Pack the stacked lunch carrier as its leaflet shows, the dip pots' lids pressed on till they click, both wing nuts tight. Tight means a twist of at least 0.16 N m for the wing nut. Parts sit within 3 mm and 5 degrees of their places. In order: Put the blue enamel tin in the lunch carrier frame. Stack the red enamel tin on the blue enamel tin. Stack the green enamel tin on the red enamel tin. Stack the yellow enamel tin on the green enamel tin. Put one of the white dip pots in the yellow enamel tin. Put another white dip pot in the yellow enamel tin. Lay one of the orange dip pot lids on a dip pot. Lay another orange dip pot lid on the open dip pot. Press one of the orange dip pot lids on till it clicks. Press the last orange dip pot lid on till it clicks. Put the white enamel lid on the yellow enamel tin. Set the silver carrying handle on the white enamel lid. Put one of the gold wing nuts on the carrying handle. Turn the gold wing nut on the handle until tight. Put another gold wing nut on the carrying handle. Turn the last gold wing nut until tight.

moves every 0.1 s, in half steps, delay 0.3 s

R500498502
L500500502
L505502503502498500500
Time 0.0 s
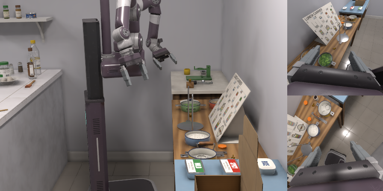C515 R492609705530593479425510434094e480501760 L537620860541550424409525468094e516522907

L513508506506498497500
L522512508511496496500
L528518511515494495500
L535522516521492492500
L542524519525490491500
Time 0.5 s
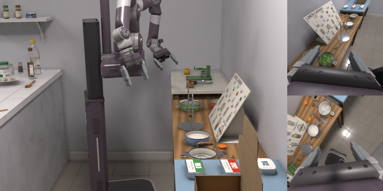C515 R492609705530593479425510434094e480501760 L539621861542551425409528468094e516522906

L549526521527490491500
L553528523531488490500
L555528524533486490500
L555524524535486491500
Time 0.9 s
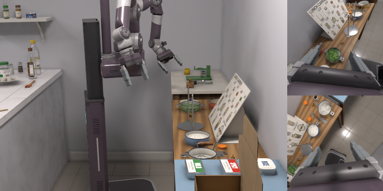C515 R492609705530593479425510434094e480501760 L547626864549560437413537468094e517523902

R498500500 L555522522537484493500
L550520519538484495500
L543516514536482495500
L536514508534482498500
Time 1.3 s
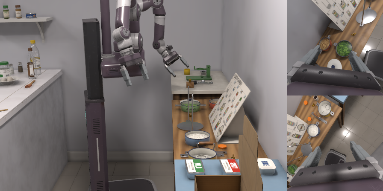C515 R492609705530593479425510434094e480501760 L559632869558569457419550471094e519523894

Re500500498 L526512497531482502500e489504439
L516512487526482507500e485502440
Re500502500 L503510475520482510500e481504442
Re500500498 L492512467515482514500e480504445
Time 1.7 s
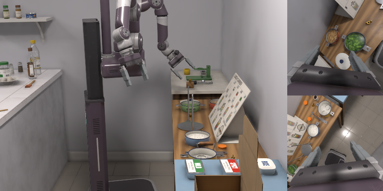C515 R492609705530593479425510434094e480501760 L568636871563576483423559476094e520524883

Re499498496 L485512464507480515500e481504451
Re499498496 L483512463499476518500e485504462
Re499498496 L484512458491472520500e486504470
L482510446481472520500e491502475
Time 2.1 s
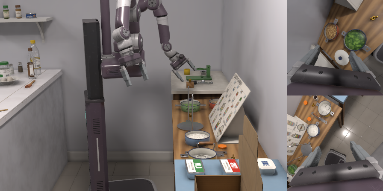C515 R492609705530593479425510434094e480501760 L568639865558582502421556474094e517525870

Re500500498 L481506432475476519500e490504478
Re499500496 L482504416471484518500e486506480
Re499498496 L483500399468490514500e484508479
L482496391467496510500e483510477
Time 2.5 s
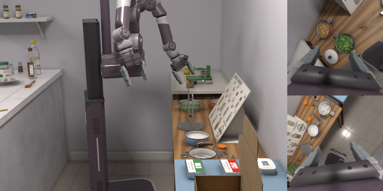C515 R492609705530593479425510434094e480501760 L565642855545589505421542455094e514526863

Re500502500 L480492390469500508500e481510477
L481486388468502504500
L484480391468504502500
Re499500496 L485478399469504500500e481510483
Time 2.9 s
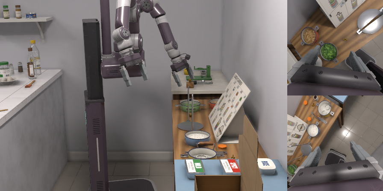C515 R492609705530593479425510434094e480500759 L561642833537592488422524443094e511528858

L486474405469502498500e483508485
Re500502498 L490470414471502495500e483508487
Re500500498 L492470424475502495500e484508489
Re499500496 L494472436479500494500e486508490
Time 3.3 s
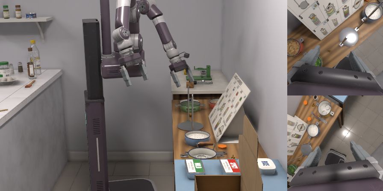C515 R492609705530593479425510434094e480500759 L558638810536588467420510441094e506530853

L494476448481500495500
L494478458483500497500
L498480468487500496500
L498486478491500496500e495504495
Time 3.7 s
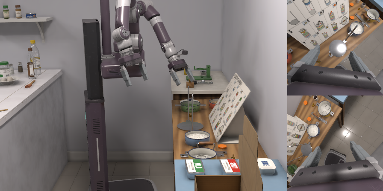C515 R492609705530593479425510434094e480500759 L556632793539579453420503440094e503532851

L497490486493500497500
R500498502 L499494494
hold
hold
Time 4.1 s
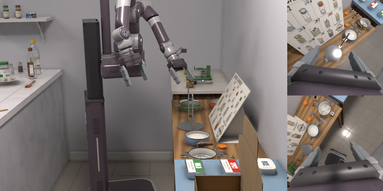C515 R492609705530593479425510434094e480500759 L556629787541574446420501440094e501533850

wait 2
L500500502
B499497498
B494489492
B487476483
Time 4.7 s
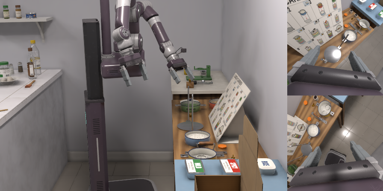C515 R492609705530593479425510434094e480500759 L555628786541573446420500440094e501533849

B481464474
B476454467
B472449463
B470446462
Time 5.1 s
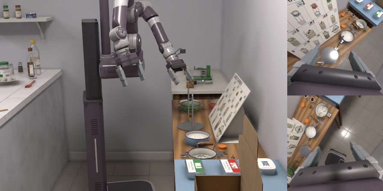C515 R486608699529593478423509437094e476500754 L552628777539573444418499443094e499533843

B471448463
B475454466
B480462472
B486473480
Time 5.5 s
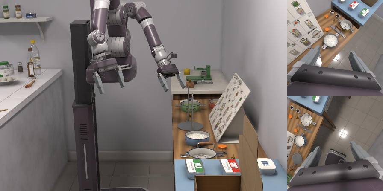C515 R462609671527593476417510446094e460500730 L536629742533573441412500452094e492533817

B493487490
hold
hold
hold
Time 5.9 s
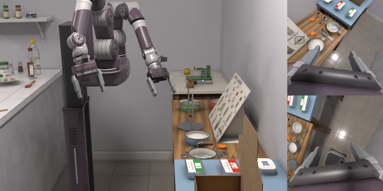C515 R444609656525593474413510452094e445500714 L523628722529573438409501458094e484532797

hold
hold
hold
hold
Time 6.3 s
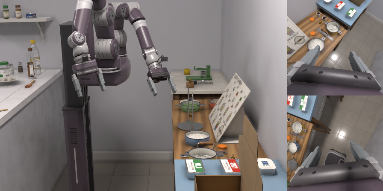C515 R445608658525593473413509452094e444500713 L524628723528573438409500458094e484532797

hold
hold
hold
L515520494500500500460
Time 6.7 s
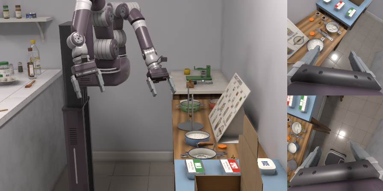C515 R444609657525593473413510452094e444500713 L523628722528573438409500458094e484533796

Re499498498 L530542489500500500460e522546484
L546562485500500500460e536564476
Re499502498 L556574483500500500477e543574469
L563586480e553580462
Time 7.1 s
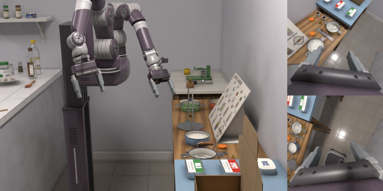C515 R444609657525593473413510452094e444500712 L525631721528573438409500459065e485534795

Re499502498 L564586477e554586464
L558586478497500499500
L552584478
L539574479
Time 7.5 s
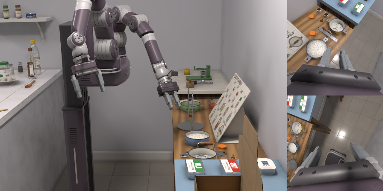C515 R444609657525593473413510452094e444500713 L537648717528574439409500459030e494548789

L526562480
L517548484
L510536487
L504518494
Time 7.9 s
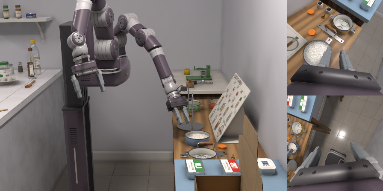C515 R444609657525593473413510452094e444500713 L546665712527573438409500459030e502566782

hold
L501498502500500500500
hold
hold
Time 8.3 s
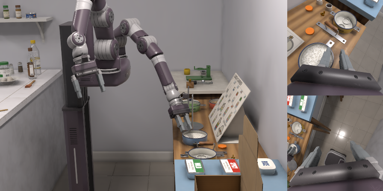C515 R444609657525593473413510452094e444500713 L548671710528573438409500459030e504576780

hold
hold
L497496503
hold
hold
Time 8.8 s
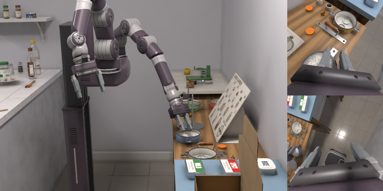C515 R444609657525593473413510452094e444500713 L548672710528573438409500459030e504575780

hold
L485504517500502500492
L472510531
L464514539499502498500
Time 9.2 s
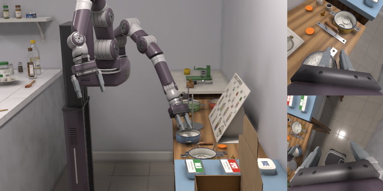C515 R444609657525593473413510452094e444500713 L548671710528573438409500459030e504575780

L465514536
L472512531500502500500
L481510521
L489516511
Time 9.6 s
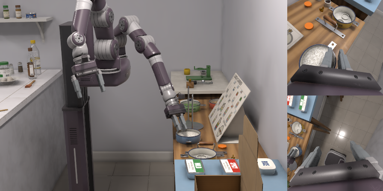C515 R444609657525593473413510452094e444500713 L542674716527573438408501460022e501575784

L495524504
L499524503
L499520503
L501510502
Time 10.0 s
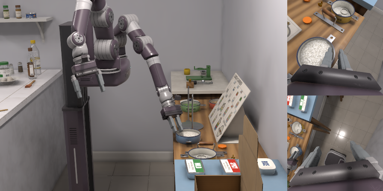C515 R444609657525593473413510452094e444500713 L539677719527573437408500461022e499576786

hold
hold
L499498503500502500478
hold
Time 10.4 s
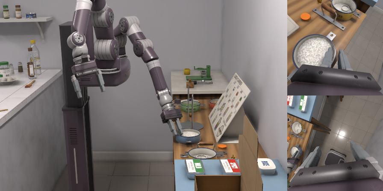C515 R444609657525593473413510452094e444500713 L539681719527573437408500461022e499580786

hold
hold
hold
hold
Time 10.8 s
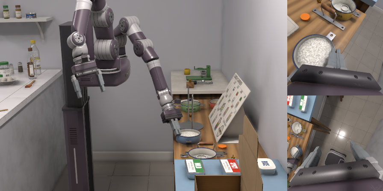C515 R444609657525593473413510452094e444500713 L539680719526573437408500462003e500580786

L499476503
L493452505
L482426510497504499500
L465418519499508498500
L446420527499512498500
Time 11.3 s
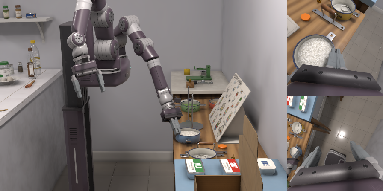C515 R444609657525593473413510452094e444500713 L539678720526573437408500462003e499579786

L431428536499516498500
L425436545500518500500
L428436550500516500500
Re498500496 L443436559e469426539
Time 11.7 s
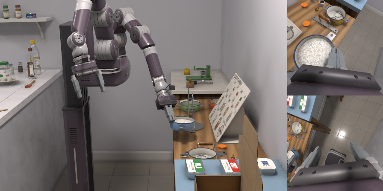C515 R444609657525593474413510452094e444500713 L530662724522573436406500467003e495563790

Re497500497 L462434568499502498500e478422540
Re500500500 L485432578499494498500e483424546
Re501502502 L505434583500486500500e486428549
Re501502502 L521436585500480500500e489434550
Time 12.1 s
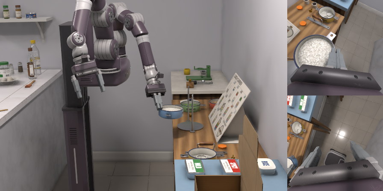C515 R444609657525593474413510452094e444500713 L516649736517573434403500475003e488547798

Re501502502 L533440584499478498500e495440545
Re502502504 L545452575499480498500e510450533
Re502502504 L553466562499482498500e523464523
Re498496496 L558480545499486498500e514482512
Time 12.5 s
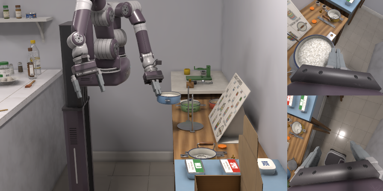C515 R444609657525593474413510452094e444500713 L518636753524573436407499464003e485531808

Re498496496 L557494526e529498507
L547500515501496497500
L534504507
L519500505
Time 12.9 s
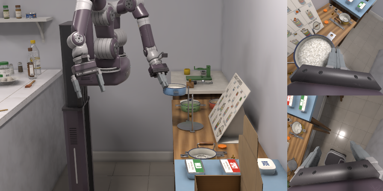C515 R444609657525593473413510452094e444500713 L528630764531573439411499454003e488524814

hold
hold
hold
L514496503501500497500
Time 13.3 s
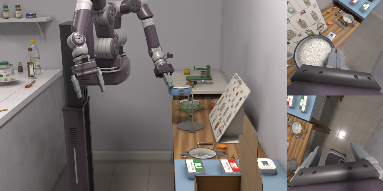C515 R444609657525593473413510452094e444500713 L534631765532573440412499453003e493525814

L529496507
L541496511503500497500
L546494511504500494500
L543498510504500494500
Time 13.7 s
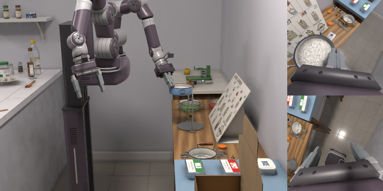C515 R444609657525593473413510452094e444500713 L536631765533573440412500453003e494525814

L536502509
L525506507501500497500
L513508505
L506510504
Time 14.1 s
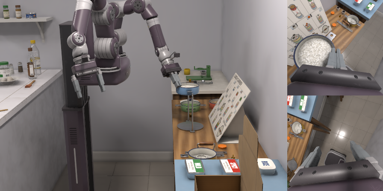C515 R444609657525593473413510452094e444500713 L545631767534574441412503453003e498526815

L503510503
L502510504
L500508504
L499504503
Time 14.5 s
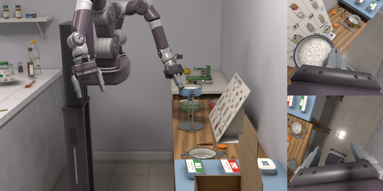C515 R444609657525593473413510452094e444500713 L548634767534573441412504453003e501528815

hold
hold
hold
L500514504
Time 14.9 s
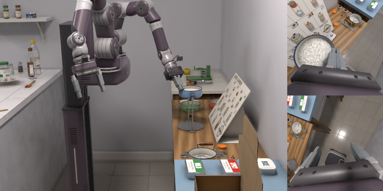C515 R444609657525593473413510452094e444500713 L548636767534574441412503453003e502530814

L502536504
L501560502
L502574504
L500582504
L500584504
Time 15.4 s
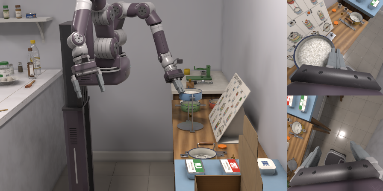C515 R444609657525593473413510452094e444500713 L548641767534573441412503453003e504533814

L500584504
L500582504
L500572504
L500560504
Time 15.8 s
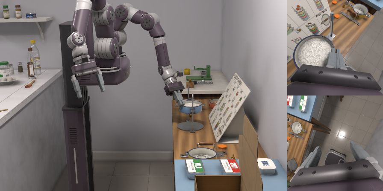C515 R444609657525593473413510452094e444500713 L548659767534573441412503453003e510548811

L499542503
L499528503
L501518502
L499514503501500497500
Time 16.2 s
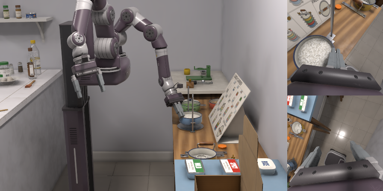C515 R444609657525593473413510452094e444500713 L548674767534573441412503453003e513563809

L499506503
hold
hold
hold
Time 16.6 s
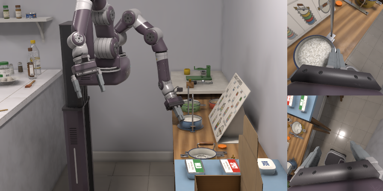C515 R444609657525593473413510452094e444500713 L548678767535573441412504453003e514568809

L501498502499500498500
hold
hold
hold
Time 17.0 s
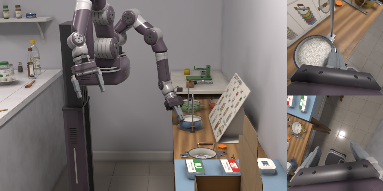C515 R444609657525593473413510452094e444500713 L548678767535573441412504453003e513568809

L499498503
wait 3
L499498503500500500517
hold
hold
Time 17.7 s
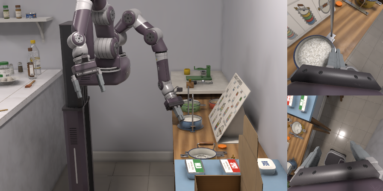C515 R444609657525593473413510452094e444500713 L548678767535573441412504453003e513568809

L500500500
L500500500
L498486505501500502500
L496464510501500502510
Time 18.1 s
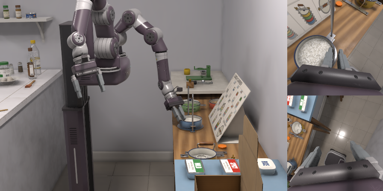C515 R444609657525593473413510452094e444500713 L548678768535573441412504453020e513568809

L489446531501498502500
L480440556500496500500
L476452582500490500500
L478472603501480502500
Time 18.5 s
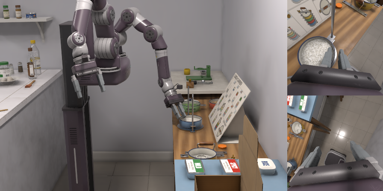C515 R444609657525593473413510452094e444500713 L547673769534573441412504453030e513565810

L496488613501478502500
L522496614501480502500
L548498608501482502500
L564498599501484502500
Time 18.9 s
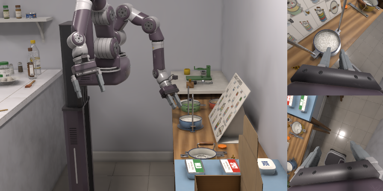C515 R444609657525593474413510452094e444500713 L543664787540574445417503444030e510554819

L574498592501488502500
L581498588500490500500
L583496584500490500500
L586496581501492502500
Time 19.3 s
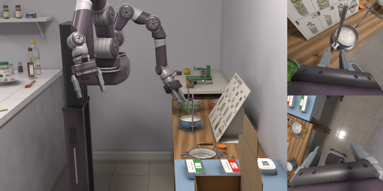C515 R444609657525593473413510452094e444500713 L553664808545574450424502435030e514553835

L587496578501492502500
L590496579500492500500
L588496575500492500500
L588496575500492500500
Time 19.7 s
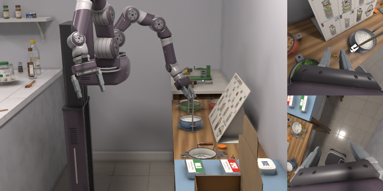C515 R444609657525593473413510452094e444500713 L571663825547574452428501431030e520555847

L587498572500492500500
L585504566500494500500
L573518549502494499500
L555534527502496499500
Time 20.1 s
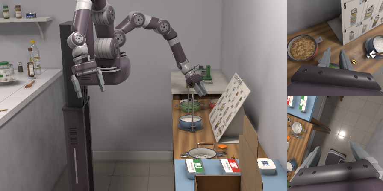C515 R444609657525593473413510452094e444500713 L590663841549574454432500427030e527560855

L538540508
L524538496
L513524495
hold
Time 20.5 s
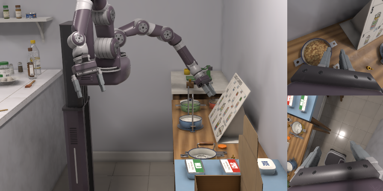C515 R445609657525593473413510452094e444500713 L604668850549575456434500425030e532571860

L499500498
hold
hold
hold
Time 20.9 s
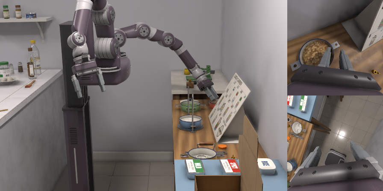C515 R445609657525593473413510452094e444500713 L606673849550575456434500425030e533579859

hold
hold
L499498498
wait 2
L498502501500498500492
L497518503
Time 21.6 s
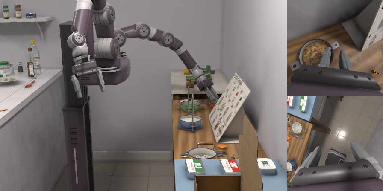C515 R444609657525593473413510452094e444500713 L606673849550575456434500425030e533579859

L496534506
L498538505
L500528504
L498516501
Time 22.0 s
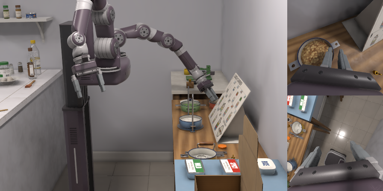C515 R444609657525593473413510452094e444500713 L606676849550575457435500424022e533580859

hold
hold
hold
L501498502500500500478
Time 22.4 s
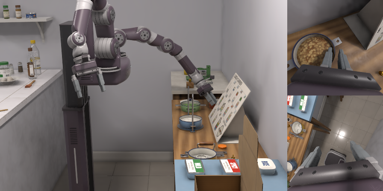C515 R445609657525593473413510452094e444500713 L606681849550575457435500424022e532587859

hold
L498498501
hold
hold
hold
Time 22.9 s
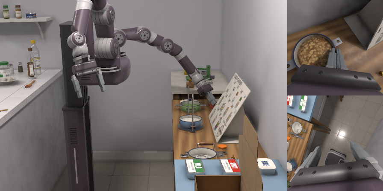C515 R444609657525593473413510452094e444500713 L606681849550575457435500424004e532588859

L498474501
L496448500
L494420500
L484406498
L476396495
L468396492500500500500
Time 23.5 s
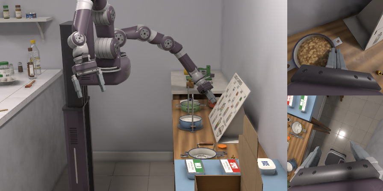C515 R445609657525593473413509452094e444500713 L606677849550575457435500424005e532582859

L464396491
L462398492
L463404494499500498500
L465412493
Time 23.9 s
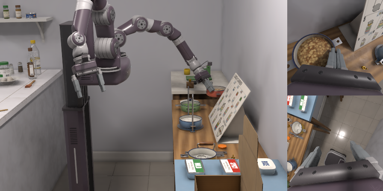C515 R445609657525593473413509452094e444500713 L601657848550575457435500424005e530560859

L469422494
L476436495
L481450497
L488462498
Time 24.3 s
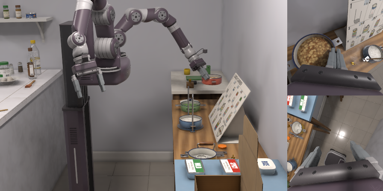C515 R445609657525593473413509452094e444500713 L594638847551575457436499423005e523541857

L493478499
hold
hold
hold
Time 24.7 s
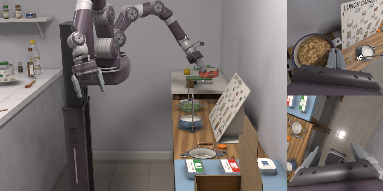C515 R444609657525593473413510452094e444500713 L590628846550575457436499423005e518531856

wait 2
B500493500
B500482499
L498494496 B499469499
L498492490504500498500 B499458499
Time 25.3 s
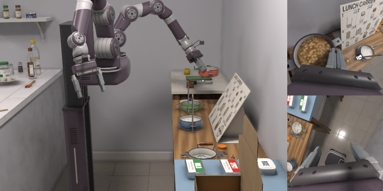C515 R445609657525593473413510452094e444500713 L589627846550575457436499423005e518531856

B499447499
L498494494 B499440498
B499437498
B499436498
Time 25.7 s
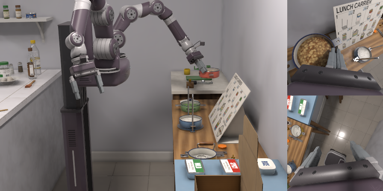C515 R443608647525593473413509452094e443500701 L589627835550575457436499424005e517531843

B499436499
B499440499
L498496501501500497500 B499447499
B499456498
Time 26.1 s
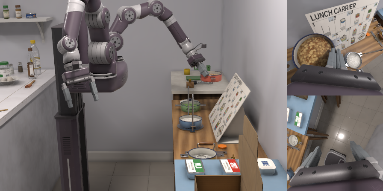C515 R440609619525593473412510453094e440500675 L587627806550575457435500424005e515531817

B499467499
B500479499
hold
hold
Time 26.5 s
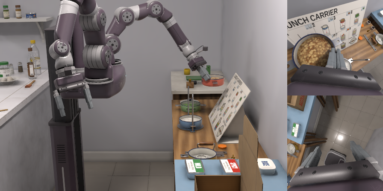C515 R438609595525593474412510453094e438500652 L585627782550575457435500424005e513531794

hold
hold
hold
hold
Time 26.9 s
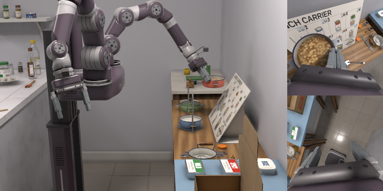C515 R437609591524593473412510453094e438500647 L585627777550575457435500424005e513531788

hold
hold
hold
hold
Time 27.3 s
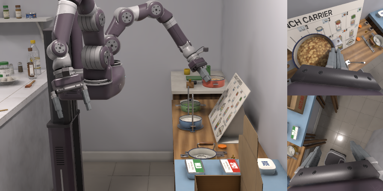C515 R437609591524593473412510453094e438500646 L585627778550575457435500424005e513531788

L494494501
L476486495
L453478492
L429470488502498499500
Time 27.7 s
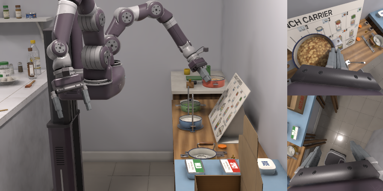C515 R437609591524593473412510453094e438500646 L585627778550575457435500424005e513531788

L410466485500498500500
L399468483
L396474482500500500500
L393484479500498500500
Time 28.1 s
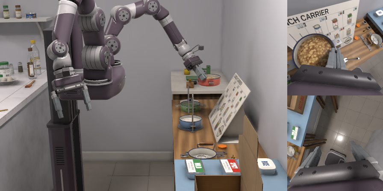C515 R438609591524593473412509453094e438500646 L576623776551575458436501424005e507525787

L393494479500498500500
L393510481
L396526482500500500500e462496497
Re499498498 L408540484500498500500e491504510
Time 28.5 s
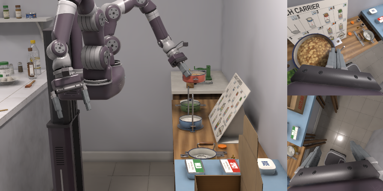C515 R437609591524593473412509453094e438500647 L555618772552575458437501422005e492515783

L424546485e510514518
L462546488e524526516
L503540492e534532509
L524528496e531526502
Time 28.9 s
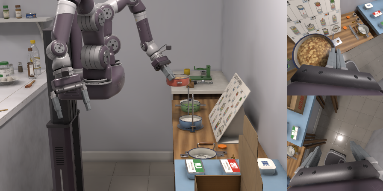C515 R437609591525593473412510453094e438500646 L534622768553574459438501421005e483514782

L526514500502498499500e519516498
L514502502e507506497
L505496502e501502497
Le497500499
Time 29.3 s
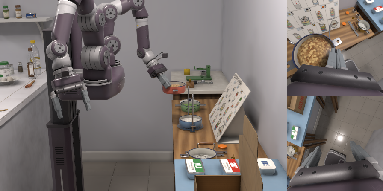C515 R437609591525593473412510453094e438501647 L531631766552574459438500422005e490520785

hold
hold
hold
L501498502
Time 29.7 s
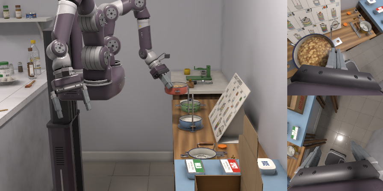C515 R437609591525593473412510453094e438501647 L533632766553575459439500421005e491521785

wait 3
L518496496500500500500
L540494491
L553494487
L557494486
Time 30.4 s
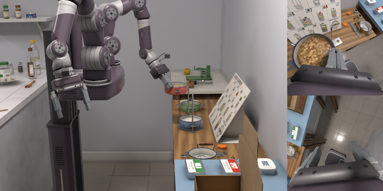C515 R437609591525593473412510453094e438501647 L533632766553575459439500421005e491521785

L559494485
L553496487
L537504495
L521512502
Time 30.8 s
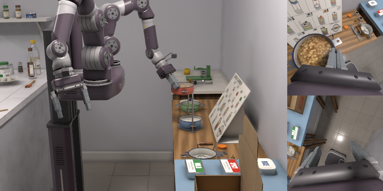C515 R437609591525593473412510453094e438501647 L543632764552575459439500421005e496521782

L509514505
L504512505500498500500
L502508504
L498506501
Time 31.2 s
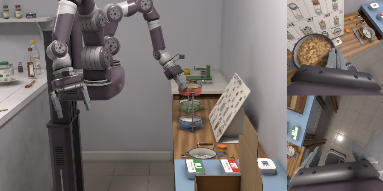C515 R437609591525593473412510453094e438501647 L552633762552575459438500421005e501524780

L498502501
hold
L499498503
hold
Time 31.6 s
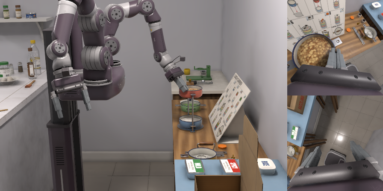C515 R437609591525593473412510453094e438501647 L552636762552575459439499421005e502526781

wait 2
L499500503
L499506503
L499516503
L499524503
L499516503
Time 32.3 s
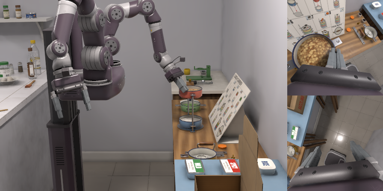C515 R437609591525593473412510453094e438501647 L552636762552575459439499421005e503527781

L499504503
hold
hold
hold
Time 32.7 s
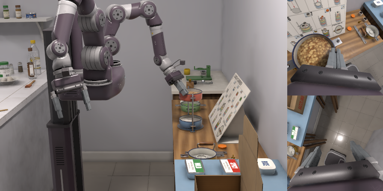C515 R437609591525593473412510453094e438501647 L553641762552575459439499421005e505530782

hold
L500514500
L500532500
L498550501
L499562503
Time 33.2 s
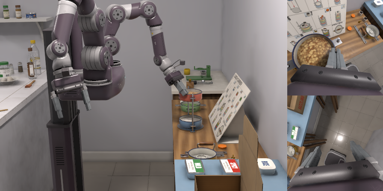C515 R437609591525593473412510453094e438501647 L552641763552575459439499421005e505530782

L499570503
L499568503500500500500
L498560501
L499548503
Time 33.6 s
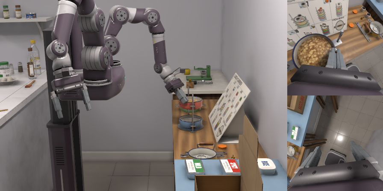C515 R437609591525593473412510453094e438501647 L552653762552575459439499421005e509540783

L498534501
L498522501
L498514501
L499512503
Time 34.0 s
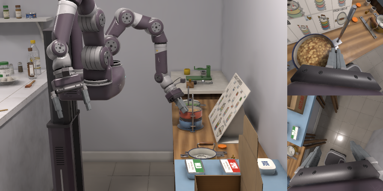C515 R437609591525593473412510453094e438501647 L553665762552575458439498421005e513552784

hold
L498500501
L498500501
hold
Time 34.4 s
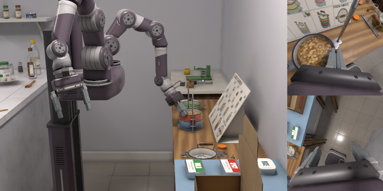C515 R437609591525593473412510453094e438501647 L552669762552575459439499421005e514557784

L498500501501500502515
hold
hold
hold
L501496502
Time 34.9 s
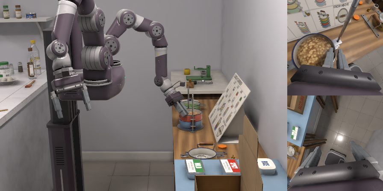C515 R437609591525593473412510453094e438501647 L552669762552575459439498421020e514557784

L497476503
L489452509500498500510
L469440529500494500500
L451442552500490500500
L442466576498478501500
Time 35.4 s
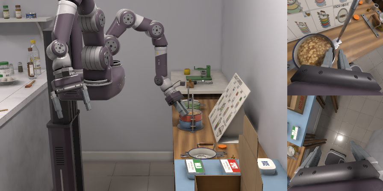C515 R437609591524593473412510453094e438501647 L552667763552575459439499421020e514555784

L442492591498468501500
L462506598501462502500
L488508597501460502500
L513510595501460502500
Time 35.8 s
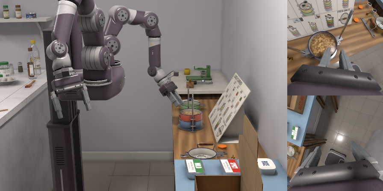C515 R437609591525593473412510453094e438501647 L543657772555575464446499416030e505544791

L529510592503460501500
L545508594503458501500
L556508593501458502500
L565508589501460502500
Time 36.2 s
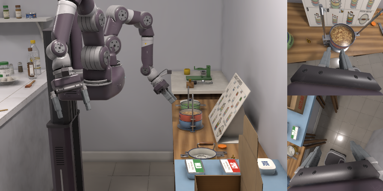C515 R437609591525593473412510453094e438501647 L540658792563575480471498404030e499545801

L571508591503460501500
L573508590503458501500
L571508587500458500500
L569514583500462500500
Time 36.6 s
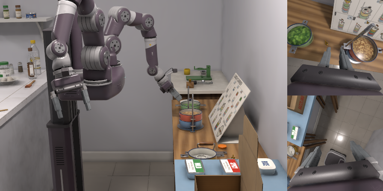C515 R437609591525593473412510453094e438501647 L551660811565576499500498400030e502548803

L563522575501466502500
L554532557503474501500
L544540540502484499500
L528540525502492499500
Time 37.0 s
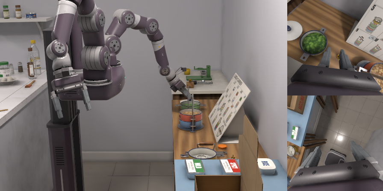C515 R437609591525593473412510453094e438501647 L566663830562577517528499404030e508555804

L516534512
L509520505
hold
hold
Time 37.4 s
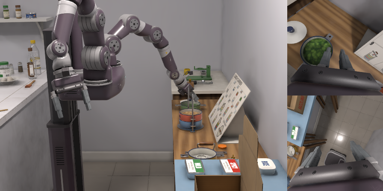C515 R437609591525593473412510453094e438501647 L575671839559577525540500408030e512566805

hold
hold
L501516508500500500492
L502532514
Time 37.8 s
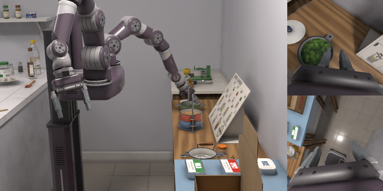C515 R437609591525593473412510453094e438501647 L577674840559577526541500409030e513569805

L500536511
L500528504
L500514500
hold
hold
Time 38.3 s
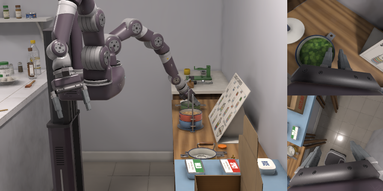C515 R437609591525593473412510453094e438501647 L577679842558577526540500409022e513575807

hold
L497500499500500500478
hold
hold
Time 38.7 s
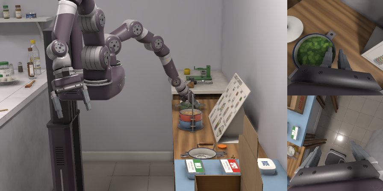C515 R437609591525593473412510453094e438501647 L577681842559577526541500409022e514577807

L500498500
hold
hold
L497472499
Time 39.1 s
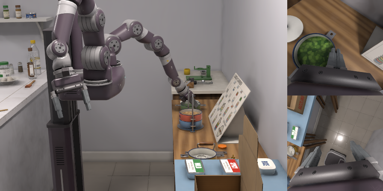C515 R437609591525593473412510453094e438501647 L577681841559577526540500409004e513577807

L491446495500502500500
L476426484502510499500
L453422468502520499500
L433432453500530500500
L420450443500536500500
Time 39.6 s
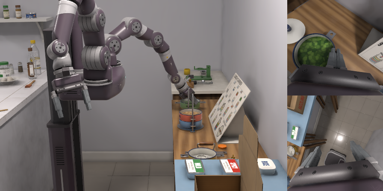C515 R437609591524593473412509453094e438501647 L576674841559577525540500408004e513572807

L414462437500538500500
L411464436500538500500
L411464436501538502500
L409464437501540502500
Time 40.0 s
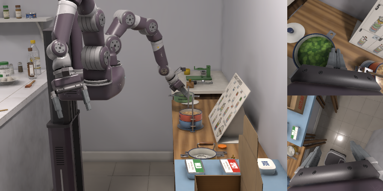C515 R437609591524593473412510453094e438501647 L561662830563576512519500402004e506555807

L408464435500540500500
L410464435500540500500
L412464434500540500500
L416464434500540500500
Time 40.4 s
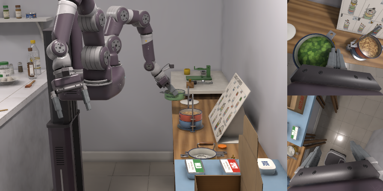C515 R437609591524593473412509453094e438501647 L543654817564577495492500400004e496544809

L425462433500540500500
L431462432500542500500e471460498
Re498494495 L443464431500540500500e483462496
Re499498498 L454464431500540500500e490464487
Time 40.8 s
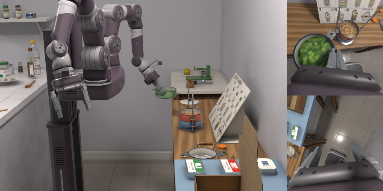C515 R437609591525593473412510453094e438501647 L524647803560576477464500407004e485535809

L471464430501540502500
L489462431500540500500
L516462427499540498500
L538462427499540498500
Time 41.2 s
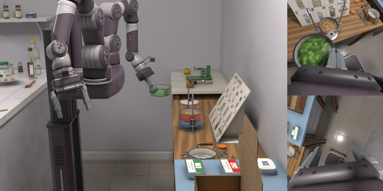C515 R437609591525593473412510453094e438500646 L513639789551576461439500421004e481527808

L555468432499536498500
L564476441499530498500
L566486460499522498500
L562496477499514498500
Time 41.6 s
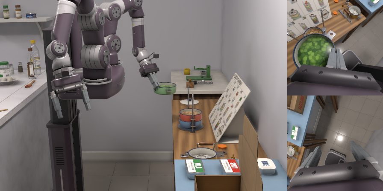C515 R437609591525593473412510453094e438500646 L517632774537577448419499441004e486520798

L551502491
L536504497
L520500500
hold
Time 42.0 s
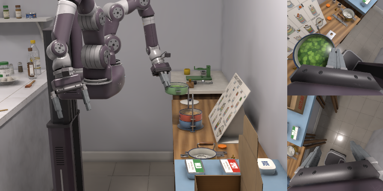C515 R437609591525593473412510453094e438500646 L530631766529577443412498453004e496519791

hold
hold
L514498502501502497500
L529498502
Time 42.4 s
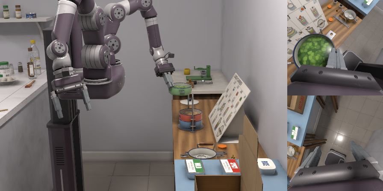C515 R437609591525593473412510453094e438500646 L534631766530577443412499453004e499521791

L542496501499502498500
L546496501
L542498501500502496500
L536502502
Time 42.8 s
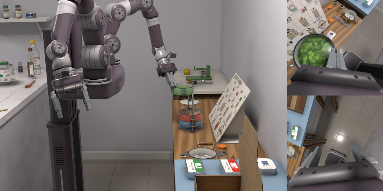C515 R437609591525593473412510453094e438500646 L538631766529577443411499454004e500521790

L525506502
L512512503
L505512502
L503512503
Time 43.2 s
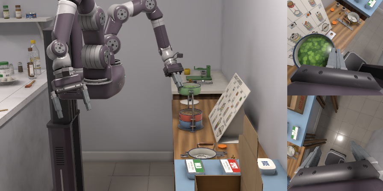C515 R437609591525593473412510453094e438500646 L547632767529576442411500455004e504524790

L501510502
L498508501
hold
hold
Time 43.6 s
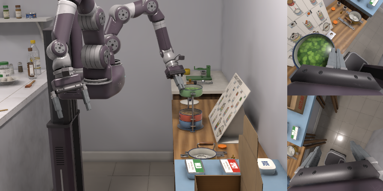C515 R437609591525593473412510453094e438500646 L548635767530576443411501455004e507526790

hold
L498488501
L496476502498500501500
L485474500
L470480500498500501500
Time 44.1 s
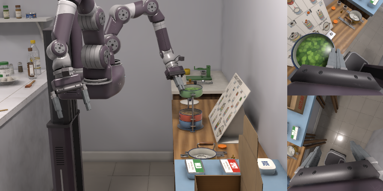C515 R437609591525593473412510453094e438500646 L548636767530576443411501455004e507527790

L461490500496498502500
L459496501
L463500501498500501500
L472500501498500501500
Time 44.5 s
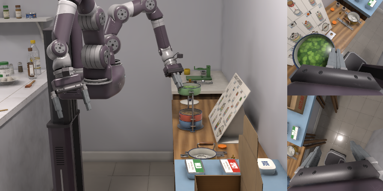C515 R437609591524593473412510453094e438500646 L545632767529576442411499455004e504523790

L485500500
hold
hold
hold
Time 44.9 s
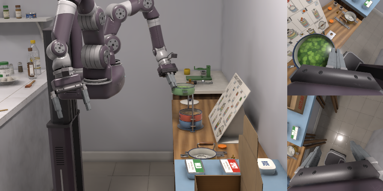C515 R437609591525593473412510453094e438500646 L537632767529575441411498454004e501522792

L518494501501500497500
L535492500
L543494499502500495500
L544498500
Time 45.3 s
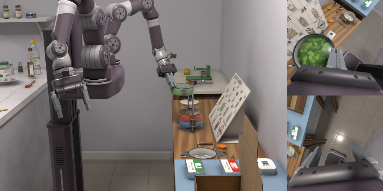C515 R437609591525593473412510453094e438500646 L537632767529575441411497454004e501522792

L533504501
L519510503
L510512502
L505512502
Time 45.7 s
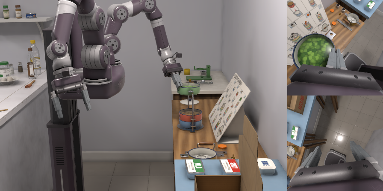C515 R437609591525593473412510453094e438500646 L546632766530575441411499454004e504524790

L501510502
L498508501
L498504501
hold
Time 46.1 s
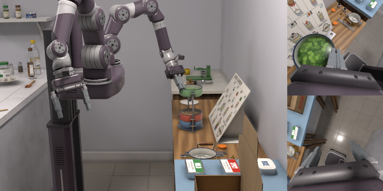C515 R437609591525593473412510453094e438500646 L548635766530575441411499454004e507527791

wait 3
L499502503
L499508503
L499520503
L498536501
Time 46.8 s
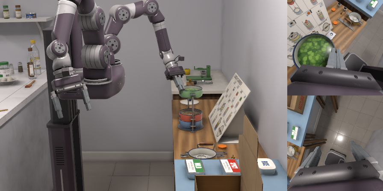C515 R437609591525593473412510453094e438500646 L548636766530575441411500454004e507528791

L498554501
L501564502
L501564502500500500500
L499554503
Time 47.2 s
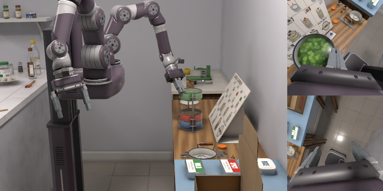C515 R437609591525593473412510453094e438500646 L548641767530575441411499454004e509532792

L498540501
L498526501
L498518501
L498514501
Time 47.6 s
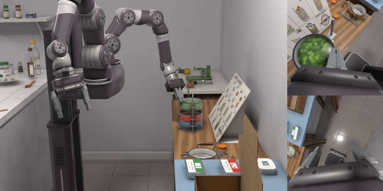C515 R437609591525593473412510453094e438500646 L548654767530575441411499454004e514544794

hold
hold
hold
L501500502501500502516
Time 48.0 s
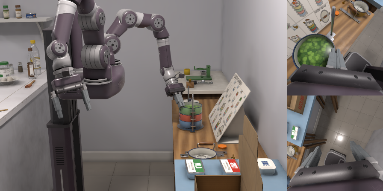C515 R437609591525593473412510453094e438500646 L548659766530575441411499454004e515548795

hold
hold
hold
L496486502
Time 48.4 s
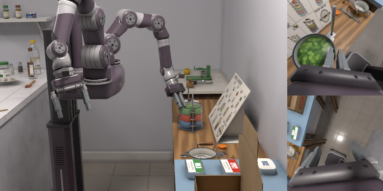C515 R437609591525593473412510453094e438500646 L548659767529575441411499454020e515549795

L495464504
L488452507500498500500
L475452507500496500500
L469472490502494499500
L474508457503492501500
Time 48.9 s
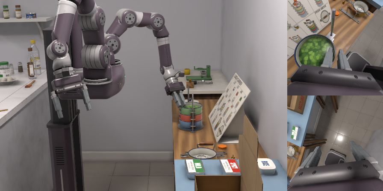C515 R437609591524593473412510453094e438500646 L547656767529575441411499454019e514545795

L480532439503492501500
L486536443503492501500
L490528456500494500500
L490520467500496500500
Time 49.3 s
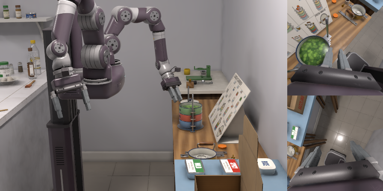C515 R437609591525593473412510453094e438500646 L542651764532576444413499450019e511539791

L492512482
L495504493500498500500
hold
L500500500
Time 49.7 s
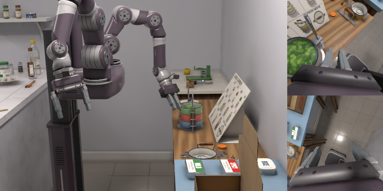C515 R437609591524593473412510453094e438500646 L540658754534577446416500446019e512544784

L500500500
B501497500
B503490500
B506478500
B509466500
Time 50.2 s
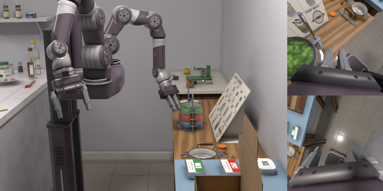C515 R437609591525593473412510453094e438500646 L539658753535577446416500445019e512545782

B512456501
B514449501
B516442501
B517438500
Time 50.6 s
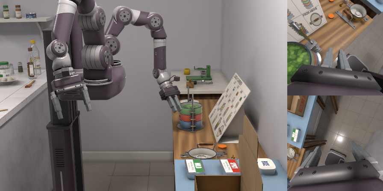C515 R439608584525593472412509453094e439500638 L541658745535576446416499445019e513545774

B517436500
B518435501
B517439501
B515444501
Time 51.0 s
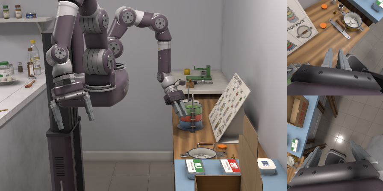C515 R444609559525593473412510453094e444500614 L546658720535577446416500445019e518545750

B513450500
B511458500
B509469500
B506480501
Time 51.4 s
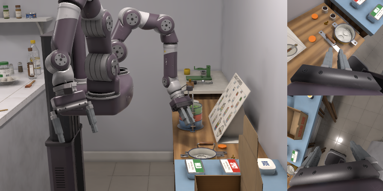C515 R450609531525593473412510453094e450500587 L551658693535577447417500445019e523545724

hold
hold
hold
hold
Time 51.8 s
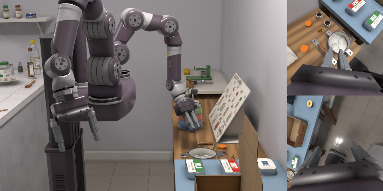C515 R453609517525593474412510453094e453500573 L554658679535577447417500445019e526545710

hold
hold
hold
hold
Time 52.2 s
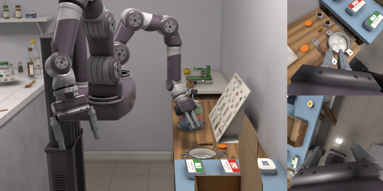C515 R452608518525593473412510453094e453500573 L554658680535577446417500445019e526545709

hold
L522504490500498500510
L544512476
L561524465500496500500
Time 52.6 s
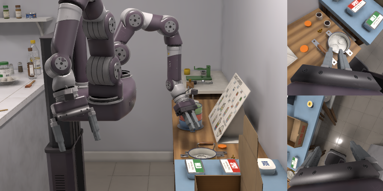C515 R453609517525593473412510453094e453500572 L554658679535577447417500445019e526545709

L566534461502496499500
L557542465
L540546472500498500500
L524542481
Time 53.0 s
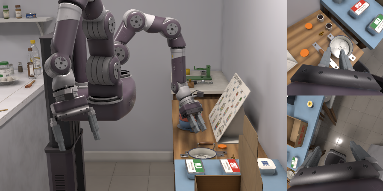C515 R453609517525593473412510453094e453500573 L562661675536577447417500444029e530548704

L514532487
L508516494
L502504499
hold
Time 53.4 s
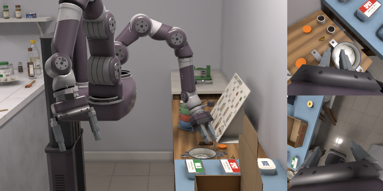C515 R453609517525593473412510453094e453500573 L571671669536578448418499443029e535558698

hold
L502516506500498500492
L505532507
L502534506
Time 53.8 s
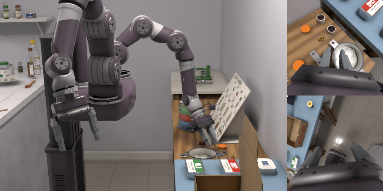C515 R453609517525593473412510453094e453500572 L572673668536578448418500442029e535561697

L502526504
L499514503502500499500
hold
hold
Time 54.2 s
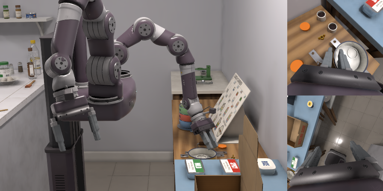C515 R453609517525593473412510453094e453500573 L572678668536578448419500442021e536566698

hold
L498500501500500500478
hold
hold
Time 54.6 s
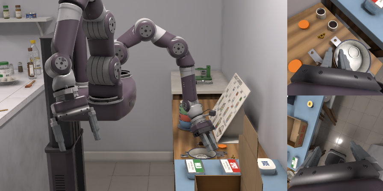C515 R453609517525593473412510453094e453500572 L572680669537578449419500442021e536567698

hold
hold
hold
L499472503
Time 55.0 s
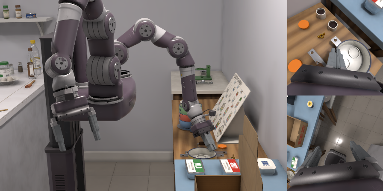C515 R453609517525593473412510453094e453500572 L572680669537578449419501442004e536567698

L498444505498498501500
L496418515498494501500
L490404526500490500500
L483398542500484500500
L481400552497480499500
L477402558498478501500
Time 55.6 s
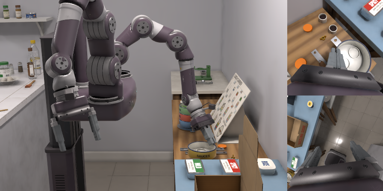C515 R453609517525593473412510453094e453500573 L572671670538578450420500440004e534558698

L477402562500476500500
L477406567500474500500
L473412575500472500500
L470424583500470500500
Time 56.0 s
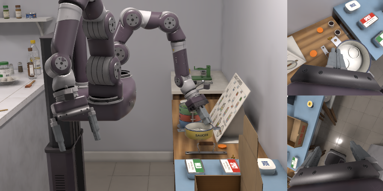C515 R453609517525593473412510453094e453500572 L568650680544578455429500430004e525538703

L467432590500466500500
L464446598500462500500
L463460601500460500500
L462472604500460500500
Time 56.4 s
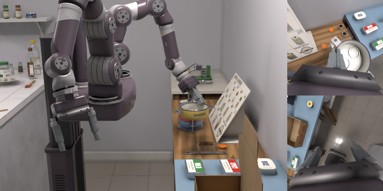C515 R453609517525593473412510453094e453500572 L562632695553578466444501417004e511521708

L462482604500460500500
L461492606501458502500
L460498604501458502500
L460502604500460500500
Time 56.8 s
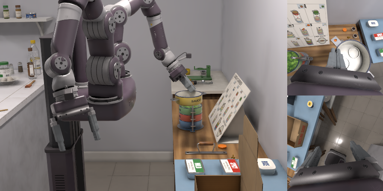C515 R452609517525593473412510453094e453500572 L555622715561577481469501405004e499513713

L458504605500460500500e481506532
L458506605501458502500e483506531
L458506605501458502500e485506531
L456506606500458500500e483510531
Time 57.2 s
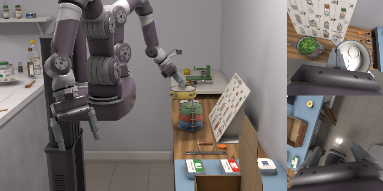C515 R453609517525593473412510453094e453500572 L546622737564577499497501400004e492513719

L458506603502458499500e485512531
L456510604503458501500e488514533
L458512603501460502500e491518534
Re500502500 L464514598500462500500e494524531
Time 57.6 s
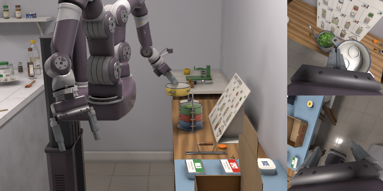C515 R453609517525593473412510453094e453500572 L538623758561577517526500404004e489514726

L477516588500464500500
L505518567502472499500
L529518546502482499500
L536514524500490500500
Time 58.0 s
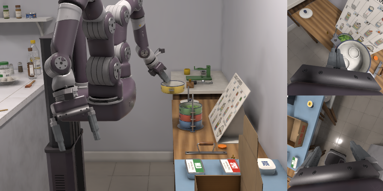C515 R452609517525593473412510453094e453500573 L529626779553578534552501415004e487518734

L534510507
L520504502
hold
hold
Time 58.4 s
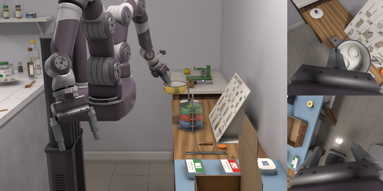C515 R453609518525593473412510453094e453500573 L533630790548578541564501423004e491524737

hold
hold
hold
L501498497
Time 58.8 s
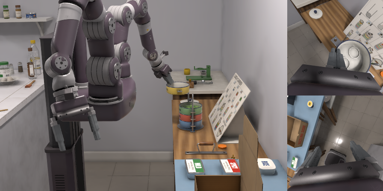C515 R453609518525593473412510453094e453500573 L535631790548577542565501424004e492525737

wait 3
L518498497
L535498496
L549498492
L553498492498498501500
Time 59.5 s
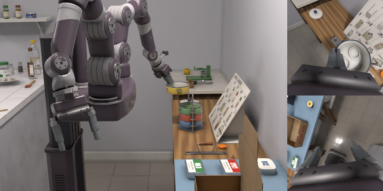C515 R453609518525593473412510453094e453500573 L535631790548577542565501424004e492525737

L553500492
L546502491
L529508492
L517512493
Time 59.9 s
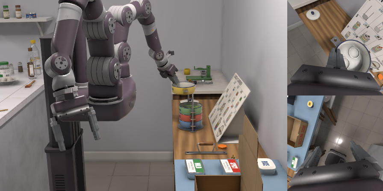C515 R453609518525593473412510453094e453500573 L544631789547578542565502424004e497526735

L508514492
Re499500498 L505512496e499518494
L501510497
L499508498
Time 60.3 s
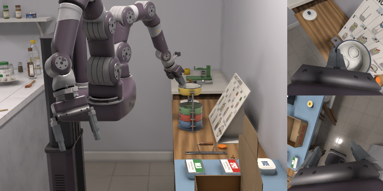C515 R453609518525593473412510453094e453500573 L551633788546578542565502424004e501529734

hold
L500502500
hold
hold
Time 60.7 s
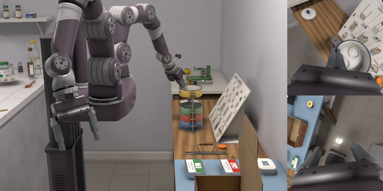C515 R453609517525593473412510453094e453500573 L552636788547578542565502424004e501532734

L500500500
Re499500498 L500508500e496514495
Re498500496 L500520500e495528493
Re498498496 L499530498e498536494
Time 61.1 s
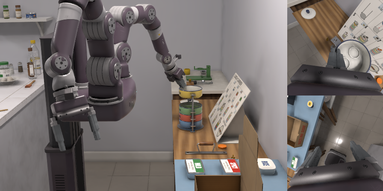C515 R453609518525593473412510453094e453500573 L552636788546578542565502424004e501533734

Re498498496 L499540498501500502500e500542496
Re498498496 L499544498e500546496
L499538498
L499526498
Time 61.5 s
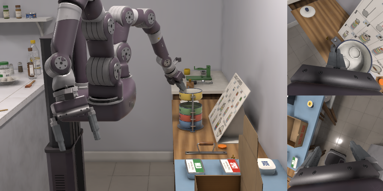C515 R453609518525593473412510453094e453500572 L552641788546578542566501425004e501538733

L499518498
Re499500498 L499514498e495520493
Le495514493
L499502498
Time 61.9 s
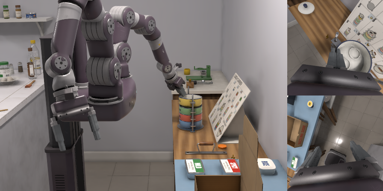C515 R453609518525593473412510453094e452499572 L552649788546578542565503424004e501545733

hold
L499502498500500500500
hold
hold
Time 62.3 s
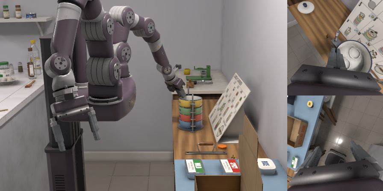C515 R452609517525593473412510453094e452499572 L552650788546578542565502424004e500548732

L502494499
L502488499
L502484499
L499486498
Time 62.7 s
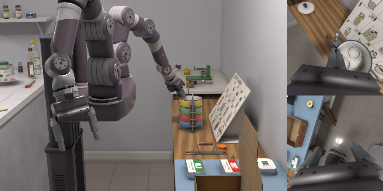C515 R453609517525593473412510453094e452499572 L552650788546578543566502425004e500548732

hold
hold
hold
L502500499504500498500
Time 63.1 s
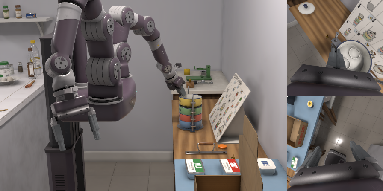C515 R453609518525593473412510453094e452499572 L552648788546578542565503424004e500546732

L501504502507500497500
L501508502507500495500e498516496
L500512500e504510505
Le504506505
L500502500
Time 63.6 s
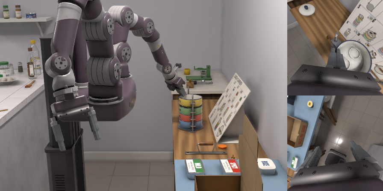C515 R453609518525593473412510453094e452499572 L552648788547576545566504425004e499548730

hold
hold
L499500498502500499516
hold
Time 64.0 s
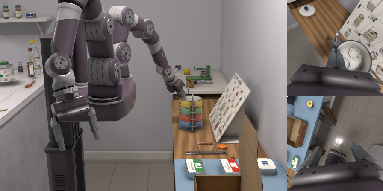C515 R453609518525593473412510453094e452499572 L552650788548575545565504425004e499550731

hold
hold
L500496500
L497476497
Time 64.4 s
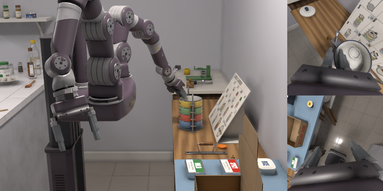C515 R453609517525593473412510453094e452499572 L552650788548575546566505425020e499550730

L492454491500500500538
L479442472498502501500
Re501500502 L468446446498508501500e477432473
Re502500504 L471474419499518503500e483442477
Re502502504 L483504401499526503500e497464482
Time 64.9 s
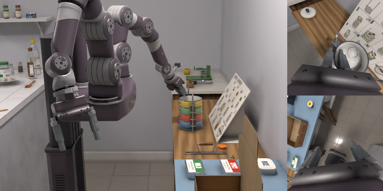C515 R453609518525593473412510453094e452499572 L551645787548575546565505425024e497546729

Re502502504 L494522391496532502500e506480489
L501526391496532502500e512490488
L511528389496532502500e519500483
Re499498498 L521528388496532502500e532502484
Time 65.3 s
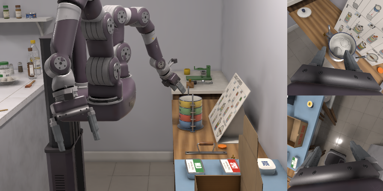C515 R452609517525593473412510453094e452500572 L545639772552576540556505418058e494535723

L533526390497532503500e536508478
L541526393497530503500e535512470
L548524394496530502500e537518464
L551524397496530502500e541520463
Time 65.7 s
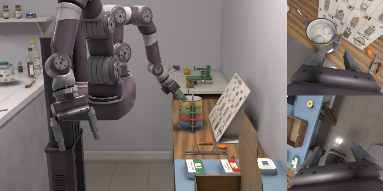C515 R452609517525593473412510453094e452499572 L547644749558577526536504407058e498534720

Re498498496 L556522402496528502500
L560522402496528502500e536524458
Re498498496 L561520404498528501500e524528455
L561520404498526501500e525530457
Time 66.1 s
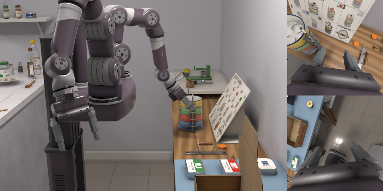C515 R453609517525593473412510453094e453500572 L557649727561578513516504401058e506537712

Re499500498 L562518406498526501500e530528459
L562520406496526502500e535528461
Re498496496 L562518406496526502500e533530462
L562520406499526503500
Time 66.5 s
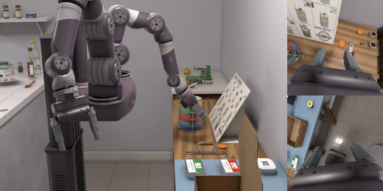C515 R453609517525593473412510453094e453500572 L569654708561579501497503400058e512542703

L561518408499526503500
L562520406498526501500
L561518408498526501500
L559518409498526501500
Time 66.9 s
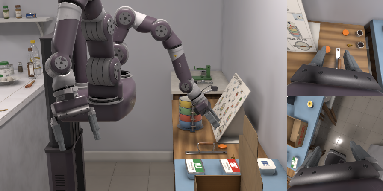C515 R453609517525593473412510453094e452499572 L582658688558580489480502402058e519549694

L559518409499526503500
L559520409499526503500
L554528418498522501500
L550534428498518501500
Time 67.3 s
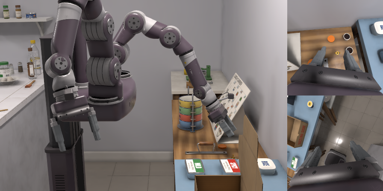C515 R453609517525593473412510453094e452499572 L596663669554581479462501408058e529556686

L542540447500514500500
L532544464499508498500
L522538480499504498500
L514530487
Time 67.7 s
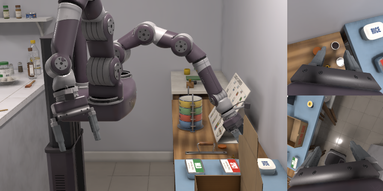C515 R453609517525593473412510453094e452499572 L607669651548582470448500415058e541563678

L508516494
hold
hold
hold
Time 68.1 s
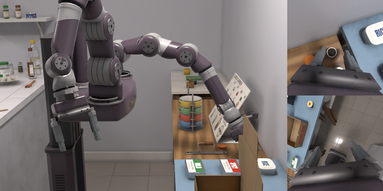C515 R453609517525593473412510453094e452499572 L613677646547582468444500417058e545573675

hold
hold
L498498505
hold
L497498503
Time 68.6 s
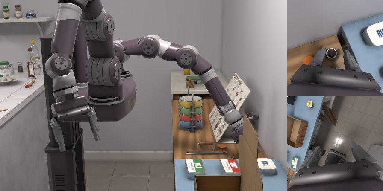C515 R453609517525593473412510453094e452499572 L613678645547582468444500417058e545575674

hold
hold
L502508510498500501493
L506518515
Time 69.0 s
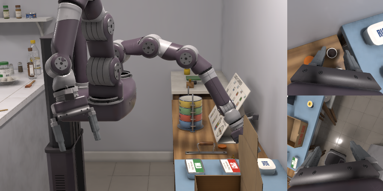C515 R453609517525593473412510453094e452499572 L613678646548582468444500417058e545575675

L506526513
L502528506
L499526503
L498522501
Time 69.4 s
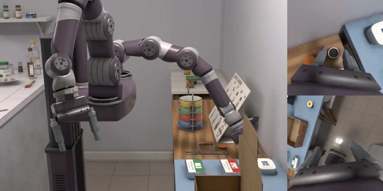C515 R453609517525593473412510453094e452499572 L614680647547582468444500417051e546577676

L499510503
L499502503
hold
hold
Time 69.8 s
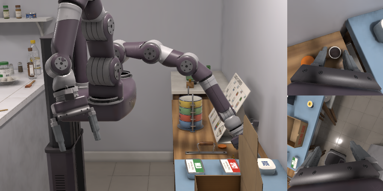C515 R453609517525593473412510453094e452499572 L614686648547582468444500417051e546583676

L498498501499500498484
hold
hold
L499498503
hold
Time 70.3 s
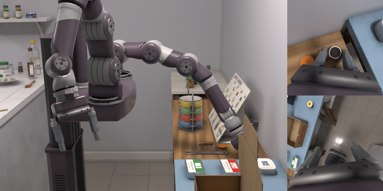C515 R453609517525593473412510453094e452499572 L614686648547582468444500417038e545584676

hold
hold
L498474505
L496448511
L491426524500498500500
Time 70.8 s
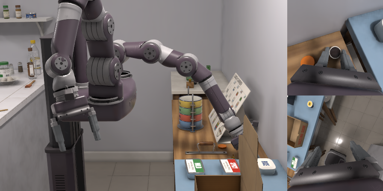C515 R453609517525593473412510453094e452499572 L614686648548582468444500417037e545584676

L483418540501494502500
L476416560500492500500
L472424575500490500500
L468430582501490502500
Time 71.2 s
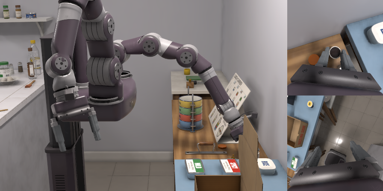C515 R453609517525593473412510453094e452499572 L613675651548582468445500416037e545574678

L467430584501488502500
L467430584500488500500
L467432584500488500500
L467432584501488502500
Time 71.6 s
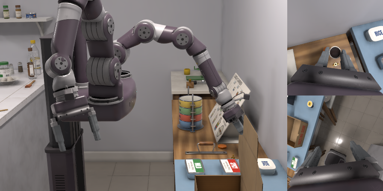C515 R453609517525593473412510453094e452499572 L607659666550582472451500413037e541556685

L467430586499488503500
L468430583499490503500
L468432583501490502500
L468432583500488500500
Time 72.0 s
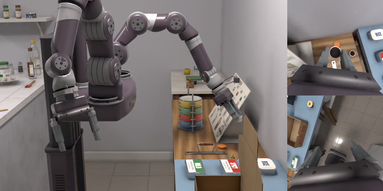C515 R453609517525593473412510453094e452499572 L601645683553582476459500409037e534540695

L467430586500488500500
L467432584501488502500
L467434586501488502500
L467440590500488500500
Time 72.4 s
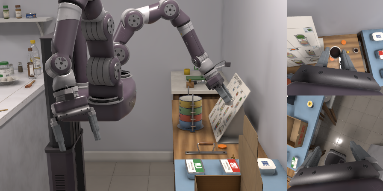C515 R453609517525593473412510453094e452499572 L594630700555581480467499406037e527526704

L464450594500486500500
L462462599501486502500
L461478602501486502500
L460496604501486502500
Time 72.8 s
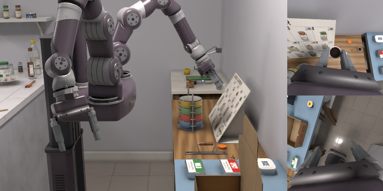C515 R453609517525593473412510453094e452499572 L588617719556581485475499403037e518515712

L461514606501484502500
L462532604502486499500
L464546594502486499500
L466558589501486502500
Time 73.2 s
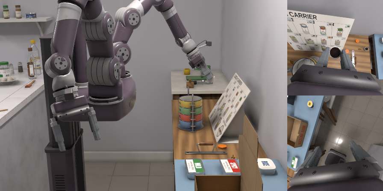C515 R453609517525593473412510453094e452499572 L579614740557582490485499401037e511512720

L468568583501488502500
L471570574502490499500
L476566565502490499500
L479556553502492499500
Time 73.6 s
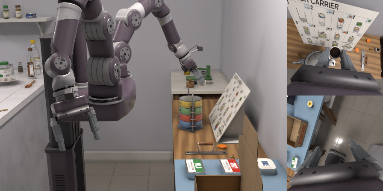C515 R453609517525593473412510453094e452499572 L572624759557582496494499400037e510518732

L482548545503492501500
L486534532
L492524523500496500500
L494512511
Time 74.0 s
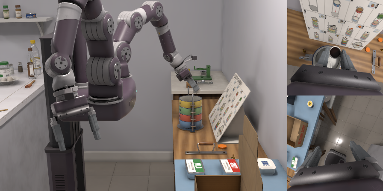C515 R453609518525593473412510453094e452499572 L567637771558582499500499400037e511530743

hold
L500498500
hold
L502502499
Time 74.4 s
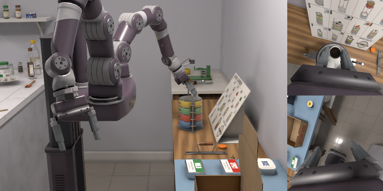C515 R453609518525593473412510453094e452499572 L566642776558582500502499400037e510535747

L508514499
Re501500502 L512530497503502501500e517522510
L510540498
L506544499
L503534501
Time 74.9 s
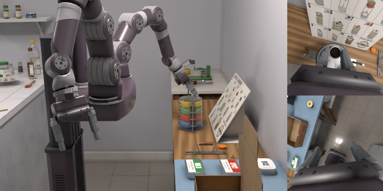C515 R453609518525593473412510453094e452499572 L566643775558582501502499400037e511536747

L500522500
L498514501
L497514499
hold
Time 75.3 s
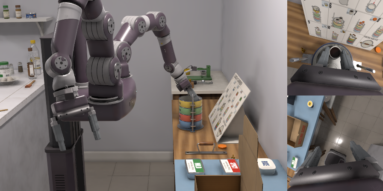C515 R453609518525593473412510453094e452500572 L568652775557582501501500400037e514543749

L500502500
hold
hold
L500500500
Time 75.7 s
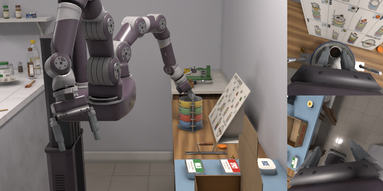C515 R453609517525593473412510453094e452499572 L568654775557582501501500400037e514545750

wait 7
L500500500500500500506
hold
hold
hold
L500492500
L499472498
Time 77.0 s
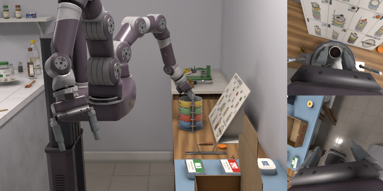C515 R453609518525593473412510453094e452500572 L568655775557582501502500400043e514546750

L500448496500500500515
L505426487500502500500
L515414474500504500500
L532424447499508503500
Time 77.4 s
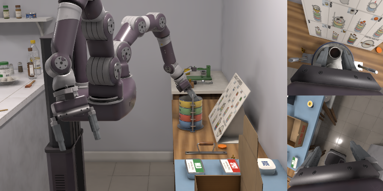C515 R453609518525593473412510453094e452500572 L568651775557582501502500400043e514544749

L546440426500510504500
L554450413500512504500
L554458409500512504500
L552468403500512504500
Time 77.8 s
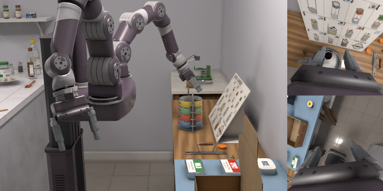C515 R452609518525593473412510453094e452499572 L573635768557582499498500400058e513530743

L548482399500514504500
L542496395500516504500
L537508395498514505500
L531520395500514504500
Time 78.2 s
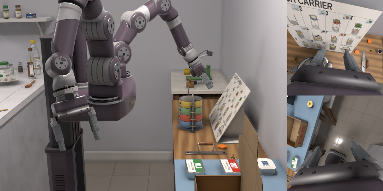C515 R453609517525593473412510453094e452499572 L584627748553585495490501401058e519523730

L526528395500516504500
L524534398500516504500
L521540397500514504500
L519544398500514504500
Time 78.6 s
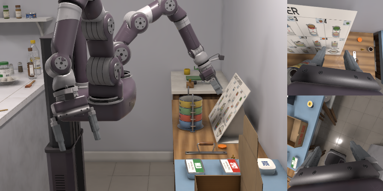C515 R453609517525593473412510453094e452499572 L591630726549587490479501402058e525522718

L517546399500514504500
L513548399502514504500
L509548400502514504500
L507548399502514506500
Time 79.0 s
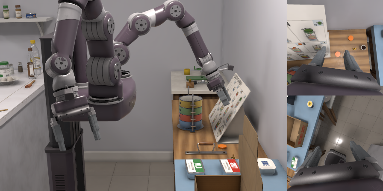C515 R453609517525593473412510453094e452499572 L596639705544588486469500405058e532528708

L503548401501514506500
L498550400500514504500
L492550401502514504500
L482552403502516504500
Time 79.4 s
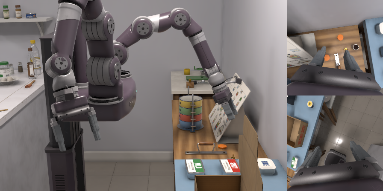C515 R453609517525593473412510453094e452499572 L598649683539591483460501409058e539536695

L477552407502514504500
L481556415501512502500
L488558427501510502500
L497558447499508503500
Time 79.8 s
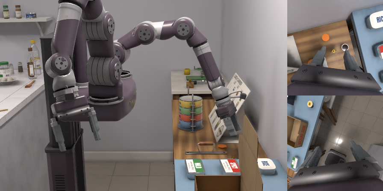C515 R453609517525593473412510453094e452499572 L596661662534592481450501413058e542545682

L506554465
L511544480
L511532491
L508516499
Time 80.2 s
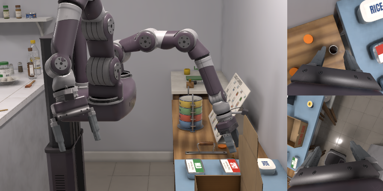C515 R453609517525593473412510453094e452499572 L593673648531593480445500417058e543557671

hold
L501498502
hold
L502500504500502500493
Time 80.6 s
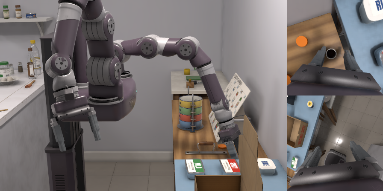C515 R453609517525593473412510453094e452499572 L595679646531593479444500417058e545565669

L507504510
L513512514
L511522510
L504528505
L501526502
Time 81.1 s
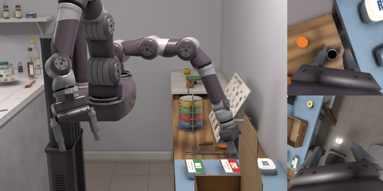C515 R453609517525593473412510453094e452499572 L596680647531593479444500417051e545565669

L500520500
hold
L499502503
hold
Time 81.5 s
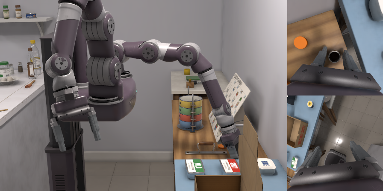C515 R453609517525593473412510453094e452500572 L597686648530593479444500417051e546571670

hold
L498498501500500500483
hold
hold
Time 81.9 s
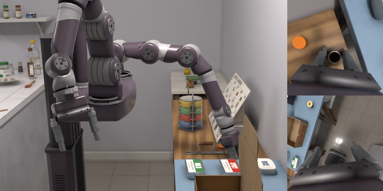C515 R453609517525593473412510453094e452500572 L597687648531593479444500417051e546573670

hold
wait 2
L498474505
L492448512500498500500
L479430533499494498500
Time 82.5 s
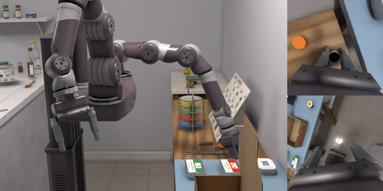C515 R453609517525593473412510453094e452500572 L597687647531593479444500417037e546573670

L462430553500492500500
Re500498500 L447438575500492500500e465428546
L437454586500490500500
L434462594501488502500
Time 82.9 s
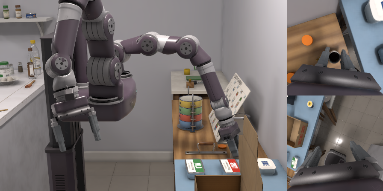C515 R453609517525593473412510453094e452500572 L595676652532593480446500416037e545564672

L433464592501488502500
L433464592501488502500
L434464594501488502500
L434464594501488502500
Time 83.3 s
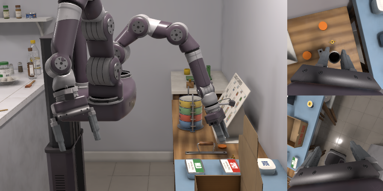C515 R453609517525593473412510453094e452499572 L583666669533593482452500412037e535551683

L436464593501488502500
L438464592501488502500
L436462593501488502500
L436464593503488501500
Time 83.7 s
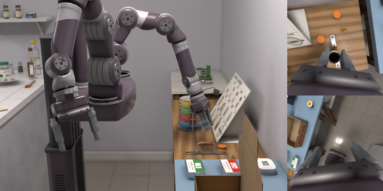C515 R453609517525593473412510453094e452499572 L569658688535593485460500408037e523542695

L438464592503488501500
L441466595501488502500
L446466602501486502500
L456470606501486502500
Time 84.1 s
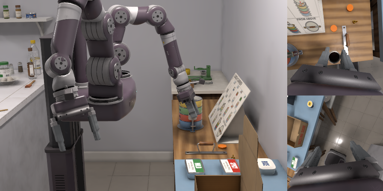C515 R453609517525593473412510453094e452499572 L556651707536593488468500405037e513533705

L466474608501486502500
L478478614501484502500
L490482618503484501500
L504488616503484501500
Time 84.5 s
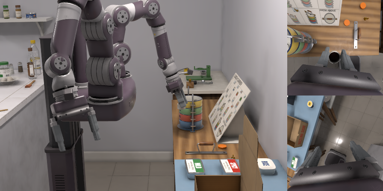C515 R452609517525593473412510453094e452499572 L546644727537593491477500403037e505525717

L517494615501484502500
L527498608500484500500
L533500597502486499500
L533502582503488501500
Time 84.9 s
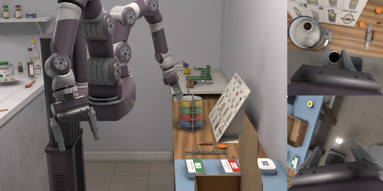C515 R452609517525593473412510453094e452499572 L545640751537593495488500401037e504523731

L532504565503490501500
L527502547502492499500
L519500533
L511500519
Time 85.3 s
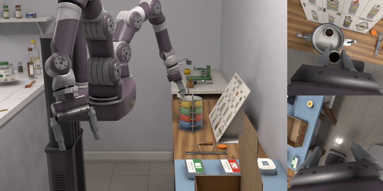C515 R453609518525593473412510453094e452499572 L551641770536593498497500400037e508526743

L504498509502498499500
L500498500
hold
L501502497
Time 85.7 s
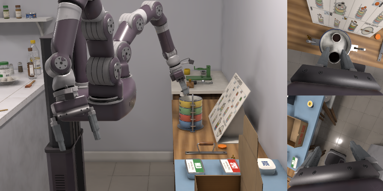C515 R453609518525593473412510453094e452499572 L555642776537593500499500400037e510529746

L506516498
L509532496500498500500
L508542499
L506546498
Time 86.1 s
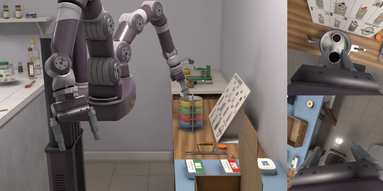C515 R453609518525593473412510453094e452499572 L555642775537593501500501400037e510530746

L502536499
L500524500
L500516500
L500512500
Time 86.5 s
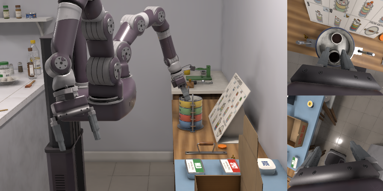C515 R453609518525593473412510453094e452499572 L556652775537593501501500400037e513536748

L499506498
hold
hold
L500502500498500501506
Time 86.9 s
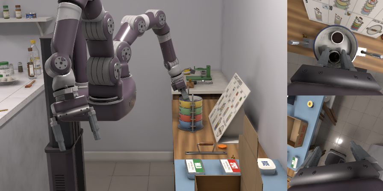C515 R453609518525593473412510453094e452499572 L556655775537593501501500400037e514540749

hold
hold
hold
L499494498
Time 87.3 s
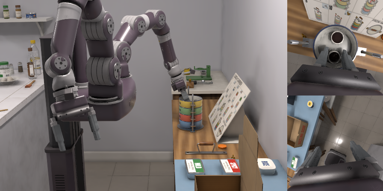C515 R453609518525593473412510453094e452499572 L556655775537593500501500400043e514540749

L499474498
L499450498500500500515
L494430492
L484420483501502497500
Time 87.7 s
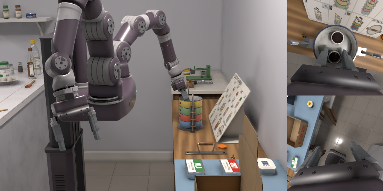C515 R453609518525593473412510453094e452499572 L556654775537593500501500400043e514540749

L465428460499506494500
L446448436499510492500
L447472418498512490500
L459494405500512489500
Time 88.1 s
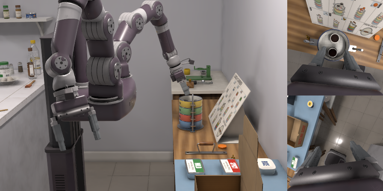C515 R453609518525593473412509453094e452499572 L554640773538592501500501400058e510529745

L482516399500514489500
L504532398497514488500
L519546403495514489500e516536471
L527552406497514488500
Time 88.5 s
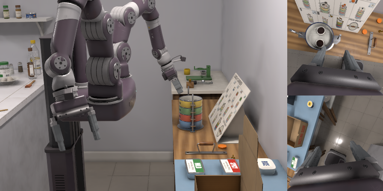C515 R452609518525593473412510453094e452499572 L545635755545589497492501400058e501520735

L535552411498512490500
L541550413498512490500
L548548414498512490500
L554546418498510490500
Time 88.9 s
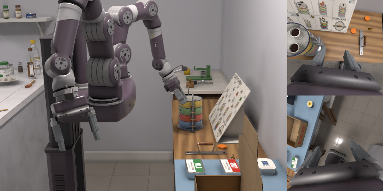C515 R453609517525593473412510453094e453500572 L549645735552585491482500402058e503528727

L562544421496510491500
L569542427496508491500
L575540433496508491500
L580538437497508493500
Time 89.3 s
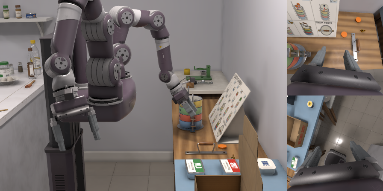C515 R453609517525593473412510453094e453500572 L560655718556582486475501403058e511539719

L577540445498506494500
L567546454498504494500
L551550467498504494500
L539548479
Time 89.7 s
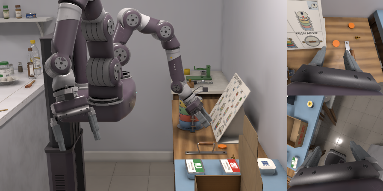C515 R453609517525593473412510453094e453500572 L576663704559578481470500405058e521550711

L525540487
L517532493
L508518499
hold
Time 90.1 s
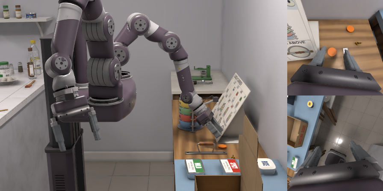C515 R453609517525593473412510453094e453500572 L586674697560577479467500405058e528562706

hold
L498498501
L500500500500500500493
L504514505
L510526509
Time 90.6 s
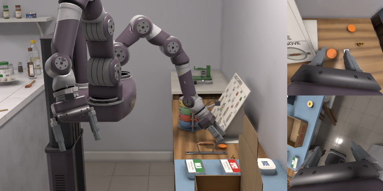C515 R453609517525593473412510453094e453500572 L587677697561577479468500405058e529567705

L510528509
L508524508
L502522506
L501522502
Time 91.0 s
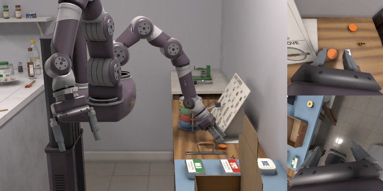C515 R453609517525593473412510453094e453500572 L589680698561577479468500405051e530570706

L498520501
L498516501
L500508500
L500502500
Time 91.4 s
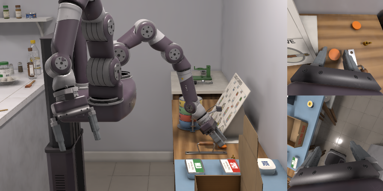C515 R453609517525593473412510453094e453500572 L590685698561577479467500405051e531576706

hold
hold
L498498501502500499485
hold
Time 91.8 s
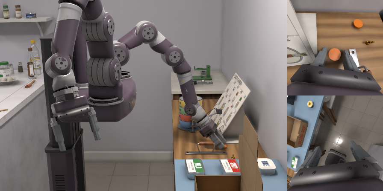C515 R453609517525593473412510453094e453500572 L590688698561577479468500405051e531578706

hold
hold
hold
hold
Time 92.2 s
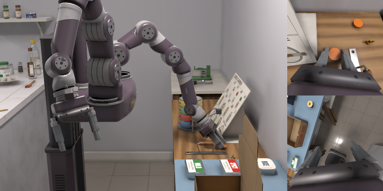C515 R453609517525593473412510453094e453500572 L590688698561577480467501405040e531578706

L497476503
L492450508
L480434519498498501500
L465428535498496501500
L450434550500494500500
L438442564500492500500
L432450569500492500500
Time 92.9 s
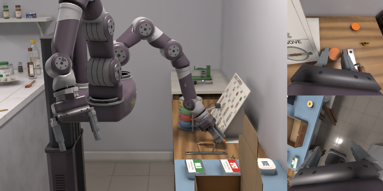C515 R453609517525593473412510453094e453500572 L588679700561577480468500405040e529569707

L431452571500492500500
L432454569500492500500
L432454569501492502500
L431452571501492502500
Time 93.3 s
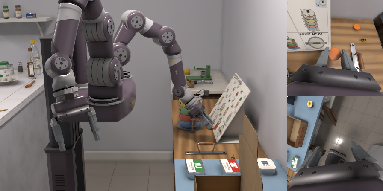C515 R453609517525593473412510453094e453500572 L576666712562576483473500404040e521556715

L432452571500490500500
L434452574500490500500
L440454578501490502500
L450456585501490502500
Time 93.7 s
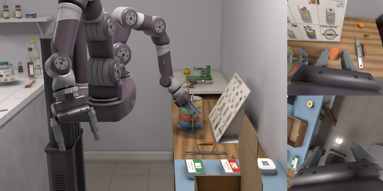C515 R453609517525593473412510453094e453500572 L561656726563576487479501402040e510545724

L461458591501488502500
L481464597501488502500
L501470602500486500500
L522482595500486500500
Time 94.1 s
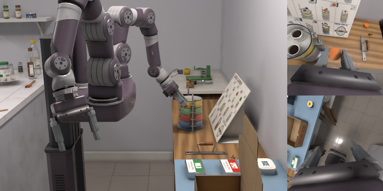C515 R452609517525593473412510453094e453500572 L549646742564576492486501401040e499536732

L538490582502488499500
L543496564503490501500
L542500547502492499500
L537502534
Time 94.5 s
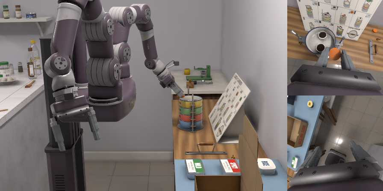C515 R452609517525593473412510453094e453500572 L548640763564576497495500400040e496533740

L526502524500496500500
L514500512
hold
L502498499502500499500
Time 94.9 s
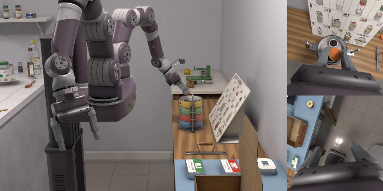C515 R453609518525593473412510453094e453500572 L557641774564576501501501400040e501536744

L500498500
hold
hold
hold
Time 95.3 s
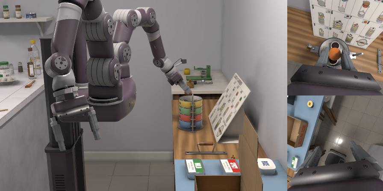C515 R453609518525593473412510453094e453500572 L558641775564577502502501400040e502537744

L501500497
L500500496
hold
hold
hold
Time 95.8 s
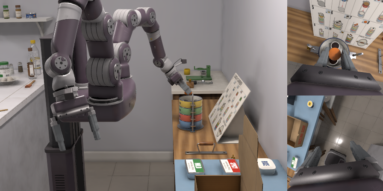C515 R453609518525593473412510453094e453500572 L558641775564577502502501400040e502537744

L520506500
L539514500
L550524500
L548528499500500500500
L532528499
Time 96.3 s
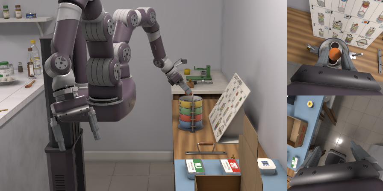C515 R452609518525593473412510453094e453500572 L560641775564577502502501400040e503538744

L512522502
L500518500
L497514499
L500506500
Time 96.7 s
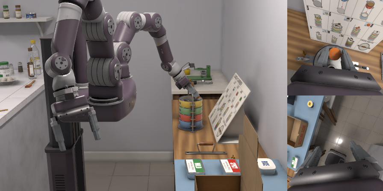C515 R453609518525593473412510453094e453500572 L569647775564577501501501400040e509544745

L502502499500500500510
L499500498500500500506
L499500498
hold
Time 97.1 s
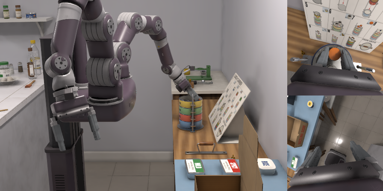C515 R453609518525593473412510453094e453500572 L569650775564577502502501400040e509547746

hold
hold
L500474500
L499448498500500500512
L499424487
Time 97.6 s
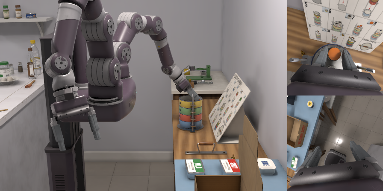C515 R453609518525593473412510453094e453500572 L569651775564577502502501400046e510547746

L500414474500502500500
L500412454500506500500
L499414437498508501500
L502418425498508501500
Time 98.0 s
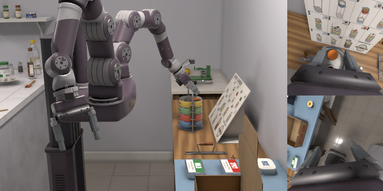C515 R453609518525593473412510453094e453500572 L569639774564577502502501400058e508539743

L504428420498508501500
L512452408497510499500
L522478399497512499500
L527504397500512500500
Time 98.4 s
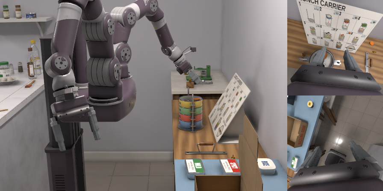C515 R453609518525593473412510453094e453500572 L569622761564577499497501400058e504523733

L533524399500510500500
L535540404498510501500
L535550409497510499500
L534556413497510499500
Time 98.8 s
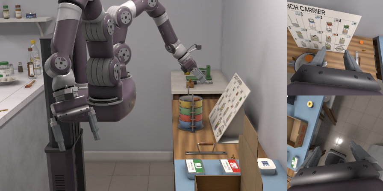C515 R453609517525593473412510453094e453500572 L574619740564577494490501401058e503517721

L534560413499508498500
L537562414500508500500
L538562416500508500500
L540560417499508498500
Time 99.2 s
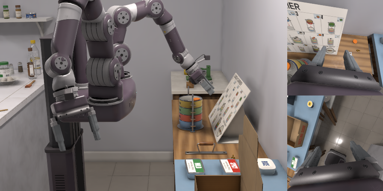C515 R453609517525593473412510453094e453500572 L581629721563577490483500401058e509525713

L541560419497508499500
L542560421497508499500
L545562422499508498500
L548560425499508498500
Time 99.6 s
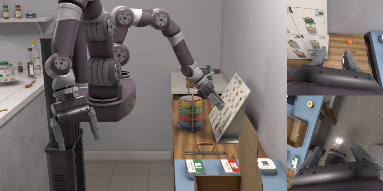C515 R453609517525593473412510453094e453500572 L589642704563577486478501402058e517537705

L551560426500508500500
L553560427500506500500
L555560431499506498500
L553560440499506498500
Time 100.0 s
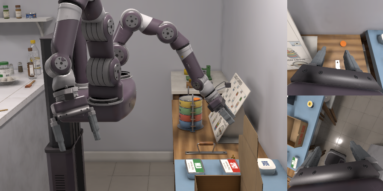C515 R453609517525593473412510453094e453500572 L599655688562577482473500404058e525551697

L548560449
L537556464499502498500
L529552477
L521542489499502498500
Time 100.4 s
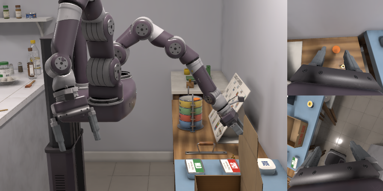C515 R453609517525593473412510453094e453500572 L611669674561577480469500405058e533566690

L515532494
L506518499
hold
L501498502
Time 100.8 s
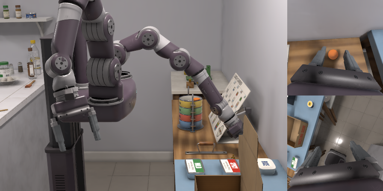C515 R453609517525593473412510453094e453500572 L617679669561577479467500406058e538579686

hold
hold
hold
hold
L499498503
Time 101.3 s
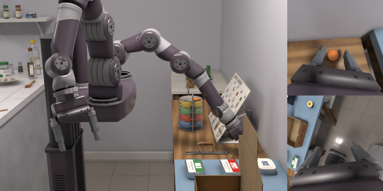C515 R453609517525593473412510453094e453500572 L617681669561577479467500406058e539582686

L497496503
hold
L499498503
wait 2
L503516501498500501493
L507532501
L505536502
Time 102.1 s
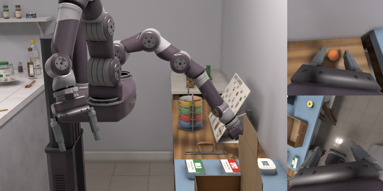C515 R453609517525593473412510453094e453500572 L617680669561577479467500406058e539582686

L503526503
L499514503
hold
hold
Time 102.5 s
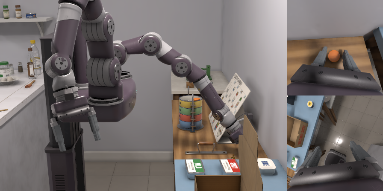C515 R453609517525593473412510453094e453500572 L618686669560577478467499406051e540587686

hold
hold
L500498500500500500486
hold
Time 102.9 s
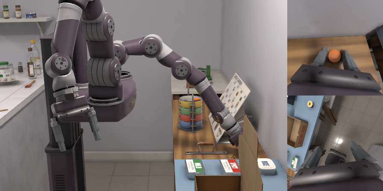C515 R453609517525593473412510453094e453500572 L618688669561577479467499406051e540589686

hold
hold
hold
hold
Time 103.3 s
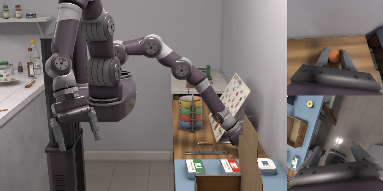C515 R453609517525593473412510453094e453500572 L619688669561577479467499406040e540589686

L495474504
L487448510
L469430524500498500500
L447430538500496500500
Re499500498 L426440551500496500500e457418527
L413454561500496500500e453430531
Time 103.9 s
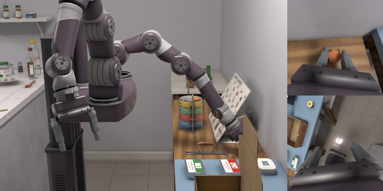C515 R453609517525593473412510453094e453500572 L617681670561577479467499405040e539584687

Re498494494 L409462566500494500500e452436534
Re500498500 L411466567501494502500e452442536
L413468570501494502500
L416466573501494502500
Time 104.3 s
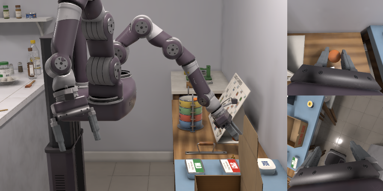C515 R453609517525593473412510453094e452499572 L601669681562576481471500404040e530568692

Re501500502 L419466579500492500500e463448544
Re502500504 L420466582500492500500e469448548
L424468585501492502500
L427470588501492502500
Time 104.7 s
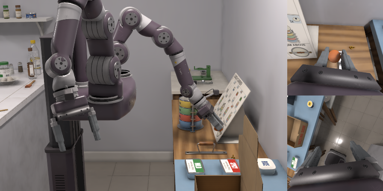C515 R453609517525593473412510453094e452499571 L583662695562576484475500403040e520556700

L430470589501492502500
L432470590501492502500
L436470593500490500500
L438470599500490500500
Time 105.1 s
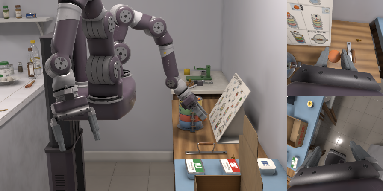C515 R453609517525593473412510453094e452499572 L567655713563576487481500402040e512546711

L443472601501490502500
L449472605501490502500
L457476608501490502500
L464478609501488502500
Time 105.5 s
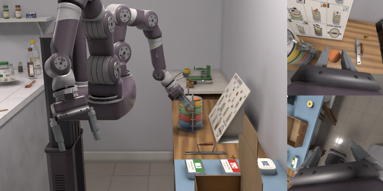C515 R453609517525593473412510453094e452499572 L554649732564576491487499401040e503539722

L474482607501488502500
L485484600501490502500
L492488588501490502500
L499490574500492500500
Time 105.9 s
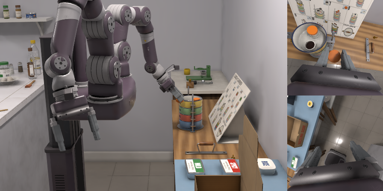C515 R452609517525593473412510453094e452499572 L546644754564576496495499400040e496535734

L504494555500494500500
L505496537
L502498521
L501498506502498499500
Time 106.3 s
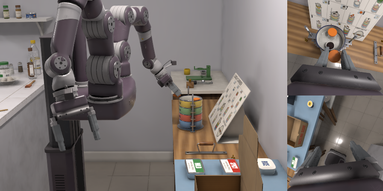C515 R452609518525593473412510453094e452499572 L545641771564577499500498400040e494535743

hold
hold
hold
hold
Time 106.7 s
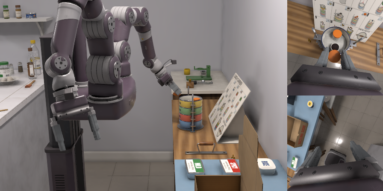C515 R453609518525593473412510453094e452499572 L545641775564577500502499400040e494536745

L502500499
hold
L501500497
hold
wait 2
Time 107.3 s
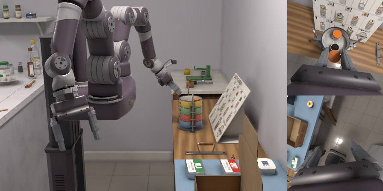C515 R453609518525593473412510453094e452499572 L545641775564577501502499400040e494536745

Re505510511 L520506500
L539514499
L549522498
L548524501
L530526498
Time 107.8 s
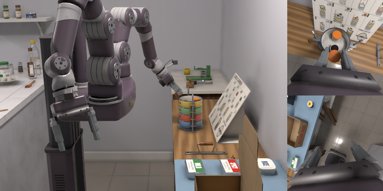C515 R452609517525593473412510453094e453500572 L548643775564577501502499400040e495537745

L513522499
L502520499
L500516500
hold
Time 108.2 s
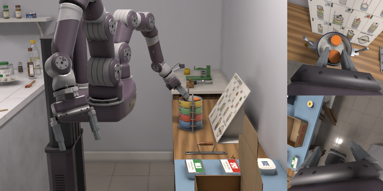C515 R453609518525593473412510453094e453501573 L556648775564577500502499400040e500542745

L500502500501500502506
hold
L500500500
hold
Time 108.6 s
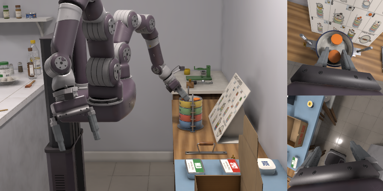C515 R452609517525593473412510453094e453501573 L556650775564577501502499400042e501545746

hold
hold
L498488501
L497476499500498500500
L497476499
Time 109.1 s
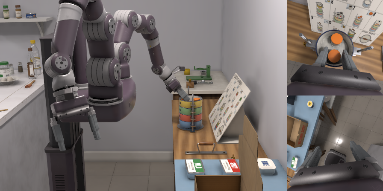C515 R453609518525593473412510453094e453501573 L556651775564577501502499400046e501545746

L497482499
L500490500
hold
hold
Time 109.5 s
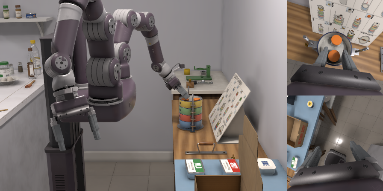C515 R453609518525593473412510453094e453501573 L555647775564577501503500400046e500542745

L500498500502500499460
L499498498502500499460
L499498498500500500465
hold
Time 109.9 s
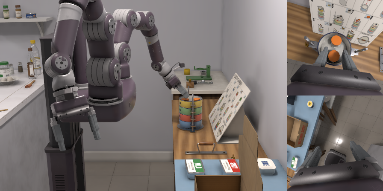C515 R453609518525593473412510453094e453501573 L555646775564577501503500400046e500541745

L500500500
L500506500
L500510500
L500512500
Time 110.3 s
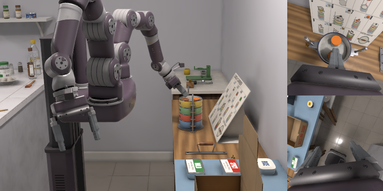C515 R453609518525593473412510453094e453501573 L555646775564577502503500400000e500541744

L500512500
L500514500
L500514500
L500520500
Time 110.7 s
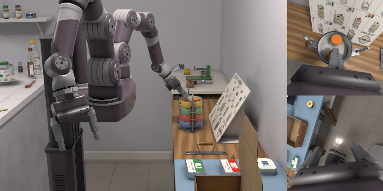C515 R453609518525593473412510453094e453501573 L555648775564577501503500400000e500543745

L502524499
hold
hold
L502520499
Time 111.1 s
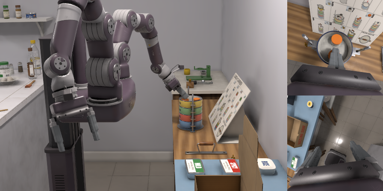C515 R452609517525593473412510453094e453501573 L555649775565576502502500400000e500544745

L502502499
L506484499
L530476500
L555478500
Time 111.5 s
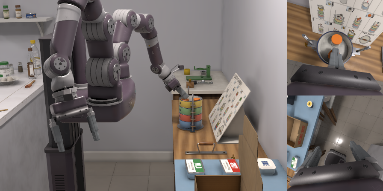C515 R452609517525593473412510453094e453501573 L555649775565576502503500400000e500545745

L566490497
L563498499
L541510500
L520518500
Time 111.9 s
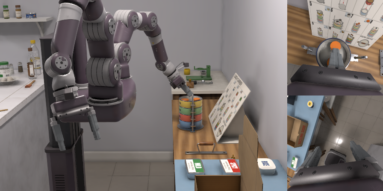C515 R452609518525593473412510453094e453501573 L563645775564577502503500400000e503542744

L504520500
L500520500
L497520499
L497526499
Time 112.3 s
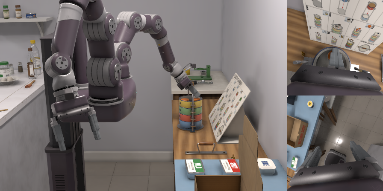C515 R453609518525593473412510453094e453501573 L571648775564577501503500400000e509545744

L497534499
L500538500
hold
L500540500
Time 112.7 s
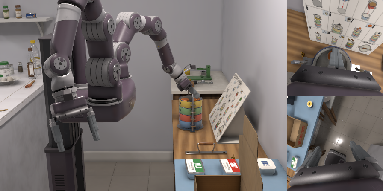C515 R452609517525593473412510453094e453501573 L571649775565576502502501400000e509548744

hold
hold
L499514498
L499486498
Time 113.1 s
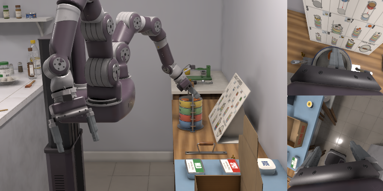C515 R452609517525593473412510453094e453501573 L571649775566575502502501400000e509549745

L500450500
L500416500
L496412495
L498426494
L499444498
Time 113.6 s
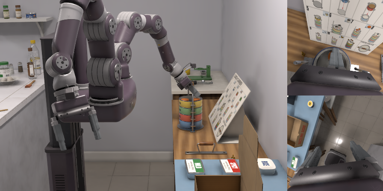C515 R453608518525593473412509453094e453501573 L571645776564577502503500400000e509543743

L501462502
L501480502
hold
hold
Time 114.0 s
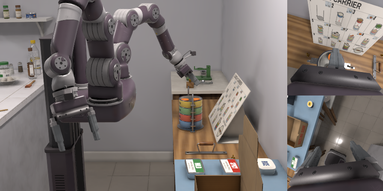C515 R452609517525593473412510453094e453501573 L570629775564577502503500400000e506531740

L500498500
B500504500
B499512500
B499521500
B499530499
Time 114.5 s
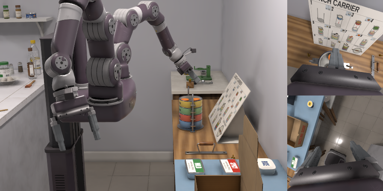C515 R453609518525593473412510453094e453501573 L571627775564577502503500400000e505530739

B499538499
B498546499
B497552500
B497557500
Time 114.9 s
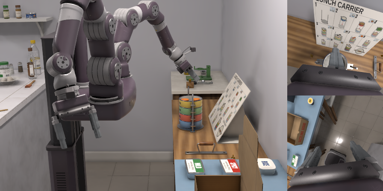C515 R453609525525593473412510453094e453501581 L571626782564577502503500400000e506530747

B497563499
B497566499
B497570499
B497571499
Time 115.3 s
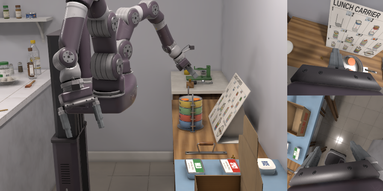C515 R453609546525593473412510453094e453501602 L572627804564577502503500400000e506530768

B497573499
B497572499
B497571499
B497568499
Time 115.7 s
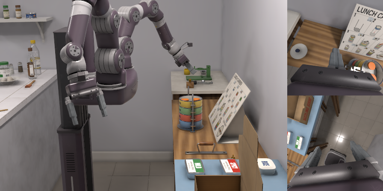C515 R453609576525593473412510453094e454501632 L573627833564577501502500400000e507530797

B497563499
B497560499
B498555500
B498548500
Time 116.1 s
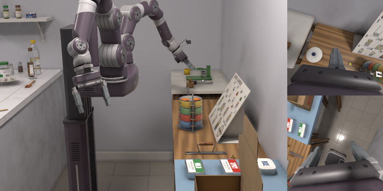C515 R454608607524593473412509453094e455501662 L574627863564577501502500400000e509530827

B498541499
B498533499
B499525500
B500517500
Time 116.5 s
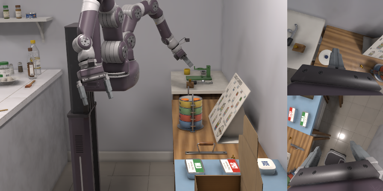C515 R454608630524593473412509454094e455501685 L575627887564577501502500400000e509530851

B500508500
hold
hold
hold
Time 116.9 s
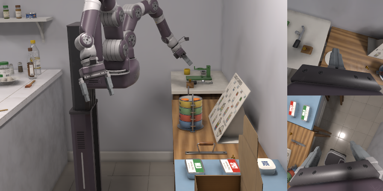C515 R454608641524593473412510454094e455501696 L575627898564577501502500400000e510529862

hold
hold
hold
hold
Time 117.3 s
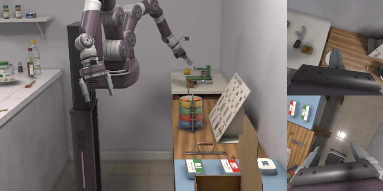C515 R455609641524593473412510454094e456501697 L575627897564577501502500400000e510530862

hold
L494522496500502500540
L490550493500504500540
L485578491499504498540
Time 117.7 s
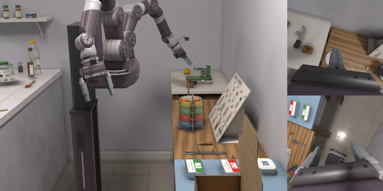C515 R455609642524593473412510454094e456501697 L575627898564577501502500400000e510530862

L483592490501506497516
L479602487501506497500
L478606486501506497500
L484604488501506497500
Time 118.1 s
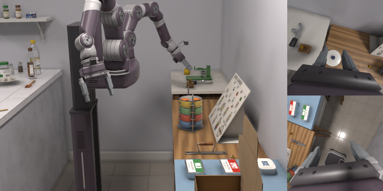C515 R455609641524593473412510454094e456501697 L574636897564577499499500400045e511536865

L491598489
L502586490500502500500
L510570493500502500500
L514552496
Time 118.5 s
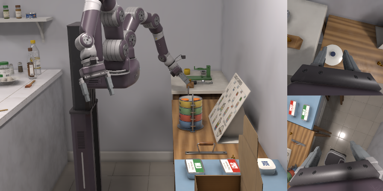C515 R455609641524593473412510454094e456501697 L570658894565576496494500400052e512554869

L512536497
L506518499
L502504499
hold
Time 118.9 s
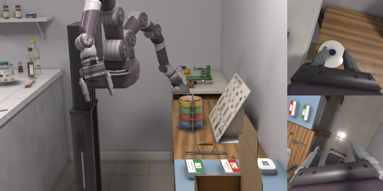C515 R455609641524593473412510454094e456501697 L571674893565575495493499400052e514568871

hold
L508516503502500499490
L515534509
L510538507
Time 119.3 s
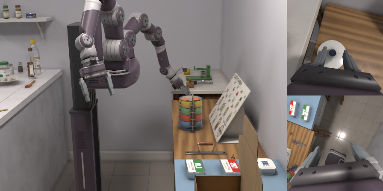C515 R455609641524593473412510454094e456501697 L572677892565575495493500400052e515571871

L504528505
L501514502
hold
hold
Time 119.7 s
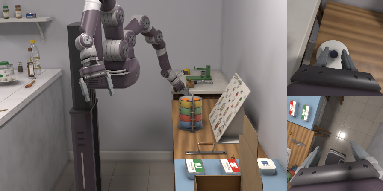C515 R455609641524593473412510454094e456501697 L574682893566575495493500400042e516577871

hold
L500500500500500500460
L500500500500500500460
L499498498500500500465
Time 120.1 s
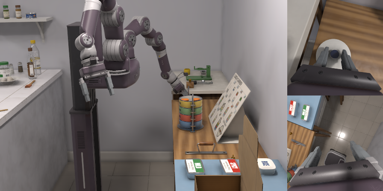C515 R455609641524593473412510454094e456501697 L574684894566575496493500400042e516579871

hold
hold
L500498500
hold
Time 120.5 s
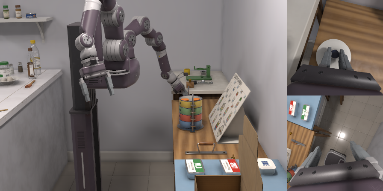C515 R455609641524593473412510454094e456501697 L574684894566575496493500400026e516579871

hold
hold
hold
L498498501
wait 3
L498474496
L493448490500502500500
L483428472500506500500
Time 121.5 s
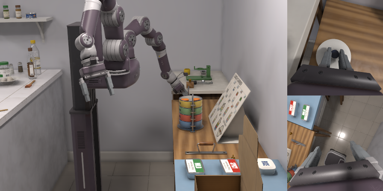C515 R455609641524593473412510454094e456501697 L574684894566575496493500400026e516579871

L471422454500510500500
L458428435498512501500
L451440423498516501500
L449446415498518501500
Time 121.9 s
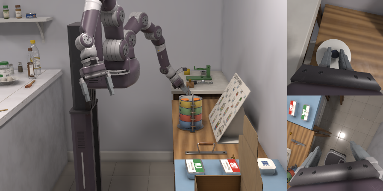C515 R455609642524593473412509454094e456501697 L572673890566575495491501400026e515570870

L451446410498518501500
L456446406498518501500
L462446405500520500500
L466446404499520498500
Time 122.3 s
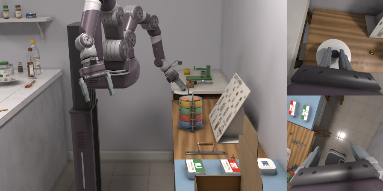C515 R455609641524593473412510454094e456501697 L561660875564576488481501402026e510553864

L468446403497520499500
L471446401498520501500
L474448402498520501500
Re501500502 L478450401497520499500e492446453
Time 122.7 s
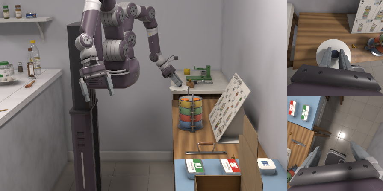C515 R455609641524593473412510454094e456501697 L553649855563575480468502405026e505540853

Re502502504 L480452397497520499500e505446458
Re502502504 L483458394497520499500e514450459
Re502502504 L487462392497522499500e519458454
Re502502504 L491470390497522499500e524468450
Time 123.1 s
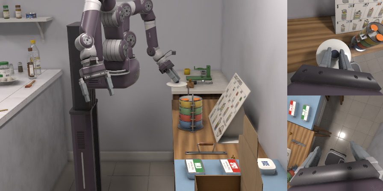C515 R454609641524593473412510454094e456501697 L548638834559576472456501410026e501528842

Re502502504 L495476386498522501500e527476442
Re502502504 L500486391498522501500e525486438
L501492399497520499500e516496443
L504498415497516499500
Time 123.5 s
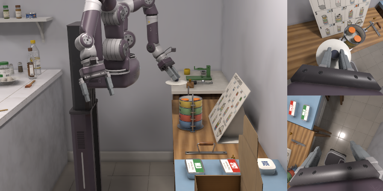C515 R455609641525593473412510454094e456501698 L545631812554576464443501418026e504519832

L504500430497514499500
L505504447498510501500
L505504463498508501500
L503500481
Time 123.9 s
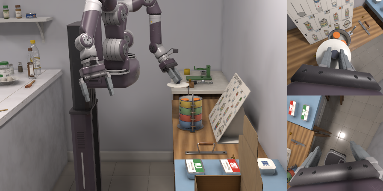C515 R455609641524593473412510454094e456502698 L546630793549576457433501425026e507517819

L499498494
hold
hold
L501500502
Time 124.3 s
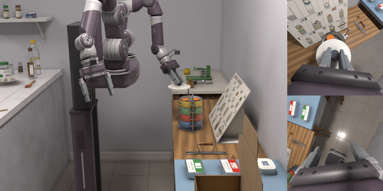C515 R455609641524593473412510454094e456502698 L547630786547576455430500428026e509518814

hold
L509500496
L523500483
L535502471499500498500
L547502464
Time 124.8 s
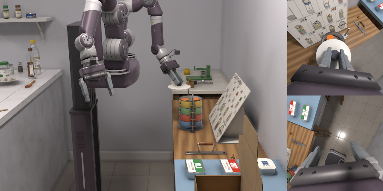C515 R455609641524593473412510454094e456502698 L547631786547576454430500428026e509518814

L551506462
L547514464
L532528475
L517542488
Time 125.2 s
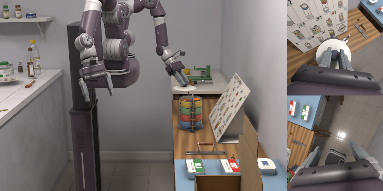C515 R455609641524593473412510454094e456502698 L555631779548575454430501429026e512520810

L504544498
L500534504
L498524505
L497518503
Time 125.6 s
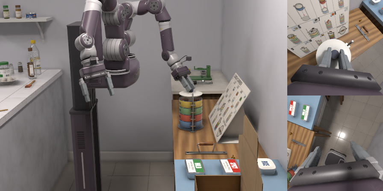C515 R455609641524593473412510454094e456502698 L561639774547575454430501429026e518527806

L499512503
hold
hold
hold
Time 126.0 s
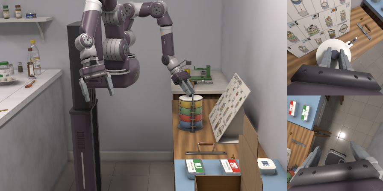C515 R455609641524593473412510454094e456502698 L561643775548575454430501428026e521532805

L501500502
hold
hold
hold
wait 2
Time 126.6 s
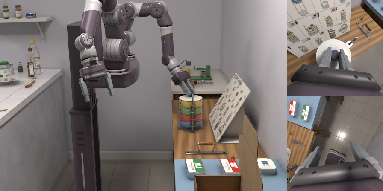C515 R455609641524593473412510454094e456502698 L561644775548575454430501429026e521532805

hold
hold
L501498502500500500512
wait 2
L499500503
R499498503500500500472
R512506508498496501500 L498486501
R536516517496490500500 L500466500
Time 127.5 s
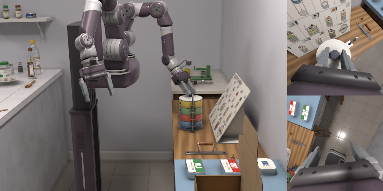C515 R455609641524593473412510454094e456502698 L561644775548575454430501429038e521532805

R558528527495482498500 L500446509500498500500
R575538535492478497500 L502432523500492500500
R585544539491474495500e523522498 L506432548498486501500
R592546540491472495500e524522489 L509442575499478503500
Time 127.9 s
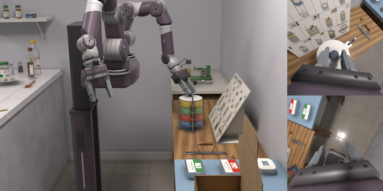C515 R458611642525593473413509451066e457502699 L561641775548575454430501428038e519529805

R595546541491472495500e528528490 L512458595501470502500e482474523
R596548543491472495500 L513474604501466502500
R594548544491472495500e534540493 L513490604501468502500
R595548545490472493500 L513500597501470502500
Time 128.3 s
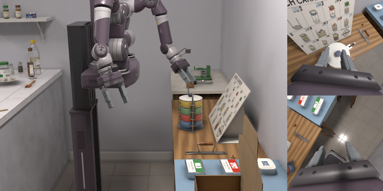C515 R475620650532591473424508436066e462506698 L562627784552575459437500422038e511518812

R594548544490472493500e541542479 L511508583501474502500
R595548541492472492500 L508510571501476502500
R592548540492472492500e557546470 L505510555503482501500
R595548541491472491500 L503508542502486499500
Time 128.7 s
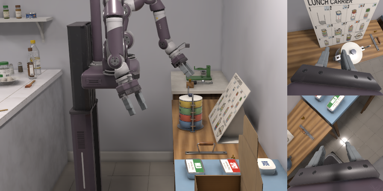C515 R495631659539588475439505421066e469515697 L565624804559576471457500410038e509514820

R593548542493472490500 L503504527502490499500
R594546544493472490500
R594546544494472492500
R594548544496472491500
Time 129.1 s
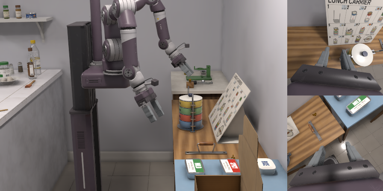C515 R515642667548585479456503410066e481524692 L566626816561576480469500405038e510516825

R591548543498472490500
R586544541498474490500
R575542535496478491500
R561540528497484493500
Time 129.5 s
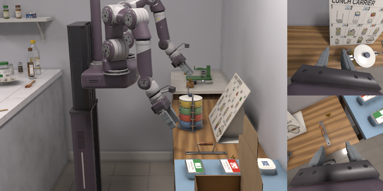C515 R535652676556582487475501403066e494537693 L566626818562576482471500404038e510516825

R545536517499490494500
R530530509500494496500
R517520503
hold
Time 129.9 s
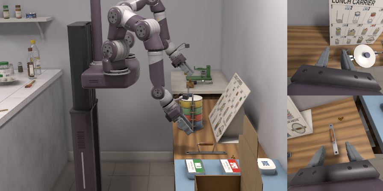C515 R551662683561579494491500400066e505548695 L566627818562576482471501404038e510516825

hold
hold
hold
hold
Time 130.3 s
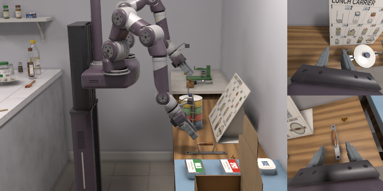C515 R556667684563578496493500400066e508554695 L566627818562576482471501404038e510516825

hold
R498496501 L496500502
hold
hold
hold
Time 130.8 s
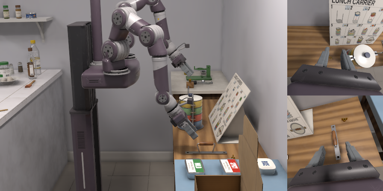C515 R556667684563578496493500400066e508554695 L566627818562576482471500404038e510516825

R520508500500498500472
R543518498
R554522498
R552520499
R540516497
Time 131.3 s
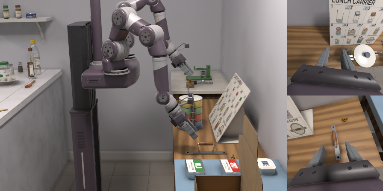C515 R557667684563578496494500400052e509554695 L566627818562576482471500404038e510516825

R528514499
R513520499
R503530501
R498532501
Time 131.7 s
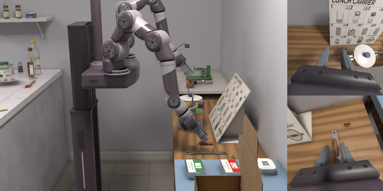C515 R568672684563578497494500400038e514560696 L566627818562576482471500404038e510516825

R496528502
R496516502
R498504501
hold
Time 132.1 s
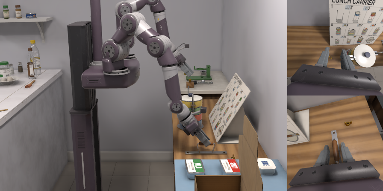C515 R570678684563578497494500400038e516566695 L566627818562576482471500404038e510516825

R498496501500500500462
R498498501
hold
hold
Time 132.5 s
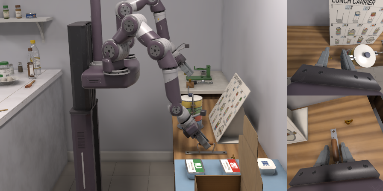C515 R570680684563578496494500400038e516569695 L566627818562576482471500404038e510516825

hold
hold
R497478503500498500500 Le494502501
R492450508500496500500
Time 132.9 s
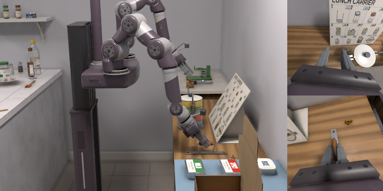C515 R570679684563578496494500400018e516568695 L566627818562576482471500404038e510516825

R483424521500488500500
R466418541500478500500
R454426558500468500500
R445440568502464499500
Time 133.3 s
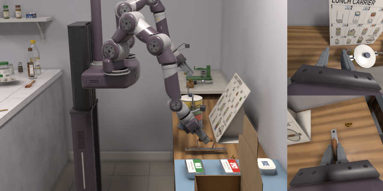C515 R569673685563578498496500400018e516564696 L566627818562576482471501404038e509516825

R440450573502460499500
R439454573502460499500
R437454574502460499500 L498498501
R437452576502460499500
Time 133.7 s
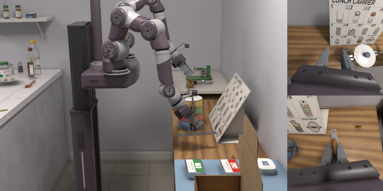C515 R559659697562578511518500402018e510548698 L566627818562576482471500404038e509516825

R439452575503458501500
R439452575503458501500
R443454574502458499500
R448456571502458499500
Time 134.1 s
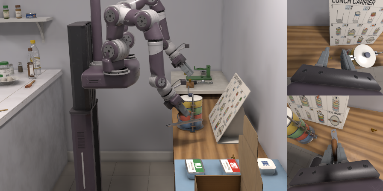C515 R547649712556578528545499411018e503538701 L566627818562576482471501404038e509516825

R457458572502460499500
R466460570501460502500
R475462568501460502500
R482462567502458499500
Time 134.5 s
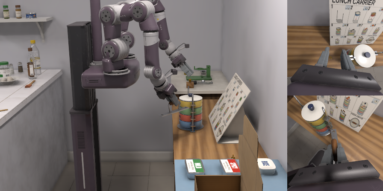C515 R536640727545578543569500428018e499528706 L566627818562576482471500404038e509516825

R493464567502458499500
R501466565502460499500
R511468563503460501500
R521470561503460501500
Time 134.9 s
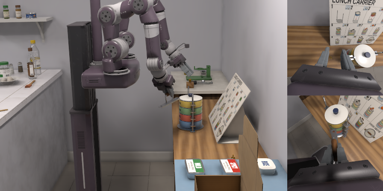C515 R531632741531578554587500450018e498521713 L566627818562576482471500404038e509516825

R530474557502462499500
R534478553502466499500
R535482544502470499500
R533486536500474500500
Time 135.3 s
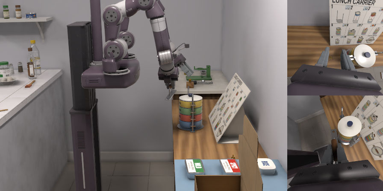C515 R534626754514578561597501477018e502516720 L566627818562576482471501404038e509516825

R527488525500482500500
R519492518502488499500
R509494509502494499500
R502496504
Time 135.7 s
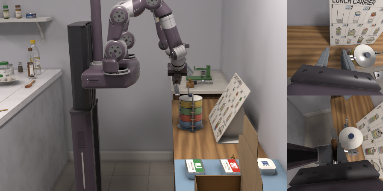C515 R542623763501578562600501498018e509516725 L566627818562576482471500404038e509516825

hold
hold
R512498508
R527498516500498500500
R537498525
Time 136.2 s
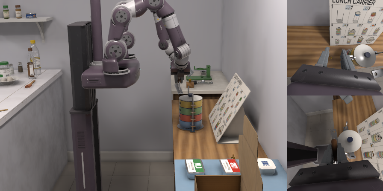C515 R544623765498578563600501502018e512517726 L566627818562576482471500404038e509516825

R543498527
R543498529
R543498527500500500500
R538500527
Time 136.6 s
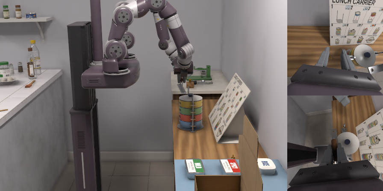C515 R549623768497578563600501503018e515519728 L566627818562576482471500404038e509516825

R532504523
R519510518
R508512512
R499512507
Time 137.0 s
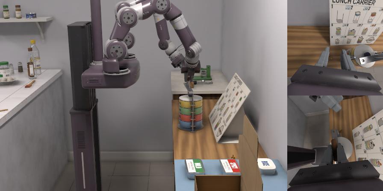C515 R559623775497578563600502503018e520522732 L566627818562576482471500404038e509516825

R495512504
R496510502
R497508499
hold
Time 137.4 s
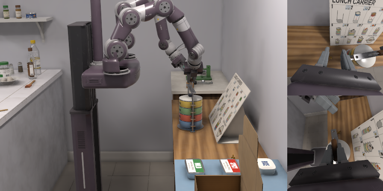C515 R561626778497578563600501503018e522525733 L566627818562576482471500404038e509516825

hold
R497498499
hold
hold
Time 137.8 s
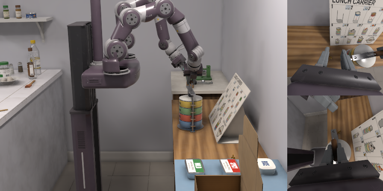C515 R561628778497578563600501503018e523527734 L566627818562576482471500404038e509516825

R497498499501500502500
R499504498
R499512498
R497518499
R498516501
R498512501
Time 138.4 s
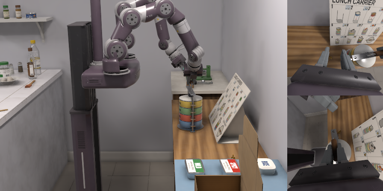C515 R561628778497578563600502503018e524527734 L566627818562576482471500404038e509516825

hold
hold
hold
hold
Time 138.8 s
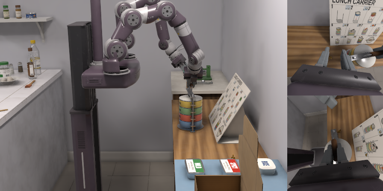C515 R561632778496578563600502503018e525530734 L566627818562576482471500404038e509516825

R497498499500500500517
hold
hold
hold
R499496498 L498496496500502500500
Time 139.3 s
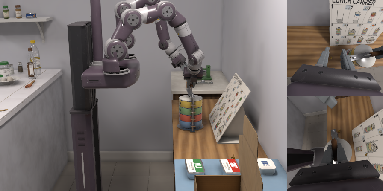C515 R561632778497578563600502503022e525530734 L566627818562576482471500404038e509516825

R499476498 L503488481500508500500
R498452496500502500500 L508480464500516500500
R502436486500508500500 L513472450499522498500
R506434469500514500500 L516468443499526498500
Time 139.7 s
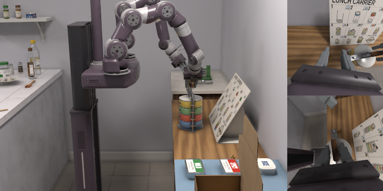C515 R561632778497578563600502503035e525530734 L566627818562576481471500404038e509516825

R512458449502524499500 L514470443499526498500
R516486434502532499500 L511474451500522500500
R518502426500536500500 L510480463500516500500
R517510425499536498500 L506486475499512498500
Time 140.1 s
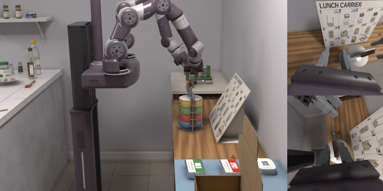C515 R562620775500578563600502497035e519521731 L569622809559576473457500410038e509513822

R517510425499538498500 L502492486
R517510425500538500500
R518510422500538500500
R518510422499538498500
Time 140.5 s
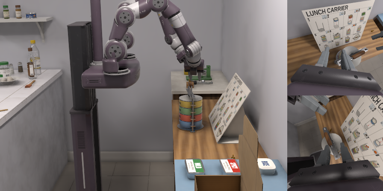C515 R566620760517577562596501473035e516519724 L572618800555576465446501416038e510511820

R516510423497538499500 L498498501
R516508423497538499500
R518508422499536498500
R518510422499536498500
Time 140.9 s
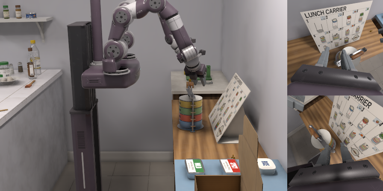C515 R570622743533577555585501447035e514519717 L572617800555576465445501416038e510511819

R515510425499536498500
R514508433500534500500
R512506442498528501500
R509504452497524499500
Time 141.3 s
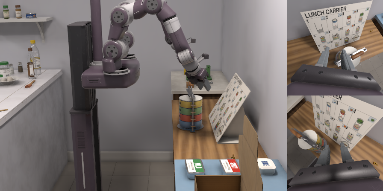C515 R574624727547576544568501426035e512521711 L572617800555576465445501416038e510511819

R507504462497518499500
R505502472499514498500
R502500486500508500500
R498498496
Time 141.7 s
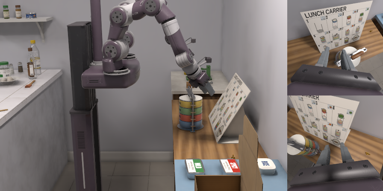C515 R577626714555576533550501414035e511522707 L572617800555576465445501416038e510511819

hold
hold
hold
hold
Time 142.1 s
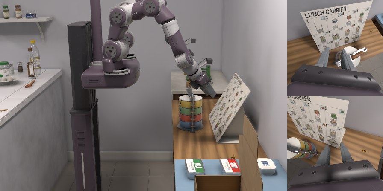C515 R578626710558576529545500411035e511523706 L572617800555576465445501416038e510511819

B500497500
B501490500
B503478500
B505466501
B506456501
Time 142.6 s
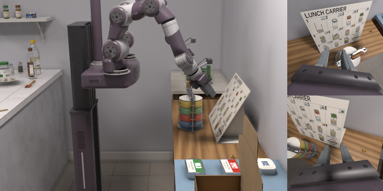C515 R578626710557577529545500411035e511523706 L572617800555576465445500416038e510511819

B507448501
B508441501
B509436501
B509434501
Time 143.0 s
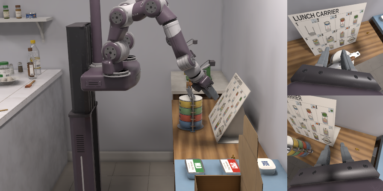C515 R579626694557577529545500411035e512523692 L573617784555576465445501416038e510511806

B509434501
B509435501
L496498502 B508439501
B507446501
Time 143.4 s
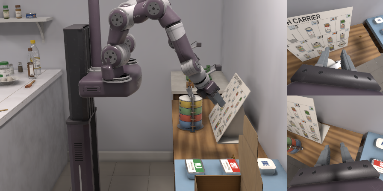C515 R581626667557577529545500411035e514523666 L574617757555576465446501416038e512511780

B507453500
B506462500
B504473500
B502485500
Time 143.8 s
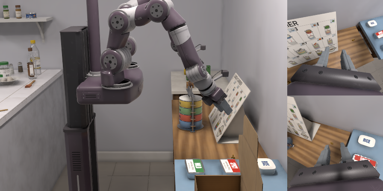C515 R582626642557576530545501411035e515523641 L575617732555576465446501416038e513511754

L497498508498500501500
hold
hold
hold
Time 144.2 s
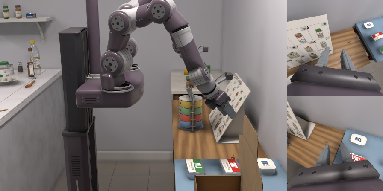C515 R583627632557576530545501411035e516523628 L576617721555576465446501416038e514511742

hold
hold
hold
hold
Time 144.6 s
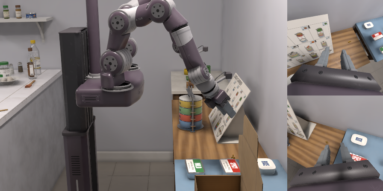C515 R583626633557577529545500411035e516523628 L576617723555576465446500416038e514511742

L504516483500508500506
L509536461500518500500
L514552442499526498500
L518562431499532498500
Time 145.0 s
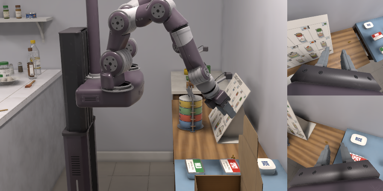C515 R583626633557577529545500411035e516523628 L576617722555576465446500416038e514511741

L518570422499536498500
L518574420499538498500
L518574420499538498500
L518572420497536499500
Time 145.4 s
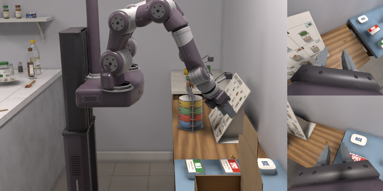C515 R583626632557577529545500411035e516523628 L580630709547576454430500429044e525519738

L517574418497538499500
L518574420499538498500
L518574422499536498500
L518574422497536499500
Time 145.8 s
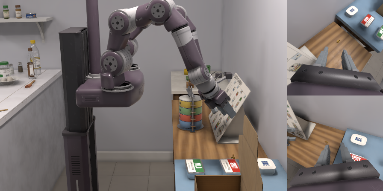C515 R583626632557577529545500411035e516523628 L585646692533575443413500450044e539535731

L515572428497532499500
L512572438499526498500
L509564450499518498500
L506558463499510498500
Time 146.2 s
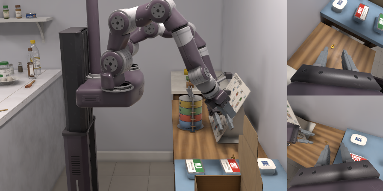C515 R583626632557577529545500411035e516523628 L589662676516575436403499475044e548554722

L504546474499504498500
L501534482
L500518491499500498500
hold
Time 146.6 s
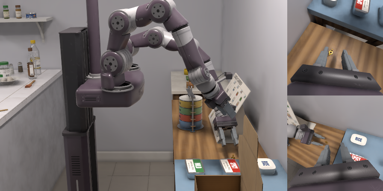C515 R583626632557577529545500411035e516523628 L591676666509575434401499486044e551572716

hold
hold
hold
L504502500500500500490
L511508500
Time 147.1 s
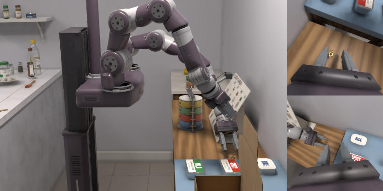C515 R583626632557577529545500411035e516523628 L591679664509574434401500487044e551577715

L513510501
L511508500
L504516500
L500524500
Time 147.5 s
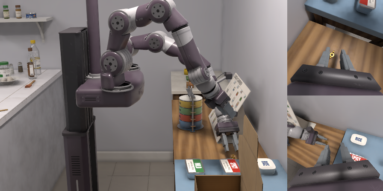C515 R583626632557577529545500411035e516523628 L593681664509574434401500487034e551579715

L498528501
L498522501
L499510503
hold
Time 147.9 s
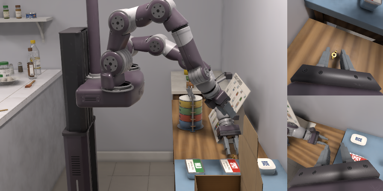C515 R583626632557577529545500411035e516523628 L594685664509575434401500487034e551584715

hold
hold
L498498501500500500466
hold
hold
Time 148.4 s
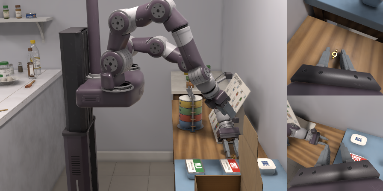C515 R583626632557577529545500411035e516523628 L594687664509574434401500487034e551588715

hold
hold
hold
L495474504
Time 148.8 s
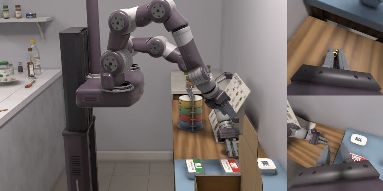C515 R583626632557577529545500411035e516523628 L594687664509575434401500487015e551588715

L490448513498496501500
L479430531498488501500
L461430552500482500500
L450438570500476500500
L442448582500472500500
L437456586501470502500
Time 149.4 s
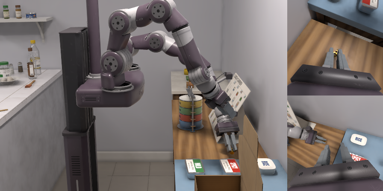C515 R583626632557577530545500411035e516523628 L592679667512574434402500482015e551577717

L438458588501470502500
L439458590501470502500
Re498500501 L443458588500468500500e472446547
L445456594500466500500
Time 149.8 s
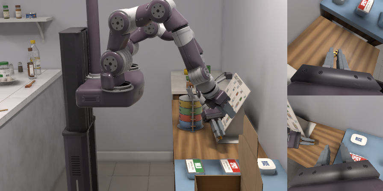C515 R583626632557576530545500411035e516523628 L581667683525574438407500463015e546559724

L450456596501466502500
L453454597501466502500
L455452598500464500500
L458452599500464500500
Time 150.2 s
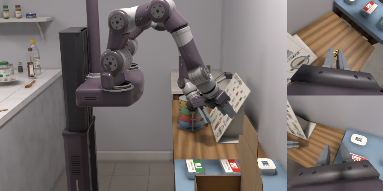C515 R583626632557576530546500411035e516523628 L569658701539574445418500443015e539547734

L460452603500464500500e437452560
L462452604501462502500
L466450602501462502500
L471450598501464502500
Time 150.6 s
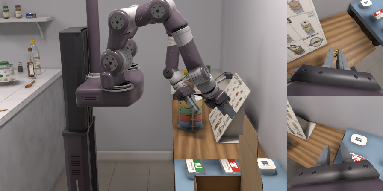C515 R583626633557577530546500411035e516523628 L560648721551574456435500424015e530536747

L474456590502468499500
L477462578502472499500
L480468565500476500500
L487476549501482502500
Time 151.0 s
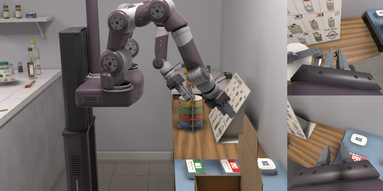C515 R583626633557576530546500411035e516523628 L553638742560574471457499410015e516526759

L489482535501486502500
L494490520
hold
hold
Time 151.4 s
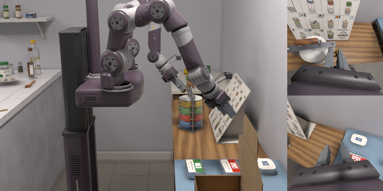C515 R583626633557577529545500411035e516523628 L550632756564574482473499404015e508520763

hold
L513498494
L528498490
L541498484501500497500
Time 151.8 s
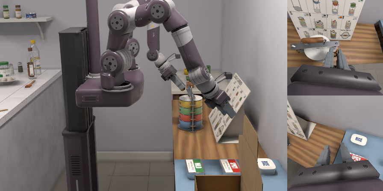C515 R583626633557577529545500411035e516523628 L549631758564575484476500403015e506518764

L545500483
L541502484
L534502487
L520506491
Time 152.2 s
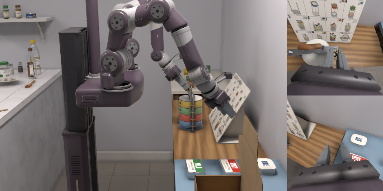C515 R583626633557577529545500411035e516523628 L556631756565574484476500403015e509519761

L507510497
hold
hold
L497498499500498500500
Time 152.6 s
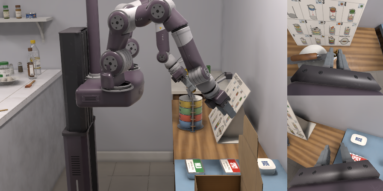C515 R583626633557577529545500411035e516523628 L562632754565574485476500403015e514521758

hold
hold
L496502502
L496506502500502500500
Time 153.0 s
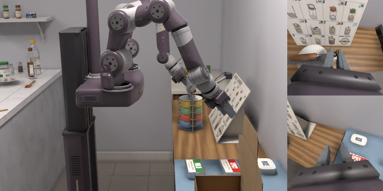C515 R583626633557577529545500411035e516523628 L562633754565574485477500403015e514522758

L496508502
L498506501
L498508501
L498512501
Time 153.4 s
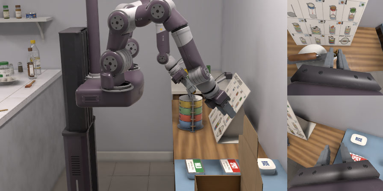C515 R583626633557577529545500411035e516523628 L562634754565574485476500403015e515522758

hold
hold
hold
hold
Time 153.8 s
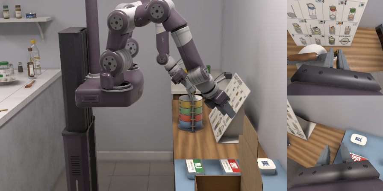C515 R583626632557576529545500411035e516523628 L562634754566573485476501403015e515523759

L498510501
L498506501
L498504501499500503500
L501498502
L500498500
L500500500500500500500
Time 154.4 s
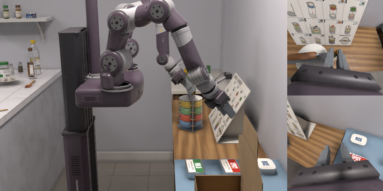C515 R583626633557576529545500411035e516523628 L562635754565574485477501403015e515524759

L498502501501500502500
L498502501
L497502499501500502500
L497504499501500502500
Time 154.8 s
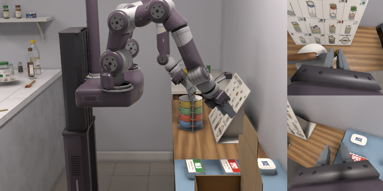C515 R583626633557576529545500411035e516523628 L562635754565575484476500403015e516524759

L497504499499500503500
L498502501499500503500
L498502501501500502500
L497502499
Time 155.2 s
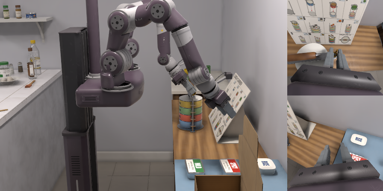C515 R583626633557577529545500411035e516523628 L562636754563576485476500403015e516524759

L497502499501498502500
L497504499
L496506500
L496506500499500503500
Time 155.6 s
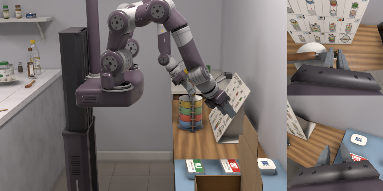C515 R583626633557577529545500411035e516523628 L562637754562577485476500403015e517524759

hold
hold
L496504500
L496504500500500504500
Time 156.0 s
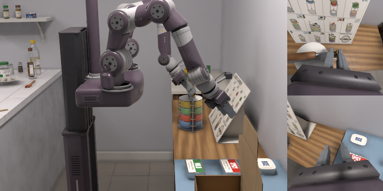C515 R583626632557577529545500411035e516523628 L562637754562577485477499403015e517524759

L498498501500500500500
hold
hold
hold
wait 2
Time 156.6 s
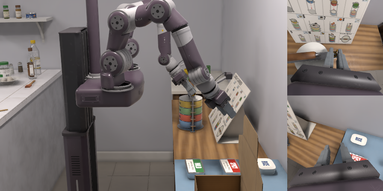C515 R583626633557577529545500411035e516523628 L562637754562577485477499403015e517524759

L498500501
hold
hold
L498500501500500500523
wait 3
L497498499501500502500
L497498499504500514500
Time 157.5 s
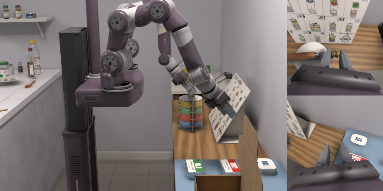C515 R583626633557577529545500411035e516523628 L562637754561577485477499403038e517524759

L496498500506500528500
L496500500508500534500
L496500500509500535500
L496500500510500537500
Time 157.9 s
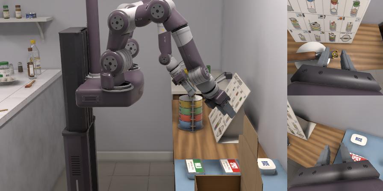C515 R583626633557577529545500411035e516523628 L562637754558580486477499403038e517523758

L496500500510500537500
L496502500508500534500
L498504501506498524500
L501502502503498512500
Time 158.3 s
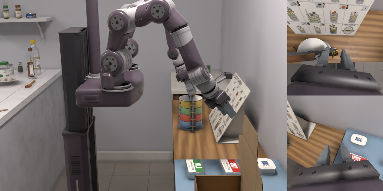C515 R583626633557577529545500411035e516523628 L561638754536593491477500403038e521517754

hold
L498496501500500500500e497500499
hold
hold
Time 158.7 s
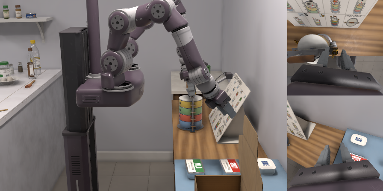C515 R583626633557577529545500411035e516523628 L561639755518598496478500403038e532514753

Le482506495
hold
hold
hold
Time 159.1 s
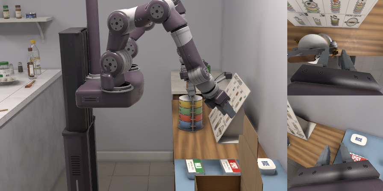C515 R583626633557576529545500411035e515523628 L561638755518598496478500403038e531514752

hold
hold
L499498498500500504500e504500498
L497500499502500514500e516504493
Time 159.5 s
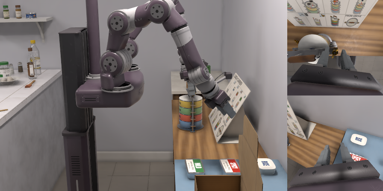C515 R583626633557576529545500411035e516523628 L561638755518598496478500403038e529515752

L496504500506500524500e519512489
L496506502507500521500
hold
hold
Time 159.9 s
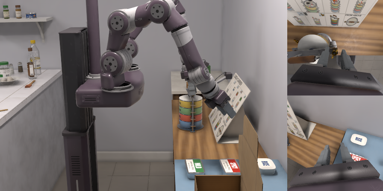C515 R583626633557577529545500411035e516523628 L561638754514599496477499403038e530515751

L496498502
hold
L496500502501500502500
L495500502502500505462
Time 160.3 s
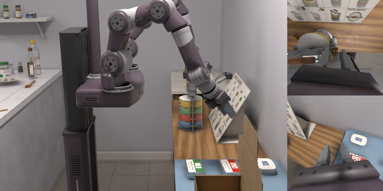C515 R583626633557577529545500411035e516523628 L561639755504600499478500403038e532517750

L495500502502500505500
hold
hold
L498498501500504500500
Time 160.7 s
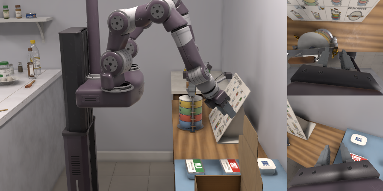C515 R583626633557577529545500411035e516523628 L560639755502600500478500403037e532517750

L498498501501540502500
L498498501503582501500
L498498501502602499500
L498498501502608499500
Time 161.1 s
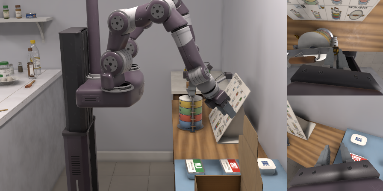C515 R583626633557577529545500411035e516523628 L560639755501600500477500403015e533517750

L498498501504610500500
L498498501504610498500
L498498501504608498500
L498498501504606498500
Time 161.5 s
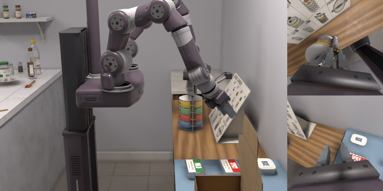C515 R583626633557577529545500411035e516523628 L560639755501600499421500438015e532517750

L498498501504608498500
L498498501502608499500
L498498501502608499500
L498498501504608500500
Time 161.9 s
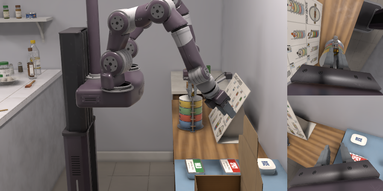C515 R583626633557577529545500411035e516523628 L560639755501600500401501513015e532517750

L498500501504608500500
L498500501504610498500
L498498501502610499500
L498500501504606498500
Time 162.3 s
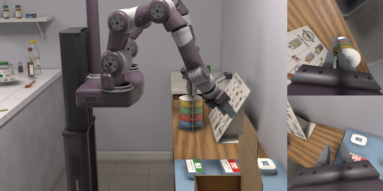C515 R583626633557577529545500411035e516523628 L560639755501600499440501580015e532517750

L498498501504582498500
L498498501502554499500
L498498501502540499500
L498498501502536499500
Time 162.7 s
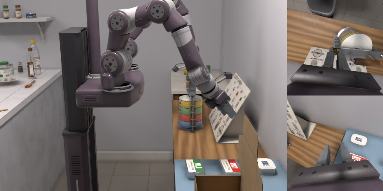C515 R583626633557577529545500411035e516523628 L560639755501600499515501599015e532518750

L498498501502534499500
L498498501502538499500
L498498501503562501500
L498498501504590500500
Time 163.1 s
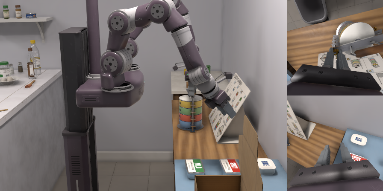C515 R583626633557577529545500411035e516523628 L560639755501600499548500588015e532518750

L498498501504604498500
L498498501504608498500
L497498499504610498500
L497498499504610498500
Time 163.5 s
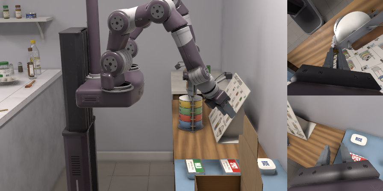C515 R583626633557577529545500411035e516523628 L560639755501600500581500558015e532518750

L497498499502608499500
L497500499502606499500
L497500499504608498500e504498500
L497500499504604498500
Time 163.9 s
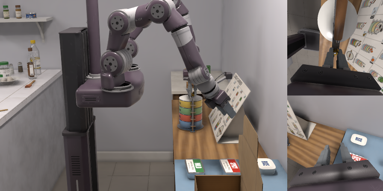C515 R583626633557577529545500411035e516523628 L560639755501600500598499482015e532518750

L497498499502568499500
L497498499500524500523
L497498499500466500500
L498498501498420501500
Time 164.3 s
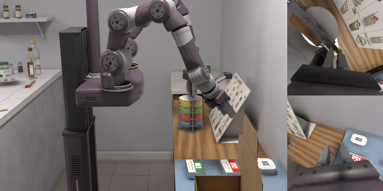C515 R583626633557577529545500411035e516523628 L560640755501600500558499419015e532518750

L498498501497398499500
L498500501497394499500
L498500501498394501500
L498498501498394501500
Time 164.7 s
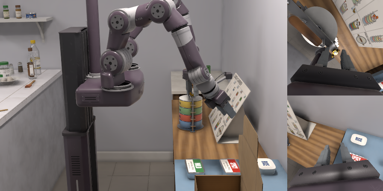C515 R583626633557577529545500411035e516523628 L560639755501600500570499429038e532518750

L498498501497394499500
L497498499497394499500
L497498499498394501500
L497498499498394501500
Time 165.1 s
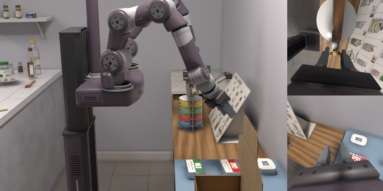C515 R583626633557577529545500411035e516523628 L560640755501600500600499498038e532518750

L498500501497392499500
L498500501497394499500
L498498501497394499500
L498498501497394499500
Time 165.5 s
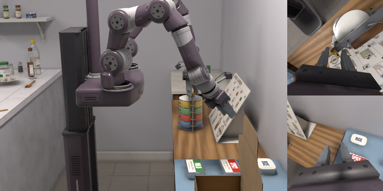C515 R583626633557577529545500411035e516523628 L560640755501600500572499569038e532518750

L497498499496392500500
L497498499496394500500
L498498501498394501500
L498498501498396501500
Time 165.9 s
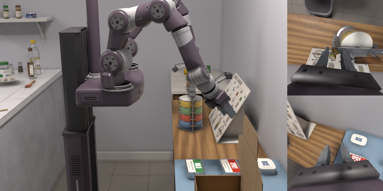C515 R583626633557577529545500411035e516523628 L560640755501600500502500600038e532518750

L500498500497394499500
L500498500497394499500
L498498501497392499500
L497498499497394499500
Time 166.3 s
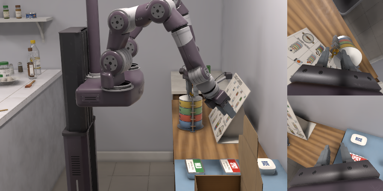C515 R583626633557577529545500411035e516523628 L560640755501600500431500573038e532518750

L497498499497394499500
L497500499498394501500
L498500501498394501500
L498498501497394499500
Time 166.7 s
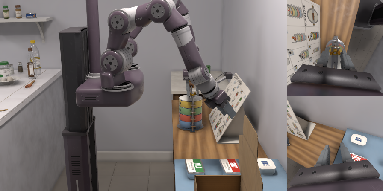C515 R583626633557577529545500411035e516523628 L560639755501600500400501503038e532518750

L498498501497394499500
L498498501497394499500
L497498499497394499500
L497498499498398501500
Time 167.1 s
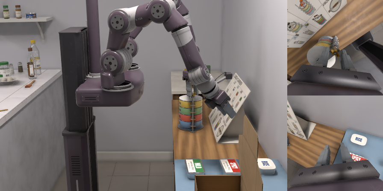C515 R583626633557577529545500411035e516523628 L560640755501600500427501432038e532518750

L498500501498432501500
L498500501500474500500
hold
hold
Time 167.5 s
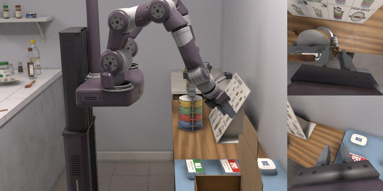C515 R583626633557577529545500411035e516523628 L560639755501600500494500400038e532518750

hold
L499498498500500500462
hold
hold
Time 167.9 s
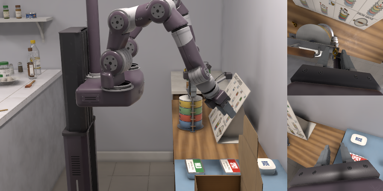C515 R583626633557577529545500411035e516523628 L560640755501600500506500400038e532518750

hold
L497498499500508500500
L497498499500544500500
L497498499502582499500
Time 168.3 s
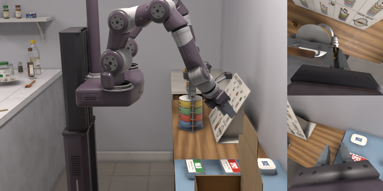C515 R583626633557577529545500411035e516523628 L560640755501600500506500400016e532518750

L497498499502600499500
L497498499502606499500
L497498499502606499500
L498498501504606500500
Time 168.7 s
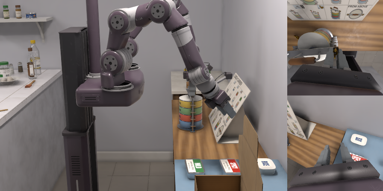C515 R583626633557577529545500411035e516523628 L560640755501600500466500406016e532518750

L498498501504606500500
L498498501502606499500
L500498500502606499500
L500498500502606499500
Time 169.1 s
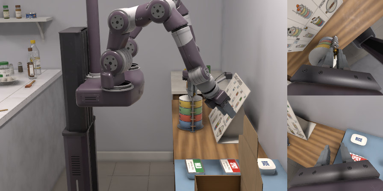C515 R583626633557577529545500411035e516523628 L560640755501600500410501457016e532518750

L500498500502606499500
L500498500504606498500
L500498500504608498500
L500498500502608499500
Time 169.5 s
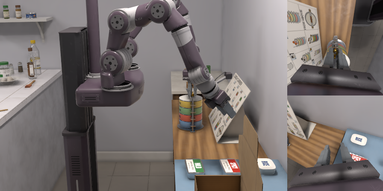C515 R583626633557577529545500411035e516523628 L560640755501600500405501532016e532518750

L500498500502606499500
L500498500502604499500
L500498500504606498500
L500498500504608498500
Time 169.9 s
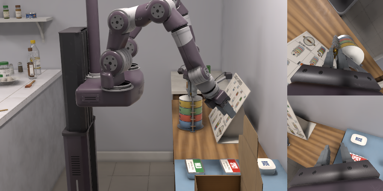C515 R583626633557577529545500411035e516523628 L560640755501600500456501590016e532518750

L500498500504606500500
L499498498503606501500
L499498498502606499500
L499498498502606499500
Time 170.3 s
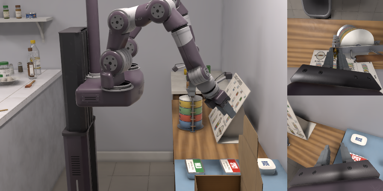C515 R583626633557577529545500411035e516523628 L560640755501600500531500595016e531518750

L499498498504606498500
L499498498504606498500
L499500498502606499500
L499500498502606499500
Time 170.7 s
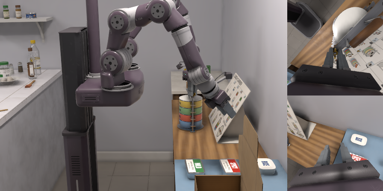C515 R583626633557577529545500411035e516523628 L560640755500600500589500546016e531518750

L500500500502606499500
L500500500502608499500
L500500500502608499500
L499500498502598499500
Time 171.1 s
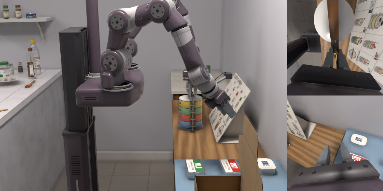C515 R583626633557577529545500411035e516523628 L560640755500600500595500470016e531519750

L499500498501562497500
L500498500499516498522
L500498500499460498500
L499498498497416499500
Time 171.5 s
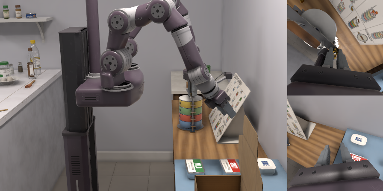C515 R583626633557577529545500411035e516523628 L560640755500600500552500414016e531519750

L497500499497396499500
L496498502498396501500
L496498502498394501500
L498498501497394499500
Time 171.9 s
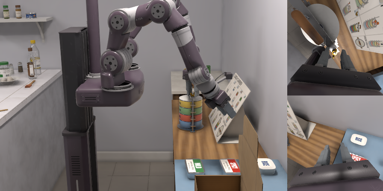C515 R583626632557577529545500411035e516523628 L560640755501600500578499438038e531519750

L497500499497394499500
L497498499497394499500
L497498499498394501500
L498498501498394501500
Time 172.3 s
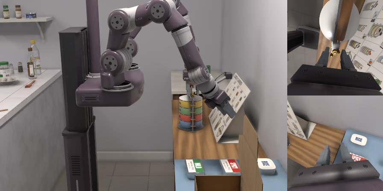C515 R583626633557577529545500411035e516523628 L560640755501600500599499511038e531519750

L498500501497394499500
L498500501497394499500
L497498499496396500500
L497498499496394500500
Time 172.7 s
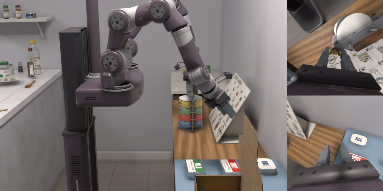C515 R583626633557577529545500411035e516523628 L560640755501600500563499578038e531519749

L498498501498394501500
L498498501498394501500
L498498501497394499500
L498498501497392499500
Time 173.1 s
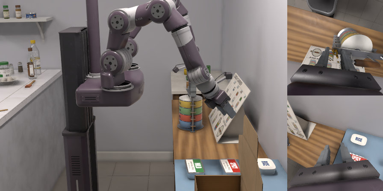C515 R583626633557577529545500411035e516523628 L560640755501600500491500600038e531519750

L497498499497394499500
L497498499497396499500
L498500501498394501500
L498500501498394501500
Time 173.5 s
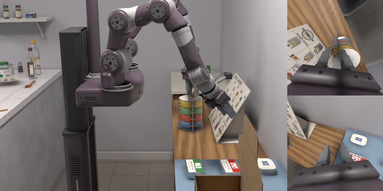C515 R583626633557577529545500411035e516523628 L560640755501600500423501564038e531519750

L500498500497394499500
L499498498497394499500
L497498499497394499500
L498498501497394499500
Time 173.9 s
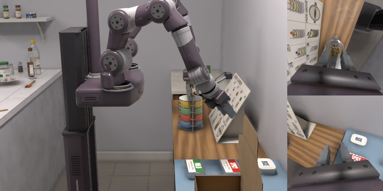C515 R583626633557577529545500411035e516523628 L560640755501600500400501492038e531519750

L498498501497394499500
L498498501498394501500
L497498499498394501500
L498500501497400499500
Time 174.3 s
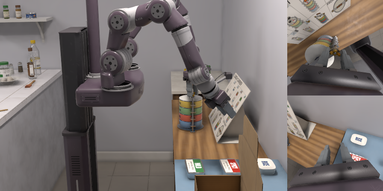C515 R583626633557577529545500411035e516523628 L560640755501600500435501424038e531519750

L498500501499436498500
hold
hold
L497498499
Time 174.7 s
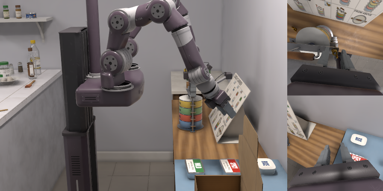C515 R583626633557577529545500411035e516523628 L560640755501600500502500400038e531519750

hold
hold
L498498501500540500500
L498498501503580501500
L498498501503598501500
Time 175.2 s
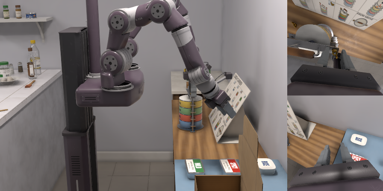C515 R583626633557577529545500411035e516523628 L560640755501600500506500400038e531519750

L498498501502600499500
L498498501502598499500
L497498499502600499500
L497498499503600501500
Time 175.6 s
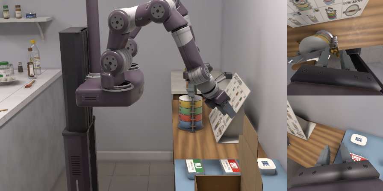C515 R583626633557577529545500411035e516523628 L560640755501600500453501412038e531519749

L498500501503598501500
L498500501502598499500
L498498501502600499500
L497498499503598501500
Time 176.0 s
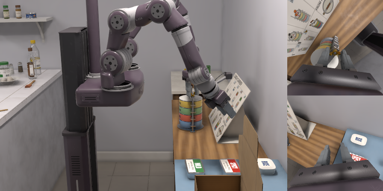C515 R583626633557577529545500411035e516523628 L560640755501600500406501466038e531519749

L497498499503592501500
L498498501500558500500
L498498501500522500500
hold
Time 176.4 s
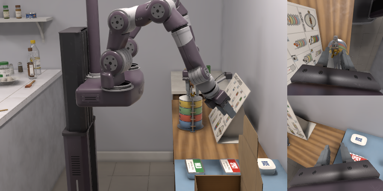C515 R583626633557577529545500411035e516523628 L560640755501600500407501537038e531519749

hold
hold
L498500501500498500462
hold
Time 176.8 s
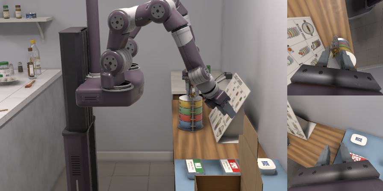C515 R583626633557577529545500411035e516523628 L560640755501600500415501553038e531519750

hold
hold
hold
hold
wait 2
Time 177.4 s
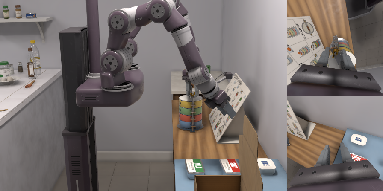C515 R583626633557577529545500411035e516523628 L560640755501600500415501552038e531519750

L499498498500526500500
L497498499502568499500
L497498499502600499500
L497498499503610501500
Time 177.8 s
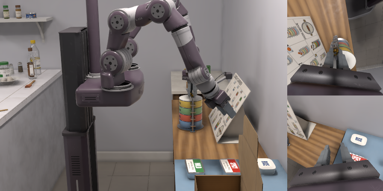C515 R583626633557577529545500411035e516523628 L560640755501600500415501553015e531519750

L497498499503612501500
L497498499502610499500
L497498499502612499500
L497498499504612500500
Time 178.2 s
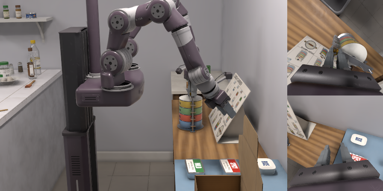C515 R583626633557577529545500411035e516523628 L560640755501600500470500595015e531519750

L498498501504612500500
L499498498504612498500
L499498498502610499500
L500498500502612499500
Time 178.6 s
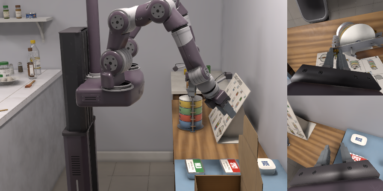C515 R583626633557577529545500411035e516523628 L560640755501600500549500587015e531519750

L498498501504612498500
L498498501504612498500
L499498498504612498500
L499498498504612498500
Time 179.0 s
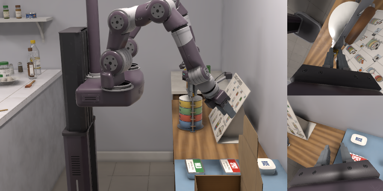C515 R583626633557577529545500411035e516523628 L560640755501600499597500524015e531519750

L500498500504610498500
L500498500502610499500
L500498500502586499500
L498498501502544499500
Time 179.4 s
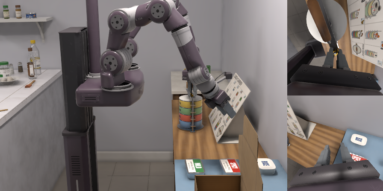C515 R583626633557577529545500411035e516523628 L560640755501600500584499445015e530519749

L500498500500490500523
L499498498499436498500
L497498499499404498500
L496498500498394501500
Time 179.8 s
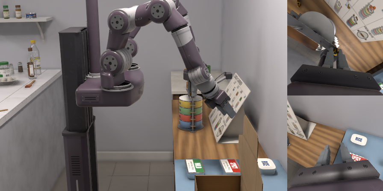C515 R583626633557577529545500411035e516523628 L560640755501600500549499413015e530519750

L496498502498394501500
L498500501497394499500
L498500501497394499500
L498498501497394499500
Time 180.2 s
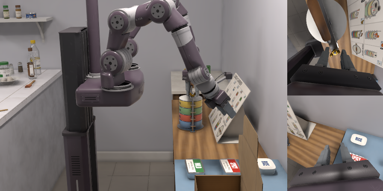C515 R583626633557577529545500411035e516523628 L560640755501600500593499463038e530519749

L498498501498394501500
L497498499498394501500
L497498499497394499500
Re498500501 L497498499497394499500e508498503
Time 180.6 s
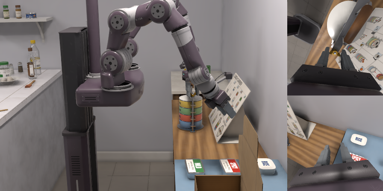C515 R583626633557577529545500411035e516523628 L560640755501600500592499539038e530519749

L498498501496396500500
L498500501497394499500
L498500501498394501500
L497498499498394501500
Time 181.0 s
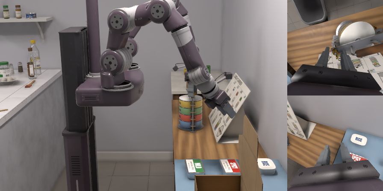C515 R583626633557576529545500411035e516523628 L560640755501600500538499592038e531519749

L500498500497394499500
L498498501497394499500
L498498501497394499500
L497498499497394499500
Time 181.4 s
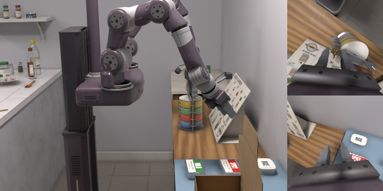C515 R583626633557577529545500411035e516523628 L560640755501600500462500593038e531519750

L497498499497394499500
L498498501497394499500
L498498501497394499500
L498498501497392499500
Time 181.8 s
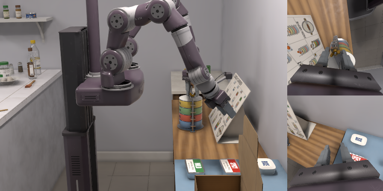C515 R583626633557577529545500411035e516523628 L560640755501600500408501540038e531519750

L497498499498392501500
L497500499498394501500
L500500500497394499500
L500498500497394499500
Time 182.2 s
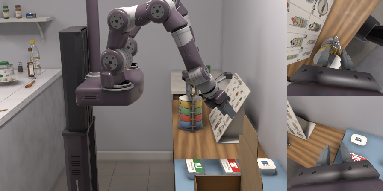C515 R583626633557577529545500411035e516523628 L560640755501600500407501463038e531519750

L498498501497394499500
L498498501497394499500
L497498499497418499500
L497498499500460500500
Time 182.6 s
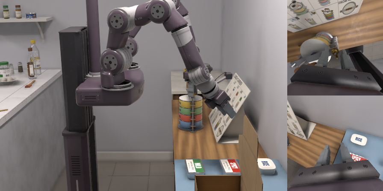C515 R583626633557577529545500411035e516523628 L560640755501600500459500409038e531519750

hold
hold
hold
L498498501
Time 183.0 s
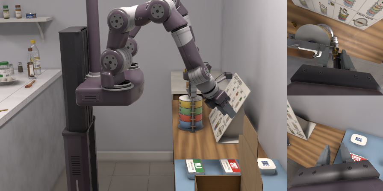C515 R583626633557577529545500411035e516523628 L560640755501600500506500400038e531519750

L499498503500500500462
hold
hold
hold
L498500501500508500500
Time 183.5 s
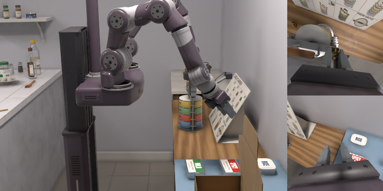C515 R583626633557577529545500411035e516523628 L560640755501600500506500400016e531519750

L498500501500544500500
L498500501502582499500
L498500501502602499500
L498500501502606499500
L498500501504604500500
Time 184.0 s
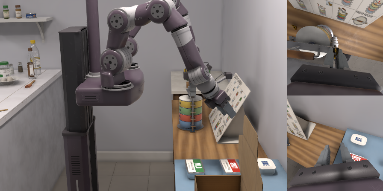C515 R583626633557577529545500411035e516523628 L560640755501600500493500400016e531519750

L498500501504604500500
L498500501502606499500
L499500503502606499500
L499500503504608498500
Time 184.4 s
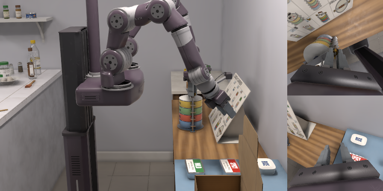C515 R583626633557577529545500411035e516523628 L560640755501600500426500433016e531519750

L501500502504606498500
L501500502502606499500
L501500502502608499500
L501500502504606498500
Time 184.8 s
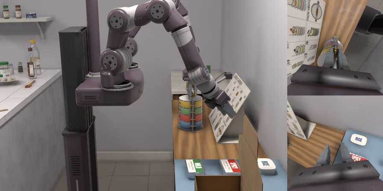C515 R583626632557576529545500411035e516523628 L560640755501600500400501504016e531519750

L501500502504606498500
L501500502504606498500
L501500502502606499500
L501500502502606499500
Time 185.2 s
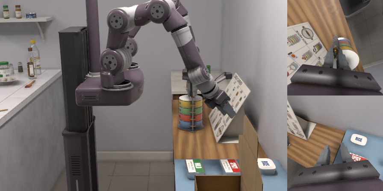C515 R583626633557577529545500411035e516523628 L560640755501600500431501573016e531519750

L501500502504608498500
L500500500504608498500
L500500500504606498500
L500500500504606498500
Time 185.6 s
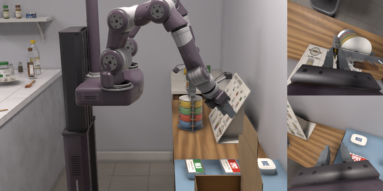C515 R583626633557577529545500411035e516523628 L560640755501600499502501600016e531519750

L500500500504606498500
L500500500504606498500
L500500500504606498500
L500500500504606498500
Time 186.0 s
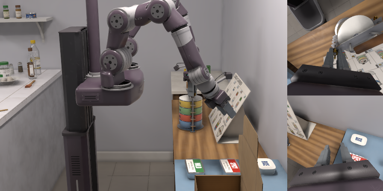C515 R583626633557577529545500411035e516523628 L560640755501600499572500569016e531519750

L500500500504606498500
L500500500502606499500
L500500500502606499500
L500500500502606499500
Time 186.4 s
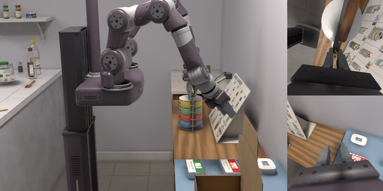C515 R583626633557577529545500411035e516523628 L560640755501600500600499498016e531519750

L500500500502598499500
L500500500502564499500
L500500500502518499522
L498500501499462498500
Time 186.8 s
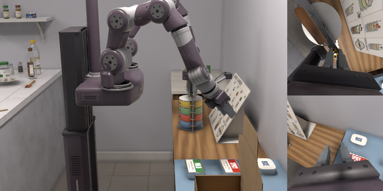C515 R583626633557577529545500411035e516523628 L560640755501600500570499429016e531520750

L497500499497418499500
L497498499497396499500
L498498501498392501500
L498498501498394501500
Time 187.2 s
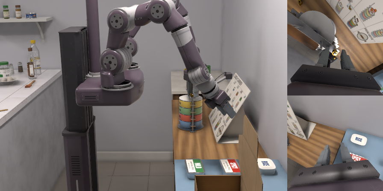C515 R583626633557577529545500411035e516523628 L560641755501600500558500418038e531520750

L498498501497394499500
L497498499497394499500
L497498499498394501500
L498498501498394501500
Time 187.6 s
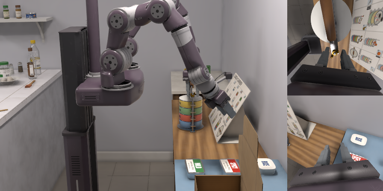C515 R583626633557577529545500411035e516523628 L560641755501600500598499481038e531520750

L498498501497394499500
L498500501497394499500
L497500499497394499500
L497498499497394499500
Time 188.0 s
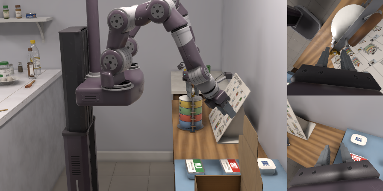C515 R583626633557577529545500411035e516523628 L560641755501600500583499556038e531520749

L498498501498394501500
L498498501496394502500
L498498501497394499500
L498498501497394499500
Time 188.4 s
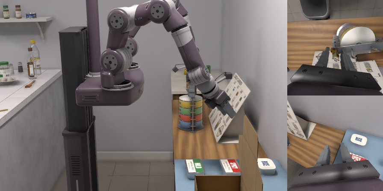C515 R583626633557577529545500411035e516523628 L560641755502600500520499598038e530520749

L497498499497394499500
L497498499497394499500
L497500499497394499500
L498500501497394499500
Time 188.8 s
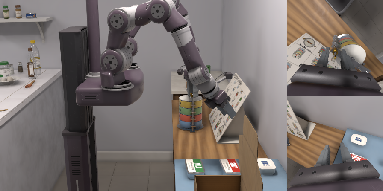C515 R583626633557577529545500411035e516523628 L560641755501600500445500584038e531520750

L498498501498394501500
L498498501498394501500
L498498501497396499500
L497498499497396499500
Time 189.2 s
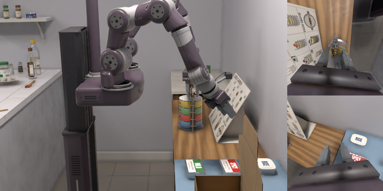C515 R583626633557577529545500411035e516523628 L560641755501600500402501521038e531520750

L497498499497394499500
L498498501497394499500
L498498501497392499500
L500500500497394499500
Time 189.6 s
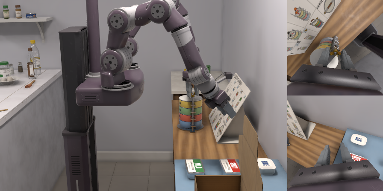C515 R583626633557577529545500411035e516523628 L560641755501600500416501446038e531520750

L500500500498402501500
L498498501500438500500
hold
L497498499
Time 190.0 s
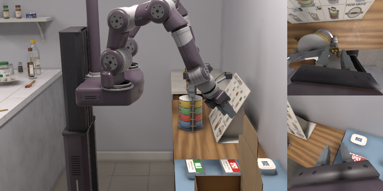C515 R583626633557577529545500411035e516523628 L560641755501600500479500402038e531520750

hold
L497498499500506500500
L498498501500540500500
L498498501500578500500
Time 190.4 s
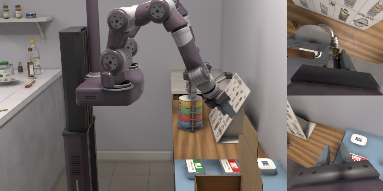C515 R583626633557577529545500411035e516523628 L560641755501600500506500400038e531520749

L498500501502596499500
L498500501502600499500
L497498499503602501500
L497498499503600501500
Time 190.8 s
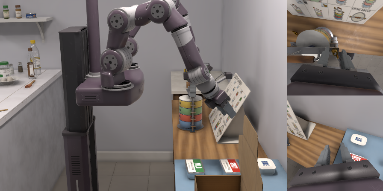C515 R583626633557577529545500411035e516523628 L560641755501600500478500403038e531520750

L498498501502600499500
L498498501502598499500
L498498501502600499500
L498498501503602501500
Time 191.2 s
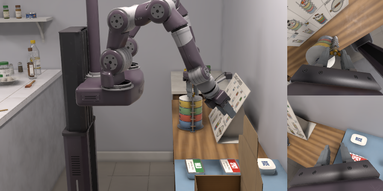C515 R583626633557577529545500411035e516523628 L560641755501600500418501443038e531520749

L498498501503600501500
L497498499502594499500
L497500499500560500500
L498500501500522500500
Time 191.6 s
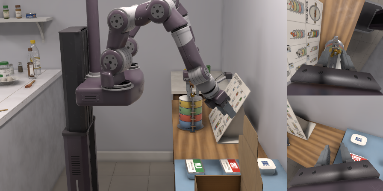C515 R583626633557577529545500411035e516523628 L560641755501600500401501512038e530520750

hold
hold
L497498499500500500462
hold
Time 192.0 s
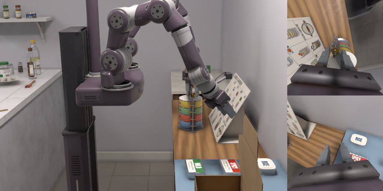C515 R583626633557577529545500411035e516523628 L560641755501600500416501554038e530520750

hold
hold
L500498500500506500500
L500498500502542499500
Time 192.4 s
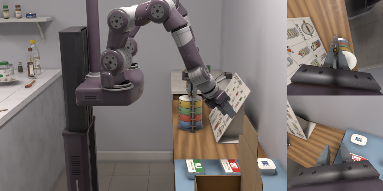C515 R583626633557577529545500411035e516523628 L560641755501600500416501554015e530520750

L500498500502580499500
L500498500502598499500
L500498500502602499500
L498498501504602498500
L498498501504596498500
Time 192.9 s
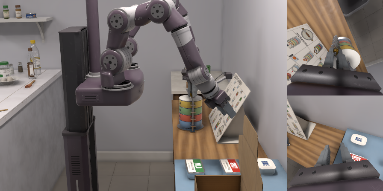C515 R583626633557577529545500411035e516523628 L560641755501600500435501576015e530520750

L498498501503574501500
L498498501503550501500
L498498501502538499500
L498498501502534499500
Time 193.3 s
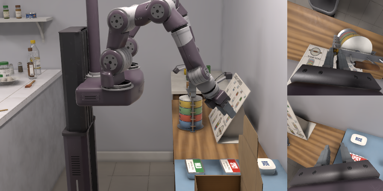C515 R583626633557577529545500411035e516523628 L560641755501600500503500600015e530520750

L498498501502534499500
L498498501502538499500
L498498501502560499500
L498498501502582499500
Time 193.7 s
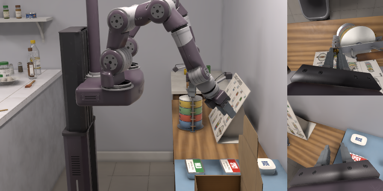C515 R583626633557577529545500411035e516523628 L560641755501600500535500594015e530520750

L498498501502572499500
L498498501502550499500
L498498501502538499500
L498498501502534499500
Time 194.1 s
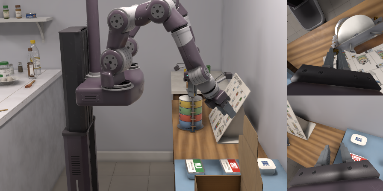C515 R583626633557577529545500411035e516523628 L560641755501600499571500571015e530520750

L498498501502532499500
L498498501502538499500
L500498500502562499500
L500498500502586499500
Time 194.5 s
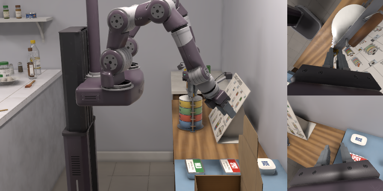C515 R583626633557577529545500411035e516523628 L560641755500600500589500545015e530520750

L501498502502600499500
L501498502504604498500
L501498502503602497500
L501498502501594497500
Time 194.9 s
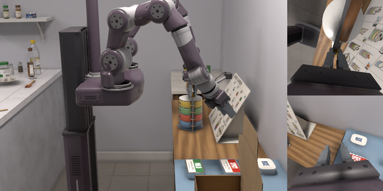C515 R583626633557577529545500411035e516523628 L560641755500600500600500502015e530520750

L501498502502560499500
hold
hold
hold
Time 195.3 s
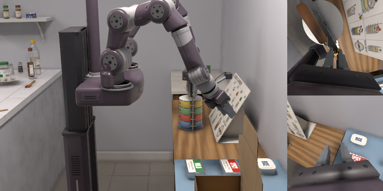C515 R583626633557577529545500411035e516523628 L560641755500600500576499435015e530520750

hold
L501498502501492497523
L501498502499456498500
L498498501497418499500
L497498499497398499500
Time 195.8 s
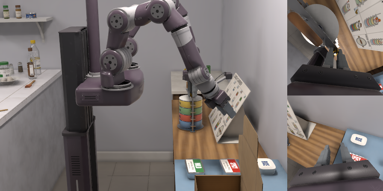C515 R583626633557577529545500411035e516523628 L560641755500600500569500427015e530520750

L497498499498392501500
L498498501498392501500
L498500501498394501500
L498500501497394499500
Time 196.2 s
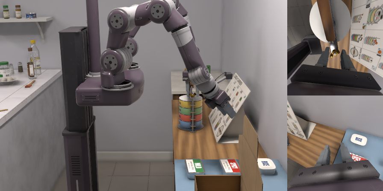C515 R583626633557577529545500411035e516523628 L560641755501600500598499478038e530520750

L497498499497394499500
L497498499498394501500
L498498501498394501500
L498498501497392499500
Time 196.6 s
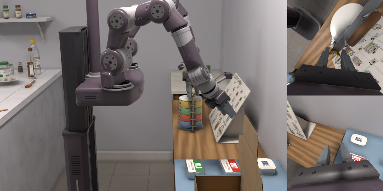C515 R583626633557577529545500411035e516523628 L560641755501600500585499553038e530520750

L498498501497402499500
L497498499498436501500
hold
L498500501500496500500
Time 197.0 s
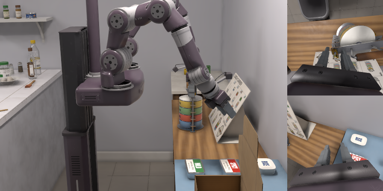C515 R583626633557577529545500411035e516523628 L560641755501600500523500597038e530520750

L498500501
hold
hold
hold
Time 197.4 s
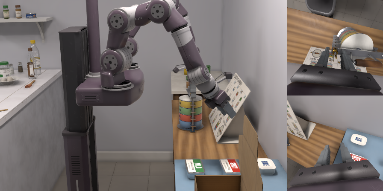C515 R583626633557577529545500411035e516523628 L560641755501600500504500600038e530520750

L496498500500500500462
hold
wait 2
L498498501500504500500
L498498501500524500500
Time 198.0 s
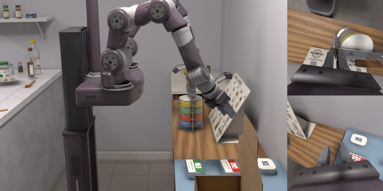C515 R583626633557577529545500411035e516523628 L560641755501600500504500600015e530520749

L498498501500542500500
L498498501502532499500
hold
hold
L498498501500514500500
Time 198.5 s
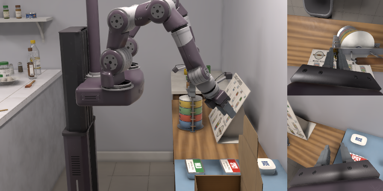C515 R583626633557577529545500411035e516523628 L560641755501600500520500598015e530520750

L498498501500530500500
L498498501502538499500
L498498501502538499500
L498498501502538499500
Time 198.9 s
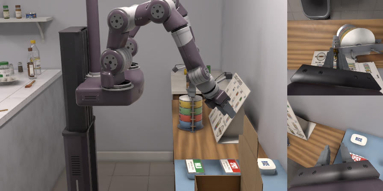C515 R583626633557577529545500411035e516523628 L560641755501600500529500596015e530520750

L498498501502536499500
L498498501502536499500
L498498501502536499500
L498498501502528499500
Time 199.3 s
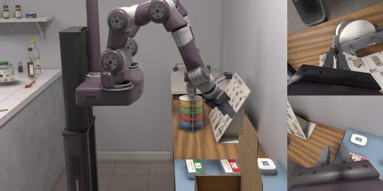C515 R583626633557577529545500411035e516523628 L560641755501600500554500584015e530520750

L498498501500492500500
hold
hold
hold
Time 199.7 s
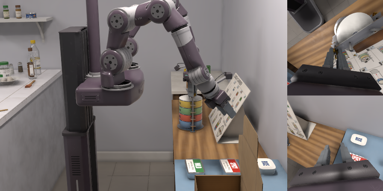C515 R583626633557577529545500411035e516523628 L560641755501600500572500569015e530520750

hold
L497498499500506500500
L497498499500514500500
L497498499500518500500
L498498501500518500500
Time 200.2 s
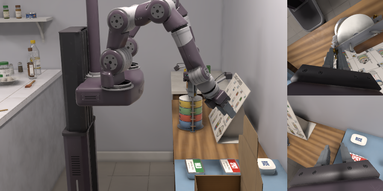C515 R583626633557577529545500411035e516523628 L560641755501600500567500574015e530520750

L498498501500512500500
hold
hold
L497498499500502500517
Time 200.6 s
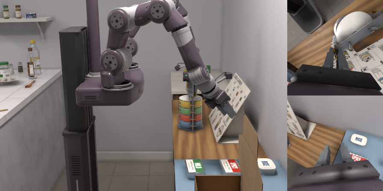C515 R583626633557577529545500411035e516523628 L560641755501600499574500567015e530520750

hold
hold
hold
L498496501
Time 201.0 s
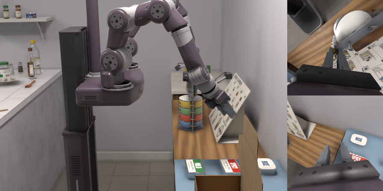C515 R583626633557577529545500411035e516523628 L560641755501600499576500565031e530520750

L498484501
L498466501
L497450499
L496440500
L498440501
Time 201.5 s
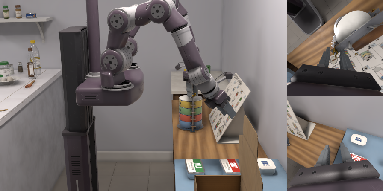C515 R583626633557577529545500411035e516523628 L560640755501600499576500565032e530519750

L498448501500494500500
L498468501500462500500
L498488501498426501500
L498498501498408501500
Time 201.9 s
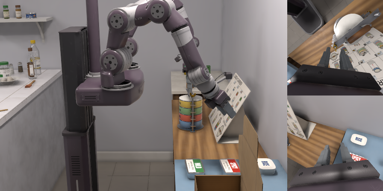C515 R583626633557577529545500411035e516523628 L560628755501600500576499565032e522512748

L500500500498404501500
L497498499500404500500
L497498499499402498500
L498498501499404498500
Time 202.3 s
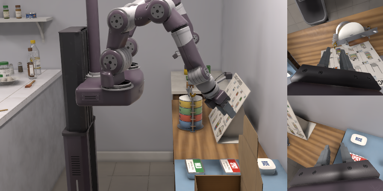C515 R583626633557577529545500411035e516523628 L560624755501600500540500592032e520509748

L498498501498406501500
L498500501498404501500
L498500501497404499500
L498498501499404498500
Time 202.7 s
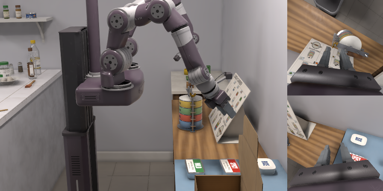C515 R583626633557577529545500411035e516523628 L560624755501600501471499596032e520509747

L495496502500410500512
L479492507496434502500
L463486516494462501500
L447482523492474501500
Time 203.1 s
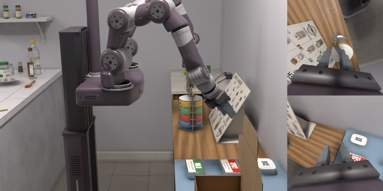C515 R583626633557577529545500411035e516523628 L560624755500600501416500555032e520510747

L437480530492472501500
L434482533490466502500
L435484535490464502500
L438488533489464500500
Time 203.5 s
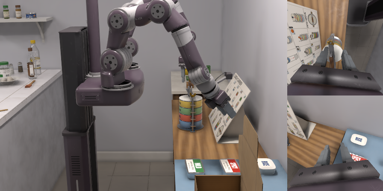C515 R583626633557577529545500411035e516523628 L553622758500600497402500521044e515507750

L445494533489466500500
L449498533489466500500
L452500534489464500500
L458504534490464498500
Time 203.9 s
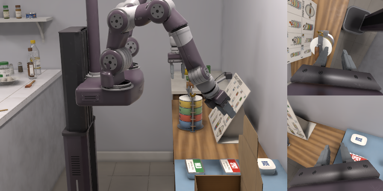C515 R583626633557577529545500411035e516523628 L540619765501599490400501496044e506503754

L462510534490464498500
L469514533490464498500
L473518534491466495500
L478522534491466495500
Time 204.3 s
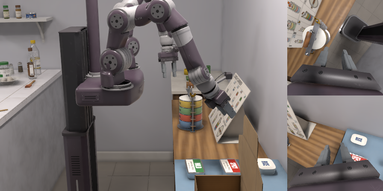C515 R583626633557577529545500411035e516523628 L531619772506598482405500470044e500503759

L482524534491464495500
L487528534493464494500
L490532533492464492500
L495536533494464492500
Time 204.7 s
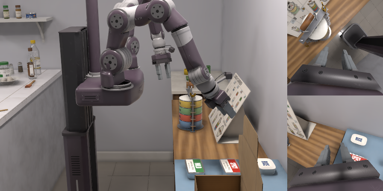C515 R583626633557577529545500411035e516523628 L526623779514596477416500446044e498506766

L497538534494464492500
L501538532494464492500
L505536533496466491500
L508538534496466491500
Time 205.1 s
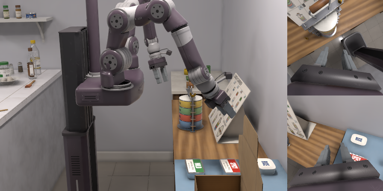C515 R583626633557577529545500411035e516523628 L524630786526594477433500426044e496512775

L510538533496464491500
L514538533497464488500
L517538534497464488500
L521538534500464489500
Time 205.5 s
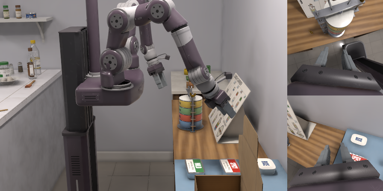C515 R583626633557577529545500411035e516523628 L525638793537591481454499411044e495520782

L528538534500464489500
L534538533502464488500
L540538533502464488500
L551538532502464488500
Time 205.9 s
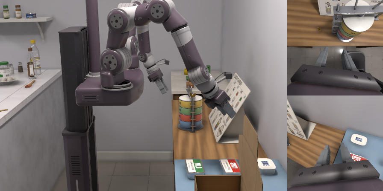C515 R583626633557577529545500411035e516523628 L529647800547587489480499402044e494530787

L562540532501464487500
L571540532503462488500
L573540532503464488500
L569546529504468489500
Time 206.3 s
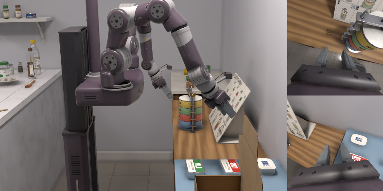C515 R583626633557577529545500411035e516523628 L538656807555584503506500400044e498541787

L564552527504472489500
L553552521503480492500
L541548515503488497500
L528540510504494498500
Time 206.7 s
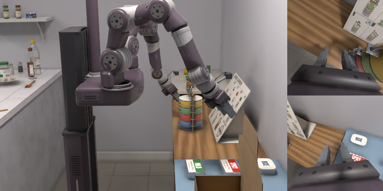C515 R583626633557577529545500411035e516523628 L552666815558579519531499405044e506555785

L518530507
L510514502
hold
L499496498499500498500
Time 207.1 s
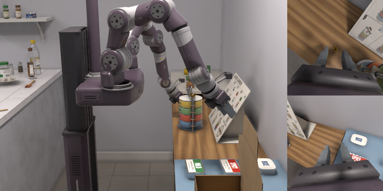C515 R583626633557577529545500411035e516523628 L561677819558577526541500409044e512568784

hold
L499498498
hold
hold
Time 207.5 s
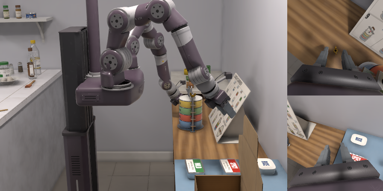C515 R583626633557577529545500411035e516523628 L562679819559577526541500409044e513570784

hold
L499496498
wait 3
L511504500500500500490
L521510504
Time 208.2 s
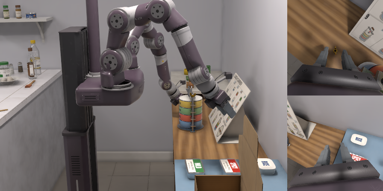C515 R583626633557577529545500411035e516523628 L562679819559576526541500409044e513570784

L521510504
L517508504503500501500
L507516501
L500524500
L497526499
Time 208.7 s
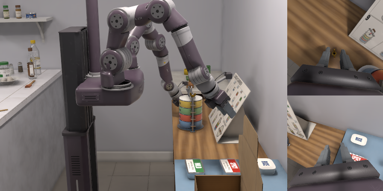C515 R583626633557577529545500411035e516523628 L566681820559577526541500409034e515573784

L497522499
L498510501
hold
hold
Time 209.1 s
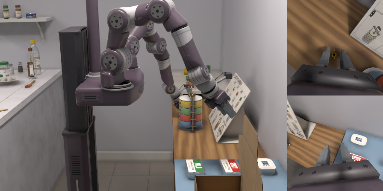C515 R583626633557577529545500411035e516523628 L567686820558577527541501409034e516578784

L499498498500500500466
L499498498
hold
hold
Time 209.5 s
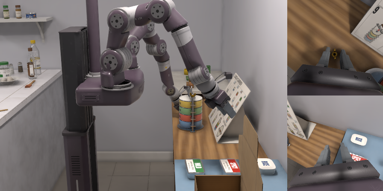C515 R583626633557577529545500411035e516523628 L567688820558577527541501409034e516579784

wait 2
L495474498
L492450497
L482428493500502500500
L470418487500506500500
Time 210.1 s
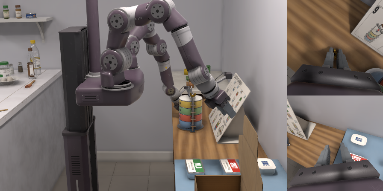C515 R583626633557577529545500411035e516523628 L567688820558577527541501409015e516579784

L455412482500510500500
L446416476500512500500
L446416467498516501500
L454414459498520501500
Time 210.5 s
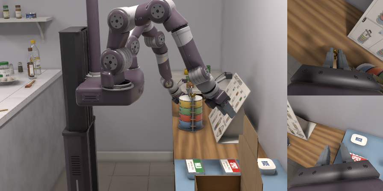C515 R583626633557577529545500411035e516523628 L564675819559577526540501408015e513566783

L463412451500524500500
L471414447500526500500
L477420447498524501500
L483428451498522501500
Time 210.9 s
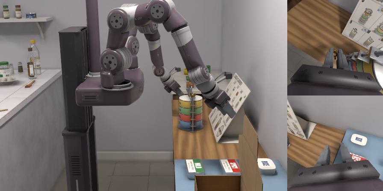C515 R583626633557577529545500411035e516523628 L553657812561577520530501405015e504547780

L488440457498520501500
L490448463500518500500
L494460470499514498500
L495472478499510498500
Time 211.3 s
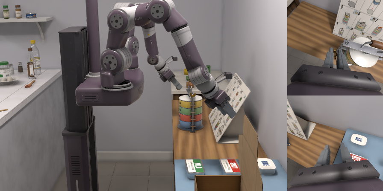C515 R583626633557577529545500411035e516523628 L548640802563577510514501401015e498531774

L497484488498506501500
hold
hold
hold
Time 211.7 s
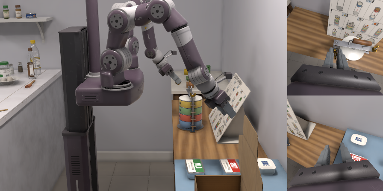C515 R583626633557577529545500411035e516523628 L547632795564577503504501400015e496523770

L497498499
hold
hold
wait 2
L513500499
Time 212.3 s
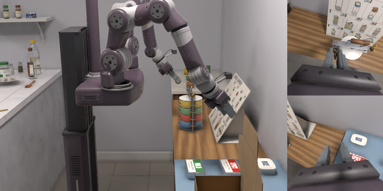C515 R583626633557577529545500411035e516523628 L547631795564577502503501400015e496523770

L530500500
L544500501499502498500
L548498501
L543502499
L535502500
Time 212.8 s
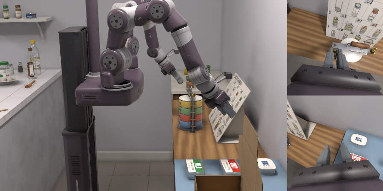C515 R583626633557577529545500411035e516523628 L551631795564577502503501400015e498523770

L522506499
L509508500
L502506499
hold
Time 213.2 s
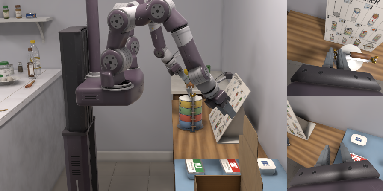C515 R583626633557577529545500411035e516523628 L560632795564577501502500400015e503525771

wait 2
L496500500
L496504500
L497506499
L497506499
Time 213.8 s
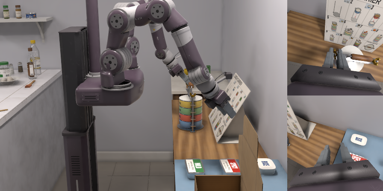C515 R583626633557577529545500411035e516523628 L561634795564577502502501400015e504527771

L497506499
L497508499
hold
hold
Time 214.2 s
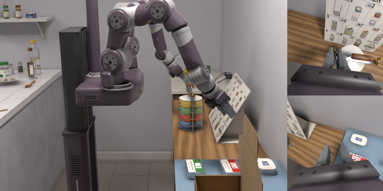C515 R583626633557577529545500411035e516523628 L561635795564577501502500400015e504528772

hold
hold
hold
L497506499
hold
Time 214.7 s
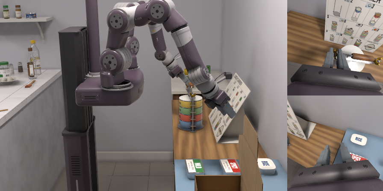C515 R583626632557576529545500411035e516523628 L561635795565576502502501400015e504528772

L498504501
hold
L500504500
L499504498
hold
L498502496
hold
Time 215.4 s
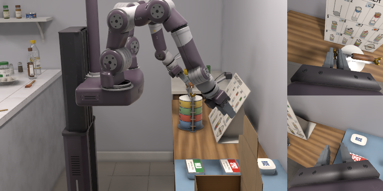C515 R583626633557576529545500411035e516523628 L561635795565576502502501400015e504528772

L497504497500502500500
L494504496
L495504498
L494502501
L495504502
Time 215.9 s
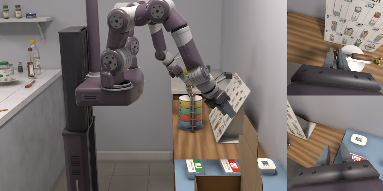C515 R583626633557577529545500411035e516523628 L561635795565576502501501400015e504528771

L497504503
L500504504
L501502506
hold
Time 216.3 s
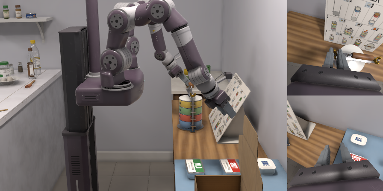C515 R583626632557577529545500411035e516523628 L561635795565576501501501400015e504528772

L502504505
L505504502
L497500499
hold
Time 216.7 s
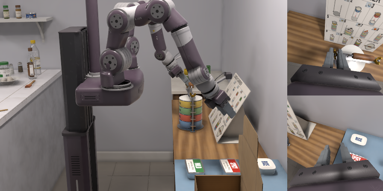C515 R583626633557577529545500411035e516523628 L561635796565576501501501400015e504528772

L495500498500500500500
L496502500499500503500
L496504500
L496504500
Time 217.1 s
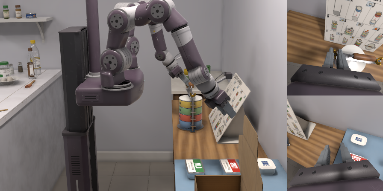C515 R583626633557577529545500411035e516523628 L561636796565576501501501400015e505529772

L497504499
hold
L497502499
L497502499499500503500
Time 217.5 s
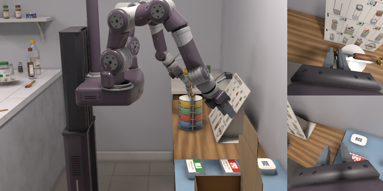C515 R583626633557577529545500411035e516523628 L561637796564577501501500400015e505529773

L497502499
L497500499
L497502499
L497504499
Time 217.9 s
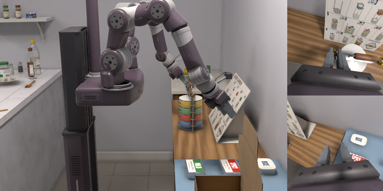C515 R583626633557577529545500411035e516523628 L561638796563578501501500400015e506530773

L497506499498500501500
hold
L497504499499500503500
hold
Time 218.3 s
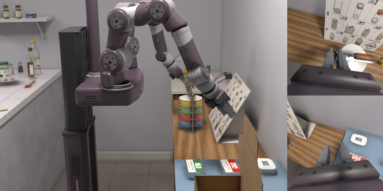C515 R583626633557576529545500411035e516523628 L561638796563578501501500400015e506530773

hold
hold
L498498501500500500500
hold
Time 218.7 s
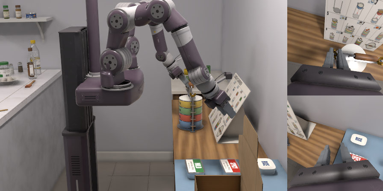C515 R583626633557577529545500411035e516523628 L561638796563578500501499400015e506530773

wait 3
L498500501
hold
hold
L498500501500500500523
hold
hold
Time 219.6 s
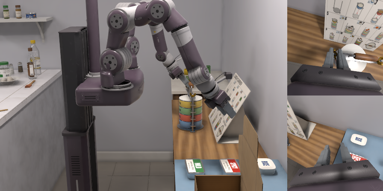C515 R583626633557577529545500411035e516523628 L561638796563578500501499400015e506530774

hold
L497498499501500502500
L497498497500500515500
L497498497499500529500
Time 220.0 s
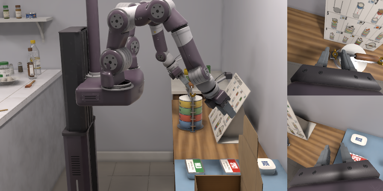C515 R583626633557577529545500411035e516523628 L561638796563578500501499400038e506530774

L497498499500500535500
L496500500501498537500
L496500500501498537500
L496500500500500535500
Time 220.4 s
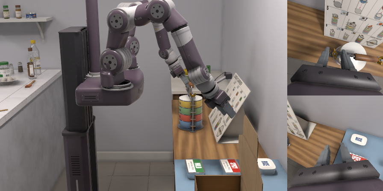C515 R583626633557577529545500411035e516523628 L561638796551586500501499400038e509527774

L497502499499500533500
L499502498499500529500
L499502498499500529500
L496502502501500532500
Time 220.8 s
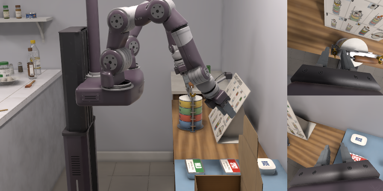C515 R583626633557577529545500411035e516523628 L560638796527596499501499400038e521520777

L493502503502498530500
L495500504503498516500
hold
hold
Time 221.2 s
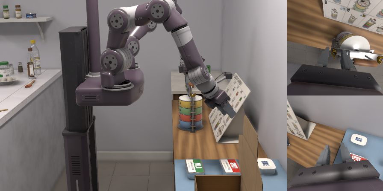C515 R583626633557577529545500411035e516523628 L560640796505600499501499400038e529520776

hold
L496498500
L496498500500494500500
L496498500500458500500
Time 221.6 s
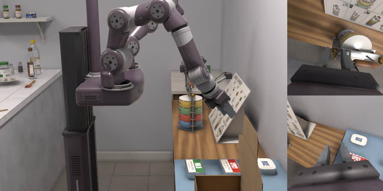C515 R583626633557577529545500411035e516523628 L559640796500600500501500400038e530522776

L497498499500426500500
L497498499500442500500
L497498499500478500500
L497498499500496500500
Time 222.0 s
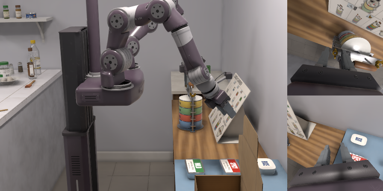C515 R583626633557577529545500411035e516523628 L559640796500600500521500402038e530521776

hold
hold
L499498498500500500462
hold
hold
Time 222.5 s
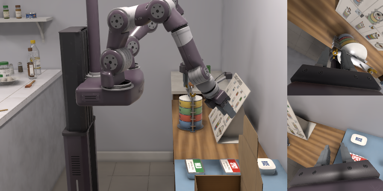C515 R583626633557577529545500411035e516523628 L559640796500600500539500408038e530521776

hold
L497498499500508500500
L497498499500544500500
L497498499500582500500
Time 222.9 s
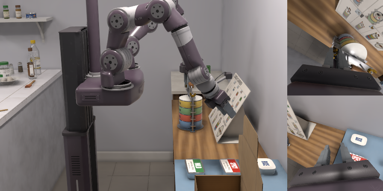C515 R583626633557577529545500411035e516523628 L559640796500600500539500408016e530522776

L497498499502602499500
L497498499502606499500
L497498499503606501500
L497498499503608501500
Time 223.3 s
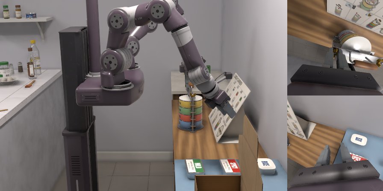C515 R583626633557577529545500411035e516523628 L559640796500600500499500400016e530522776

L497498499500606500500
L497498499500606500500
L497498499503606501500
L497498499503606501500
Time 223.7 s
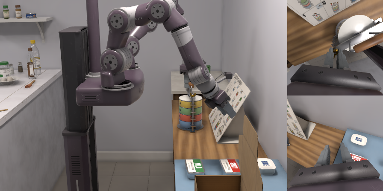C515 R583626633557577529545500411035e516523628 L559640796500600500429500429016e530522776

L497498499500606500500
L497498499500606500500
L497498499503606501500
L497498499503608501500
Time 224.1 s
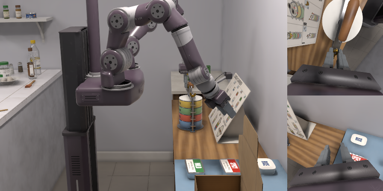C515 R583626633557577529545500411035e516523628 L559640796500600500400500499016e530522776

L497498499503606501500
L497498499501606502500
L497498499503606501500
L497498499503606501500
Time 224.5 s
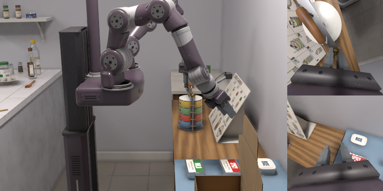C515 R583626633557577529545500411035e516523628 L559640796500600500428500570016e530522776

L497498499503606501500
L497498499503608501500
L497498499503608501500
L497498499503606501500
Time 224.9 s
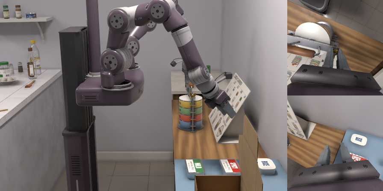C515 R583626633557577529545500411035e516523628 L559640796500600500497500600016e530522776

L497498499502608499500
L497498499502606499500
L497498499503606501500
L497498499503606501500
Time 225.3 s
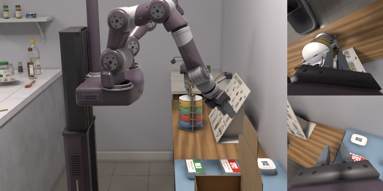C515 R583626633557577529545500411035e516523628 L559640796500600500569500573016e530522776

L497498499500608500500
L497498499500606500500
L497498499502606499500
L497498499502598499500
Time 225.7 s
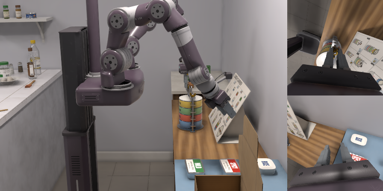C515 R583626633557577529545500411035e516523628 L559640796500600500600500503015e530522776

L497498499503562501500
L497498499500516500522
L497498499500460500500
L497498499500414500500
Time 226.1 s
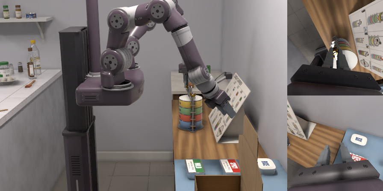C515 R583626633557577529545500411035e516523628 L559640796500600500577500436015e530522776

L499498498500394500500
L499498498499392498500
L498498501499390498500
L498498501497390499500
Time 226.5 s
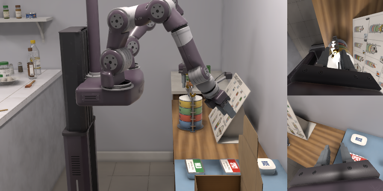C515 R583626633557577529545500411035e516523628 L559640796500600500595500469037e530522776

L497498499497390499500
L497498499500390500500
L497498499500388500500
L499496498499390498500
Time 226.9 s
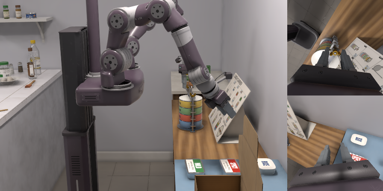C515 R583626633557577529545500411035e516523628 L559640796500600500588500547037e530522776

L499498498497390499500
L497498499497390499500
L497498499498390501500
L497498499500390500500
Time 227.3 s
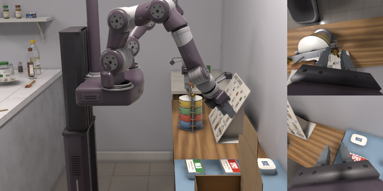C515 R583626633557577529545500411035e516523628 L559640796500600500527499596037e530522775

L497498499499390498500
L497498499499390498500
L497498499497392499500
L499498498497390499500
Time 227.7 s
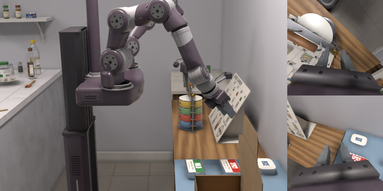C515 R583626633557577529545500411035e516523628 L559640796500600500448500586037e530522775

L500498500499388498500
L498498501500390500500
L497498499499392498500
L497498499499392498500
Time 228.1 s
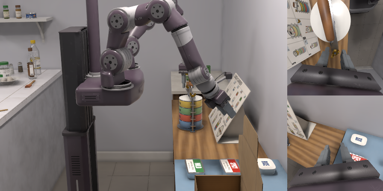C515 R583626633557577529545500411035e516523628 L559640796500600500402500521037e529522776

L497498499497390499500
L497498499497388499500
L497498499500388500500
L500498500500392500500
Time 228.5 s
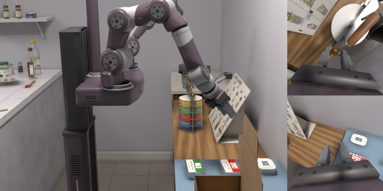C515 R583626633557577529545500411035e516523628 L559640796500600500417500445037e529522775

L499498498499392498500
L497498499499396498500
L497498499500434500500
L497498499500474500500
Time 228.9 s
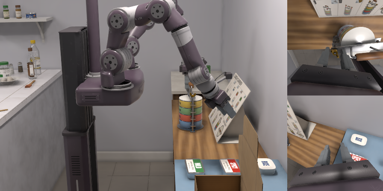C515 R583626633557577529545500411035e516523628 L559640796500600500483500402037e529522775

hold
hold
L497498499500500500462
hold
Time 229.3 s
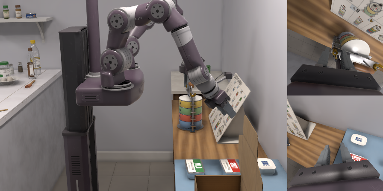C515 R583626633557577529545500411035e516523628 L559640796500600500522500403037e529522775

hold
hold
L499498498500526500500
L499498498500568500500
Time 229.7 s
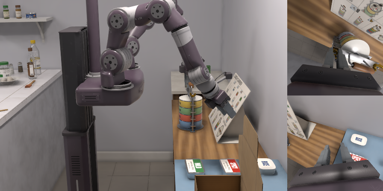C515 R583626633557577529545500411035e516523628 L559640796500600500522500403015e529522775

L499498498503598501500
L497498499503608501500
L499498498503612501500
L499498498500610500500
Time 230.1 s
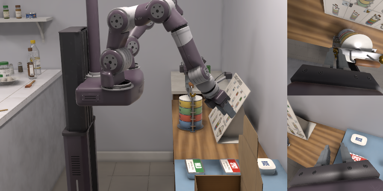C515 R583626633557577529545500411035e516523628 L559640796500600500491500400015e529522775

L499498498500610500500
L499498498503610501500
L497498499503610501500
L497498499502612499500
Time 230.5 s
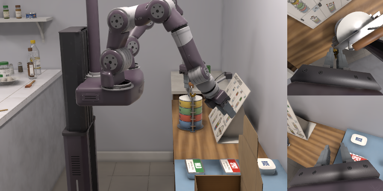C515 R583626633557577529545500411035e516523628 L559640796500600500422500438015e529523775

L497498497502612499500
L497498497503610501500
L497498497503610501500
L497498497503610501500
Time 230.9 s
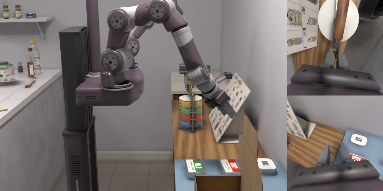C515 R583626633557577529545500411035e516523628 L559640796500600500401500515015e529523775

L497498497503610501500
L497498497501610502500
L497498497501612502500
L497498499503610501500
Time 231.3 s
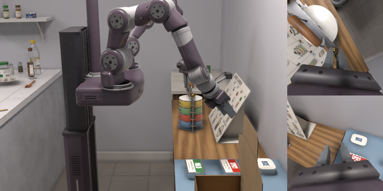C515 R583626633557577529545500411035e516523628 L559640796501600500442500582015e529523775

L497498499503610501500
L497498499503610501500
L497498499504610500500
L497498499504612500500
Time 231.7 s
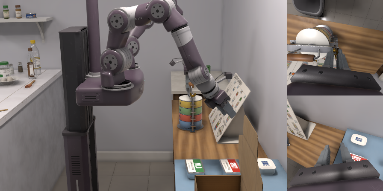C515 R583626633557577529545500411035e516523628 L559640796500600499519501598015e529523775

L497498499503612501500
L497498499502610499500
L497498499502610499500
L497498499503610501500
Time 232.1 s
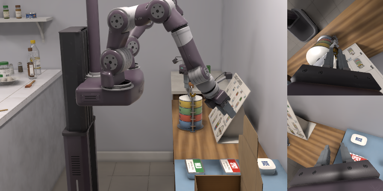C515 R583626633557577529545500411035e516523628 L559640796500600500585500553015e529523775

L497498499502610499500
L497498499502610499500
L497498499502588499500
L498498501502542499500
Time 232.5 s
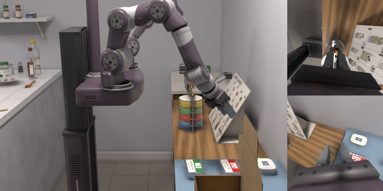C515 R583626633557577529545500411035e516523628 L559640796500600500597500477015e529523775

L497498499502488499523
L497498499501436497500
L498498501499406498500
L498498501499394498500
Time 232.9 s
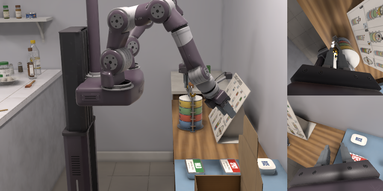C515 R583626633557577529545500411035e516523628 L559640796500600500575500434015e529523775

L500498500500394500500
L499498498500392500500
L499498498497394499500
L497498499497394499500
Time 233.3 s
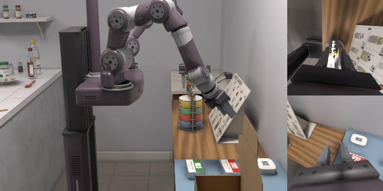C515 R583626633557577529545500411035e516523628 L559640796500600500600500495038e529523775

L497498499500394500500
L497498499500394500500
L497498499499394498500
L497498499497394499500
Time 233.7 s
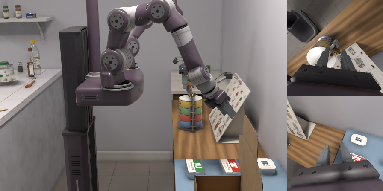C515 R583626633557577529545500411035e516523628 L559640796500600500574500567038e529523775

L497498499497394499500
L498498501498392501500
L497498499500394500500
L499498498499394498500
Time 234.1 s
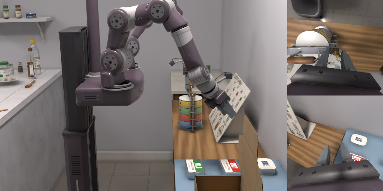C515 R583626633557577529545500411035e516523628 L559640796500600500506500600038e528523775

L499498498499396498500
L497498499497394499500
L497498499497394499500
L497498499500394500500
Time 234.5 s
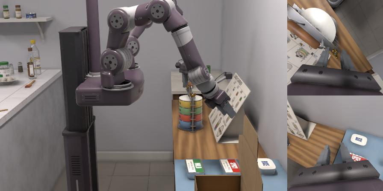C515 R583626633557577529545500411035e516523628 L559640796500600500434500575038e528523775

L497498499500418500500
L499498498499460498500
hold
hold
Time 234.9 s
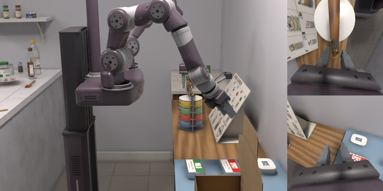C515 R583626633557577529545500411035e516523628 L559640796500600500400500509038e528523775

L497498499500500500462
hold
hold
hold
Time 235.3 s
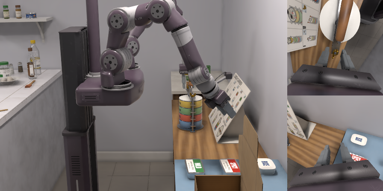C515 R583626633557577529545500411035e516523628 L559640796500600500400500499037e528523775

L497498499500508500500
L498498501500544500500
L498498501503582501500
L498498501503602501500
L498498501502606499500
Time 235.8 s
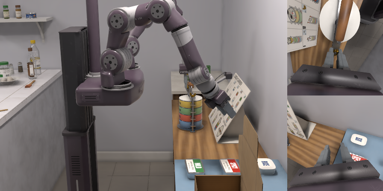C515 R583626633557577529545500411035e516523628 L559640796500600500400500500015e528523775

L498498501502606499500
L498498501503604501500
L497498499503606501500
L497498499503606501500
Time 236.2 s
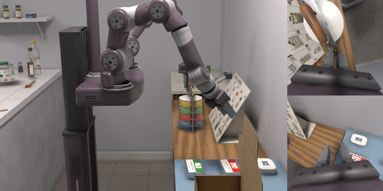C515 R583626633557577529545500411035e516523628 L559640796500600500423501563015e528523775

L499498498503606501500
L499498498503608501500
L499498498502608499500
L499498498502606499500
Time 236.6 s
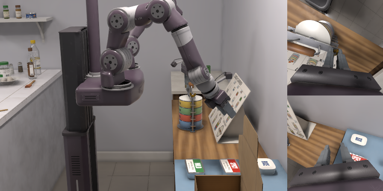C515 R583626633557577529545500411035e516523628 L559640796500600500488500599015e528524775

L499498498503604501500
L499498498502606499500
L499498498502608499500
L497498499502606499500
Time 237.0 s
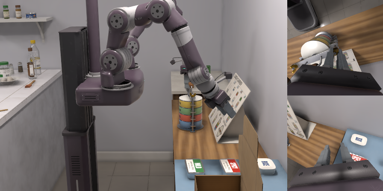C515 R583626633557577529545500411035e516523628 L559640796500600499562501579015e528524775

L497498499502606499500
L497498497502604499500
L497500497502606499500
L497500497502598499500
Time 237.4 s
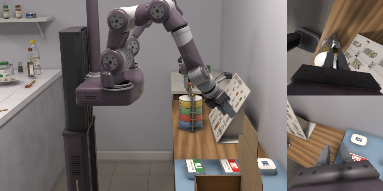C515 R583626633557577529545500411035e516523628 L559640796500600500599500512015e528524775

L497498497502562499500
L497498497500516500523
L497498497500462500500
L497498499500418500500
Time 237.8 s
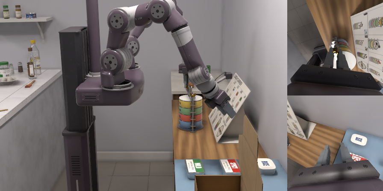C515 R583626633557577529545500411035e516523628 L559640796500600500581500441015e528524775

L497498499499396498500
L498500501499394498500
L500498500499394498500
L499498498498394501500
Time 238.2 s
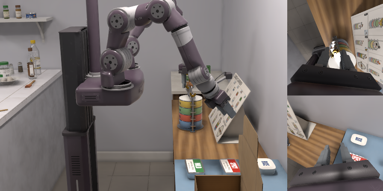C515 R583626633557577529545500411035e516523628 L559640796500600500591500458038e528524775

L497498499498394501500
L497498499499392498500
L497498499499394498500
L497498499497394499500
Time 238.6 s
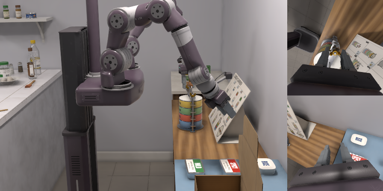C515 R583626633557577529545500411035e516523628 L559641796500600500594500533038e528524775

L497498499498394501500
L497498499500394500500
L500498500500396500500
L499498498499394498500
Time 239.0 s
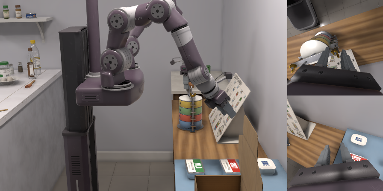C515 R583626633557577529545500411035e516523628 L559641796500600500543500590038e528524775

L497498499499392498500
L497498499497394499500
L497498499497394499500
L497498499499394498500
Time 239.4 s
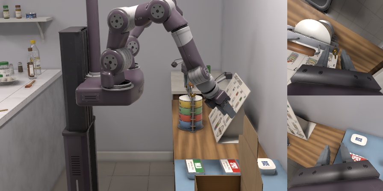C515 R583626633557577529545500411035e516523628 L559641796500600500468500595038e528524774

L497498499500394500500
L499498498499394498500
L500498500499394498500
L498498501497394499500
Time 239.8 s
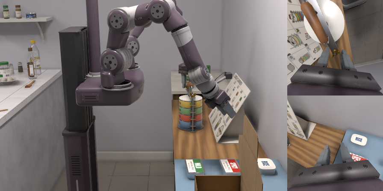C515 R583626633557577529545500411035e516523628 L559641796500600500410500544038e528524774

L497498499497394499500
L497498499499394498500
Re498500501 L497498499500394500500e505496502
L497498499500394500500
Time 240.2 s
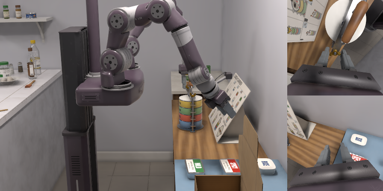C515 R583626633557577529545500411035e516523628 L559641796500600500405500468038e528524774

L499498498499394498500
L499498498499394498500
L497496499499394498500
L497498499498400501500
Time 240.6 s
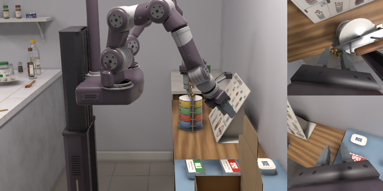C515 R583626633557577529545500411035e516523628 L559641796500600500454500411038e528524775

L497498499498438501500
L498498501500476500500
hold
hold
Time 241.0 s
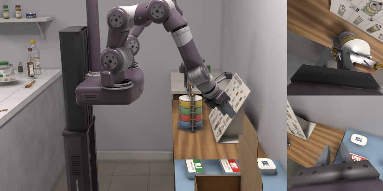C515 R583626633557577529545500411035e516523628 L559640796500600500529500404038e528524775

L497498499500500500462
hold
hold
hold
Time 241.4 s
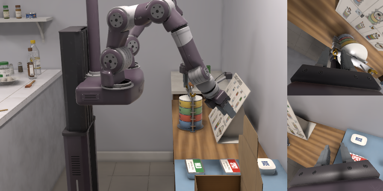C515 R583626633557577529545500411035e516523628 L559640796500600500539500408038e528524775

L497498499500508500500
L497500499500544500500
L497500499502582499500
L497500499502602499500
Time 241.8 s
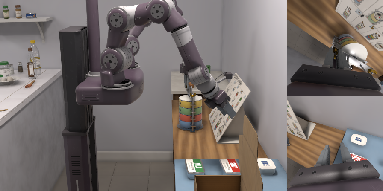C515 R583626633557577529545500411035e516523628 L559640796500600500539500408016e528524775

L497500499501606502500
L497500499501606502500
L497500499503606501500
L497500499502606499500
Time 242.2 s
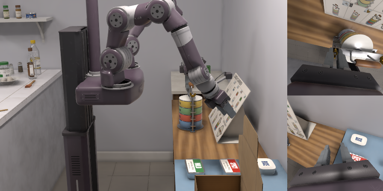C515 R583626633557577529545500411035e516523628 L559640796500600500490500401016e528524775

L497500499500608500500
L497500499501608502500
L497500499503606501500
L497500499502606499500
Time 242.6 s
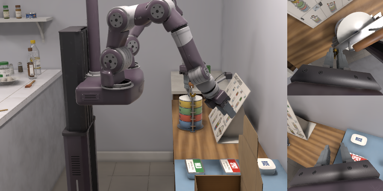C515 R583626633557577529545500411035e516523628 L559641796500600500423500436016e528524775

L497500499500606500500
L497500499501608502500
L497500499503606501500
L497500499503606501500
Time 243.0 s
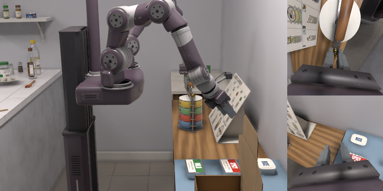C515 R583626633557577529545500411035e516523628 L559641796500600500400500509016e528524775

L497500499501606502500
L497500499501606502500
L497500499503608501500
L497500499502606499500
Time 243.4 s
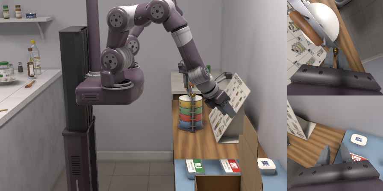C515 R583626633557577529545500411035e516523628 L559641796500600500435500576016e528524775

L497500499503606501500
L497500499503606501500
L497500499503608501500
L497500499501608502500
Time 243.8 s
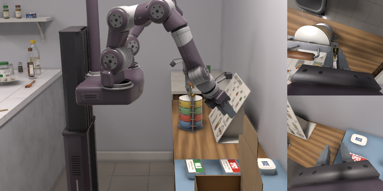C515 R583626633557577529545500411035e516523628 L559641796500600500508500600016e528524775

L497500499503608501500
L497500499502606499500
L497500499500604500500
L497500499502606499500
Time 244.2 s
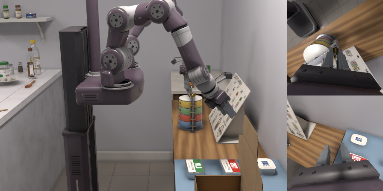C515 R583626633557577529545500411035e516523628 L559641796500600500576500565016e528524775

L497500499502608499500
L497500499503608501500
L497500499503600501500
L497500499500564500500
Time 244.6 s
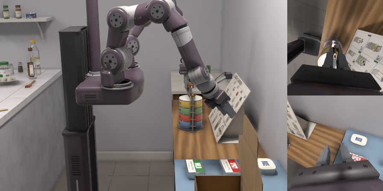C515 R583626633557577529545500411035e516523628 L559641796500600500600500494016e528524775

L497500499500516500522
L497500499500460500500
L497498499500416500500
L500496500499398498500
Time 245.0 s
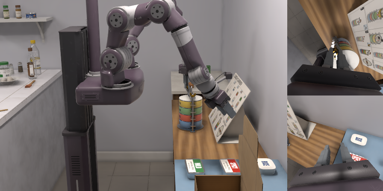C515 R583626633557577529545500411035e516523628 L559641796500600500575500434016e528524775

L500498500499394498500
L497498499497394499500
L497498499497394499500
L497498499500394500500
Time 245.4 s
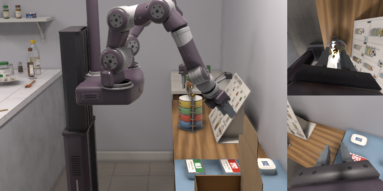C515 R583626633557577529545500411035e516523628 L559641796500600500597500477038e528524774

L497498499500394500500
L499498498497394499500
L497498499497394499500
L497498499500394500500
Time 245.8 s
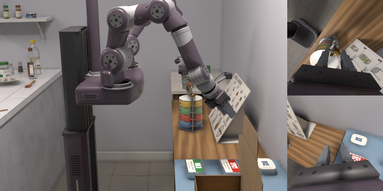C515 R583626633557577529545500411035e516523628 L559641796500600500586500552038e528524774

L498498501500394500500
L497498499497394499500
L497498499497394499500
L497498499499394498500
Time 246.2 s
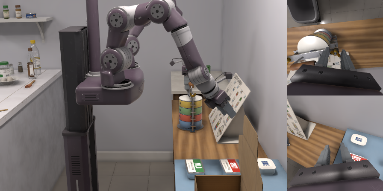C515 R583626633557577529545500411035e516523628 L559641796500600500525500597038e528524774

L499498498500394500500
L499498498500394500500
L498498501499394498500
L498498501499394498500
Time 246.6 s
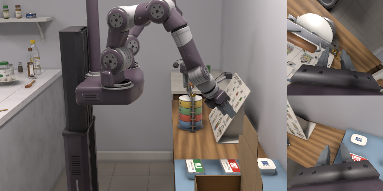C515 R583626633557577529545500411035e516523628 L559641796500600500449500586038e528524774

L497498499497394499500
L499498498497394499500
L497498499499392498500
L497498499499392498500
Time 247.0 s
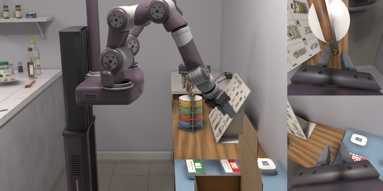C515 R583626633557577529545500411035e516523628 L559641796500600500403500526038e528524774

L497498499499394498500
L500498500500396500500
L499498498500394500500
L497498499499394498500
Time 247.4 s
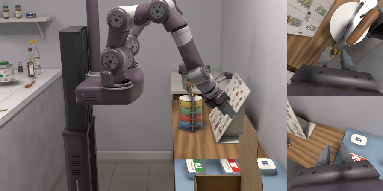C515 R583626633557577529545500411035e516523628 L559641796500600500413500450038e528524774

L497498499499394498500
L497498499497396499500
L499498498497400499500
L498498501500436500500
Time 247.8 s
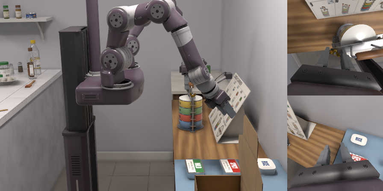C515 R583626633557577529545500411035e516523628 L559641796500600500473500404038e528524774

hold
hold
hold
L499498498500500500500
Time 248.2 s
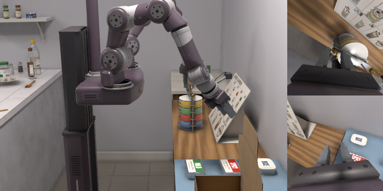C515 R583626633557577529545500411035e516523628 L559641796500600500537500407038e528525774

L500498500500500500462
hold
hold
hold
L497498499500506500500
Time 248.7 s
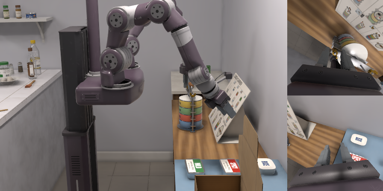C515 R583626633557577529545500411035e516523628 L559641796500600500539500408027e528525774

L497498499500542500500
L497498499502580499500
L497498499502598499500
L497498499502600499500
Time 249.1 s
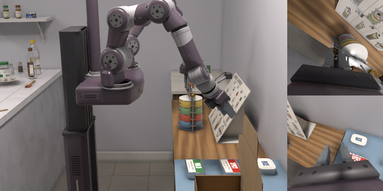C515 R583626633557577529545500411035e516523628 L559641796500600500537500407015e528525774

L497498499503604501500
L497498499503602501500
L498498501503602501500
L498498501502602499500
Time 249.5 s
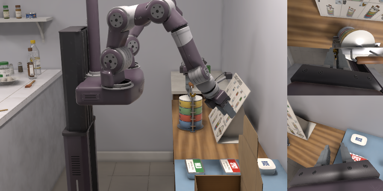C515 R583626633557577529545500411035e516523628 L559641796500600500473500404015e528525774

L498498501502602499500
L498498501503604501500
L498498501503602501500
L498498501502602499500
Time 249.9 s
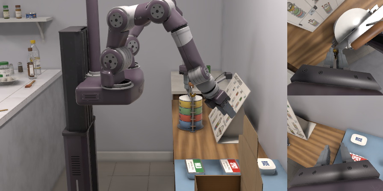C515 R583626633557577529545500411035e516523628 L559641796500600500415500447015e528525774

L498498501502604499500
L498498501502604499500
L500498500502602499500
L500498500502596499500
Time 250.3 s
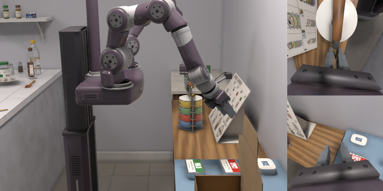C515 R583626633557577529545500411035e516523628 L559641796500600499402500519015e528525774

L500498500502560499500
hold
hold
hold
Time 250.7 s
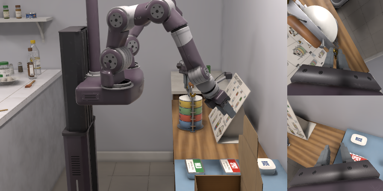C515 R583626633557577529545500411035e516523628 L559641796500600499441500581015e528525774

L500498500502516499500
L500498500502530499500
L500498500502536499500
L500498500502536499500
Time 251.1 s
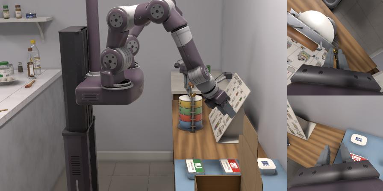C515 R583626633557577529545500411035e516523628 L559641796499600499449500586015e528525774

L500498500502536499500
L500498500501536497500
L500498500501538497500
L500498500502536499500
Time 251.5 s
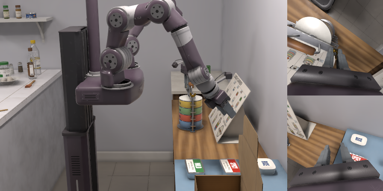C515 R583626633557577529545500411035e516523628 L559641796499600500472500596015e528525774

L497498499500498500500
hold
hold
hold
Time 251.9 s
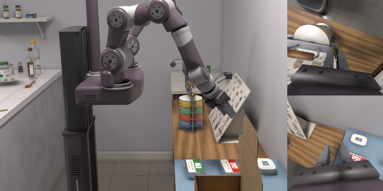C515 R583626633557577529545500411035e516523628 L559641796500600500497500600015e528525774

hold
L497498499500506500500
L497498499500514500500
L497498499500518500500
L497498499500520500500
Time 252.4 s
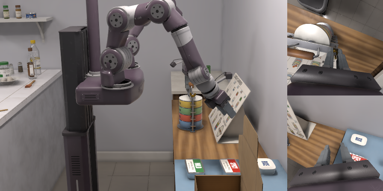C515 R583626633557577529545500411035e516523628 L559641796500600500491500600015e528525774

hold
L497498499500506500500
hold
hold
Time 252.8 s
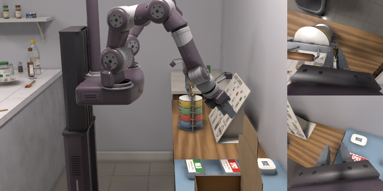C515 R583626633557577529545500411035e516523628 L559641796500600500502500600015e528525774

L497498499500502500517
hold
hold
hold
L500490500
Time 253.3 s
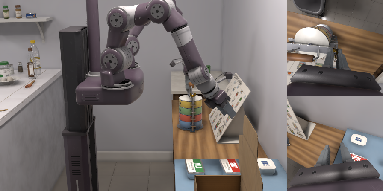C515 R583626633557577529545500411035e516523628 L559641796500600500503500600019e528525774

L499476498
L497458499
L497442499
L497436499
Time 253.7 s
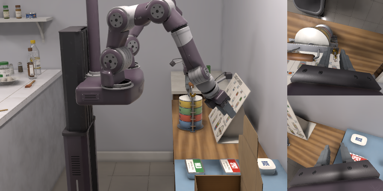C515 R583626633557577529545500411035e516523628 L559640796500600500504500600032e527524774

L497440499
L485456496500500504540
L464472492501500513540
L439482485501500522540
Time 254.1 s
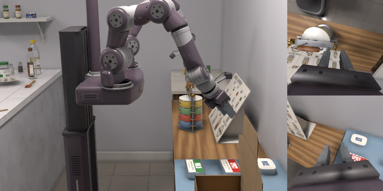C515 R583626633557577529545500411035e516523628 L559628796500600500504500600032e523518771

L421482478501500528522
L409480476501500532500
L407478477502500534500
L414480478501500532500
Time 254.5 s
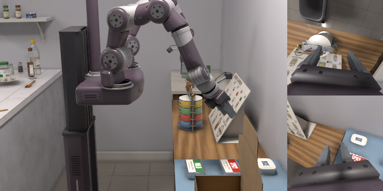C515 R583626633557577529545500411035e516523628 L550623794489599501504500600094e519513768

L428482481500500526500
L443486485501500522500
L456490489501500517500
L470494491499500513500
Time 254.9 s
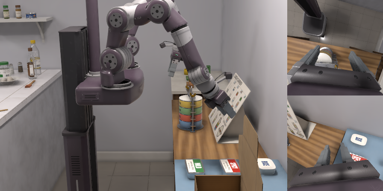C515 R583626633557577529545500411035e516523628 L532618790468595502504500600094e516509765

L485496496
hold
hold
hold
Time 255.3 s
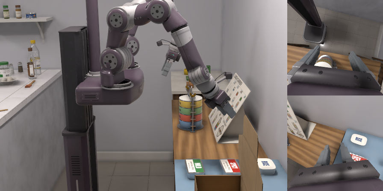C515 R583626633557577529545500411035e516523628 L524616787458591502504500600094e515508764

hold
hold
hold
hold
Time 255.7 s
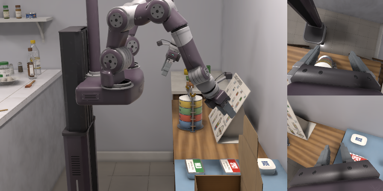C515 R583626633557577529545500411035e516523628 L524616788458591502504500600094e515508764

hold
hold
hold
hold
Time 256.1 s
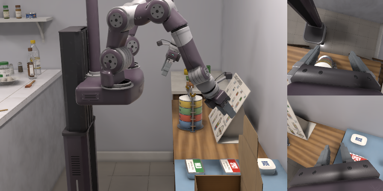C515 R583626633557577529545500411035e516523628 L524616788458591502504500600094e515508764

done
